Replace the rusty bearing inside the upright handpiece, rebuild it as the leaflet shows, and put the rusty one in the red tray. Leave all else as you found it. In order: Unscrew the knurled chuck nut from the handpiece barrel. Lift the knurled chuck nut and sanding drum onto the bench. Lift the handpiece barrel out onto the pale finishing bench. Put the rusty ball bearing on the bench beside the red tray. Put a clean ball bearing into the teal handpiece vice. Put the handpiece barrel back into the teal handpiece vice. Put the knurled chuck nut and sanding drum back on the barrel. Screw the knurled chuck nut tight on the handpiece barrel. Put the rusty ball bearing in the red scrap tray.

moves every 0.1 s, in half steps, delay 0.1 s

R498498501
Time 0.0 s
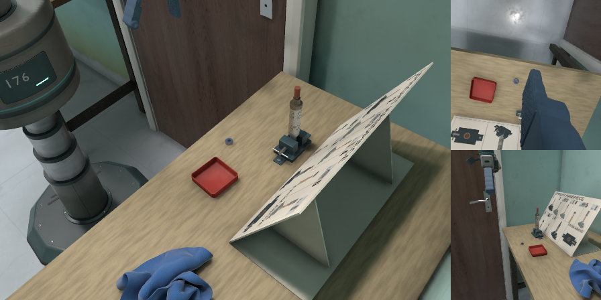C548 R464610445500600500574500567090e391486463

B505500500
B517500500
R499498496 B532500500
B544500500
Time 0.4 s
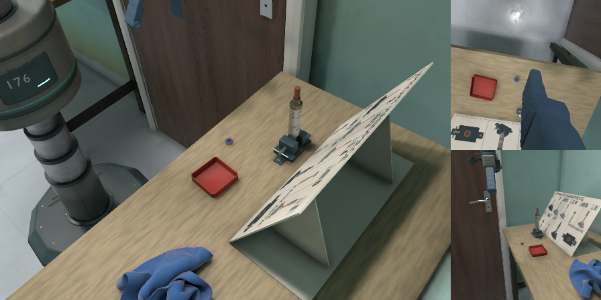C548 R467610442501600500574500567090e393487461

B551500501
B552500501
B546500500
B535500500
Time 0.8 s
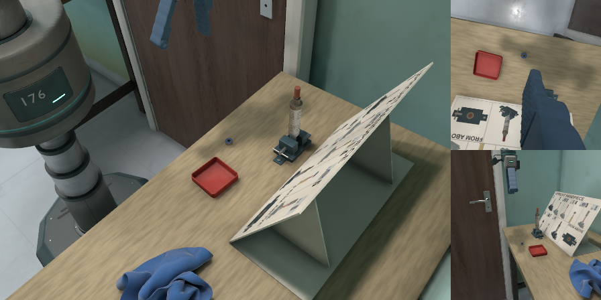C548 R482611425500600500574500567090e407487446

B520500500
hold
hold
hold
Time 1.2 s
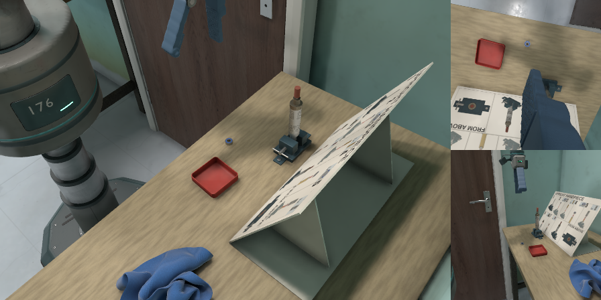C548 R486610421500600500574500567090e412486439

hold
hold
hold
hold
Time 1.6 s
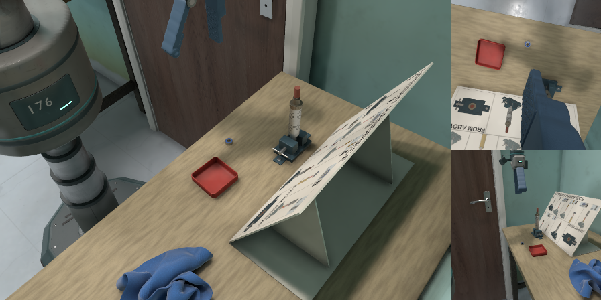C548 R486610420500600500574500567090e413487439

R525510495501522498460
R552522486501548496460
R566528482501572496460
R561524485502586494471
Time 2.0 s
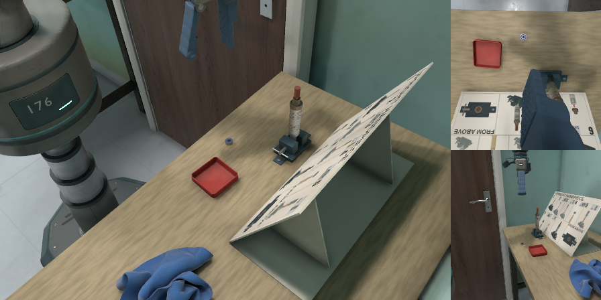C548 R494614419502600500588498548058e418490438

R552522486500592494500
R548520487498594493500
R548518487498592493500
R548516487496592493500
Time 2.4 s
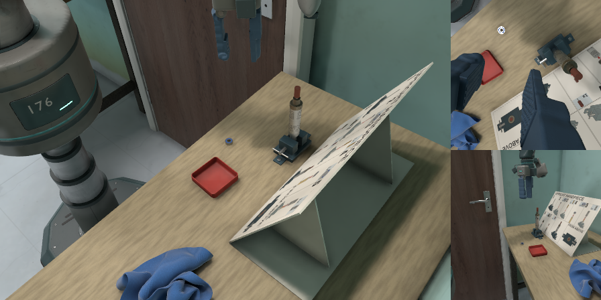C548 R506619416505600499598495482042e427497436

R546518487496592493500
R546520487496590493500
R549520483493590494500
R553522483493588496500
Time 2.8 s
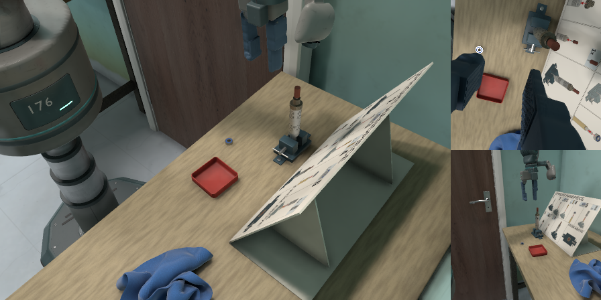C548 R516623413506600493566490425042e434504435

R557524484495574496500
R555522485494556498500
R534512491496532499500
hold
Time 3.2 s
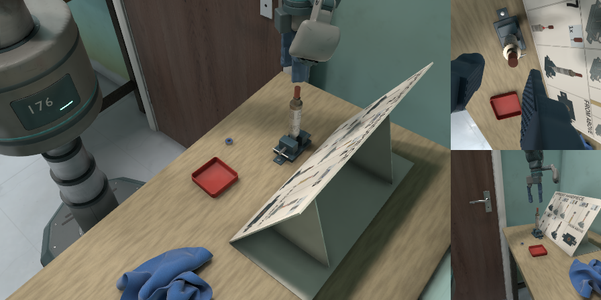C548 R528629409502599487522487403042e444516435

hold
hold
R498498499
hold
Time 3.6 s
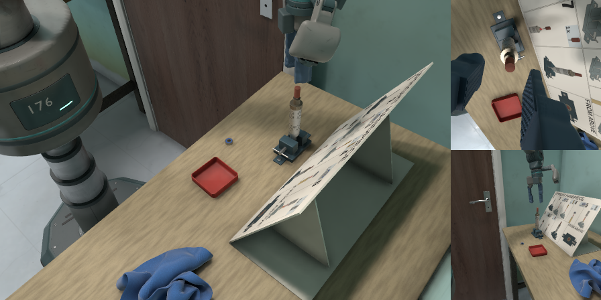C548 R528629410502599487520486403042e445517435

R496496499
hold
hold
hold
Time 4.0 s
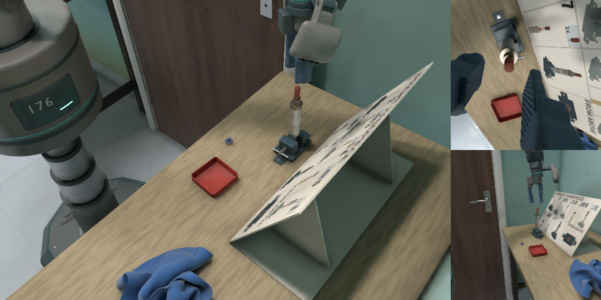C548 R528629409502599487520486403042e445517435

R496518499500500500494
R494542498
R494560498
R496562499501500498500
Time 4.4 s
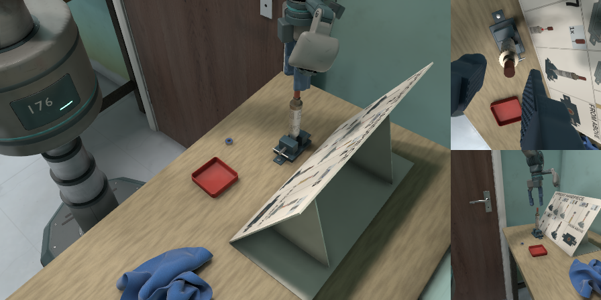C548 R528635409502599487520486403036e447519434

R496556501
R496546501
R495536503
R495526503
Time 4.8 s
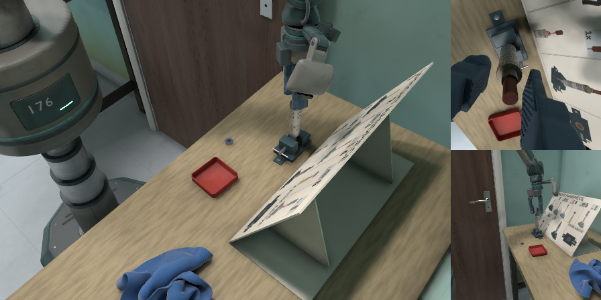C548 R528647409502599487520487403036e450526434

R495512503
hold
R498496501
hold
hold
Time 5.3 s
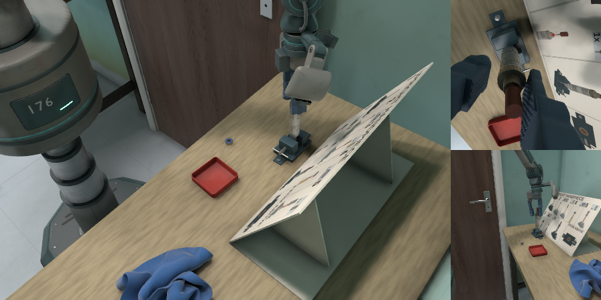C548 R528650410503599487520487403036e451527434

hold
hold
R496494501
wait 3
R498498499500500500480
hold
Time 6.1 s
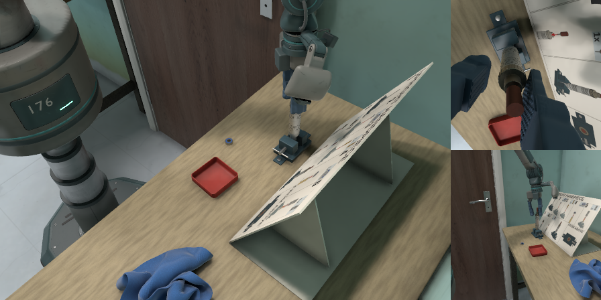C548 R528649410503599487520487403036e451527434

hold
hold
hold
hold
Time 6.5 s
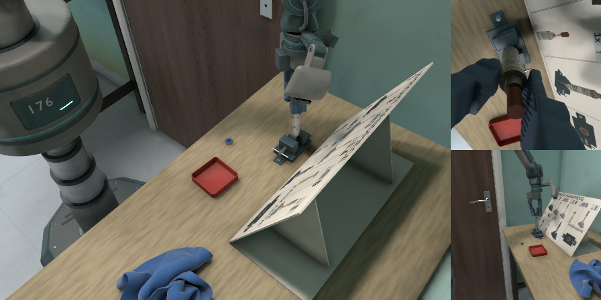C548 R528650410503599487520486403025e451527434

R498496499500492500500
R501496502500452500500
R507496506502408501500
R508496509502384501500
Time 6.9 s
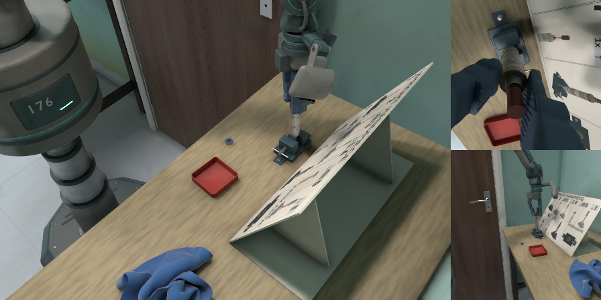C548 R528650410504599487534486407025e451527434

R507496512502380499500
R502496513502382499500
R500496515502386501500
R497496516500386500500
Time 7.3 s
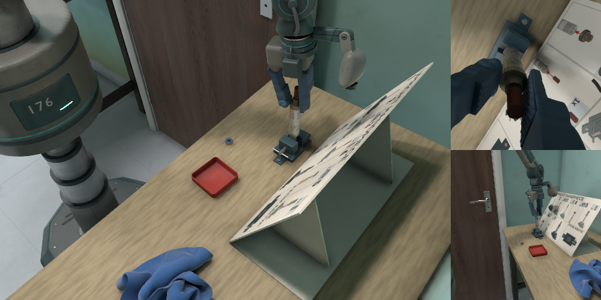C548 R531650412513599495592487464025e450525432

R493496517502386499500
R491496516502384501500
R487496515502382501500
R484496512502382501500
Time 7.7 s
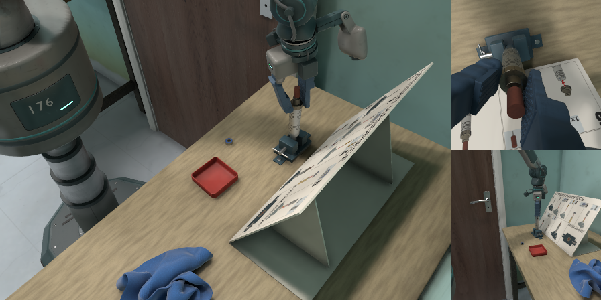C548 R531650415512599506588487545025e450526430

R482496511502382501500
R481496507502382501500
R480496504502380501500
R479496500502380501500
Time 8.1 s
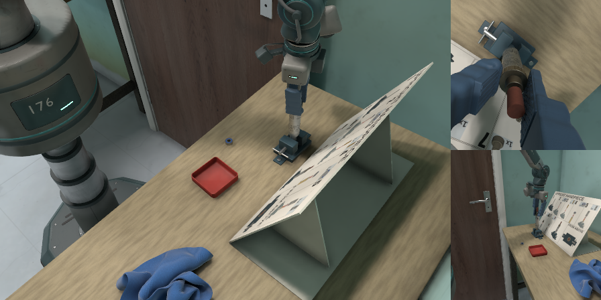C548 R528650417503599512522487597025e451529429

R480496498502382501500
R481496494502382501500
R482496490501382502500
R485496487501382502500
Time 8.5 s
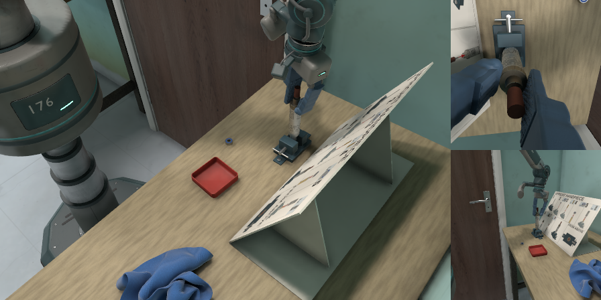C548 R525650416493599511440487579025e452532429

R488496486499382502500
R492496485499380502500
R494496484500380500500
R498496485500382500500
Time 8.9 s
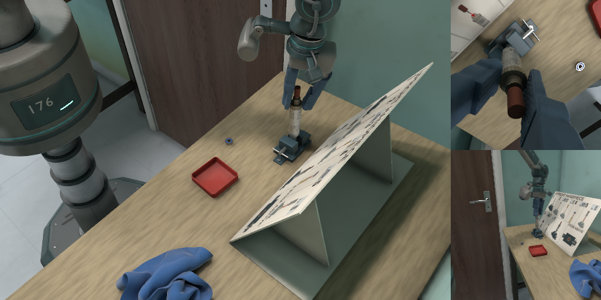C548 R524649414487599501401487504025e454533431

R502496486500382500500
R504496487500382500500
R507496490500384500500
R504496493501420498500
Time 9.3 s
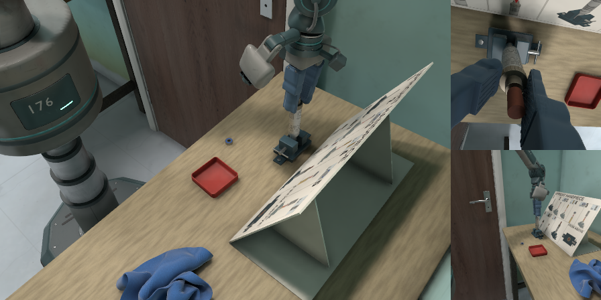C548 R525649411490599491434487426025e453531433

R499496496499468498500
hold
R496496499500500500500
hold
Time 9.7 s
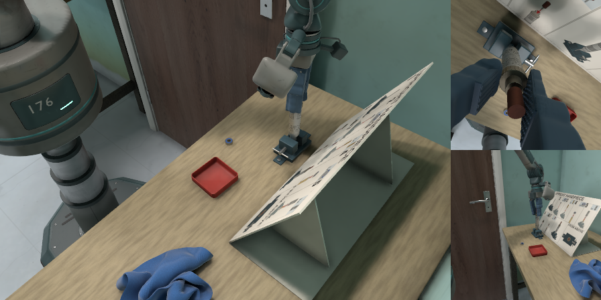C548 R526649410495599487463487408025e452529434

hold
R496496499500502500511
hold
hold
hold
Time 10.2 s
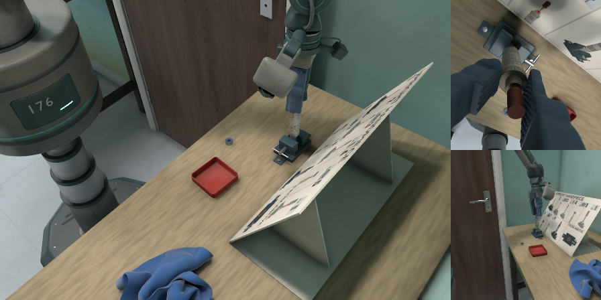C548 R526649410495599488464487408025e452530434

R498498499500504500500
R493498502500540500500
R484498504498586499500
R483496507498612499500
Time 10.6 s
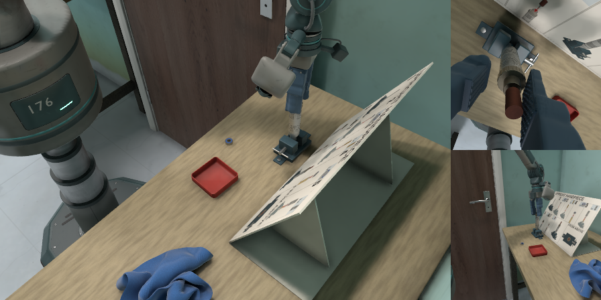C548 R525649410493599488454487412036e453530433

R486496512500618500500
R491496516500618500500
R492498519500618500500
R496498520500620500500
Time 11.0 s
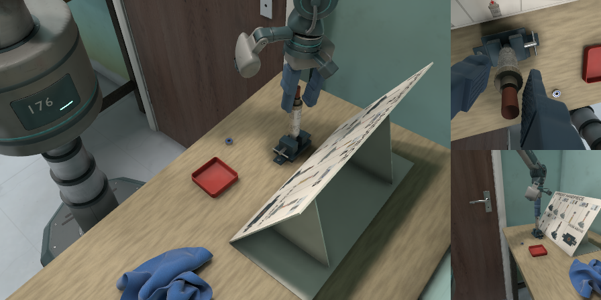C548 R523649412487599497404486477036e453532432

R501498517500620500500
R506496516500618500500
R509496513500618500500
R509496511500618500500
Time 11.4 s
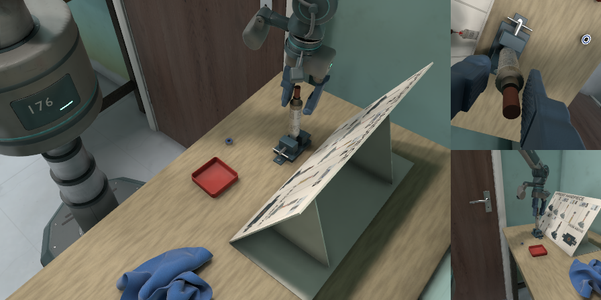C548 R524649416489599508421487560036e453533430

R512498508501618498500
R513496504501618498500
R515496500501618498500
R514496496498618499500
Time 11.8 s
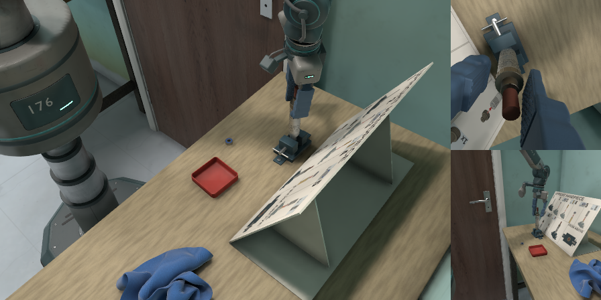C548 R527650418499599513495486599036e452530429

R512498493498618499500
R511496491498618499500
R510496488498618499500
R505496485498618499500
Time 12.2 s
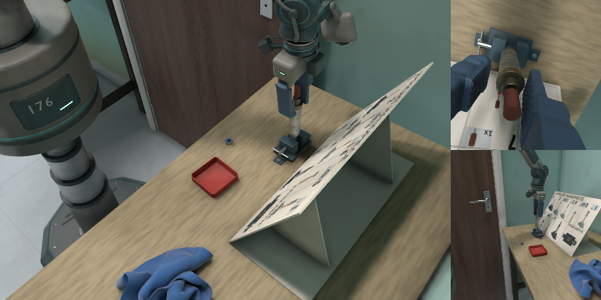C548 R530649416509599509573487567036e450527429

R501496484499618498500
R499496483499618498500
R494496484498616499500
R492496485498616501500
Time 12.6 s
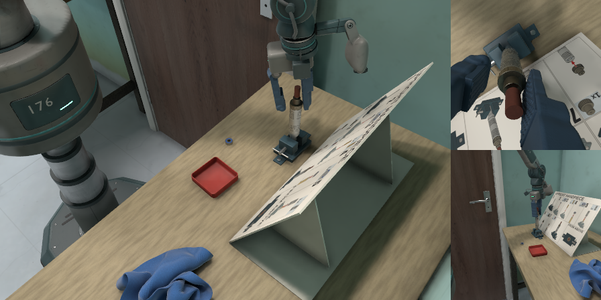C548 R531649413513599499598486487036e450525431

R488498486498616501500
R484498489498618499500
R481496494498618499500
R484496497498584501500
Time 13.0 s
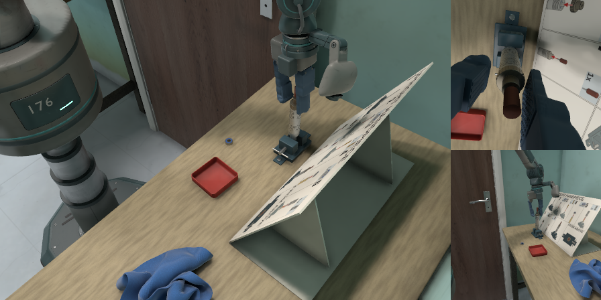C548 R529649410508599489555487417036e450526433

R492498500498538501500
hold
hold
R496496499500498500480
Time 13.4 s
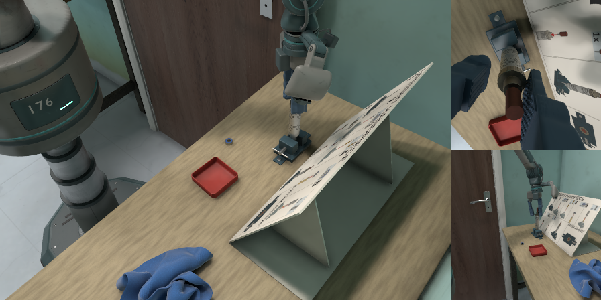C548 R528650410503599486519486403036e451527434

hold
hold
R498496499
hold
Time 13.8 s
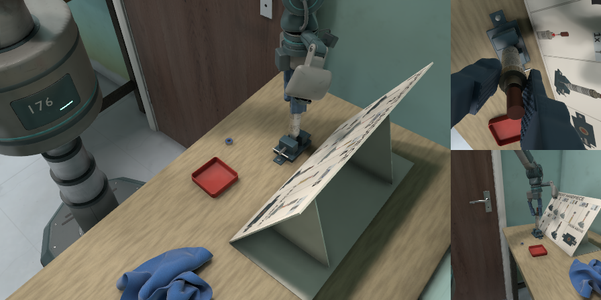C548 R528650410502599486520486403026e451527434

R502496501502466499500
R507496504502418499500
R508494509502388501500
R507494512500380500500
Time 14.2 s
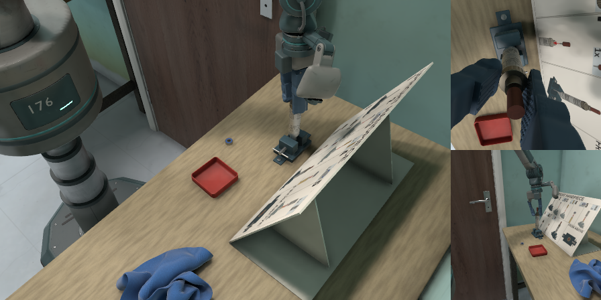C548 R529650410506599488546487412025e451526433

R504494514501382498500
R502494515502384499500
R497494516502384501500
R495496517502384501500
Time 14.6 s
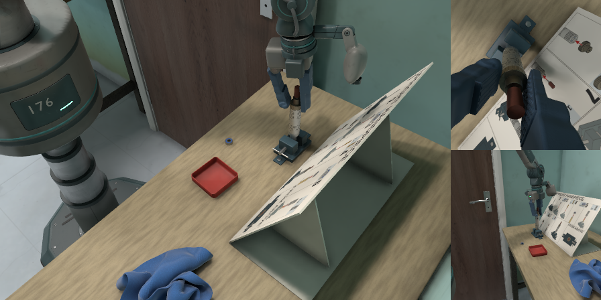C548 R531650412513599497597487478025e449525431

R491494516502382501500
R487494515502380501500
R485494514502380501500
R482494511502382501500
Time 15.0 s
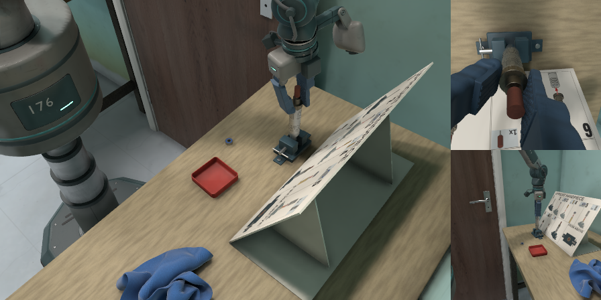C548 R530649415511599507579487560025e450526429

R481494509502382501500
R480494504502380501500
R479494500502380501500
R480494498502382501500
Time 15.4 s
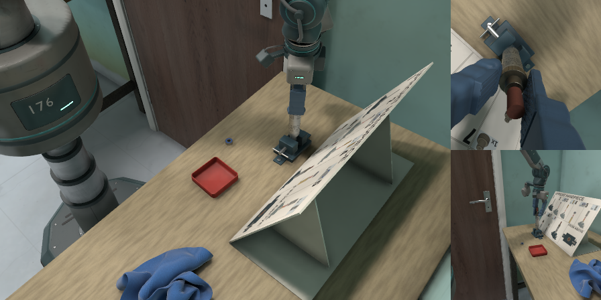C548 R528649417501599513505487599025e451529429

R481494494501382502500
R482494490501380502500
R485494487501380502500
R488494486499382502500
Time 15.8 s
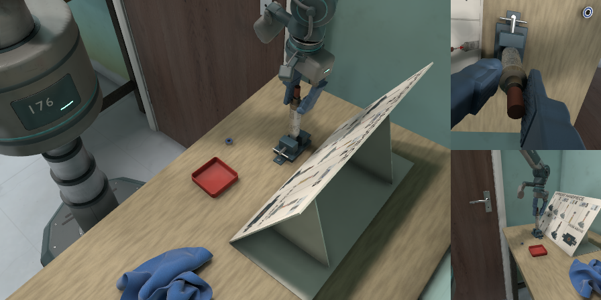C548 R525649416491599509427487567025e453532429

R492494485500382500500
R494494484500382500500
R498494485500382500500
R503496484500382500500
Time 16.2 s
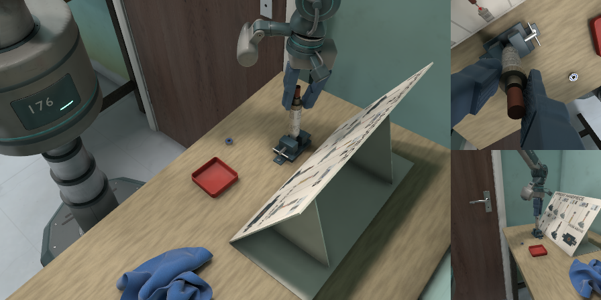C548 R524649413487599499402487487025e453533432

R504496487500382500500
R508496488501382498500
R507496492501412498500
R501496496498458499500
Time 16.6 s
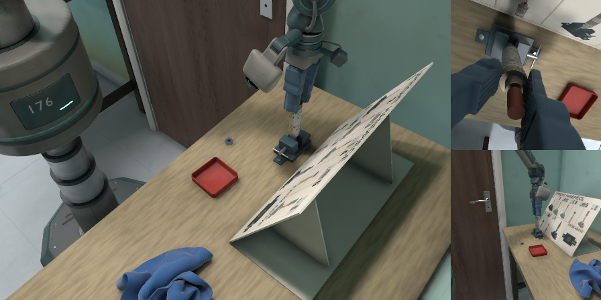C548 R525649411492599489447487416025e453531433

hold
hold
R496496499500500500510
hold
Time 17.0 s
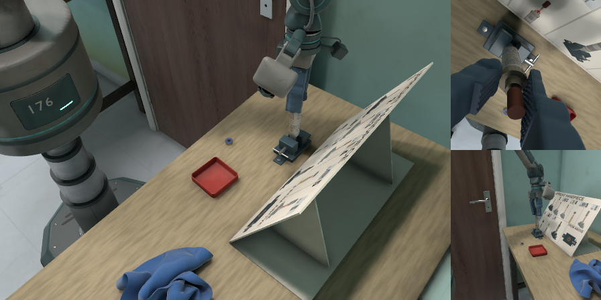C548 R526649410495599487464486408025e452530434

hold
hold
R496496501500512500500
R491498503500554500500
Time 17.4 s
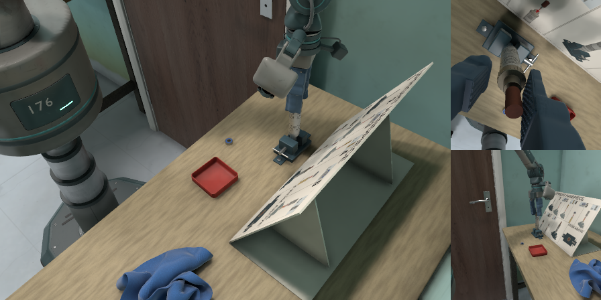C548 R526649410495599488463486408036e452530434

R484498504498596499500
R483498509498616499500
R487496515500620500500
R490496518500620500500
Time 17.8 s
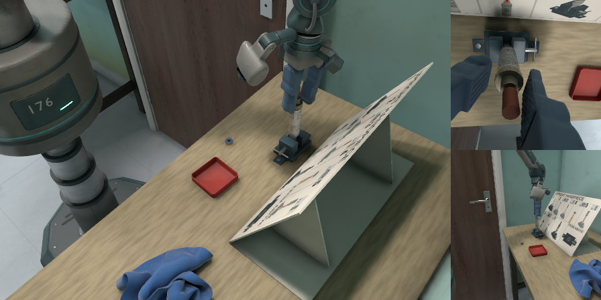C548 R523649411488599493413486453036e453531433

R495496517500618500500
R499496518500618500500
R501498517500618500500
R506498514500618500500
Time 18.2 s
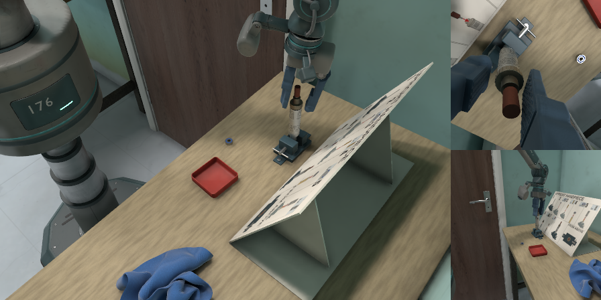C548 R523649415487599505408487537036e453533431

R509498513500618500500
R512496510501618498500
R512496508501618498500
R513496504500618500500
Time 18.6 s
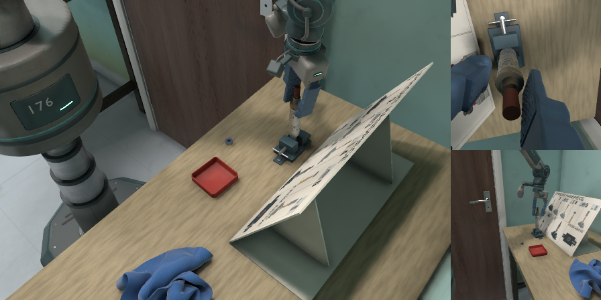C548 R526649417496599512469487594036e452531429

R515496500500618500500
R514496496498620499500
R513496491498620499500
R510496488499618498500
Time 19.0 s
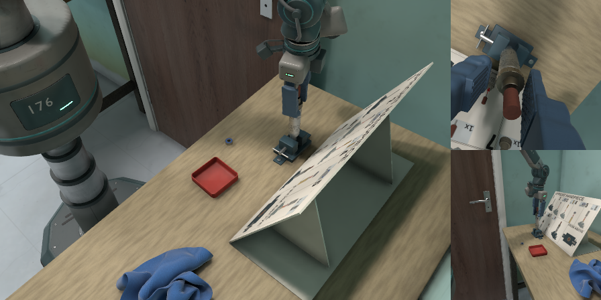C548 R529649417506599511553487584036e451528429

R508496486499618498500
R505496485498618499500
R501498484498618499500
R496498484498618499500
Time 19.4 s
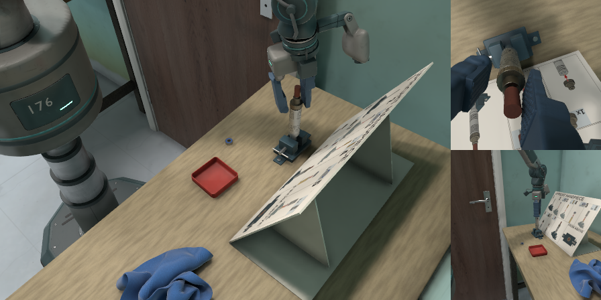C548 R531649414513599502598487513036e450526430

R493496483498620499500
R490494484498620499500
R488496486498618501500
R484498491498618501500
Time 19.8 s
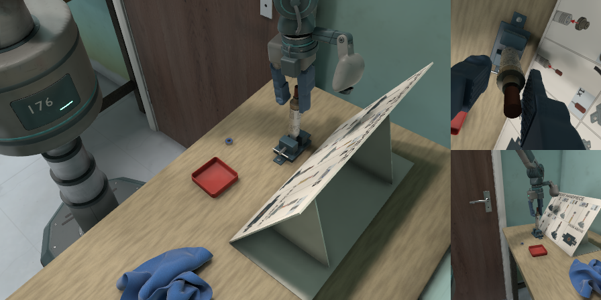C548 R530649410510599492573487433036e450525432

R483498495498608501500
R486496498498566499500
R492496500498524499500
hold
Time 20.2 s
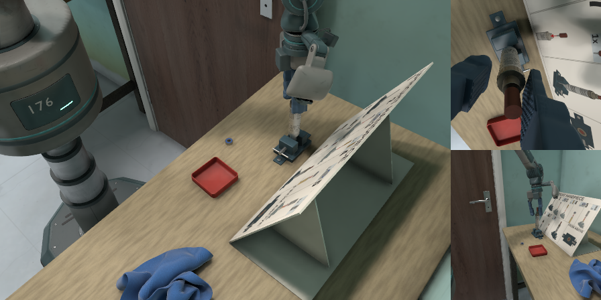C548 R528649409503599487520487403036e451527433

hold
R498498501500498500480
hold
hold
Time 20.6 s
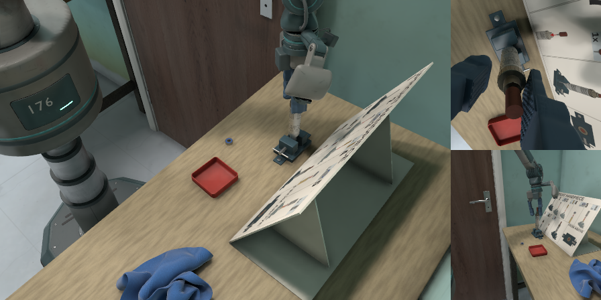C548 R528649410503599486520486403035e451527434

hold
hold
hold
R498496499502490501500
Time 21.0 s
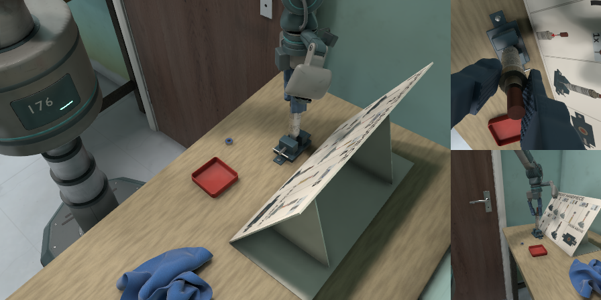C548 R528649410503599486521486403025e451527434

R503496503502448501500
R508496507502404501500
R507496511502384501500
R507496512502382499500
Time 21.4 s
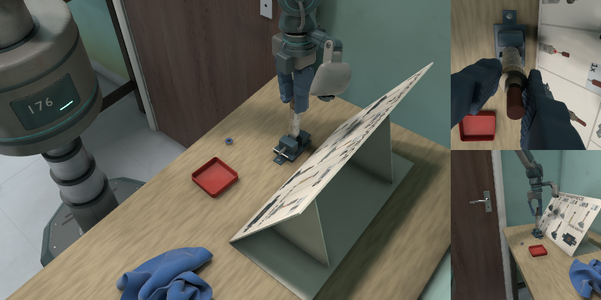C548 R529649410508599489563487423025e451526433

R504496514502384499500
R500496515502386501500
R497496516500384500500
R493496517502382501500
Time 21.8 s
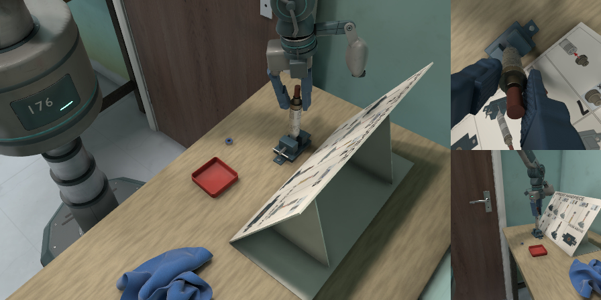C548 R531649413513599499599487497025e449525431

R489496516502380501500
R487496515502380501500
R484496512502382501500
R483496509502382501500
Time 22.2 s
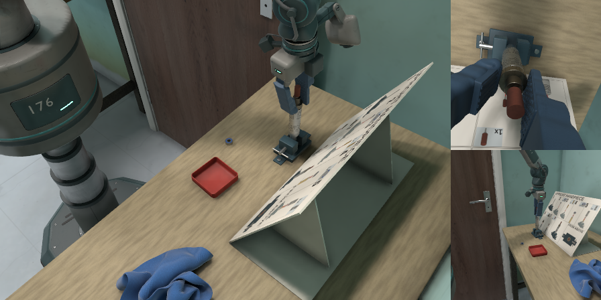C548 R530649416509599509566487574025e450526429

R481496507502380501500
R480496503502380501500
R480496498502382501500
R480496496502382501500
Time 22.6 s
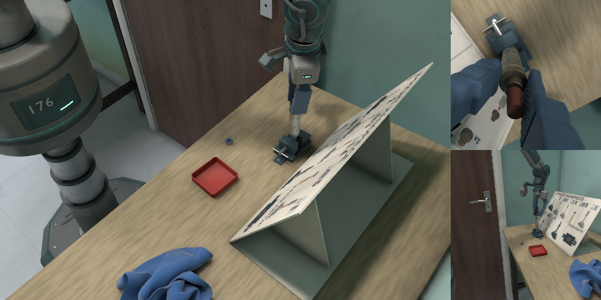C548 R527649417498599513485487598025e451530429

R483496493502382501500
R484496489501382502500
R487496488501382502500
R490496484500382500500
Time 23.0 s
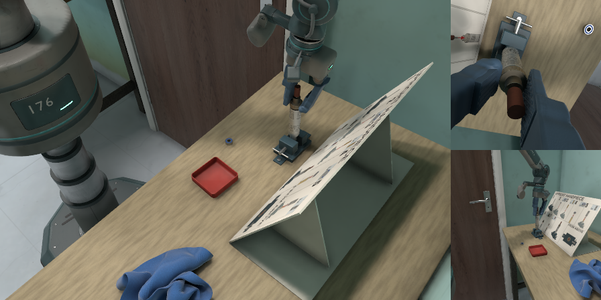C548 R524649415489599507415487551025e453533430

R494496484500382500500
R496496484500382500500
R500496485500382500500
R504496487500382500500
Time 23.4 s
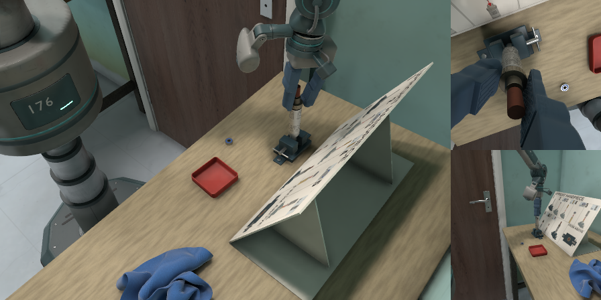C548 R524649412488599496406487468025e453533432

R506496487500380500500
R507496490500388500500
R504496493500430500500
hold
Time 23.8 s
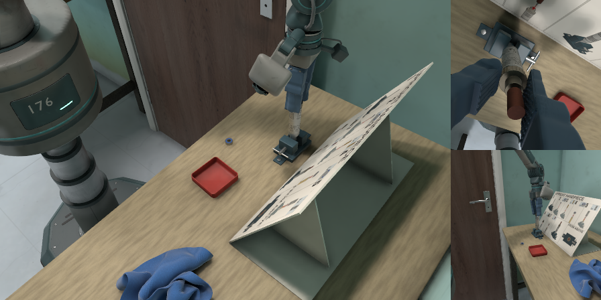C548 R526649410494599488460487409025e453530433

hold
hold
R498496499501500498510
hold
hold
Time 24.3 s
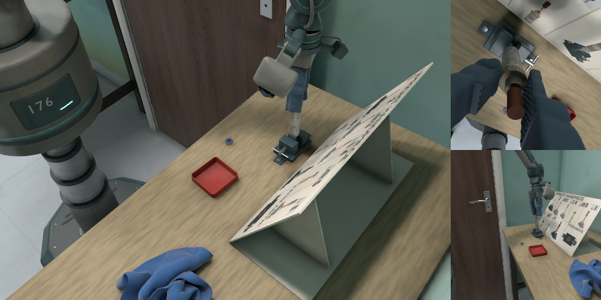C548 R526649410495599488464487407025e452529434

R496496499500502500500
hold
hold
R493498502500526500500
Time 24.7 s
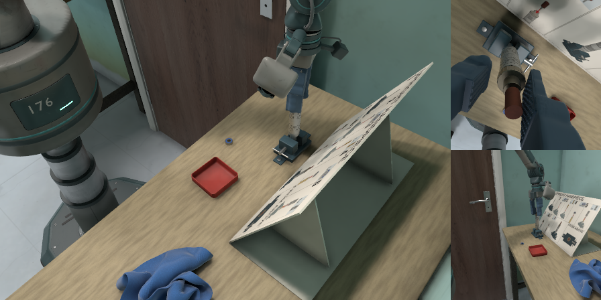C548 R526649410495599488464487408036e452529434

R487498502498574499500
R484498506498608499500
R486496512500618500500
R489496516500618500500
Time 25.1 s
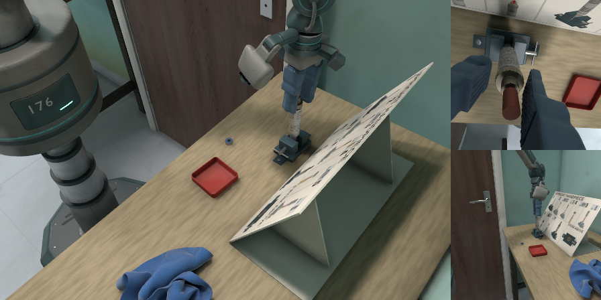C548 R524649411489599492420487442036e453531433

R492496519500618500500
R496498520500618500500
R499498518500618500500
R502498515500618500500
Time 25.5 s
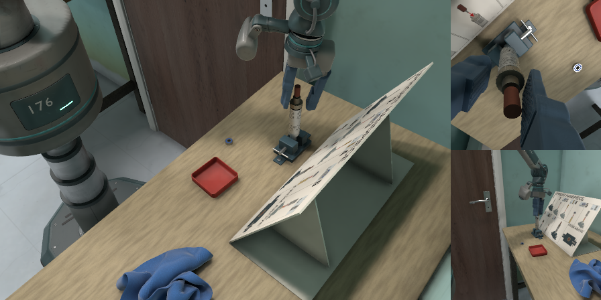C548 R523649415487599503404487524036e453532431

R506496514500618500500
R511496512500620500500
R513496506501620498500
R510496503501592498500
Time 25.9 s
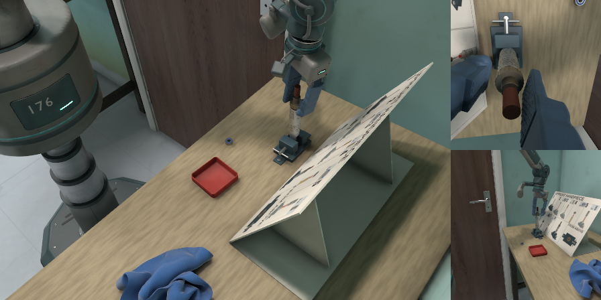C548 R525649417493599512458487590036e452532429

R504496501501544498500
hold
R498496499500500500500
hold
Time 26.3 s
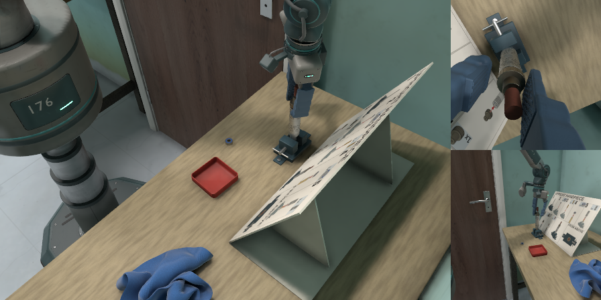C548 R527649417498599513487487598036e452530429

hold
R496498501501500498480
hold
hold
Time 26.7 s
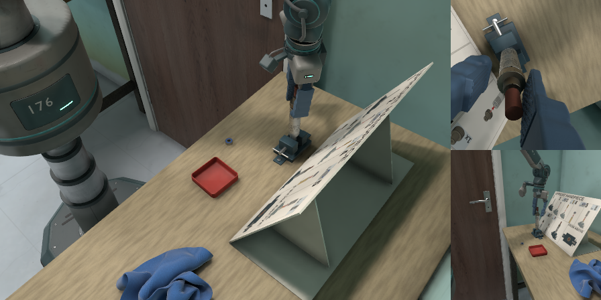C548 R527649417498599513487487598036e452530429

hold
hold
hold
R494496500500474500500
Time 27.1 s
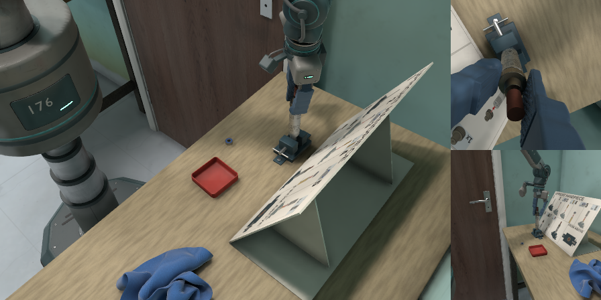C548 R527649417498599513487486598025e451530428

R490496497500426500500
R487496494500392500500
R488494492500382500500
R488496490500382500500
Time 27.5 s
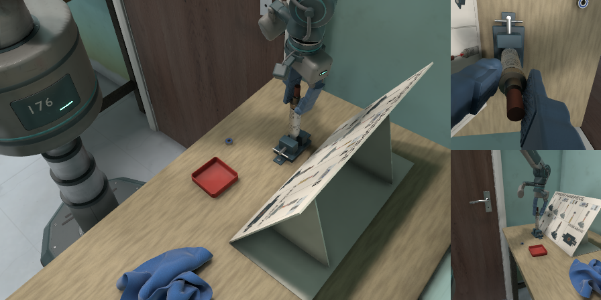C548 R525649416491599510436486576025e452532429

R491496489500380500500
R493496488502380501500
R498496487502380501500
R500496487500380500500
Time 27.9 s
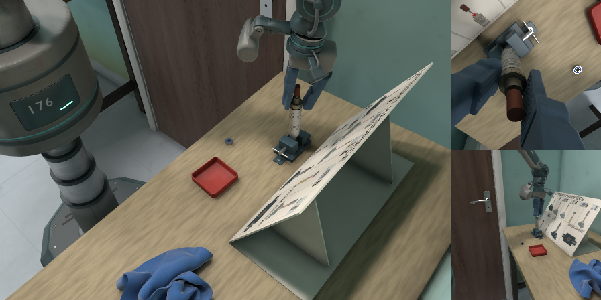C548 R524649413486599500401486500025e454533431

R502496488500380500500
R505494489500380500500
R507490492500382500500
R504490493501408498500
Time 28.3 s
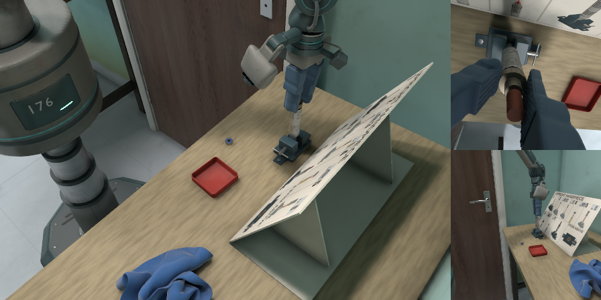C548 R525649411491599490437486424025e453532433

R499492498501454498500
R496494499
hold
R496496501500500500500
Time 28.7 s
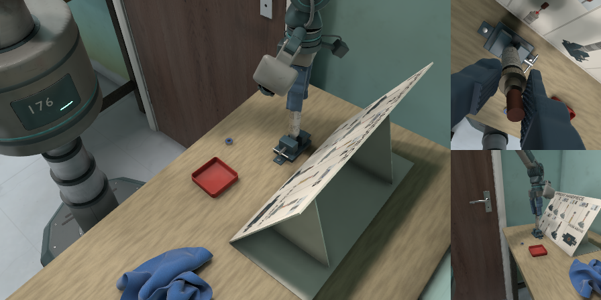C548 R526648410495599488463487408025e452529434

R496488501
R497472503
R500466521500502500500
R500478550500504500500
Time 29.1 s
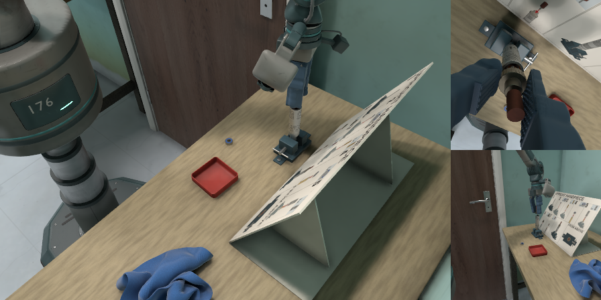C548 R526645411495599488463487408025e451527434

R501498580499510502500
R502514599500514500500
R502532605500518500500
R501548601500520500500
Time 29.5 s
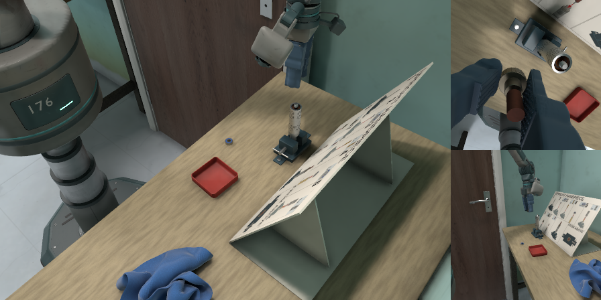C548 R527646428494599488456486411025e452526442

R499568585502522501500
R501584565502522499500
R499596546501520498500
R498602529501516498500
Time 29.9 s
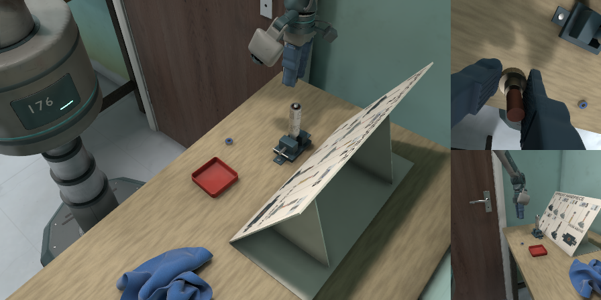C548 R528662445491599489442486419025e457536451

R497594516501510498500
R498576506501506498500
R498550501
R496530501
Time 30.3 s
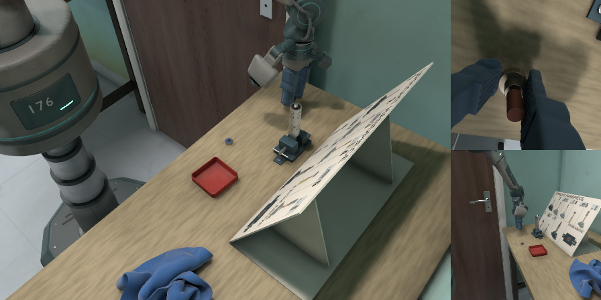C548 R528681448491599489437486424025e462552454

R498514499
hold
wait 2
R496498499500500500510
hold
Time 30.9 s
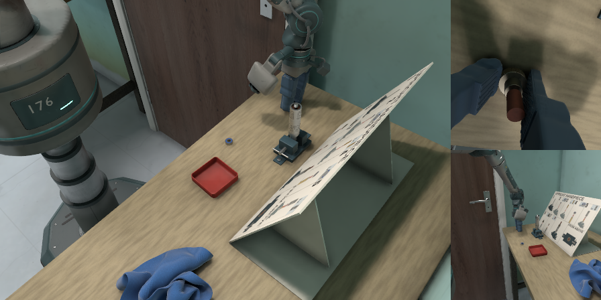C548 R528684448491599490437486424025e463555454

hold
hold
hold
hold
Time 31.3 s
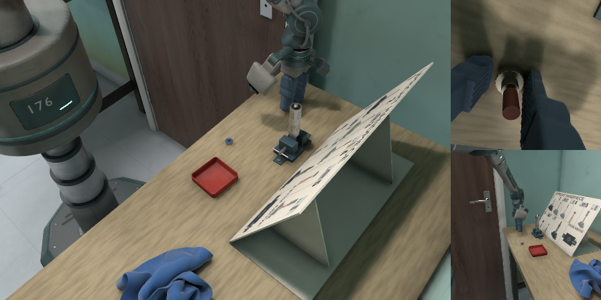C548 R527684447491599490437487424034e463555453

R498494501
R496482501
R494456498
R495422496
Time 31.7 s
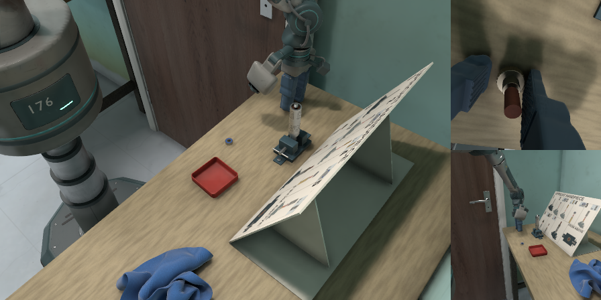C548 R527683448491599490437486424036e462554453

R495396494501504498500
R497386491502510499500
R494388477505516497500
R494396457506522495500
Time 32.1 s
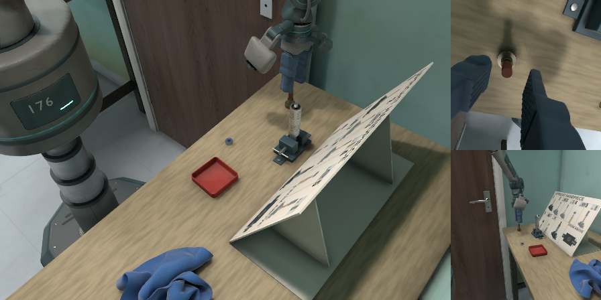C548 R527664446492599490434488426036e458538452

R489414432506526493500
R487440411509530492500
R487464396509528492500
R488482392506524493500
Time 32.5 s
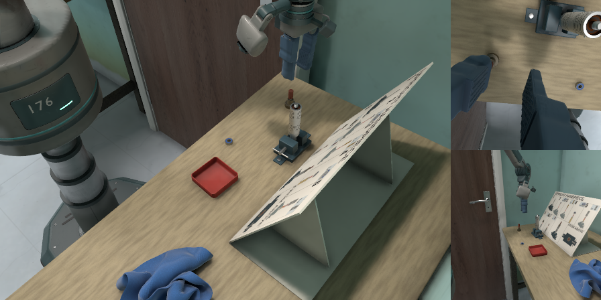C548 R525646433496600497421495439036e451525443

R488498407503518497500
R491512433501512498500
R494532463
R496554486499502498500
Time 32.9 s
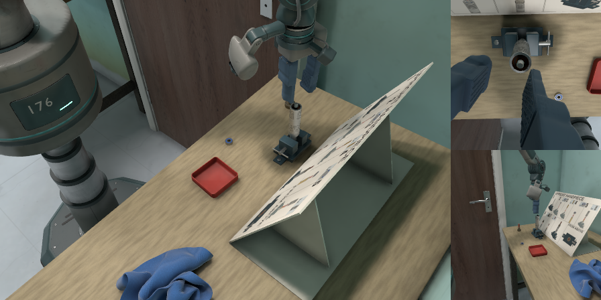C548 R524645413499600501413500450036e449524431

R499558498
R499546502
R501526502
R498510501
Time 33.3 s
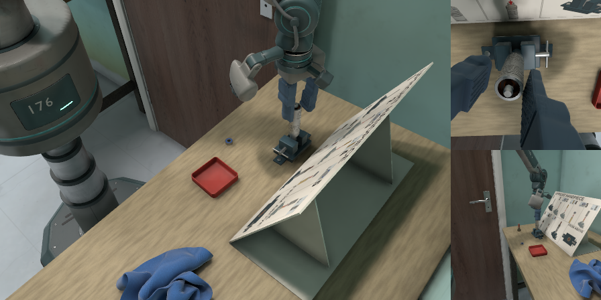C548 R524657411500600500413500451036e452531429

hold
hold
hold
R498498501500500500483
hold
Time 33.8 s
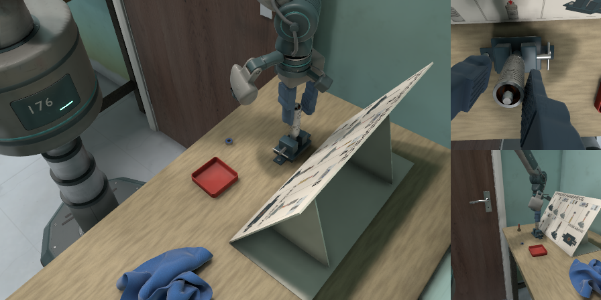C548 R524658411500600500413500451036e453532429

hold
hold
hold
hold
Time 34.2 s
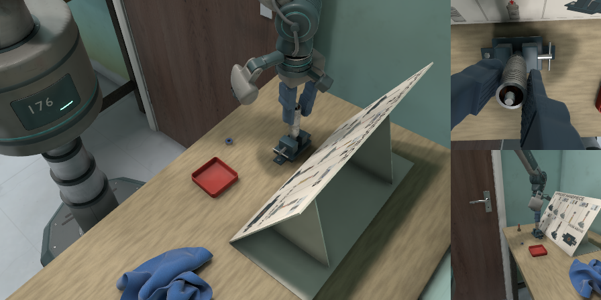C548 R524659412500600500413500451024e453532429

R496488501500500500492
R498474501
R498450501
R498428501
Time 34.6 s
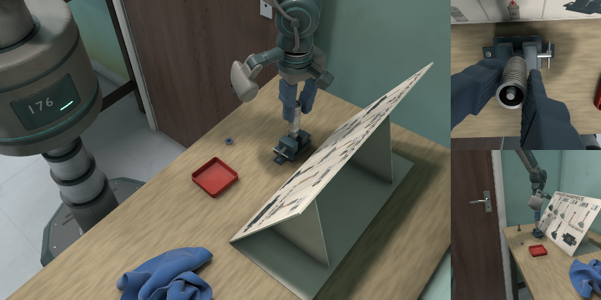C548 R524655412500600500413500451024e452531430

R498414501
R498410499
R503428509
R516454530
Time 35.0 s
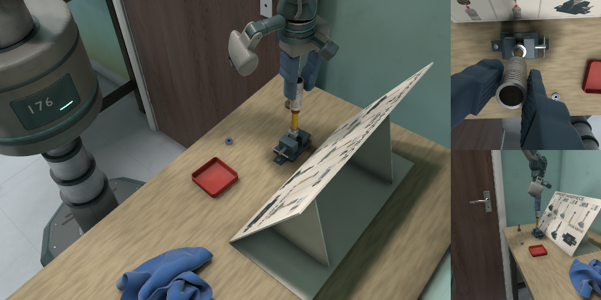C548 R525638412500600500413500451024e447522431

R531484557
R543504580
R550524590
R548542590
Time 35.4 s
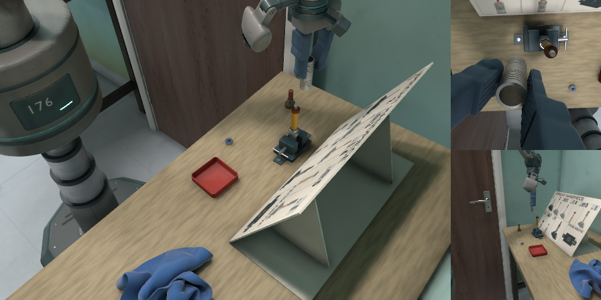C548 R532636425499600500413499451024e449523437

R542562577
R532582560
R521596540
R512604524501500498500
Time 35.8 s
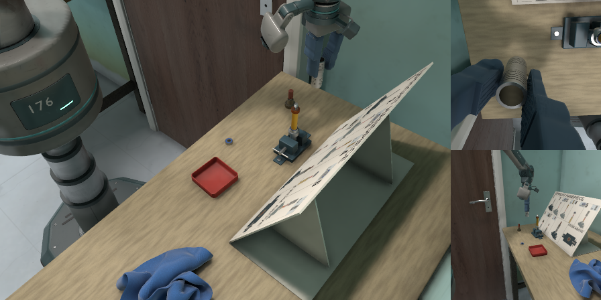C548 R541651440499600500413499451024e457537445

R504596514
R500578506
R498554499
R496532499
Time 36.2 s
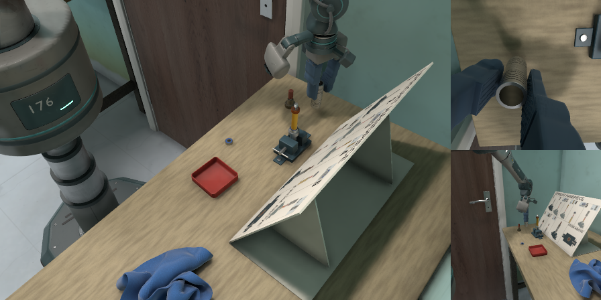C548 R543670443499600500413499451024e462553447

R496514499
R498502499
hold
hold
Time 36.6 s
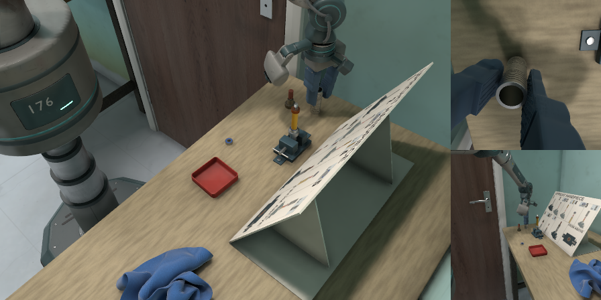C548 R543674443500600500413500451024e463556447

R496496501500500500512
hold
hold
hold
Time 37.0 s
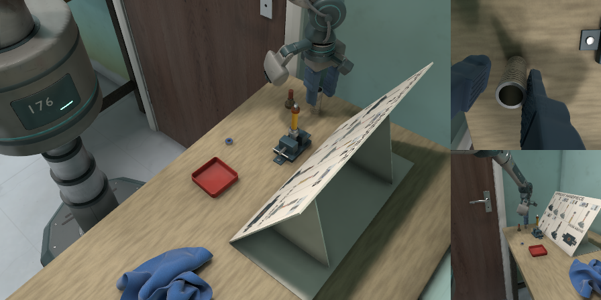C548 R542674443500600500413500451036e463556447

hold
R494488498
R492474498
R495450496
R493434496496500499500
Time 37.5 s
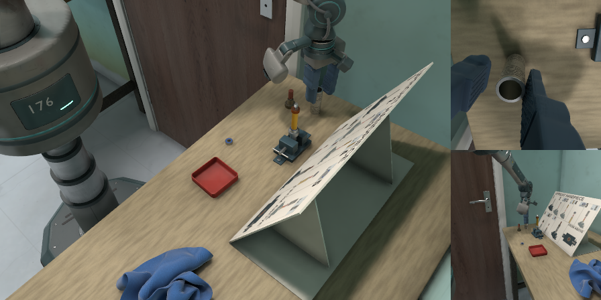C548 R542671443500600500413500451036e462554447

R484430483483504493500
R473438471466508488500
R467448463453508484500
R466458461445508481500
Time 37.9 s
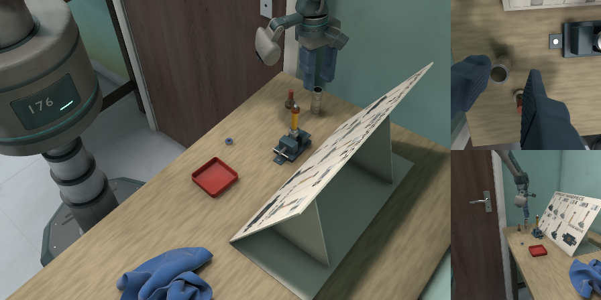C548 R539658438506599484411498454036e458539449

R466464459441510482500
R467464457438510484500
R462458451428510483500
R458450446420508480500
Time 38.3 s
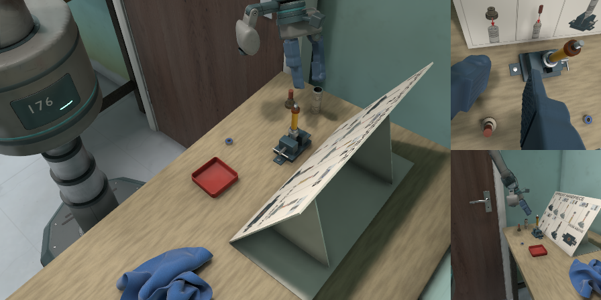C548 R532650429515582445408492463036e454530458

R455448449430506483500
R457452454447504488500
R471470471468502495500
R487488488
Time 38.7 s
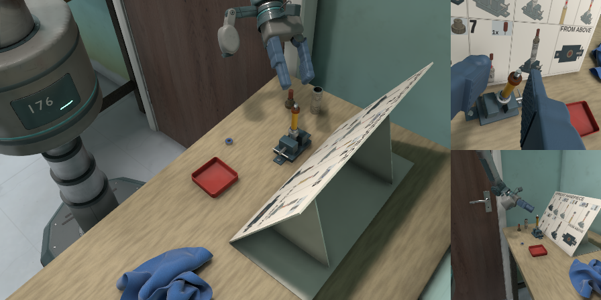C548 R523641419519550415405487471036e454532466

R496496499
hold
R499500498498500499489
R504514478
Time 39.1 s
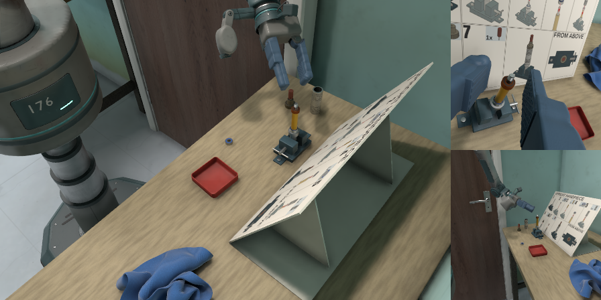C548 R523641419519547414405486472036e455533466

R510528459
R511532455
R508530465
R504522480501500498500
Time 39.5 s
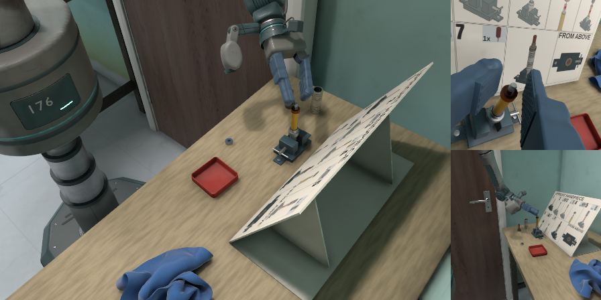C548 R525647411519547414405486472025e457538462

R500518492
hold
R498502499
hold
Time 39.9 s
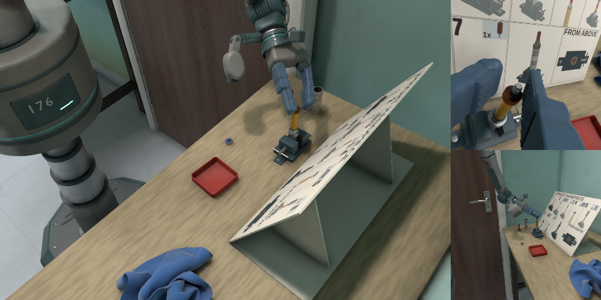C548 R526651409519547414405487472025e459542461

hold
R498496501500500500487
hold
hold
hold
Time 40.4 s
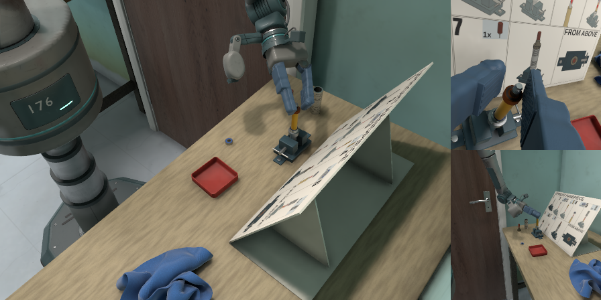C548 R526651409519547414405486472018e459542461

hold
R498486499500500500492
R500472500
R498456499
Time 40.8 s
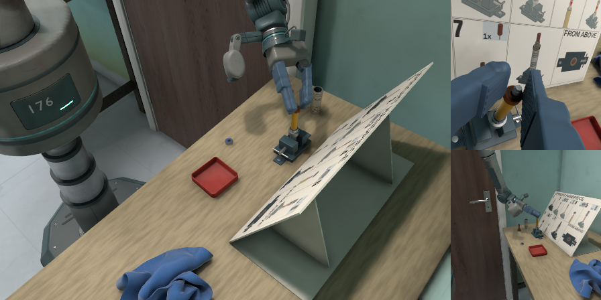C548 R526649409519547414405486472017e459542461

R494442498
R474450490
R447468482500504500500
R421494472498506499500
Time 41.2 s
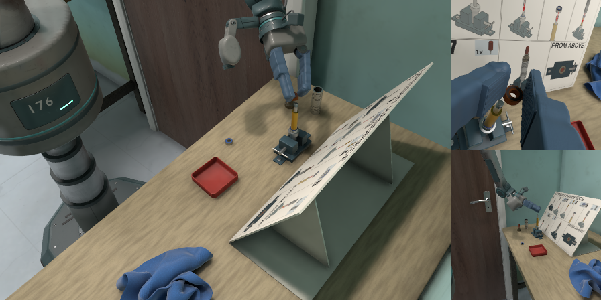C548 R523640408519547414405486472017e455533460

R405516468498508499500
R398532465500508500500
R400534466500510500500
R400536466500512500500
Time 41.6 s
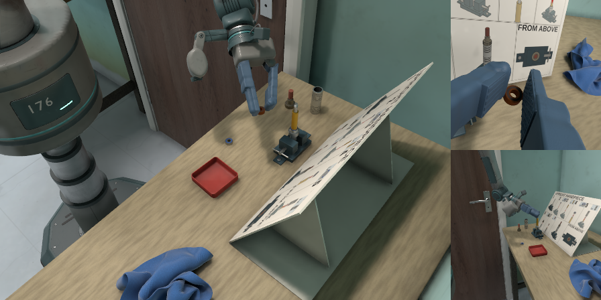C548 R504644401515547413404487476017e453528457

R398536465499512502500
R398536465499512502500
R398536465500512500500
R400538466500512500500
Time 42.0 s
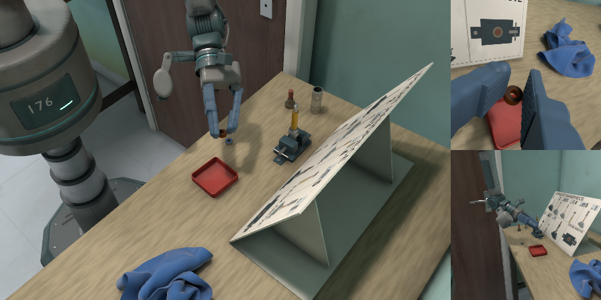C548 R483652394508546412402487484017e454529452

R400538466500512500500
R402540466500512500500
R403546467500510500500
R416560473499508502500
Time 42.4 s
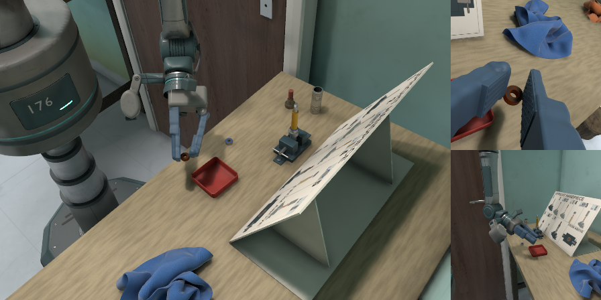C548 R462661386501546411401487492017e457535445

R432572477499506502500
R456568487500504500500
R479558494
R492540500
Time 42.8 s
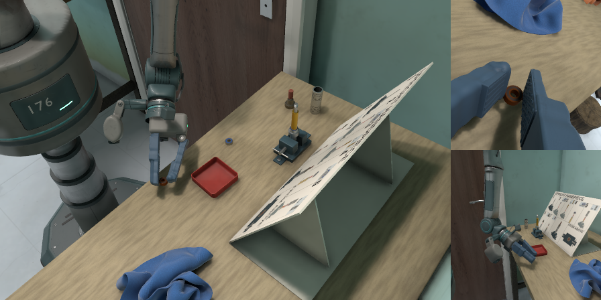C548 R450676382497546411401486496017e461550439

R498524501
R498510501502500501500
R498502499
hold
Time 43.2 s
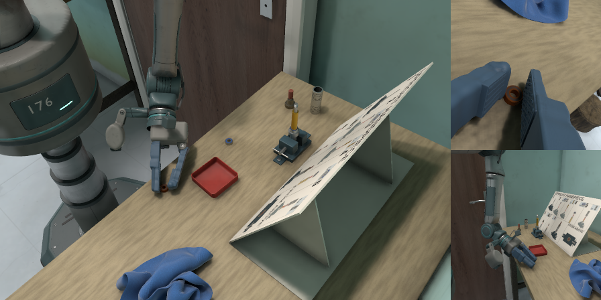C548 R450681382497546411401486496017e462557439

hold
R498498501500500500510
R498498501500500500506
hold
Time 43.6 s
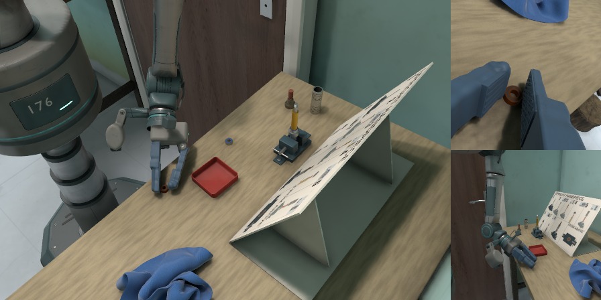C548 R450681382497546411401486496020e462556438

hold
hold
R498492499
R494482498
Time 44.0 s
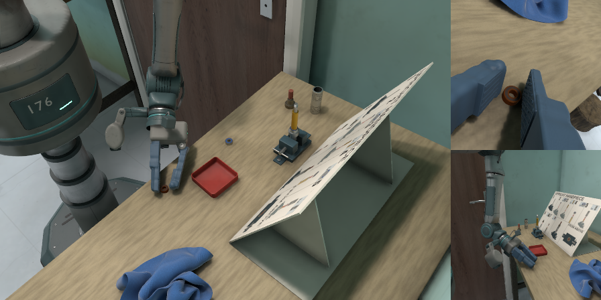C548 R450681382497547412401486496022e462556438

R499464504
R510450516500498500500
R533452535500494500500
R555462552500490500500
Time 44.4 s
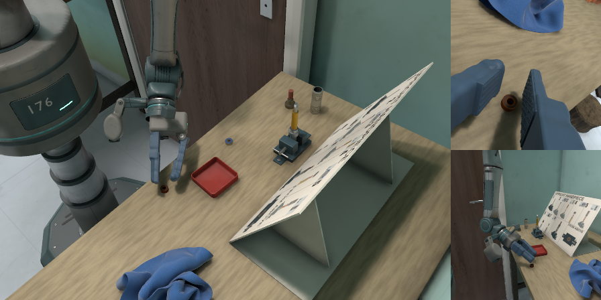C548 R451673384498547412401486495023e461550440

R573476564498486499500
R579486565498484499500
R579492565501484498500
R576496567501484498500
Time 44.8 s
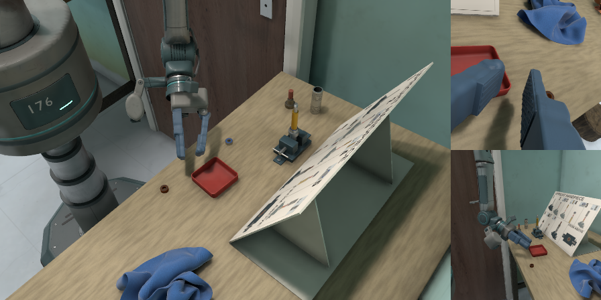C548 R467669398507546412402486485023e460544454

R576502567500484500500
R575510564500484500500
R560524551500488500500
R540536535501492498500
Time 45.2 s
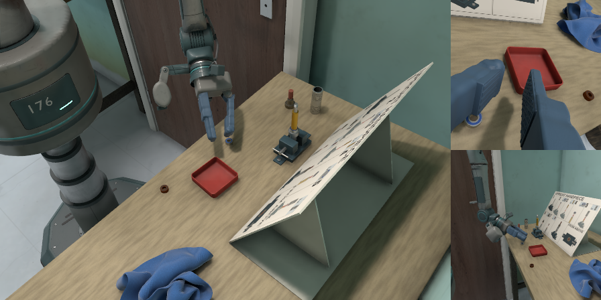C548 R484671411517546413404486474023e459546465

R520528518
R507510506
hold
hold
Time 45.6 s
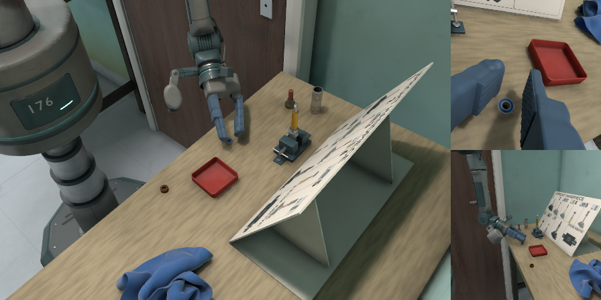C548 R488676415519546413405486472023e460552469

R497512503
R498524506
R498526506
R498518501
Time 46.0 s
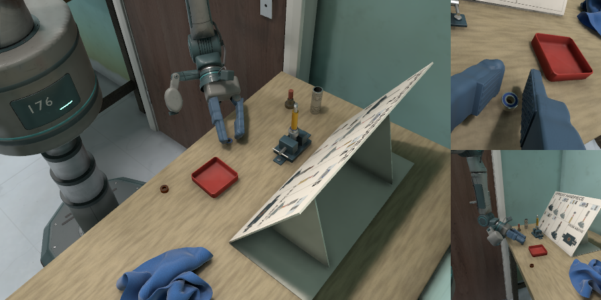C548 R488679416519546413405487472023e461554469

R498508501
hold
R496502499
hold
R496502499501500502489
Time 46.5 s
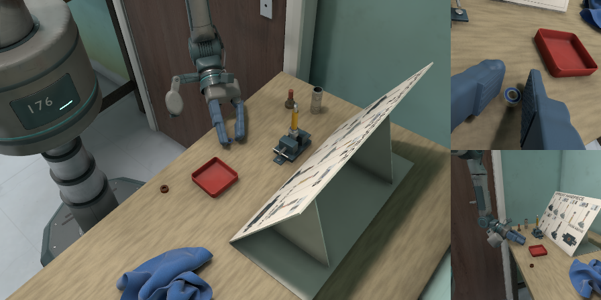C548 R488681416519546413405487472023e461557470

hold
hold
hold
R494498500
R494488500500500500492
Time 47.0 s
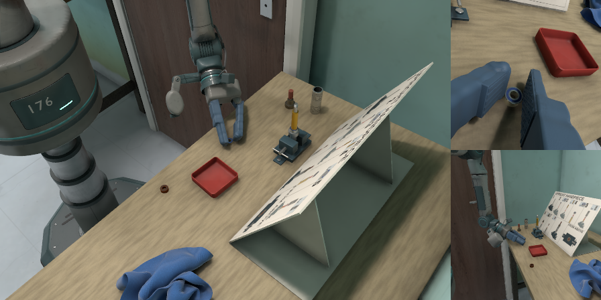C548 R488681416519547414405487472017e461557470

R496472499
R502442499
R507416498
R518398497
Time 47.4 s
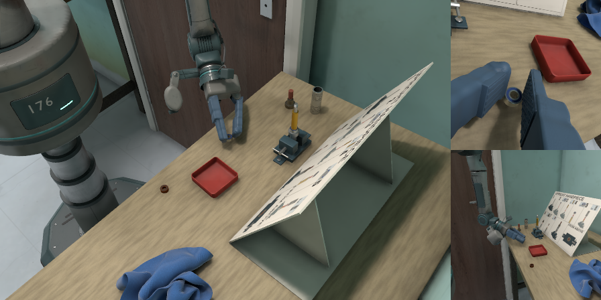C548 R488675416519547414405487472017e460551469

R531396495
R551402490
R569414487
R584428485
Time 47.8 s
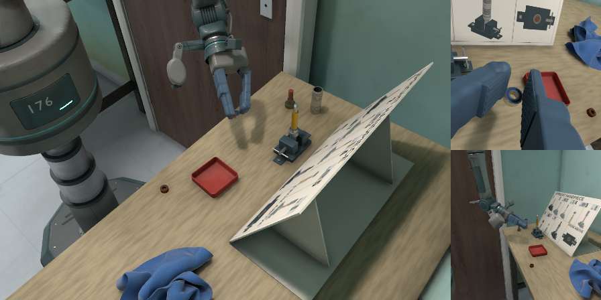C548 R495655415519547414405487472017e455533466

R593440484498500499500
R597452483
R593466484
R572492488
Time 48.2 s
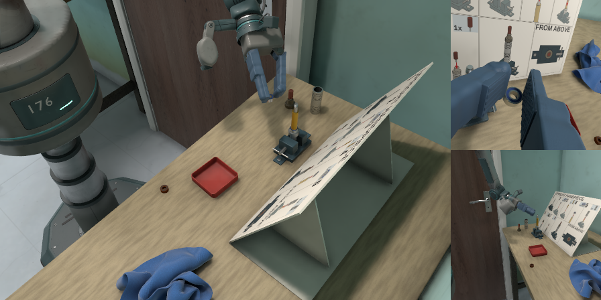C548 R515642411518547413405486473017e454530462

R548514493
R521516498
R504506499
hold
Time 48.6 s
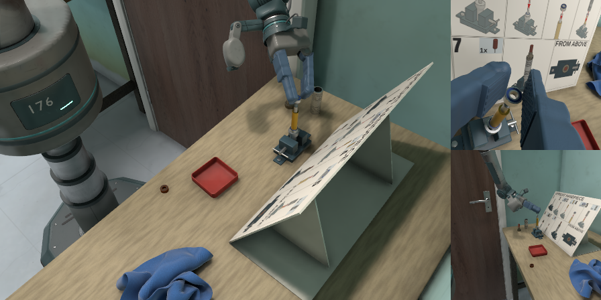C548 R527643409518546413405486473017e457537460

hold
R496502501
R496506501
R496510501
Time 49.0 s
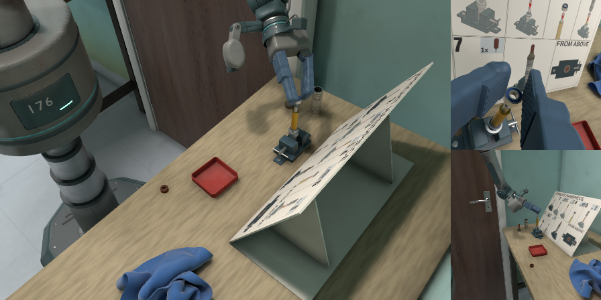C548 R527643409519546413405486472017e457537460

R496512499
R496518499
R498524499
R498522501
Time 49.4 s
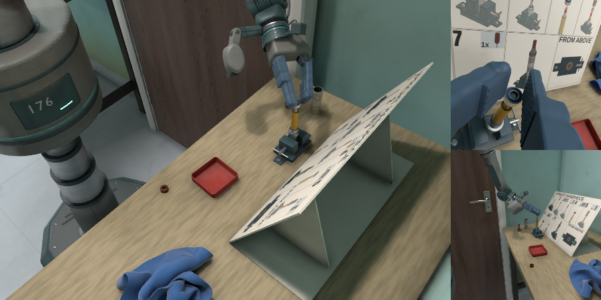C548 R526647409519546413405486472017e458539460

R498514501
hold
hold
R496500499502500501519
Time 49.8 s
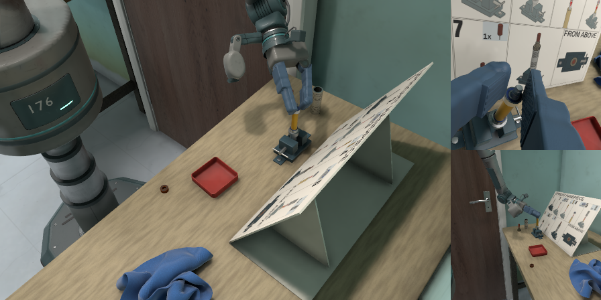C548 R526650409519546413405486472017e459542461

hold
hold
hold
hold
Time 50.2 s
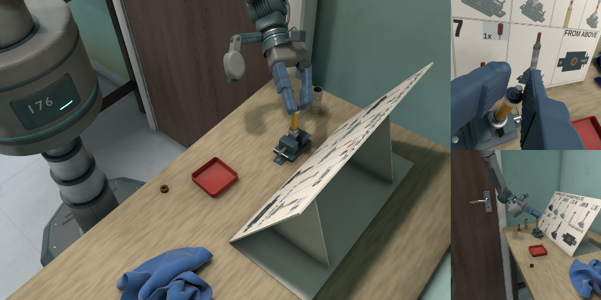C548 R526650409519547414405486472017e459542460

hold
hold
hold
R498494501
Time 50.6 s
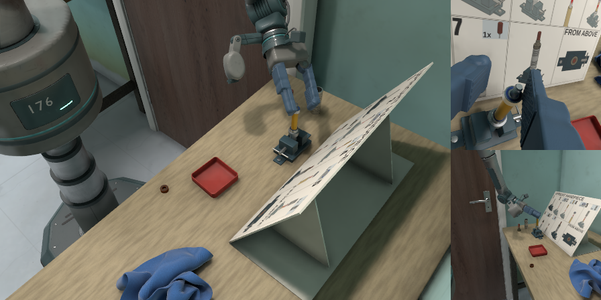C548 R526651409519547414405486472036e459542460

R496486501
R494476500
R494456500
R496442505506500500500
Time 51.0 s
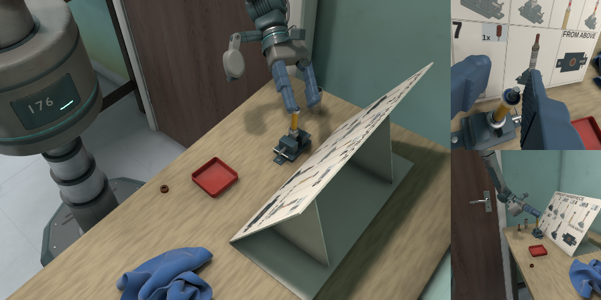C548 R526649409519547414405486472036e458540460

R509456526518498503500
R523484549533498508500
R533516570555496512500
R539536580573494515500
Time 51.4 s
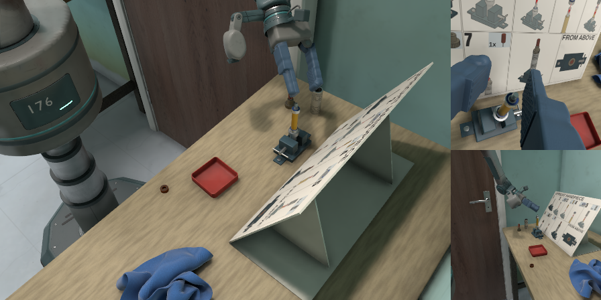C548 R528641414518558420406487469036e454531460

R536540575576492519500
R532540568571490519500
R528544567568488518500
R526550566565488519500
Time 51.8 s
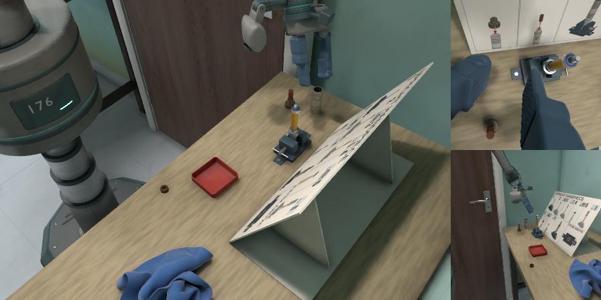C548 R536649430511590459409493460036e454530455

R523556557556490517500
R516558544542492513500
R505538525523496507500
R500514508510498501500
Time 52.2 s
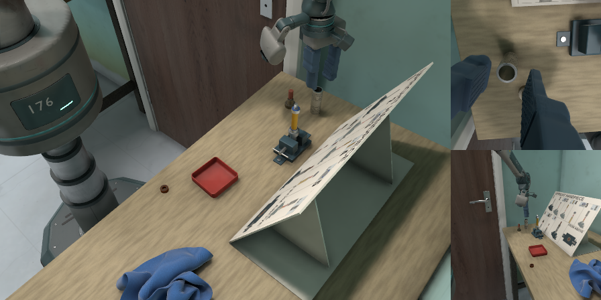C548 R542661442501600496413499451036e460545448

R496498501
hold
R496502499
R498520499
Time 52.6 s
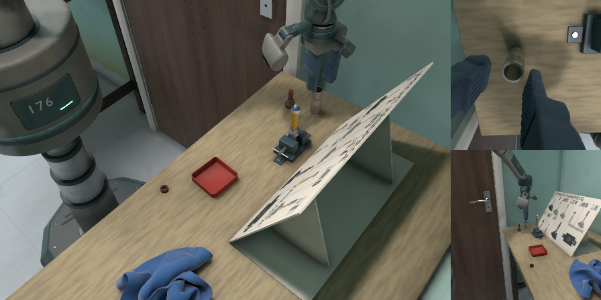C548 R542663443500600500413500451036e461547447

R498536501
R498540501
R498532501
R498526501
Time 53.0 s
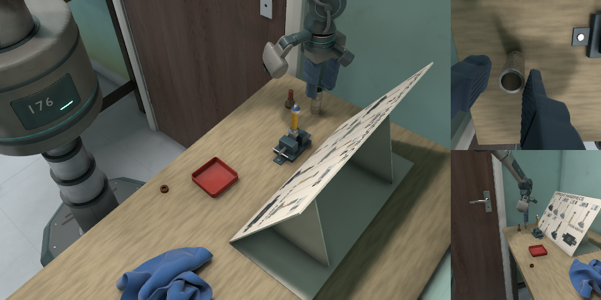C548 R542669443500600500413500451036e462552447

R499520502
hold
hold
R496496499
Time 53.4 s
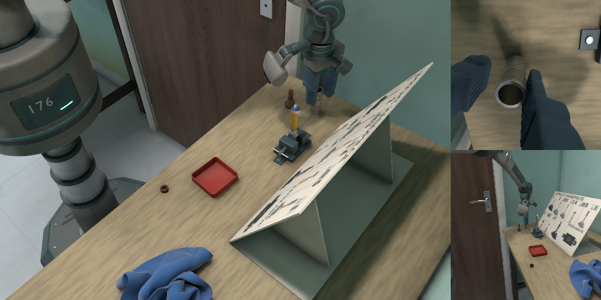C548 R542674443500600500413500451036e463556447

hold
hold
hold
R498496501500500500483
hold
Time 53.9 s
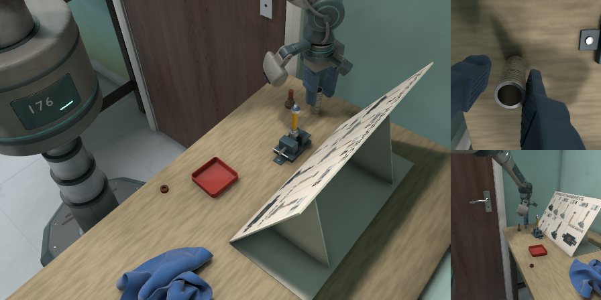C548 R542674443500600500413500451036e463556447

hold
hold
hold
R496496499500500500492
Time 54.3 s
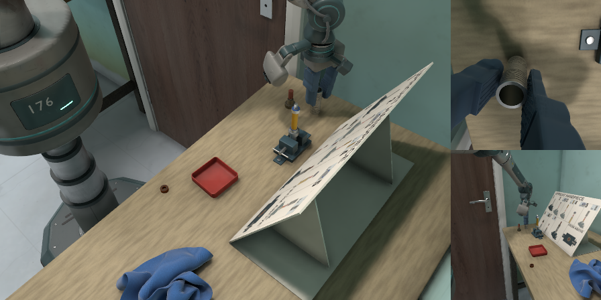C548 R542674443500600500413500451024e463556447

R496490499
R498476501
R498454501
R496428499
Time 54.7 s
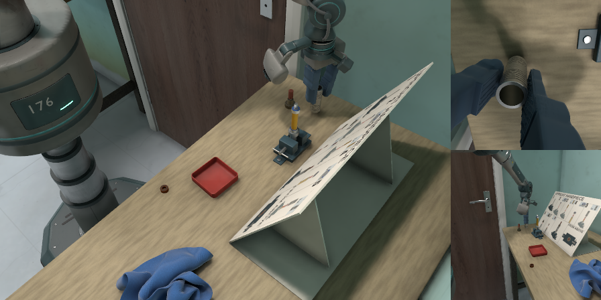C548 R542671443500600500413500451024e462555447

R492408491
R488398484
R481400473
R474408461
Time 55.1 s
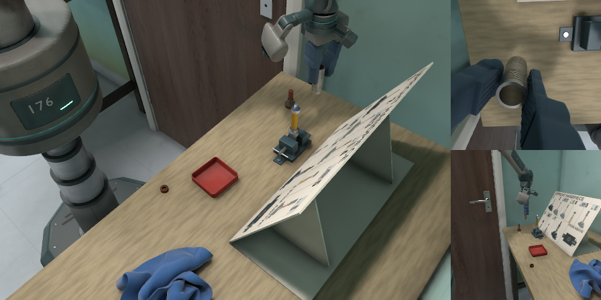C548 R541653441501600500413501451024e459541446

R465420448
R457436433
R452454423
R450468416
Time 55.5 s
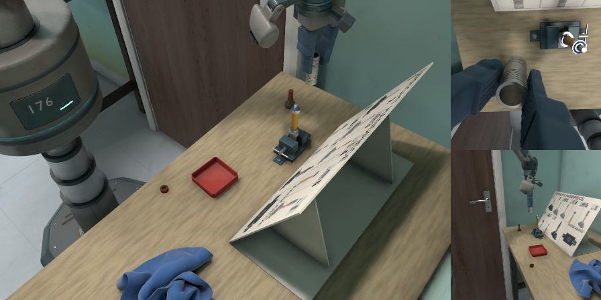C548 R534638428501600500413501451024e452527441

R454482424
R460494438
R473510458
R487526481
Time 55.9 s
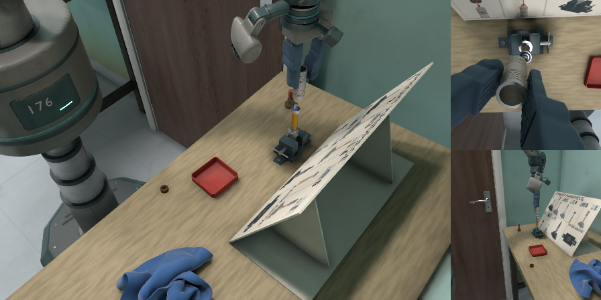C548 R525635413500600500413500451024e446520433

R493530496
hold
R496500501
hold
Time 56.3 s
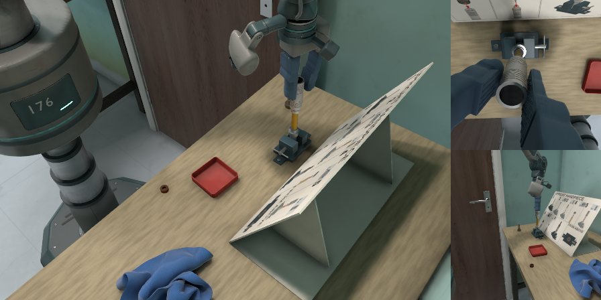C548 R525640412500600500413500451024e447522431

hold
R498500499
R498504499
R498508499
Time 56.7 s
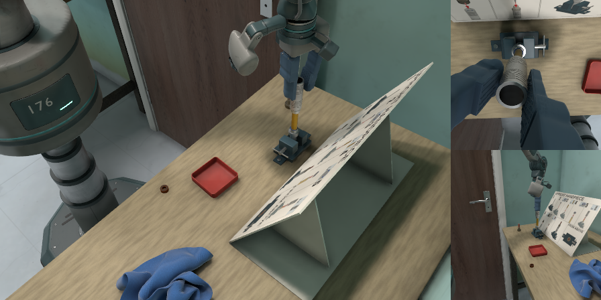C548 R524641412500600500413500451024e447522431

R498506499
R498502501
hold
hold
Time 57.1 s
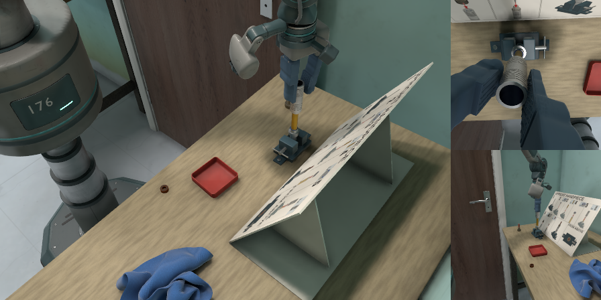C548 R525642412500600500413500451024e448523431

hold
R498524499
R498552499
R496562499
R496550501
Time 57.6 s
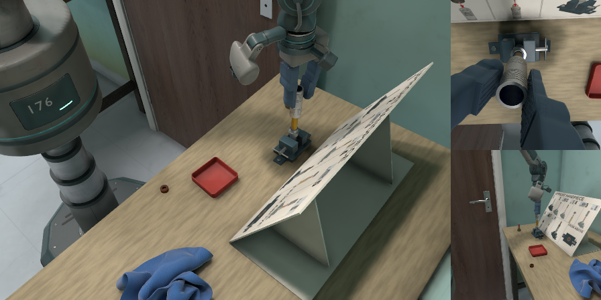C548 R525648412500600500413500451024e450526430

R496532501
R496520501
R498512499
R498512501
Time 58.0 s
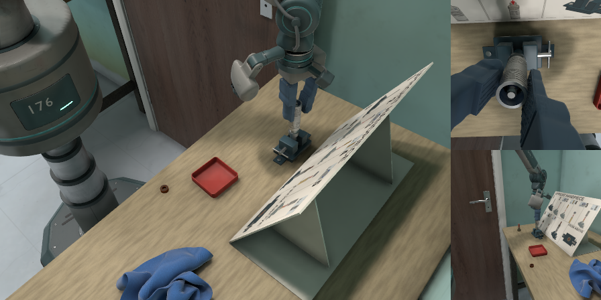C548 R524657412500600500413500451024e452531430

hold
hold
hold
R498498499500500500512
hold
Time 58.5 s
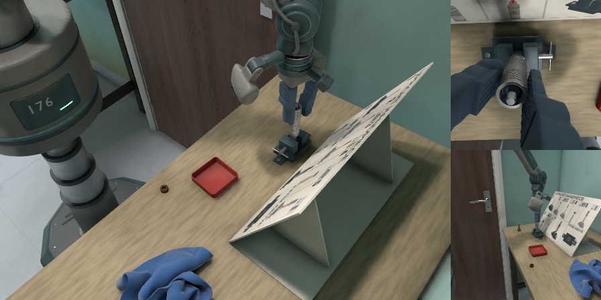C548 R525659412500600500413500451024e453533430

hold
hold
R496496501
R494488498
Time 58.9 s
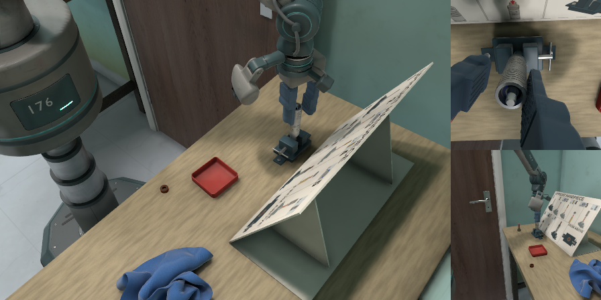C548 R525659412500600500413500451036e453533430

R492476498
R492452498
R496432501
R498428508
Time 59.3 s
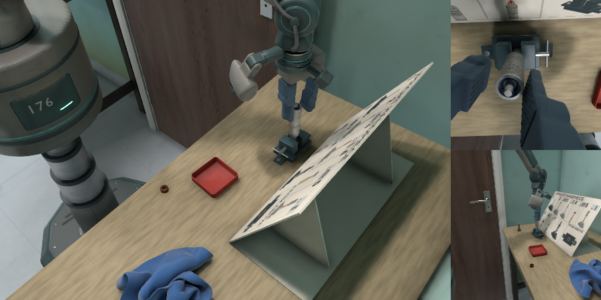C548 R524654412500600500413500451036e451529430

R498440520499498502500
R500464548499492504500
R503488574496486505500
R507508590496480505500
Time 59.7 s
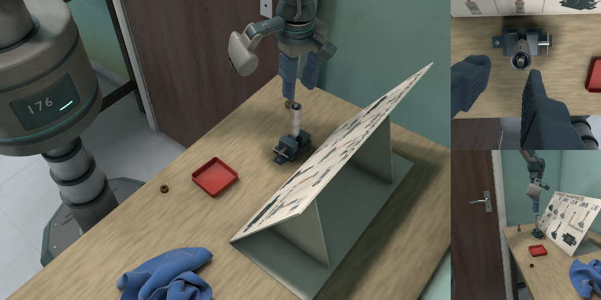C548 R524642416499600500414499449036e448522433

R505522593496476507500
R505538589494476507500
R504550583494476507500
R503566568494476507500
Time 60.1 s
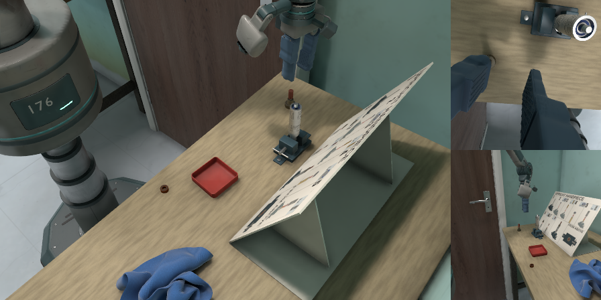C548 R526647436494600495424492436036e452526445

R502578549496478505500
R500580529497484503500
R498566514498490499500
R498538506
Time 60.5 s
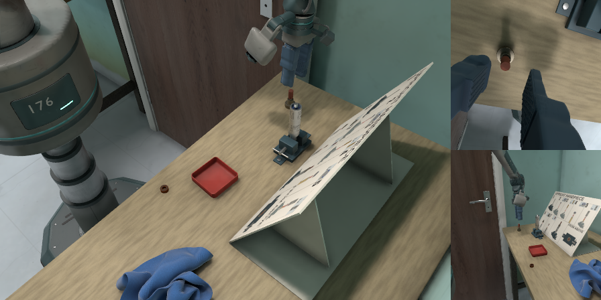C548 R527663447491599490435486425036e458539453

hold
R498496499500500500500
hold
hold
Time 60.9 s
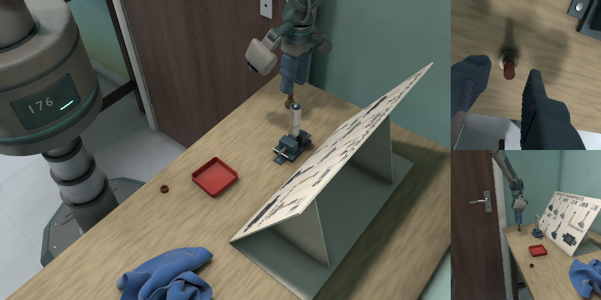C548 R527668447491599490437486424036e459542453

R498524501
R498550501
R498560501
R498550499
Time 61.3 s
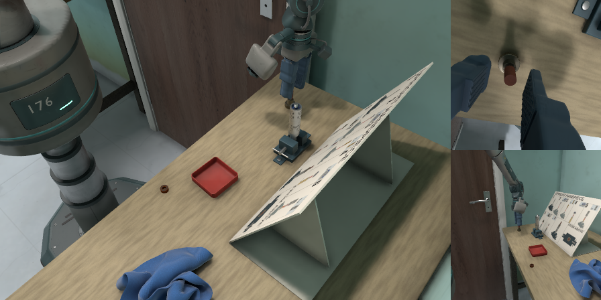C548 R527674448491599489437486424036e461547453

R498538501
R498526501
R499512502
hold
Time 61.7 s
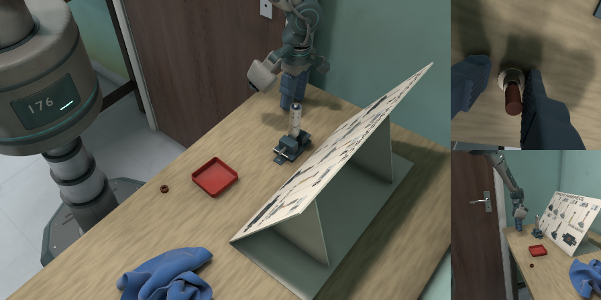C548 R527683448491599489437486424036e462554454

hold
R496500499500500500480
hold
hold
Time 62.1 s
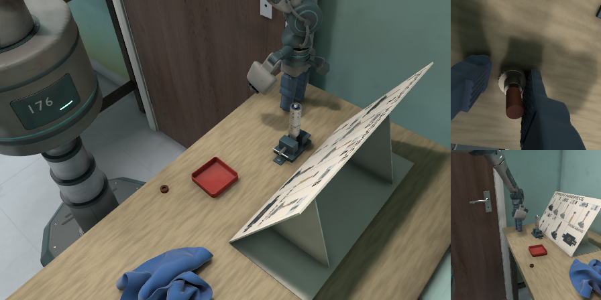C548 R527684448492599490437487424036e462554453

hold
hold
R496498501
R496490501
R496474501
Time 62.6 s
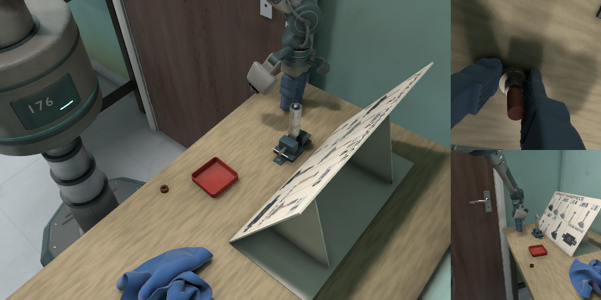C548 R527684448492599490437487424025e463555453

R498448499500498500500
R499418496500494500500
R498398487500490500500
R497390476500486500500
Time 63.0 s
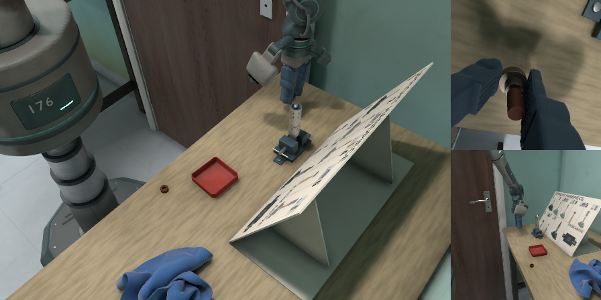C548 R527674448492599489438487423025e461547453

R495396461500484500500
R495404446500482500500
R494418429499480502500
R495434413499480502500
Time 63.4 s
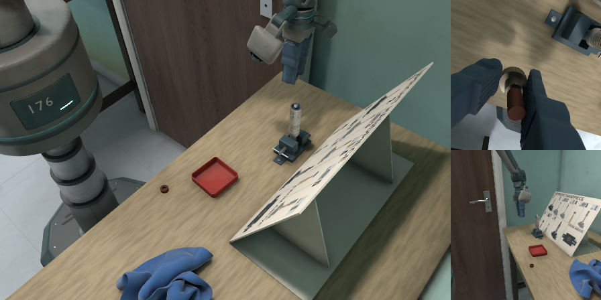C548 R527653440494599489448487416025e455531449

R494454402500482500500
R493470398500484500500
R493490410500488500500
R495512434498492499500
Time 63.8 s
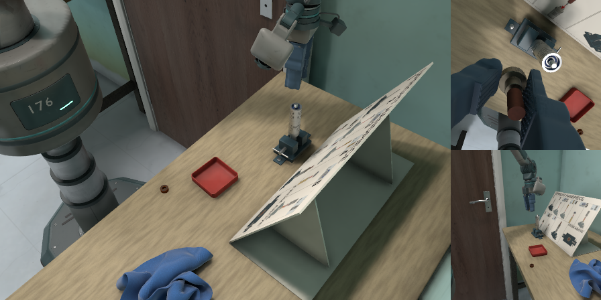C548 R526643420495599488460487409025e451525439

R496520463
R498512487
hold
hold
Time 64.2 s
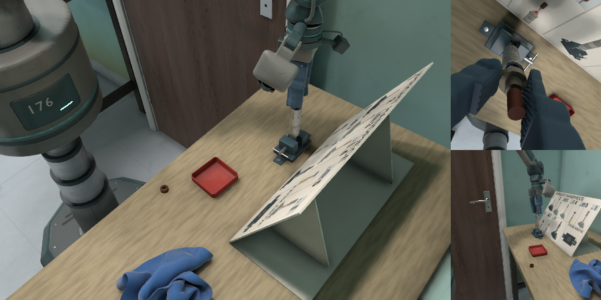C548 R526646410495599487463486408025e452528434

hold
R498500499
R498506499
R498510499
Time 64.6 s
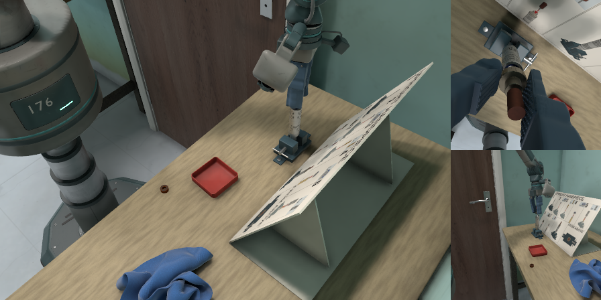C548 R526646410495599487463486408025e452528434

R498512499
hold
hold
R498498499
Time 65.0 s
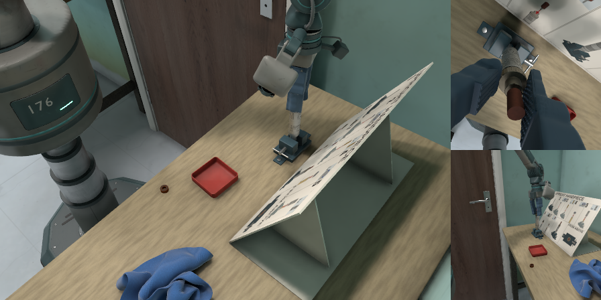C548 R526649410495599487463486408025e452530434

hold
R496498501500508500500
R493498504500548500500
R488498507500592500500
R487498509500614500500
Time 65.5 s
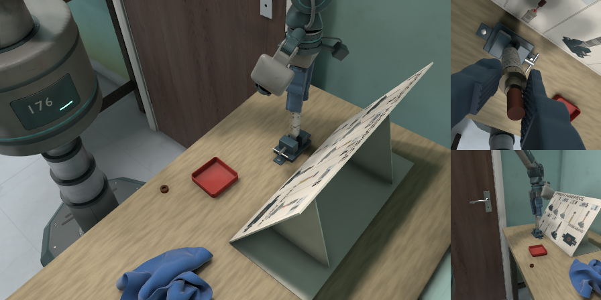C548 R526649410493599488451486414025e453530434

R488498511500620500500
R492496512498620499500
R494496513498620499500
R498496514500620500500
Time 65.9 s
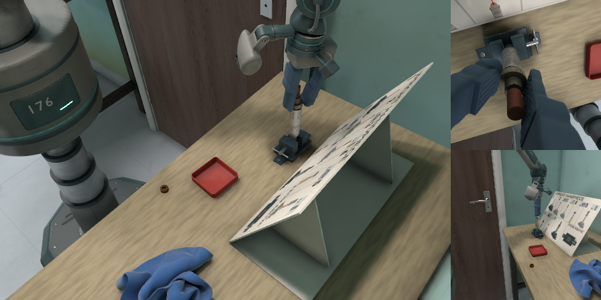C548 R524649413487599497403486481025e454533432

R500496515500620500500
R502496513500620500500
R505496510500618500500
R508496509500618500500
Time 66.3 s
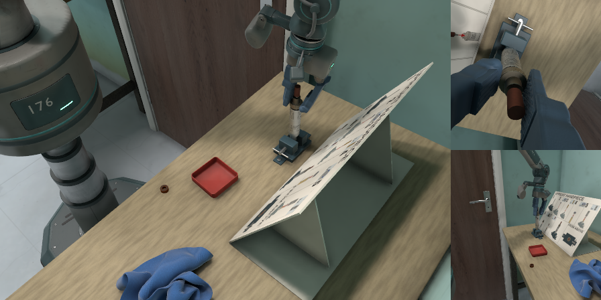C548 R525649416489599508424487563025e453533430

R508496507498620499500
R510496503498620499500
R510496501498618499500
R509498497498618499500
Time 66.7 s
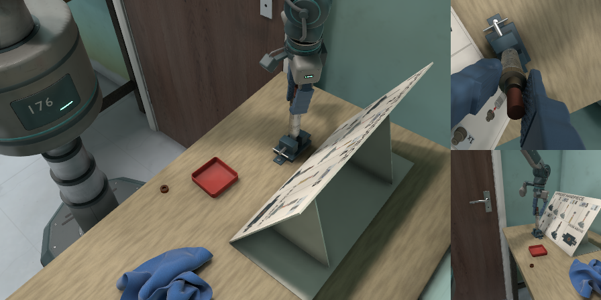C548 R527649417499599513499487599025e451530428

R508498494498620499500
R507498492498620499500
R505498489498618499500
R502496488498618499500
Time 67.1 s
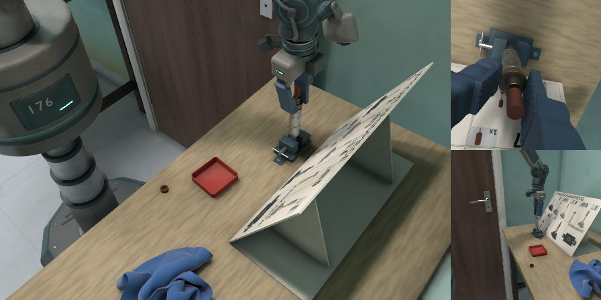C548 R530649416510599509576487564025e450527429

R500496487498618499500
R496496486499616502500
R493496488499616502500
R491496489498616501500
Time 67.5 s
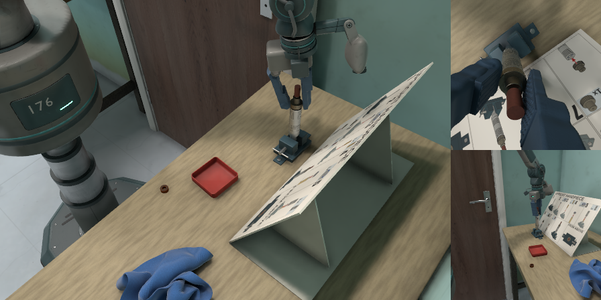C548 R531649413513599498598487484025e449525431

R489496488498618499500
R486496492500618500500
R486496492500614500500
R489496495498576499500
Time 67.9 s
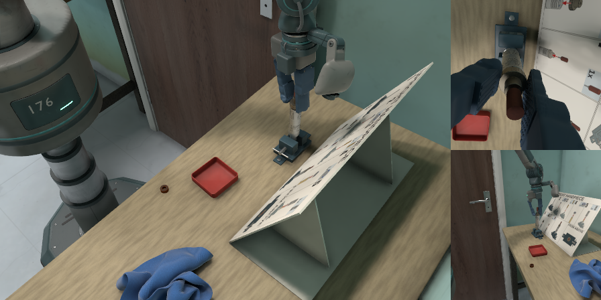C548 R529649410507599489551487415025e450526433

hold
R496496499
R496496499500500500500
hold
hold
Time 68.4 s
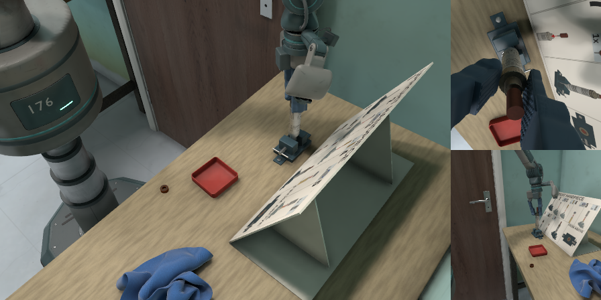C548 R528649410503599487520487403025e451527434

R498496499500500500510
hold
hold
R496498501
R498498501500494500500
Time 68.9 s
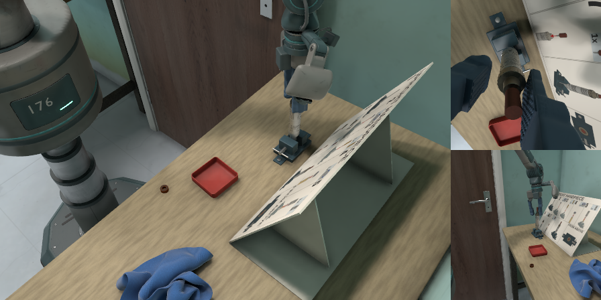C548 R528649410503599487520487403035e451527434

R502498501500456500500
R508498502500410500500
R511498505500386500500
R509496511501382498500
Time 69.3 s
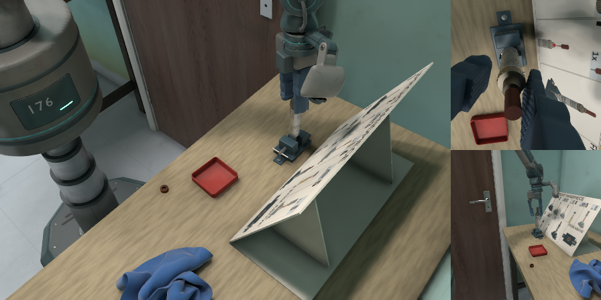C548 R529649410506599489550487414035e451527433

R506496514502382499500
R503496518502380499500
R501496517502380499500
R497496518502382499500
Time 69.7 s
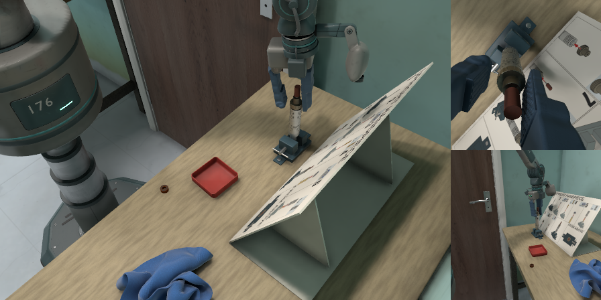C548 R531649413513599498598487483035e450526431

R493496517502382499500
R487498515502380499500
R483498514502380501500
R482496511502380501500
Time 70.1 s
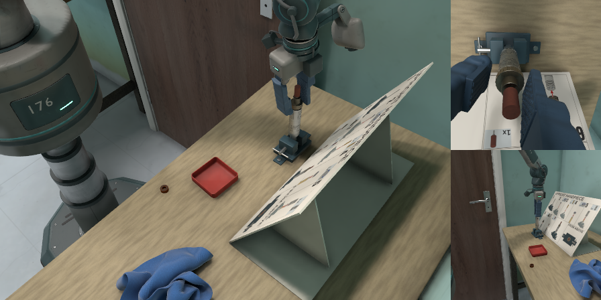C548 R530649416510599509575487564035e450527429

R481496507502380501500
R480496503502382499500
R480498498502382501500
R480498496500382500500
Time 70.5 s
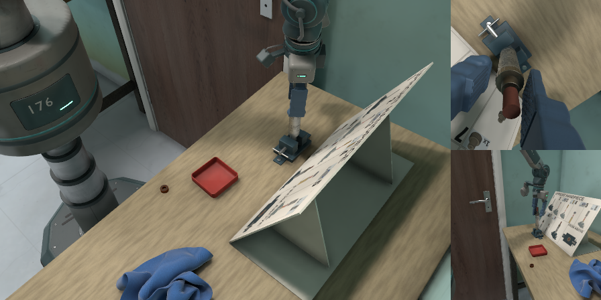C548 R527649418500599513498487599035e451530429

R483496493500382500500
R484496489502382501500
R486496485502382501500
R488498484500382500500
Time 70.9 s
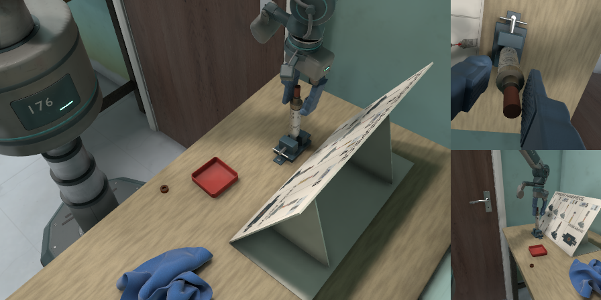C548 R524649416490599508423487562035e453532430

R493498483500382500500
R497498482500380500500
R501496484500380500500
R505496485498382499500
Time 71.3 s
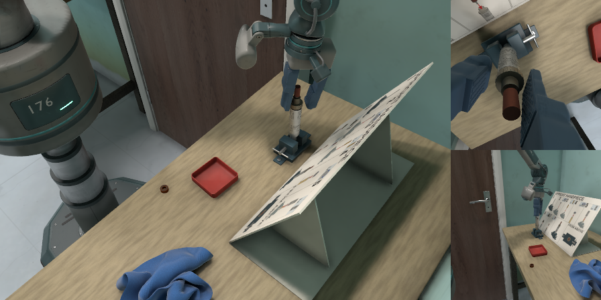C548 R523649412487599498403487480035e453533431

R508496488498382499500
R511496493500388500500
R507496496500426500500
R502496499501470498500
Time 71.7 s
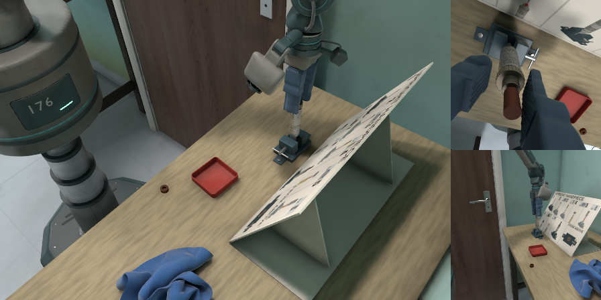C548 R525649410493599488452487413035e453530433

hold
hold
R496498501498502499480
hold
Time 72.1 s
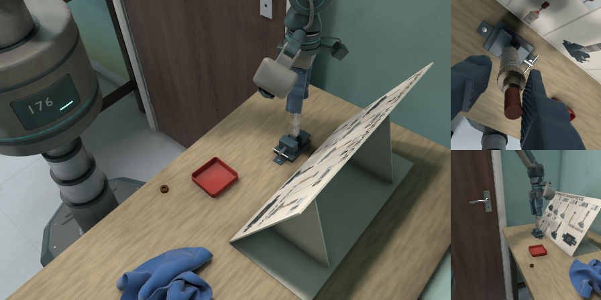C548 R526649410495599488464487408035e452529433

hold
R498496499
hold
hold
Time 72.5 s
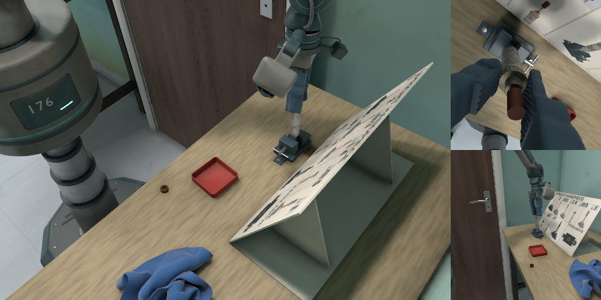C548 R526649410495599487463486408025e452529434

R496496499500506500500
R493496502500544500500
R489496507500590500500
R489496509500614500500
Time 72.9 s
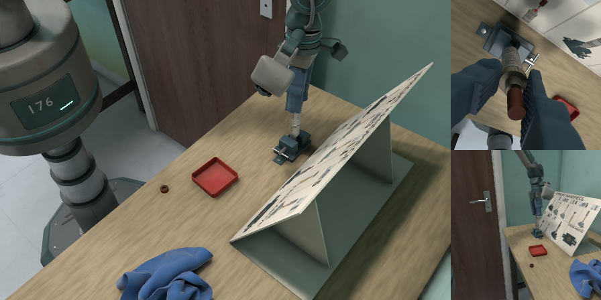C548 R525649410493599488452486413025e453530434

R490496512501620498500
R492496512498620499500
R496496513498620499500
R498496514500620500500
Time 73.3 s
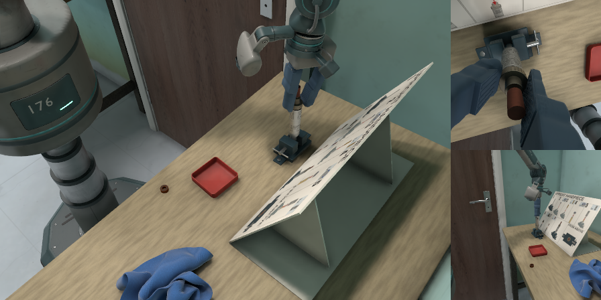C548 R524649413487599497403487479025e454533432

R500496513500620500500
R503496511500620500500
R505496510500620500500
R508496509500620500500
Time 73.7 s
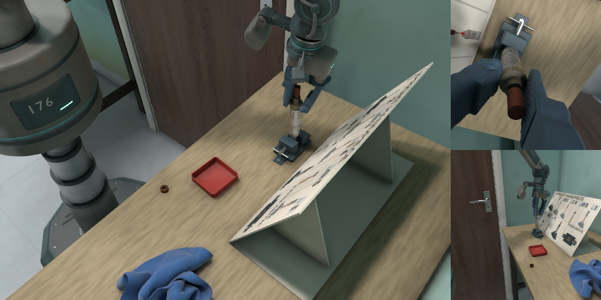C548 R525649416489599508422487561025e453533430

R509498505500620500500
R510498503498620499500
R508498500498620499500
R509498497500620500500
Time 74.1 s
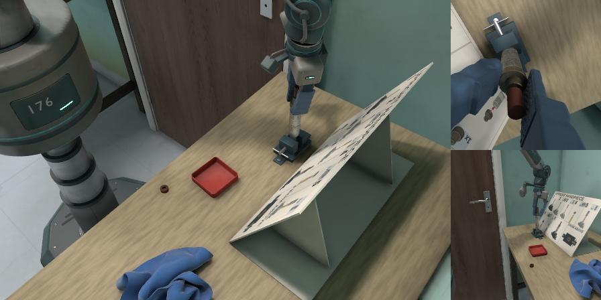C548 R527649417499599513497487599025e452531428

R508498494500620500500
R507498492500620500500
R503498490498620499500
R502498488498620499500
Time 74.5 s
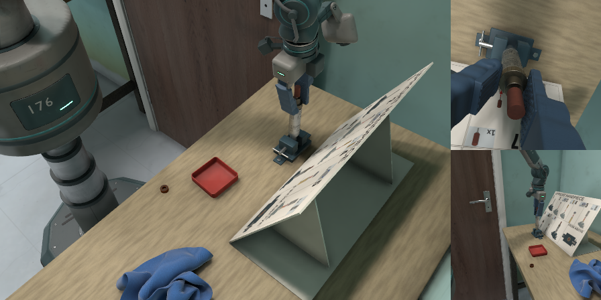C548 R530649416510599509574486566025e450527429

R498498487498620499500
R495498488499618502500
R493498488499616502500
R491498489498616499500
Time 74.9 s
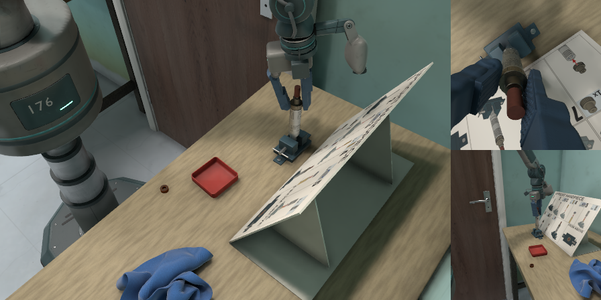C548 R531649413513599498598487485025e449525431

R488498490498618499500
R486498492498618499500
R485498493498616499500
R489498497498580499500
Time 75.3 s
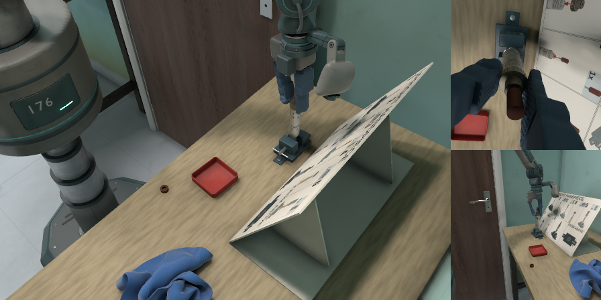C548 R529649410507599489553487416025e450526433

R494498498500534500500
hold
hold
R498498499500500500511
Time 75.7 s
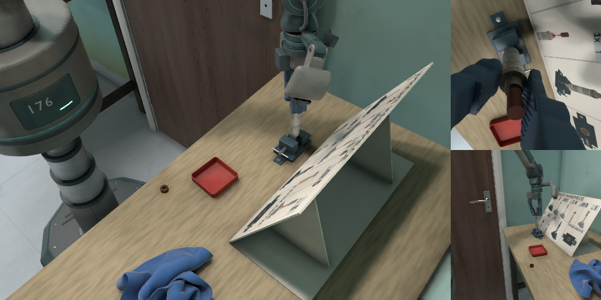C548 R528649410503599487520487403025e451527434

hold
hold
hold
R498496501500480500500
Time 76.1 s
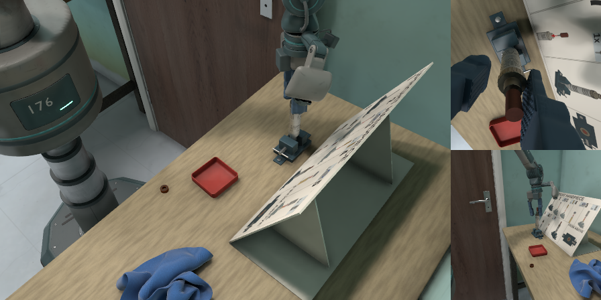C548 R528650410503599487519487403036e451528434

R506494502500436500500
R511494503501398498500
R512496508501384498500
R507498512501382498500
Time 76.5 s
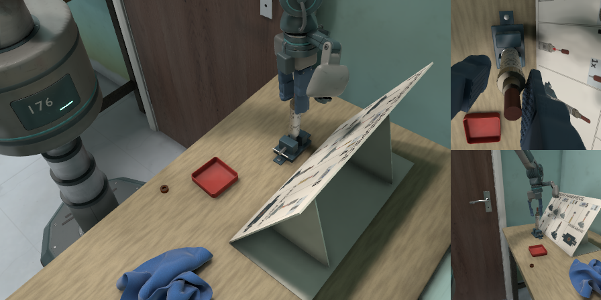C548 R530649410508599489557487419036e451526433

R504498516502380501500
R501496517502380501500
R499496516502380499500
R495496517502382499500
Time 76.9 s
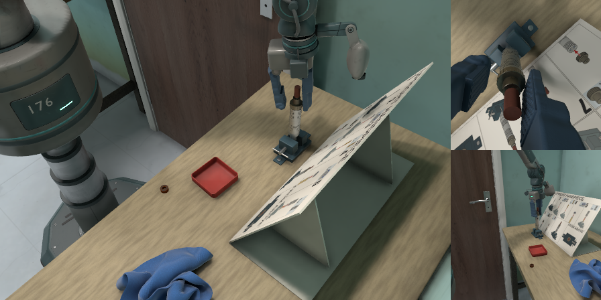C548 R531650413512599499599488492036e450526431

R491496516502382499500
R487496515502380499500
R484498512502380499500
R483498509502382501500
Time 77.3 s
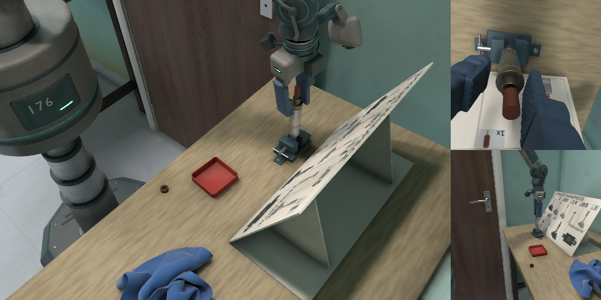C548 R530649416509599509570487571036e450527429

R480496504502382501500
R480496503502380501500
R480496498502380501500
R481498494502382501500
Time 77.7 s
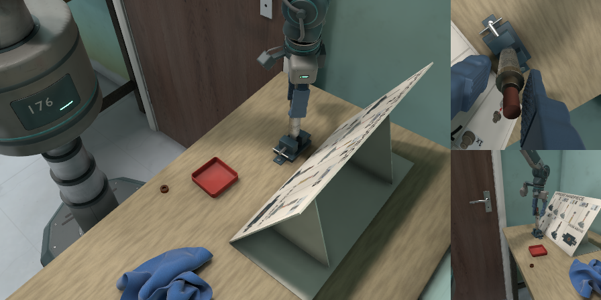C548 R527649417499599513490487599036e452530429

R482496490500382500500
R483498489500382500500
R488496486500382500500
R491498483500382500500
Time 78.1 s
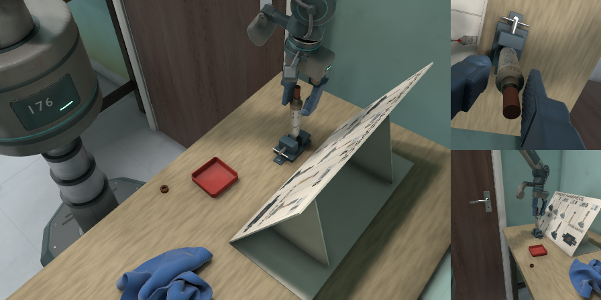C548 R524649416489599507418487555036e453532430

R495498482500382500500
R499496483500382500500
R503496484500382500500
R506496487500382500500
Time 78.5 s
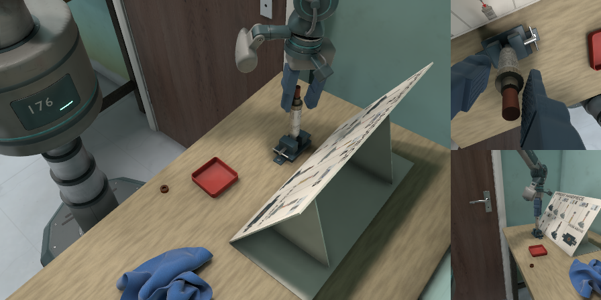C548 R523649412487599497405487472036e453532432

R511498491500382500500
R510496495498400499500
R505496497498444499500
hold
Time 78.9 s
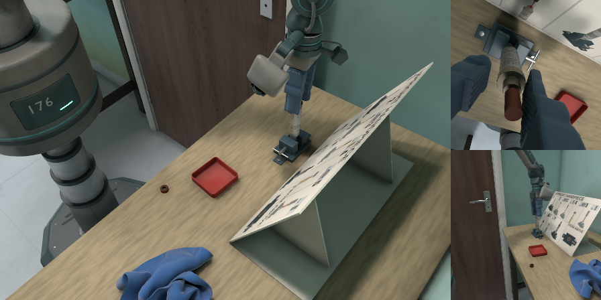C548 R526650410494599488456487411036e453530433

hold
hold
R496496501501500498480
hold
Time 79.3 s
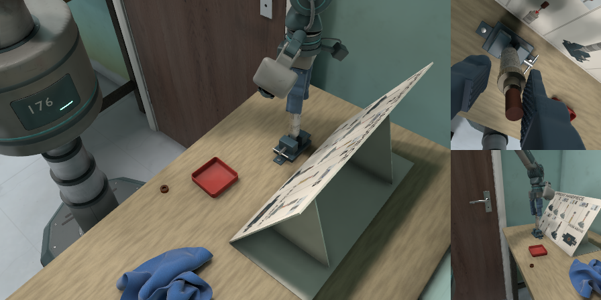C548 R526650410495599487463486408036e453530434

hold
hold
R494496498500518500500
R491498503500564500500
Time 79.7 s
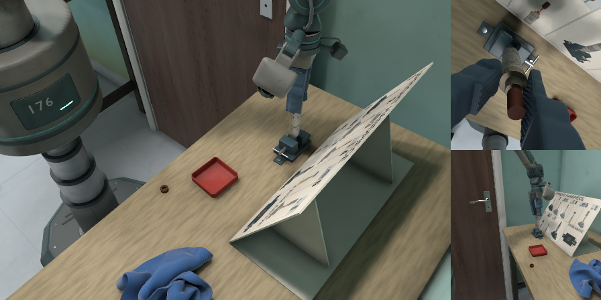C548 R526649410495599487463487408025e452529434

R488498507500602500500
R488498511500618500500
R490498512500620500500
R492498512500620500500
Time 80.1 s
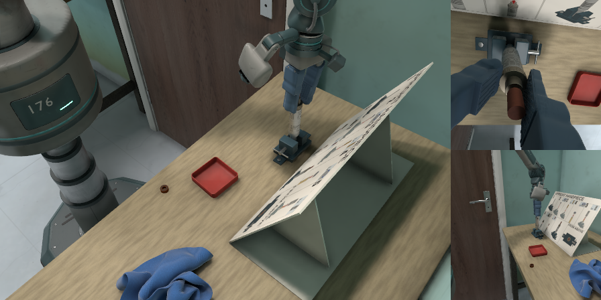C548 R524650412489599493416487447025e453532433

R496498513500620500500
R498498514500620500500
R500498513500620500500
R503498511499620502500
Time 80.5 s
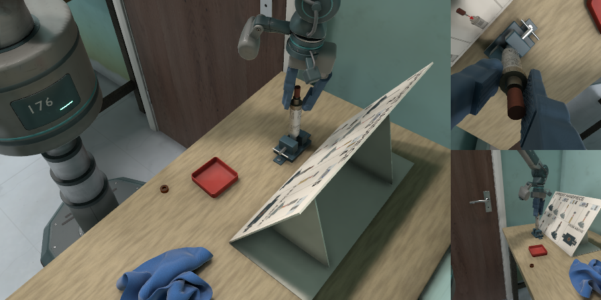C548 R524650414488599504406487530025e454534430

R505498510499620502500
R508498507500620500500
R509498505500620500500
R510498501500620500500
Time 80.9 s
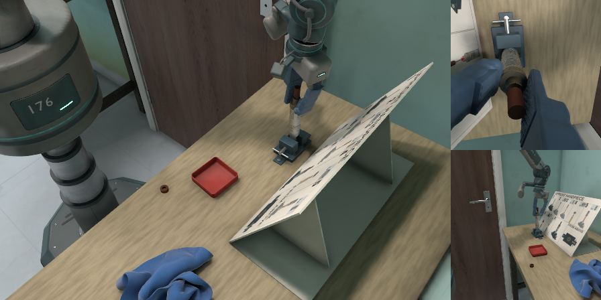C548 R526650417494599512463487592025e452532429

R509498498498620499500
R507498496498622499500
R506498493498620499500
R505498491500620500500
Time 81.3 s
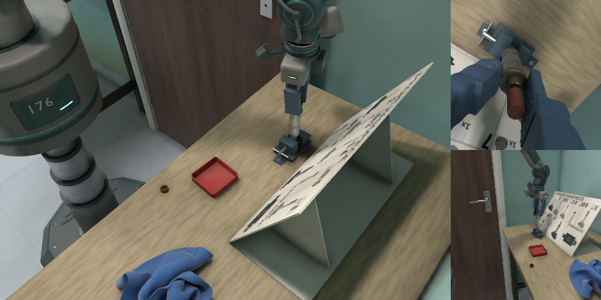C548 R529650416506599512547487587025e451528428

R503498489500620500500
R500498487499620502500
R498498487498618501500
R493498488498616501500
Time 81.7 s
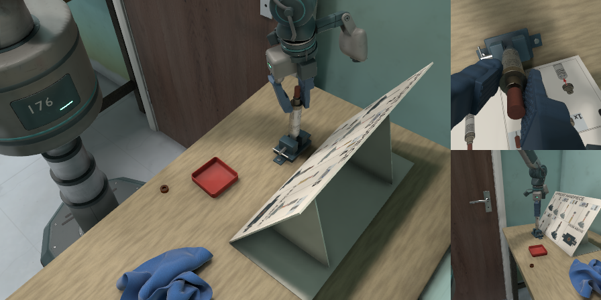C548 R531650414513599503597487519025e449526430

R491498487498616499500
R489498488498618499500
R486498490498618499500
R486498492498618499500
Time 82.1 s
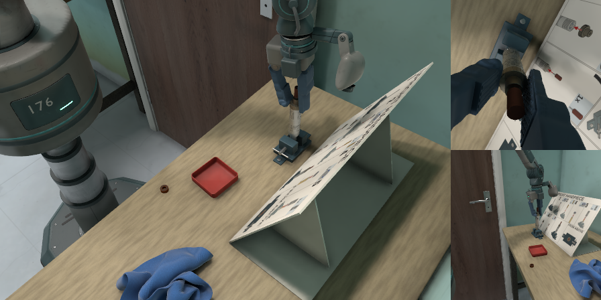C548 R530650411511599492578487439025e450525432

R485498493498604499500
R490498497500562500500
R494498498
hold
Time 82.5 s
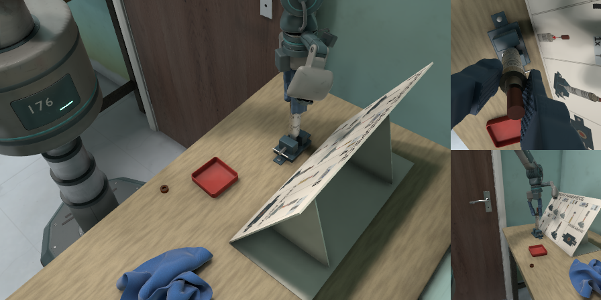C548 R528650410503599487521487403025e451527434

hold
R496498499500500500511
hold
hold
hold
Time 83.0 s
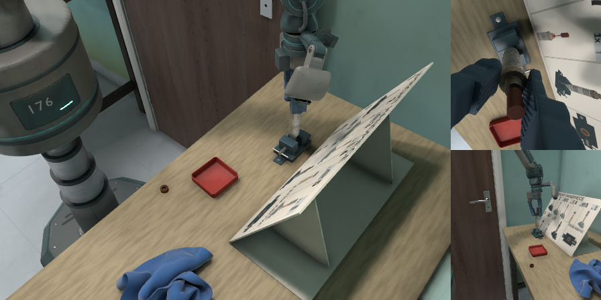C548 R528650410503599487520487403033e451527434

hold
hold
R499496502500486500500
R506496502500442500500
R511496503500400500500
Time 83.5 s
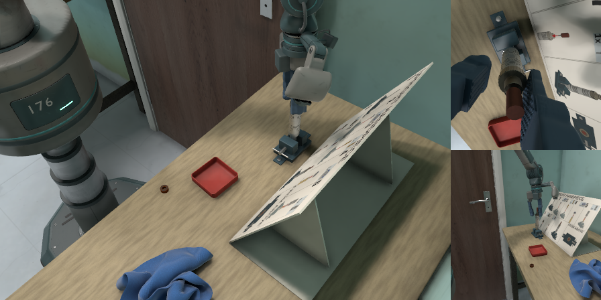C548 R528650410503599487523487404036e451527433

R512496508500384500500
R509496511502382499500
R506498516502380499500
R501496517502380499500
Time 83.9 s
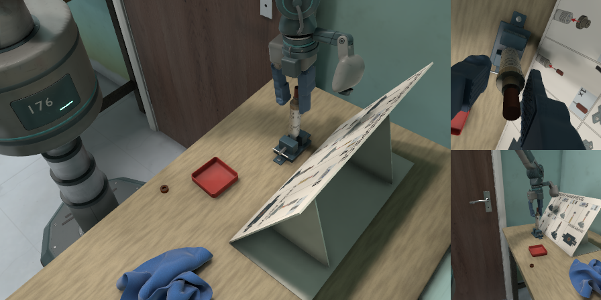C548 R531650411511599493585487448036e450526432

R499496518502380499500
R495496515502380499500
R489498516502382499500
R487498515502382499500
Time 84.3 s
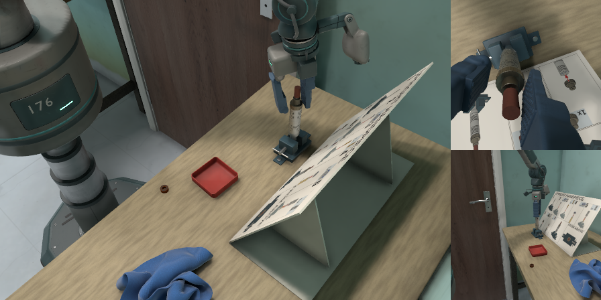C548 R531650415512599504594487533036e450527430

R484496512502380499500
R484496506502394501500
R489496503500440500500
R494496500500480500500
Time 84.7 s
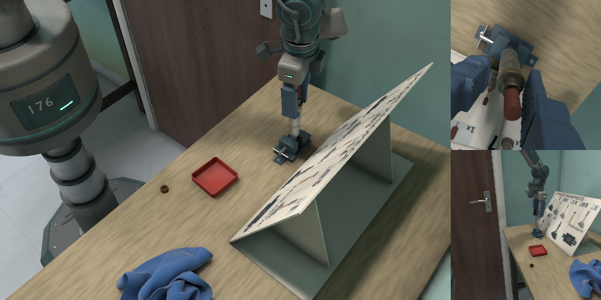C548 R529650417505599512538487592036e451529429

hold
hold
R498498501500502500480
hold
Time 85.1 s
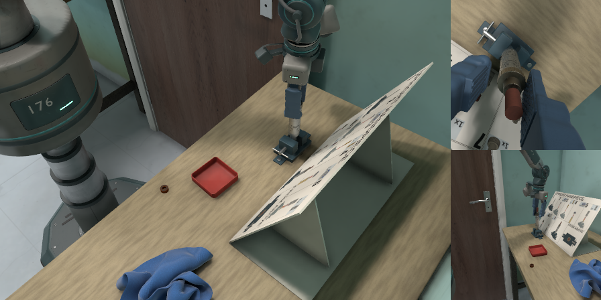C548 R528650417504599513530487595036e451529429

hold
hold
hold
hold
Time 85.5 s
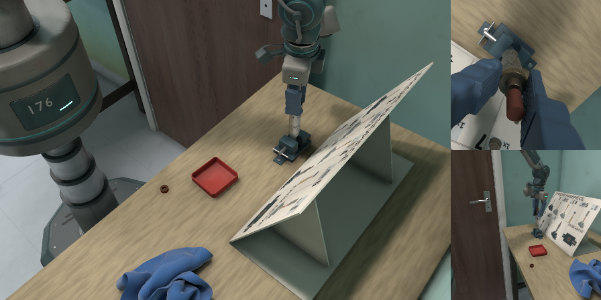C548 R528650417504599513530487594025e451529429

R499496502500514500500
R503496497500558500500
R506496493500600500500
R507498490498618499500
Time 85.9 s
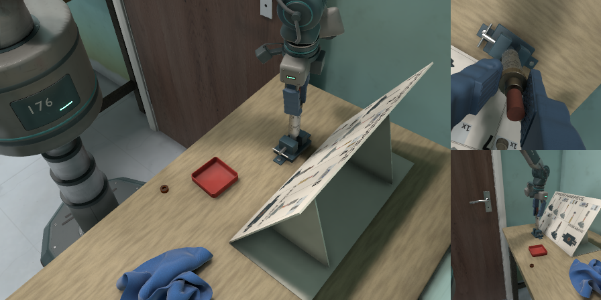C548 R529650416506599512546487588025e451529429

R505498489498620499500
R502498486498618499500
R498498487498618499500
R496496486498616499500
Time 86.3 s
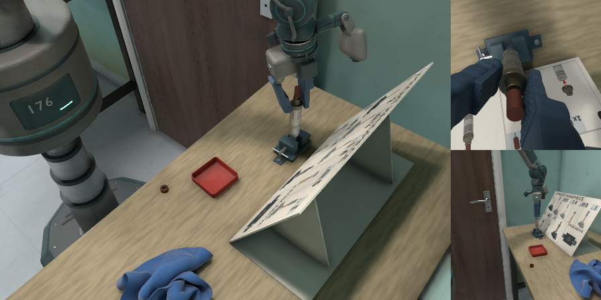C548 R531650414513599503597487521025e450526430

R491496487500616500500
R489496486500616500500
R487496488498618501500
R484496491498618501500
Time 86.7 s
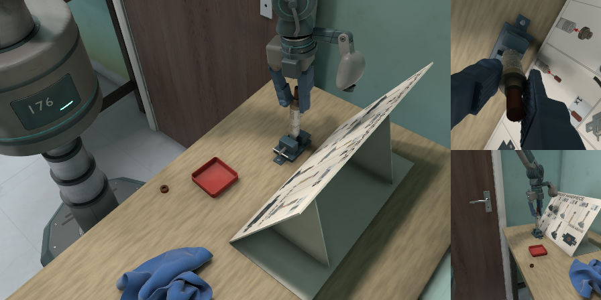C548 R530650411511599493579487441025e450525432

R483496493498608499500
R489498497500568500500
R494498500500526500500
R498498499
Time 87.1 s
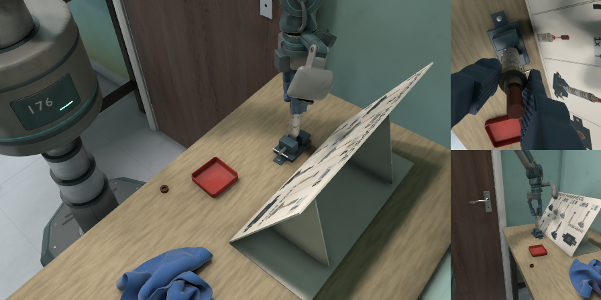C548 R528650410503599487522487403026e451527434

hold
hold
R498496499
R498494499
hold
hold
R498492499500500500511
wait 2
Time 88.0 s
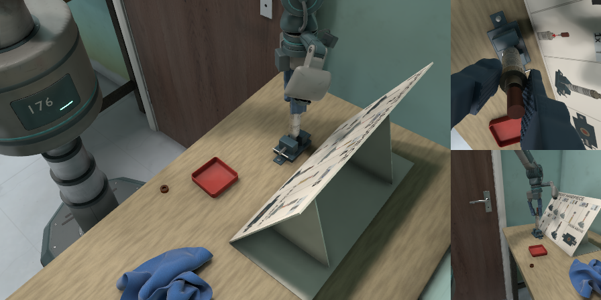C548 R528650410503599487520487403025e451527434

hold
R496496501
R497486497
R497468495
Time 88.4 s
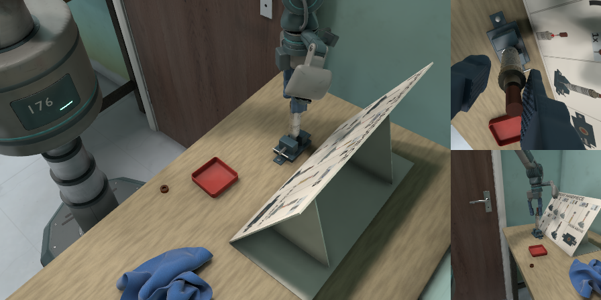C548 R528649410503599487520487403036e451527434

R497442495
R494428498
R489438497
R475464493501498496500
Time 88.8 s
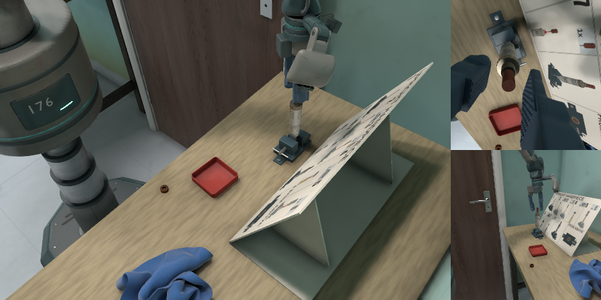C548 R528639409503599487520487403036e448521434

R453498484503496490500
R430520477503492484500
R418536473507488477500
R420540476509484471500
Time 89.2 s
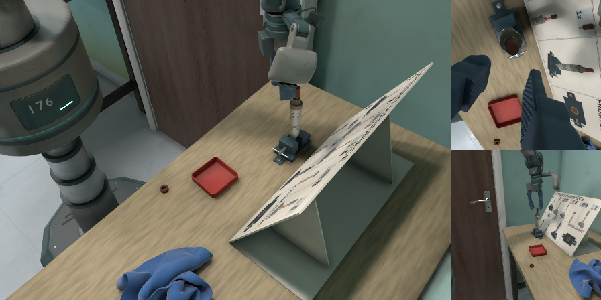C548 R519637406510599488522487403036e441512432

R433536480508486473500
R452524488507488477500
R467516492505492483500
R475512493504494487500
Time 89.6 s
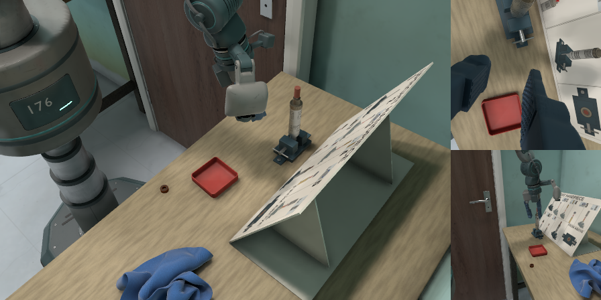C548 R506645401529596496529487405036e434506425

R478510496503494489500
R479508494503494490500
R478508496505494491500
R476508495505494489500
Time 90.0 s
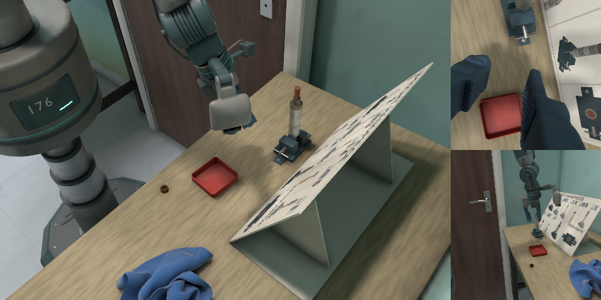C548 R501648400537593499532487406036e432506421

R475510493505492485500
R469514491505490483500
R454524486509486476500
R441530482514482467500
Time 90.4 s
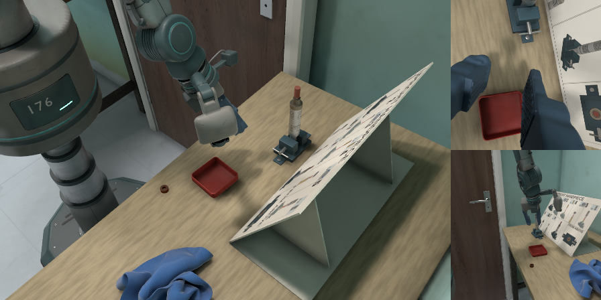C548 R496651398545589505536487408036e430507415

R426536476516480459500
R418540473519478458500
R414544474521478458500
R411544477522480463500
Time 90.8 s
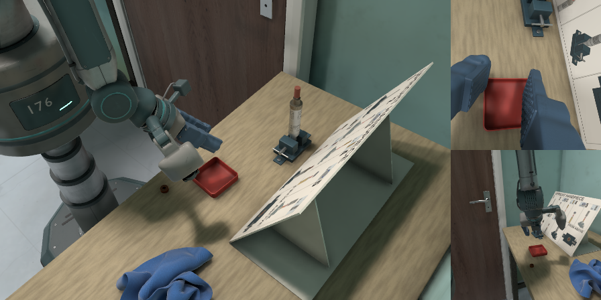C548 R481659393564573522545487412036e424519393

R411546477520482468500
R415548479516484474500
R430550481512488481500
R450546487507494490500
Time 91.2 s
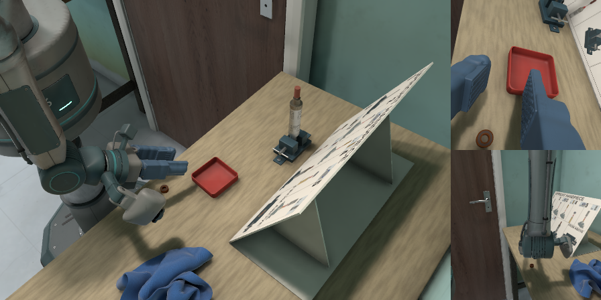C548 R463669388575552541554487417036e410541368

R474528496504498495500
hold
R501500502
R502498501499500502500
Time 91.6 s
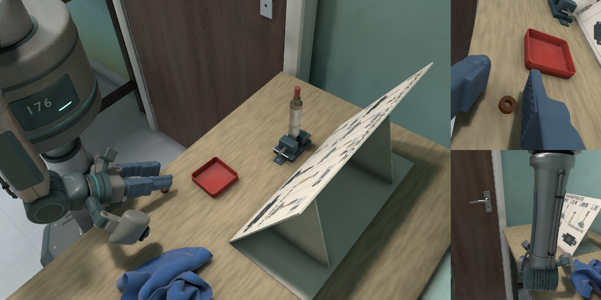C548 R456676386577546545556487418036e404551362

hold
hold
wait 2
R501500504
R503500505
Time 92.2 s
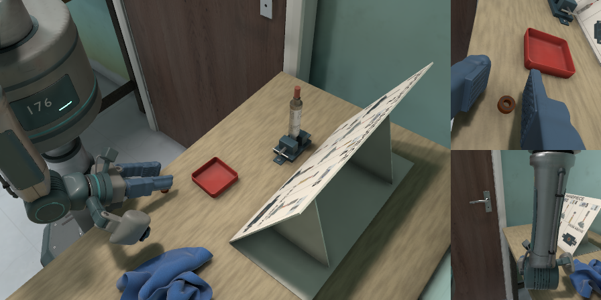C548 R456676386577546545556487418036e404551362

hold
hold
R499500502500500500487
R498510501
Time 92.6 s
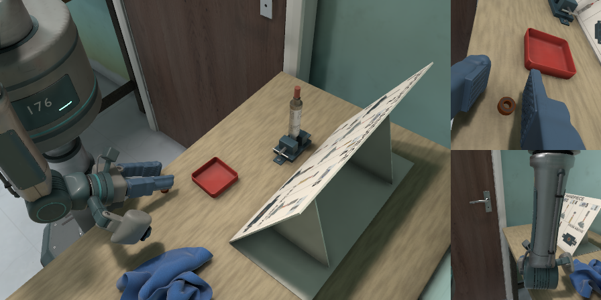C548 R457676386577546545556487418036e405551362

R496522501
R498524501
R499518502
R499508502
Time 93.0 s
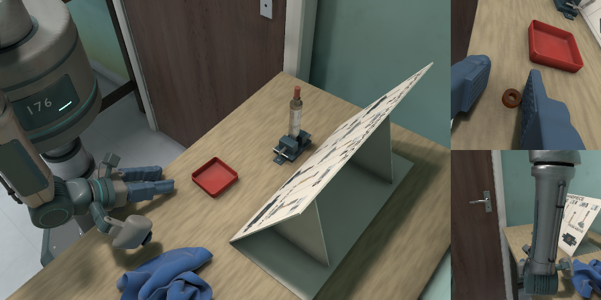C548 R456680386576546545556488418035e404555361

hold
R502504499
hold
hold
hold
R502504499496500499488
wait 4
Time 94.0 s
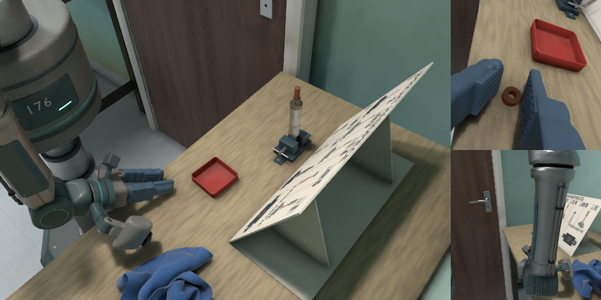C548 R456681387576546546556489418024e405556361

hold
hold
R502502501498500499492
R502496501
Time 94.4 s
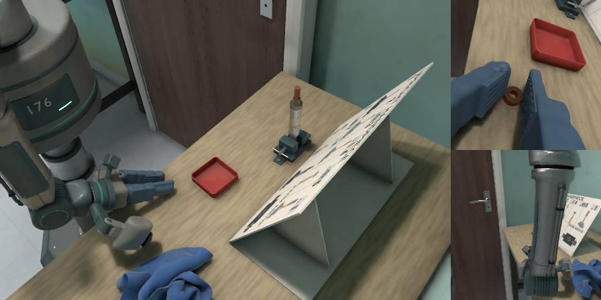C548 R456681386576546545556488418017e404556361

R502486501
R505468504498498501500
R512450508494496505500
R534450510490490512500
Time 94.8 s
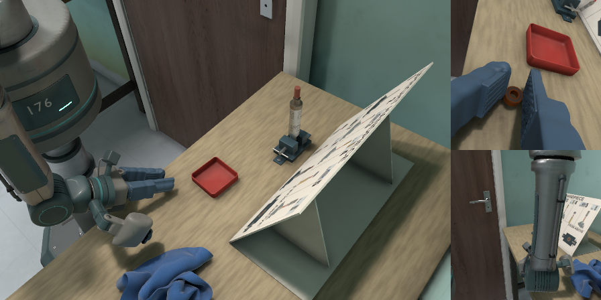C548 R457677386576547545557487419017e405553361

R564462517485482521500
R586480519480476525500
R594492522473474527500
R588498520475476522500
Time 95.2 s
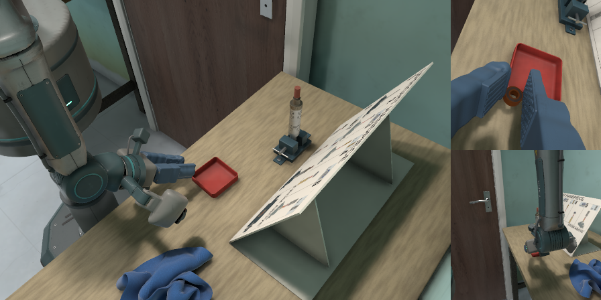C548 R471671389561563548569487429017e416538373

R579496515481484515500
R555496510489492509500
R525496506
hold
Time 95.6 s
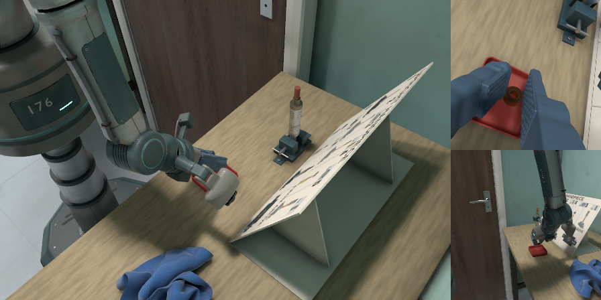C548 R486670392548575546578487438017e429533386

hold
hold
hold
R496498501
hold
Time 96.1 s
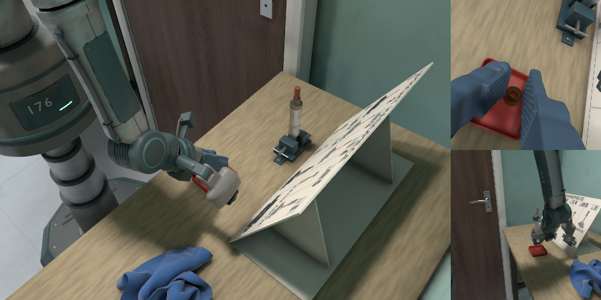C548 R486670392549574546577487438017e429533387

R496498501
hold
hold
R496524499
R496546499
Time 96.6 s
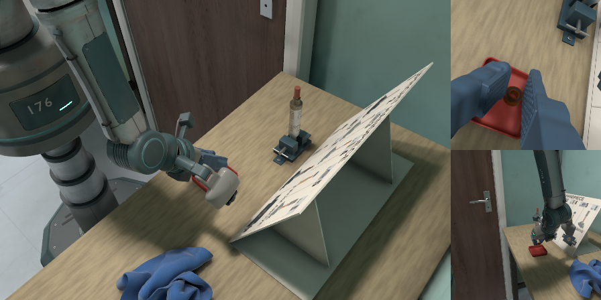C548 R486671392549574545577487438017e429533386

R496546499
R498530499
R498514501
hold
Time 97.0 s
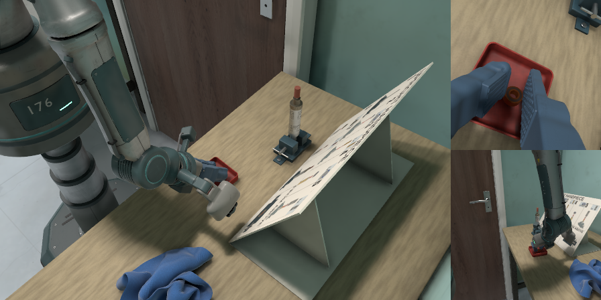C548 R485680391549574546577487438017e431541384

hold
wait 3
R500496500
hold
hold
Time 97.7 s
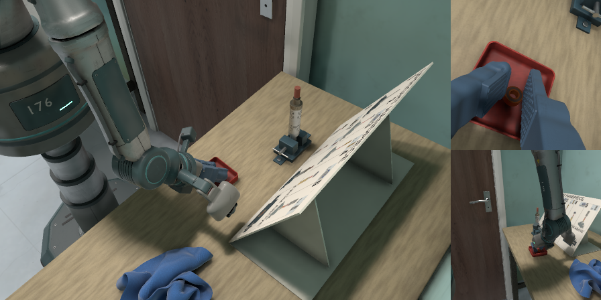C548 R485680391549574546577487438017e431542384

hold
R498498501500500500510
R498498501500500500504
R499492502
R500480500
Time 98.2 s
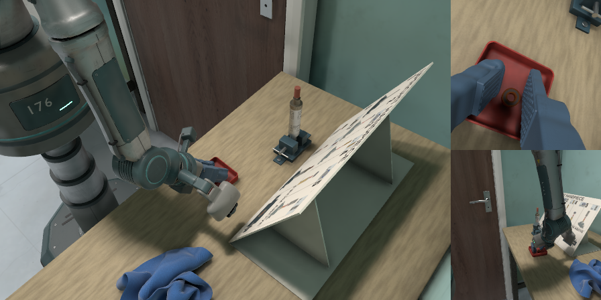C548 R485680391549574546577487438027e431542384

R500460500
R498440499
R498426501
R496418499
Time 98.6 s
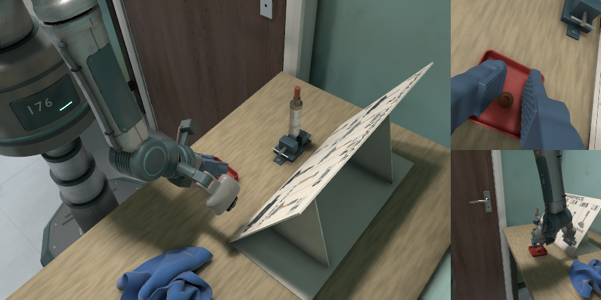C548 R485673391549574545577487438021e429535386

R493424496
R489440488
R489462488
R493482494
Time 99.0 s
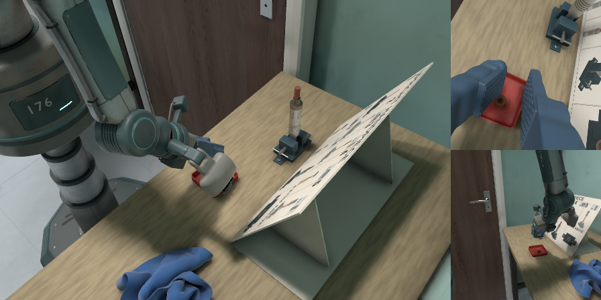C548 R484658390549575545577487438021e424523389

hold
hold
R498498501
hold
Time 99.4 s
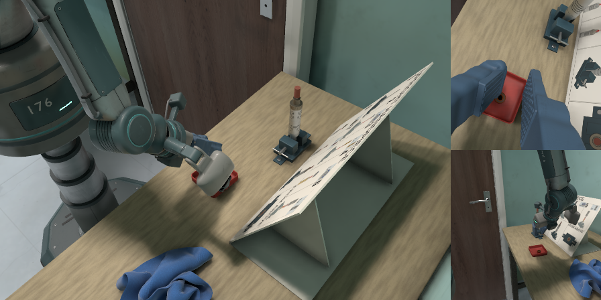C548 R484656389549574546577487438021e423521389

hold
hold
hold
hold
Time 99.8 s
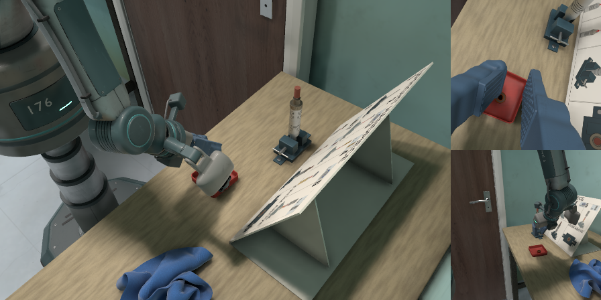C548 R484656389549574546577487438021e423521389

hold
hold
hold
hold
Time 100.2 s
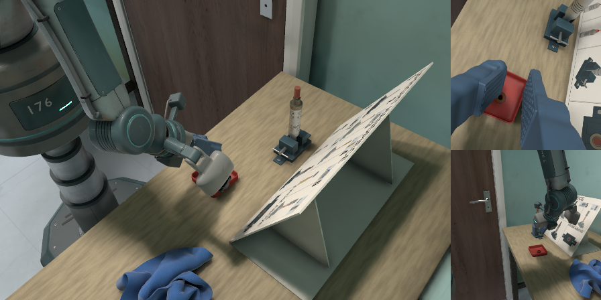C548 R484656389549574546577487438021e423521389

done
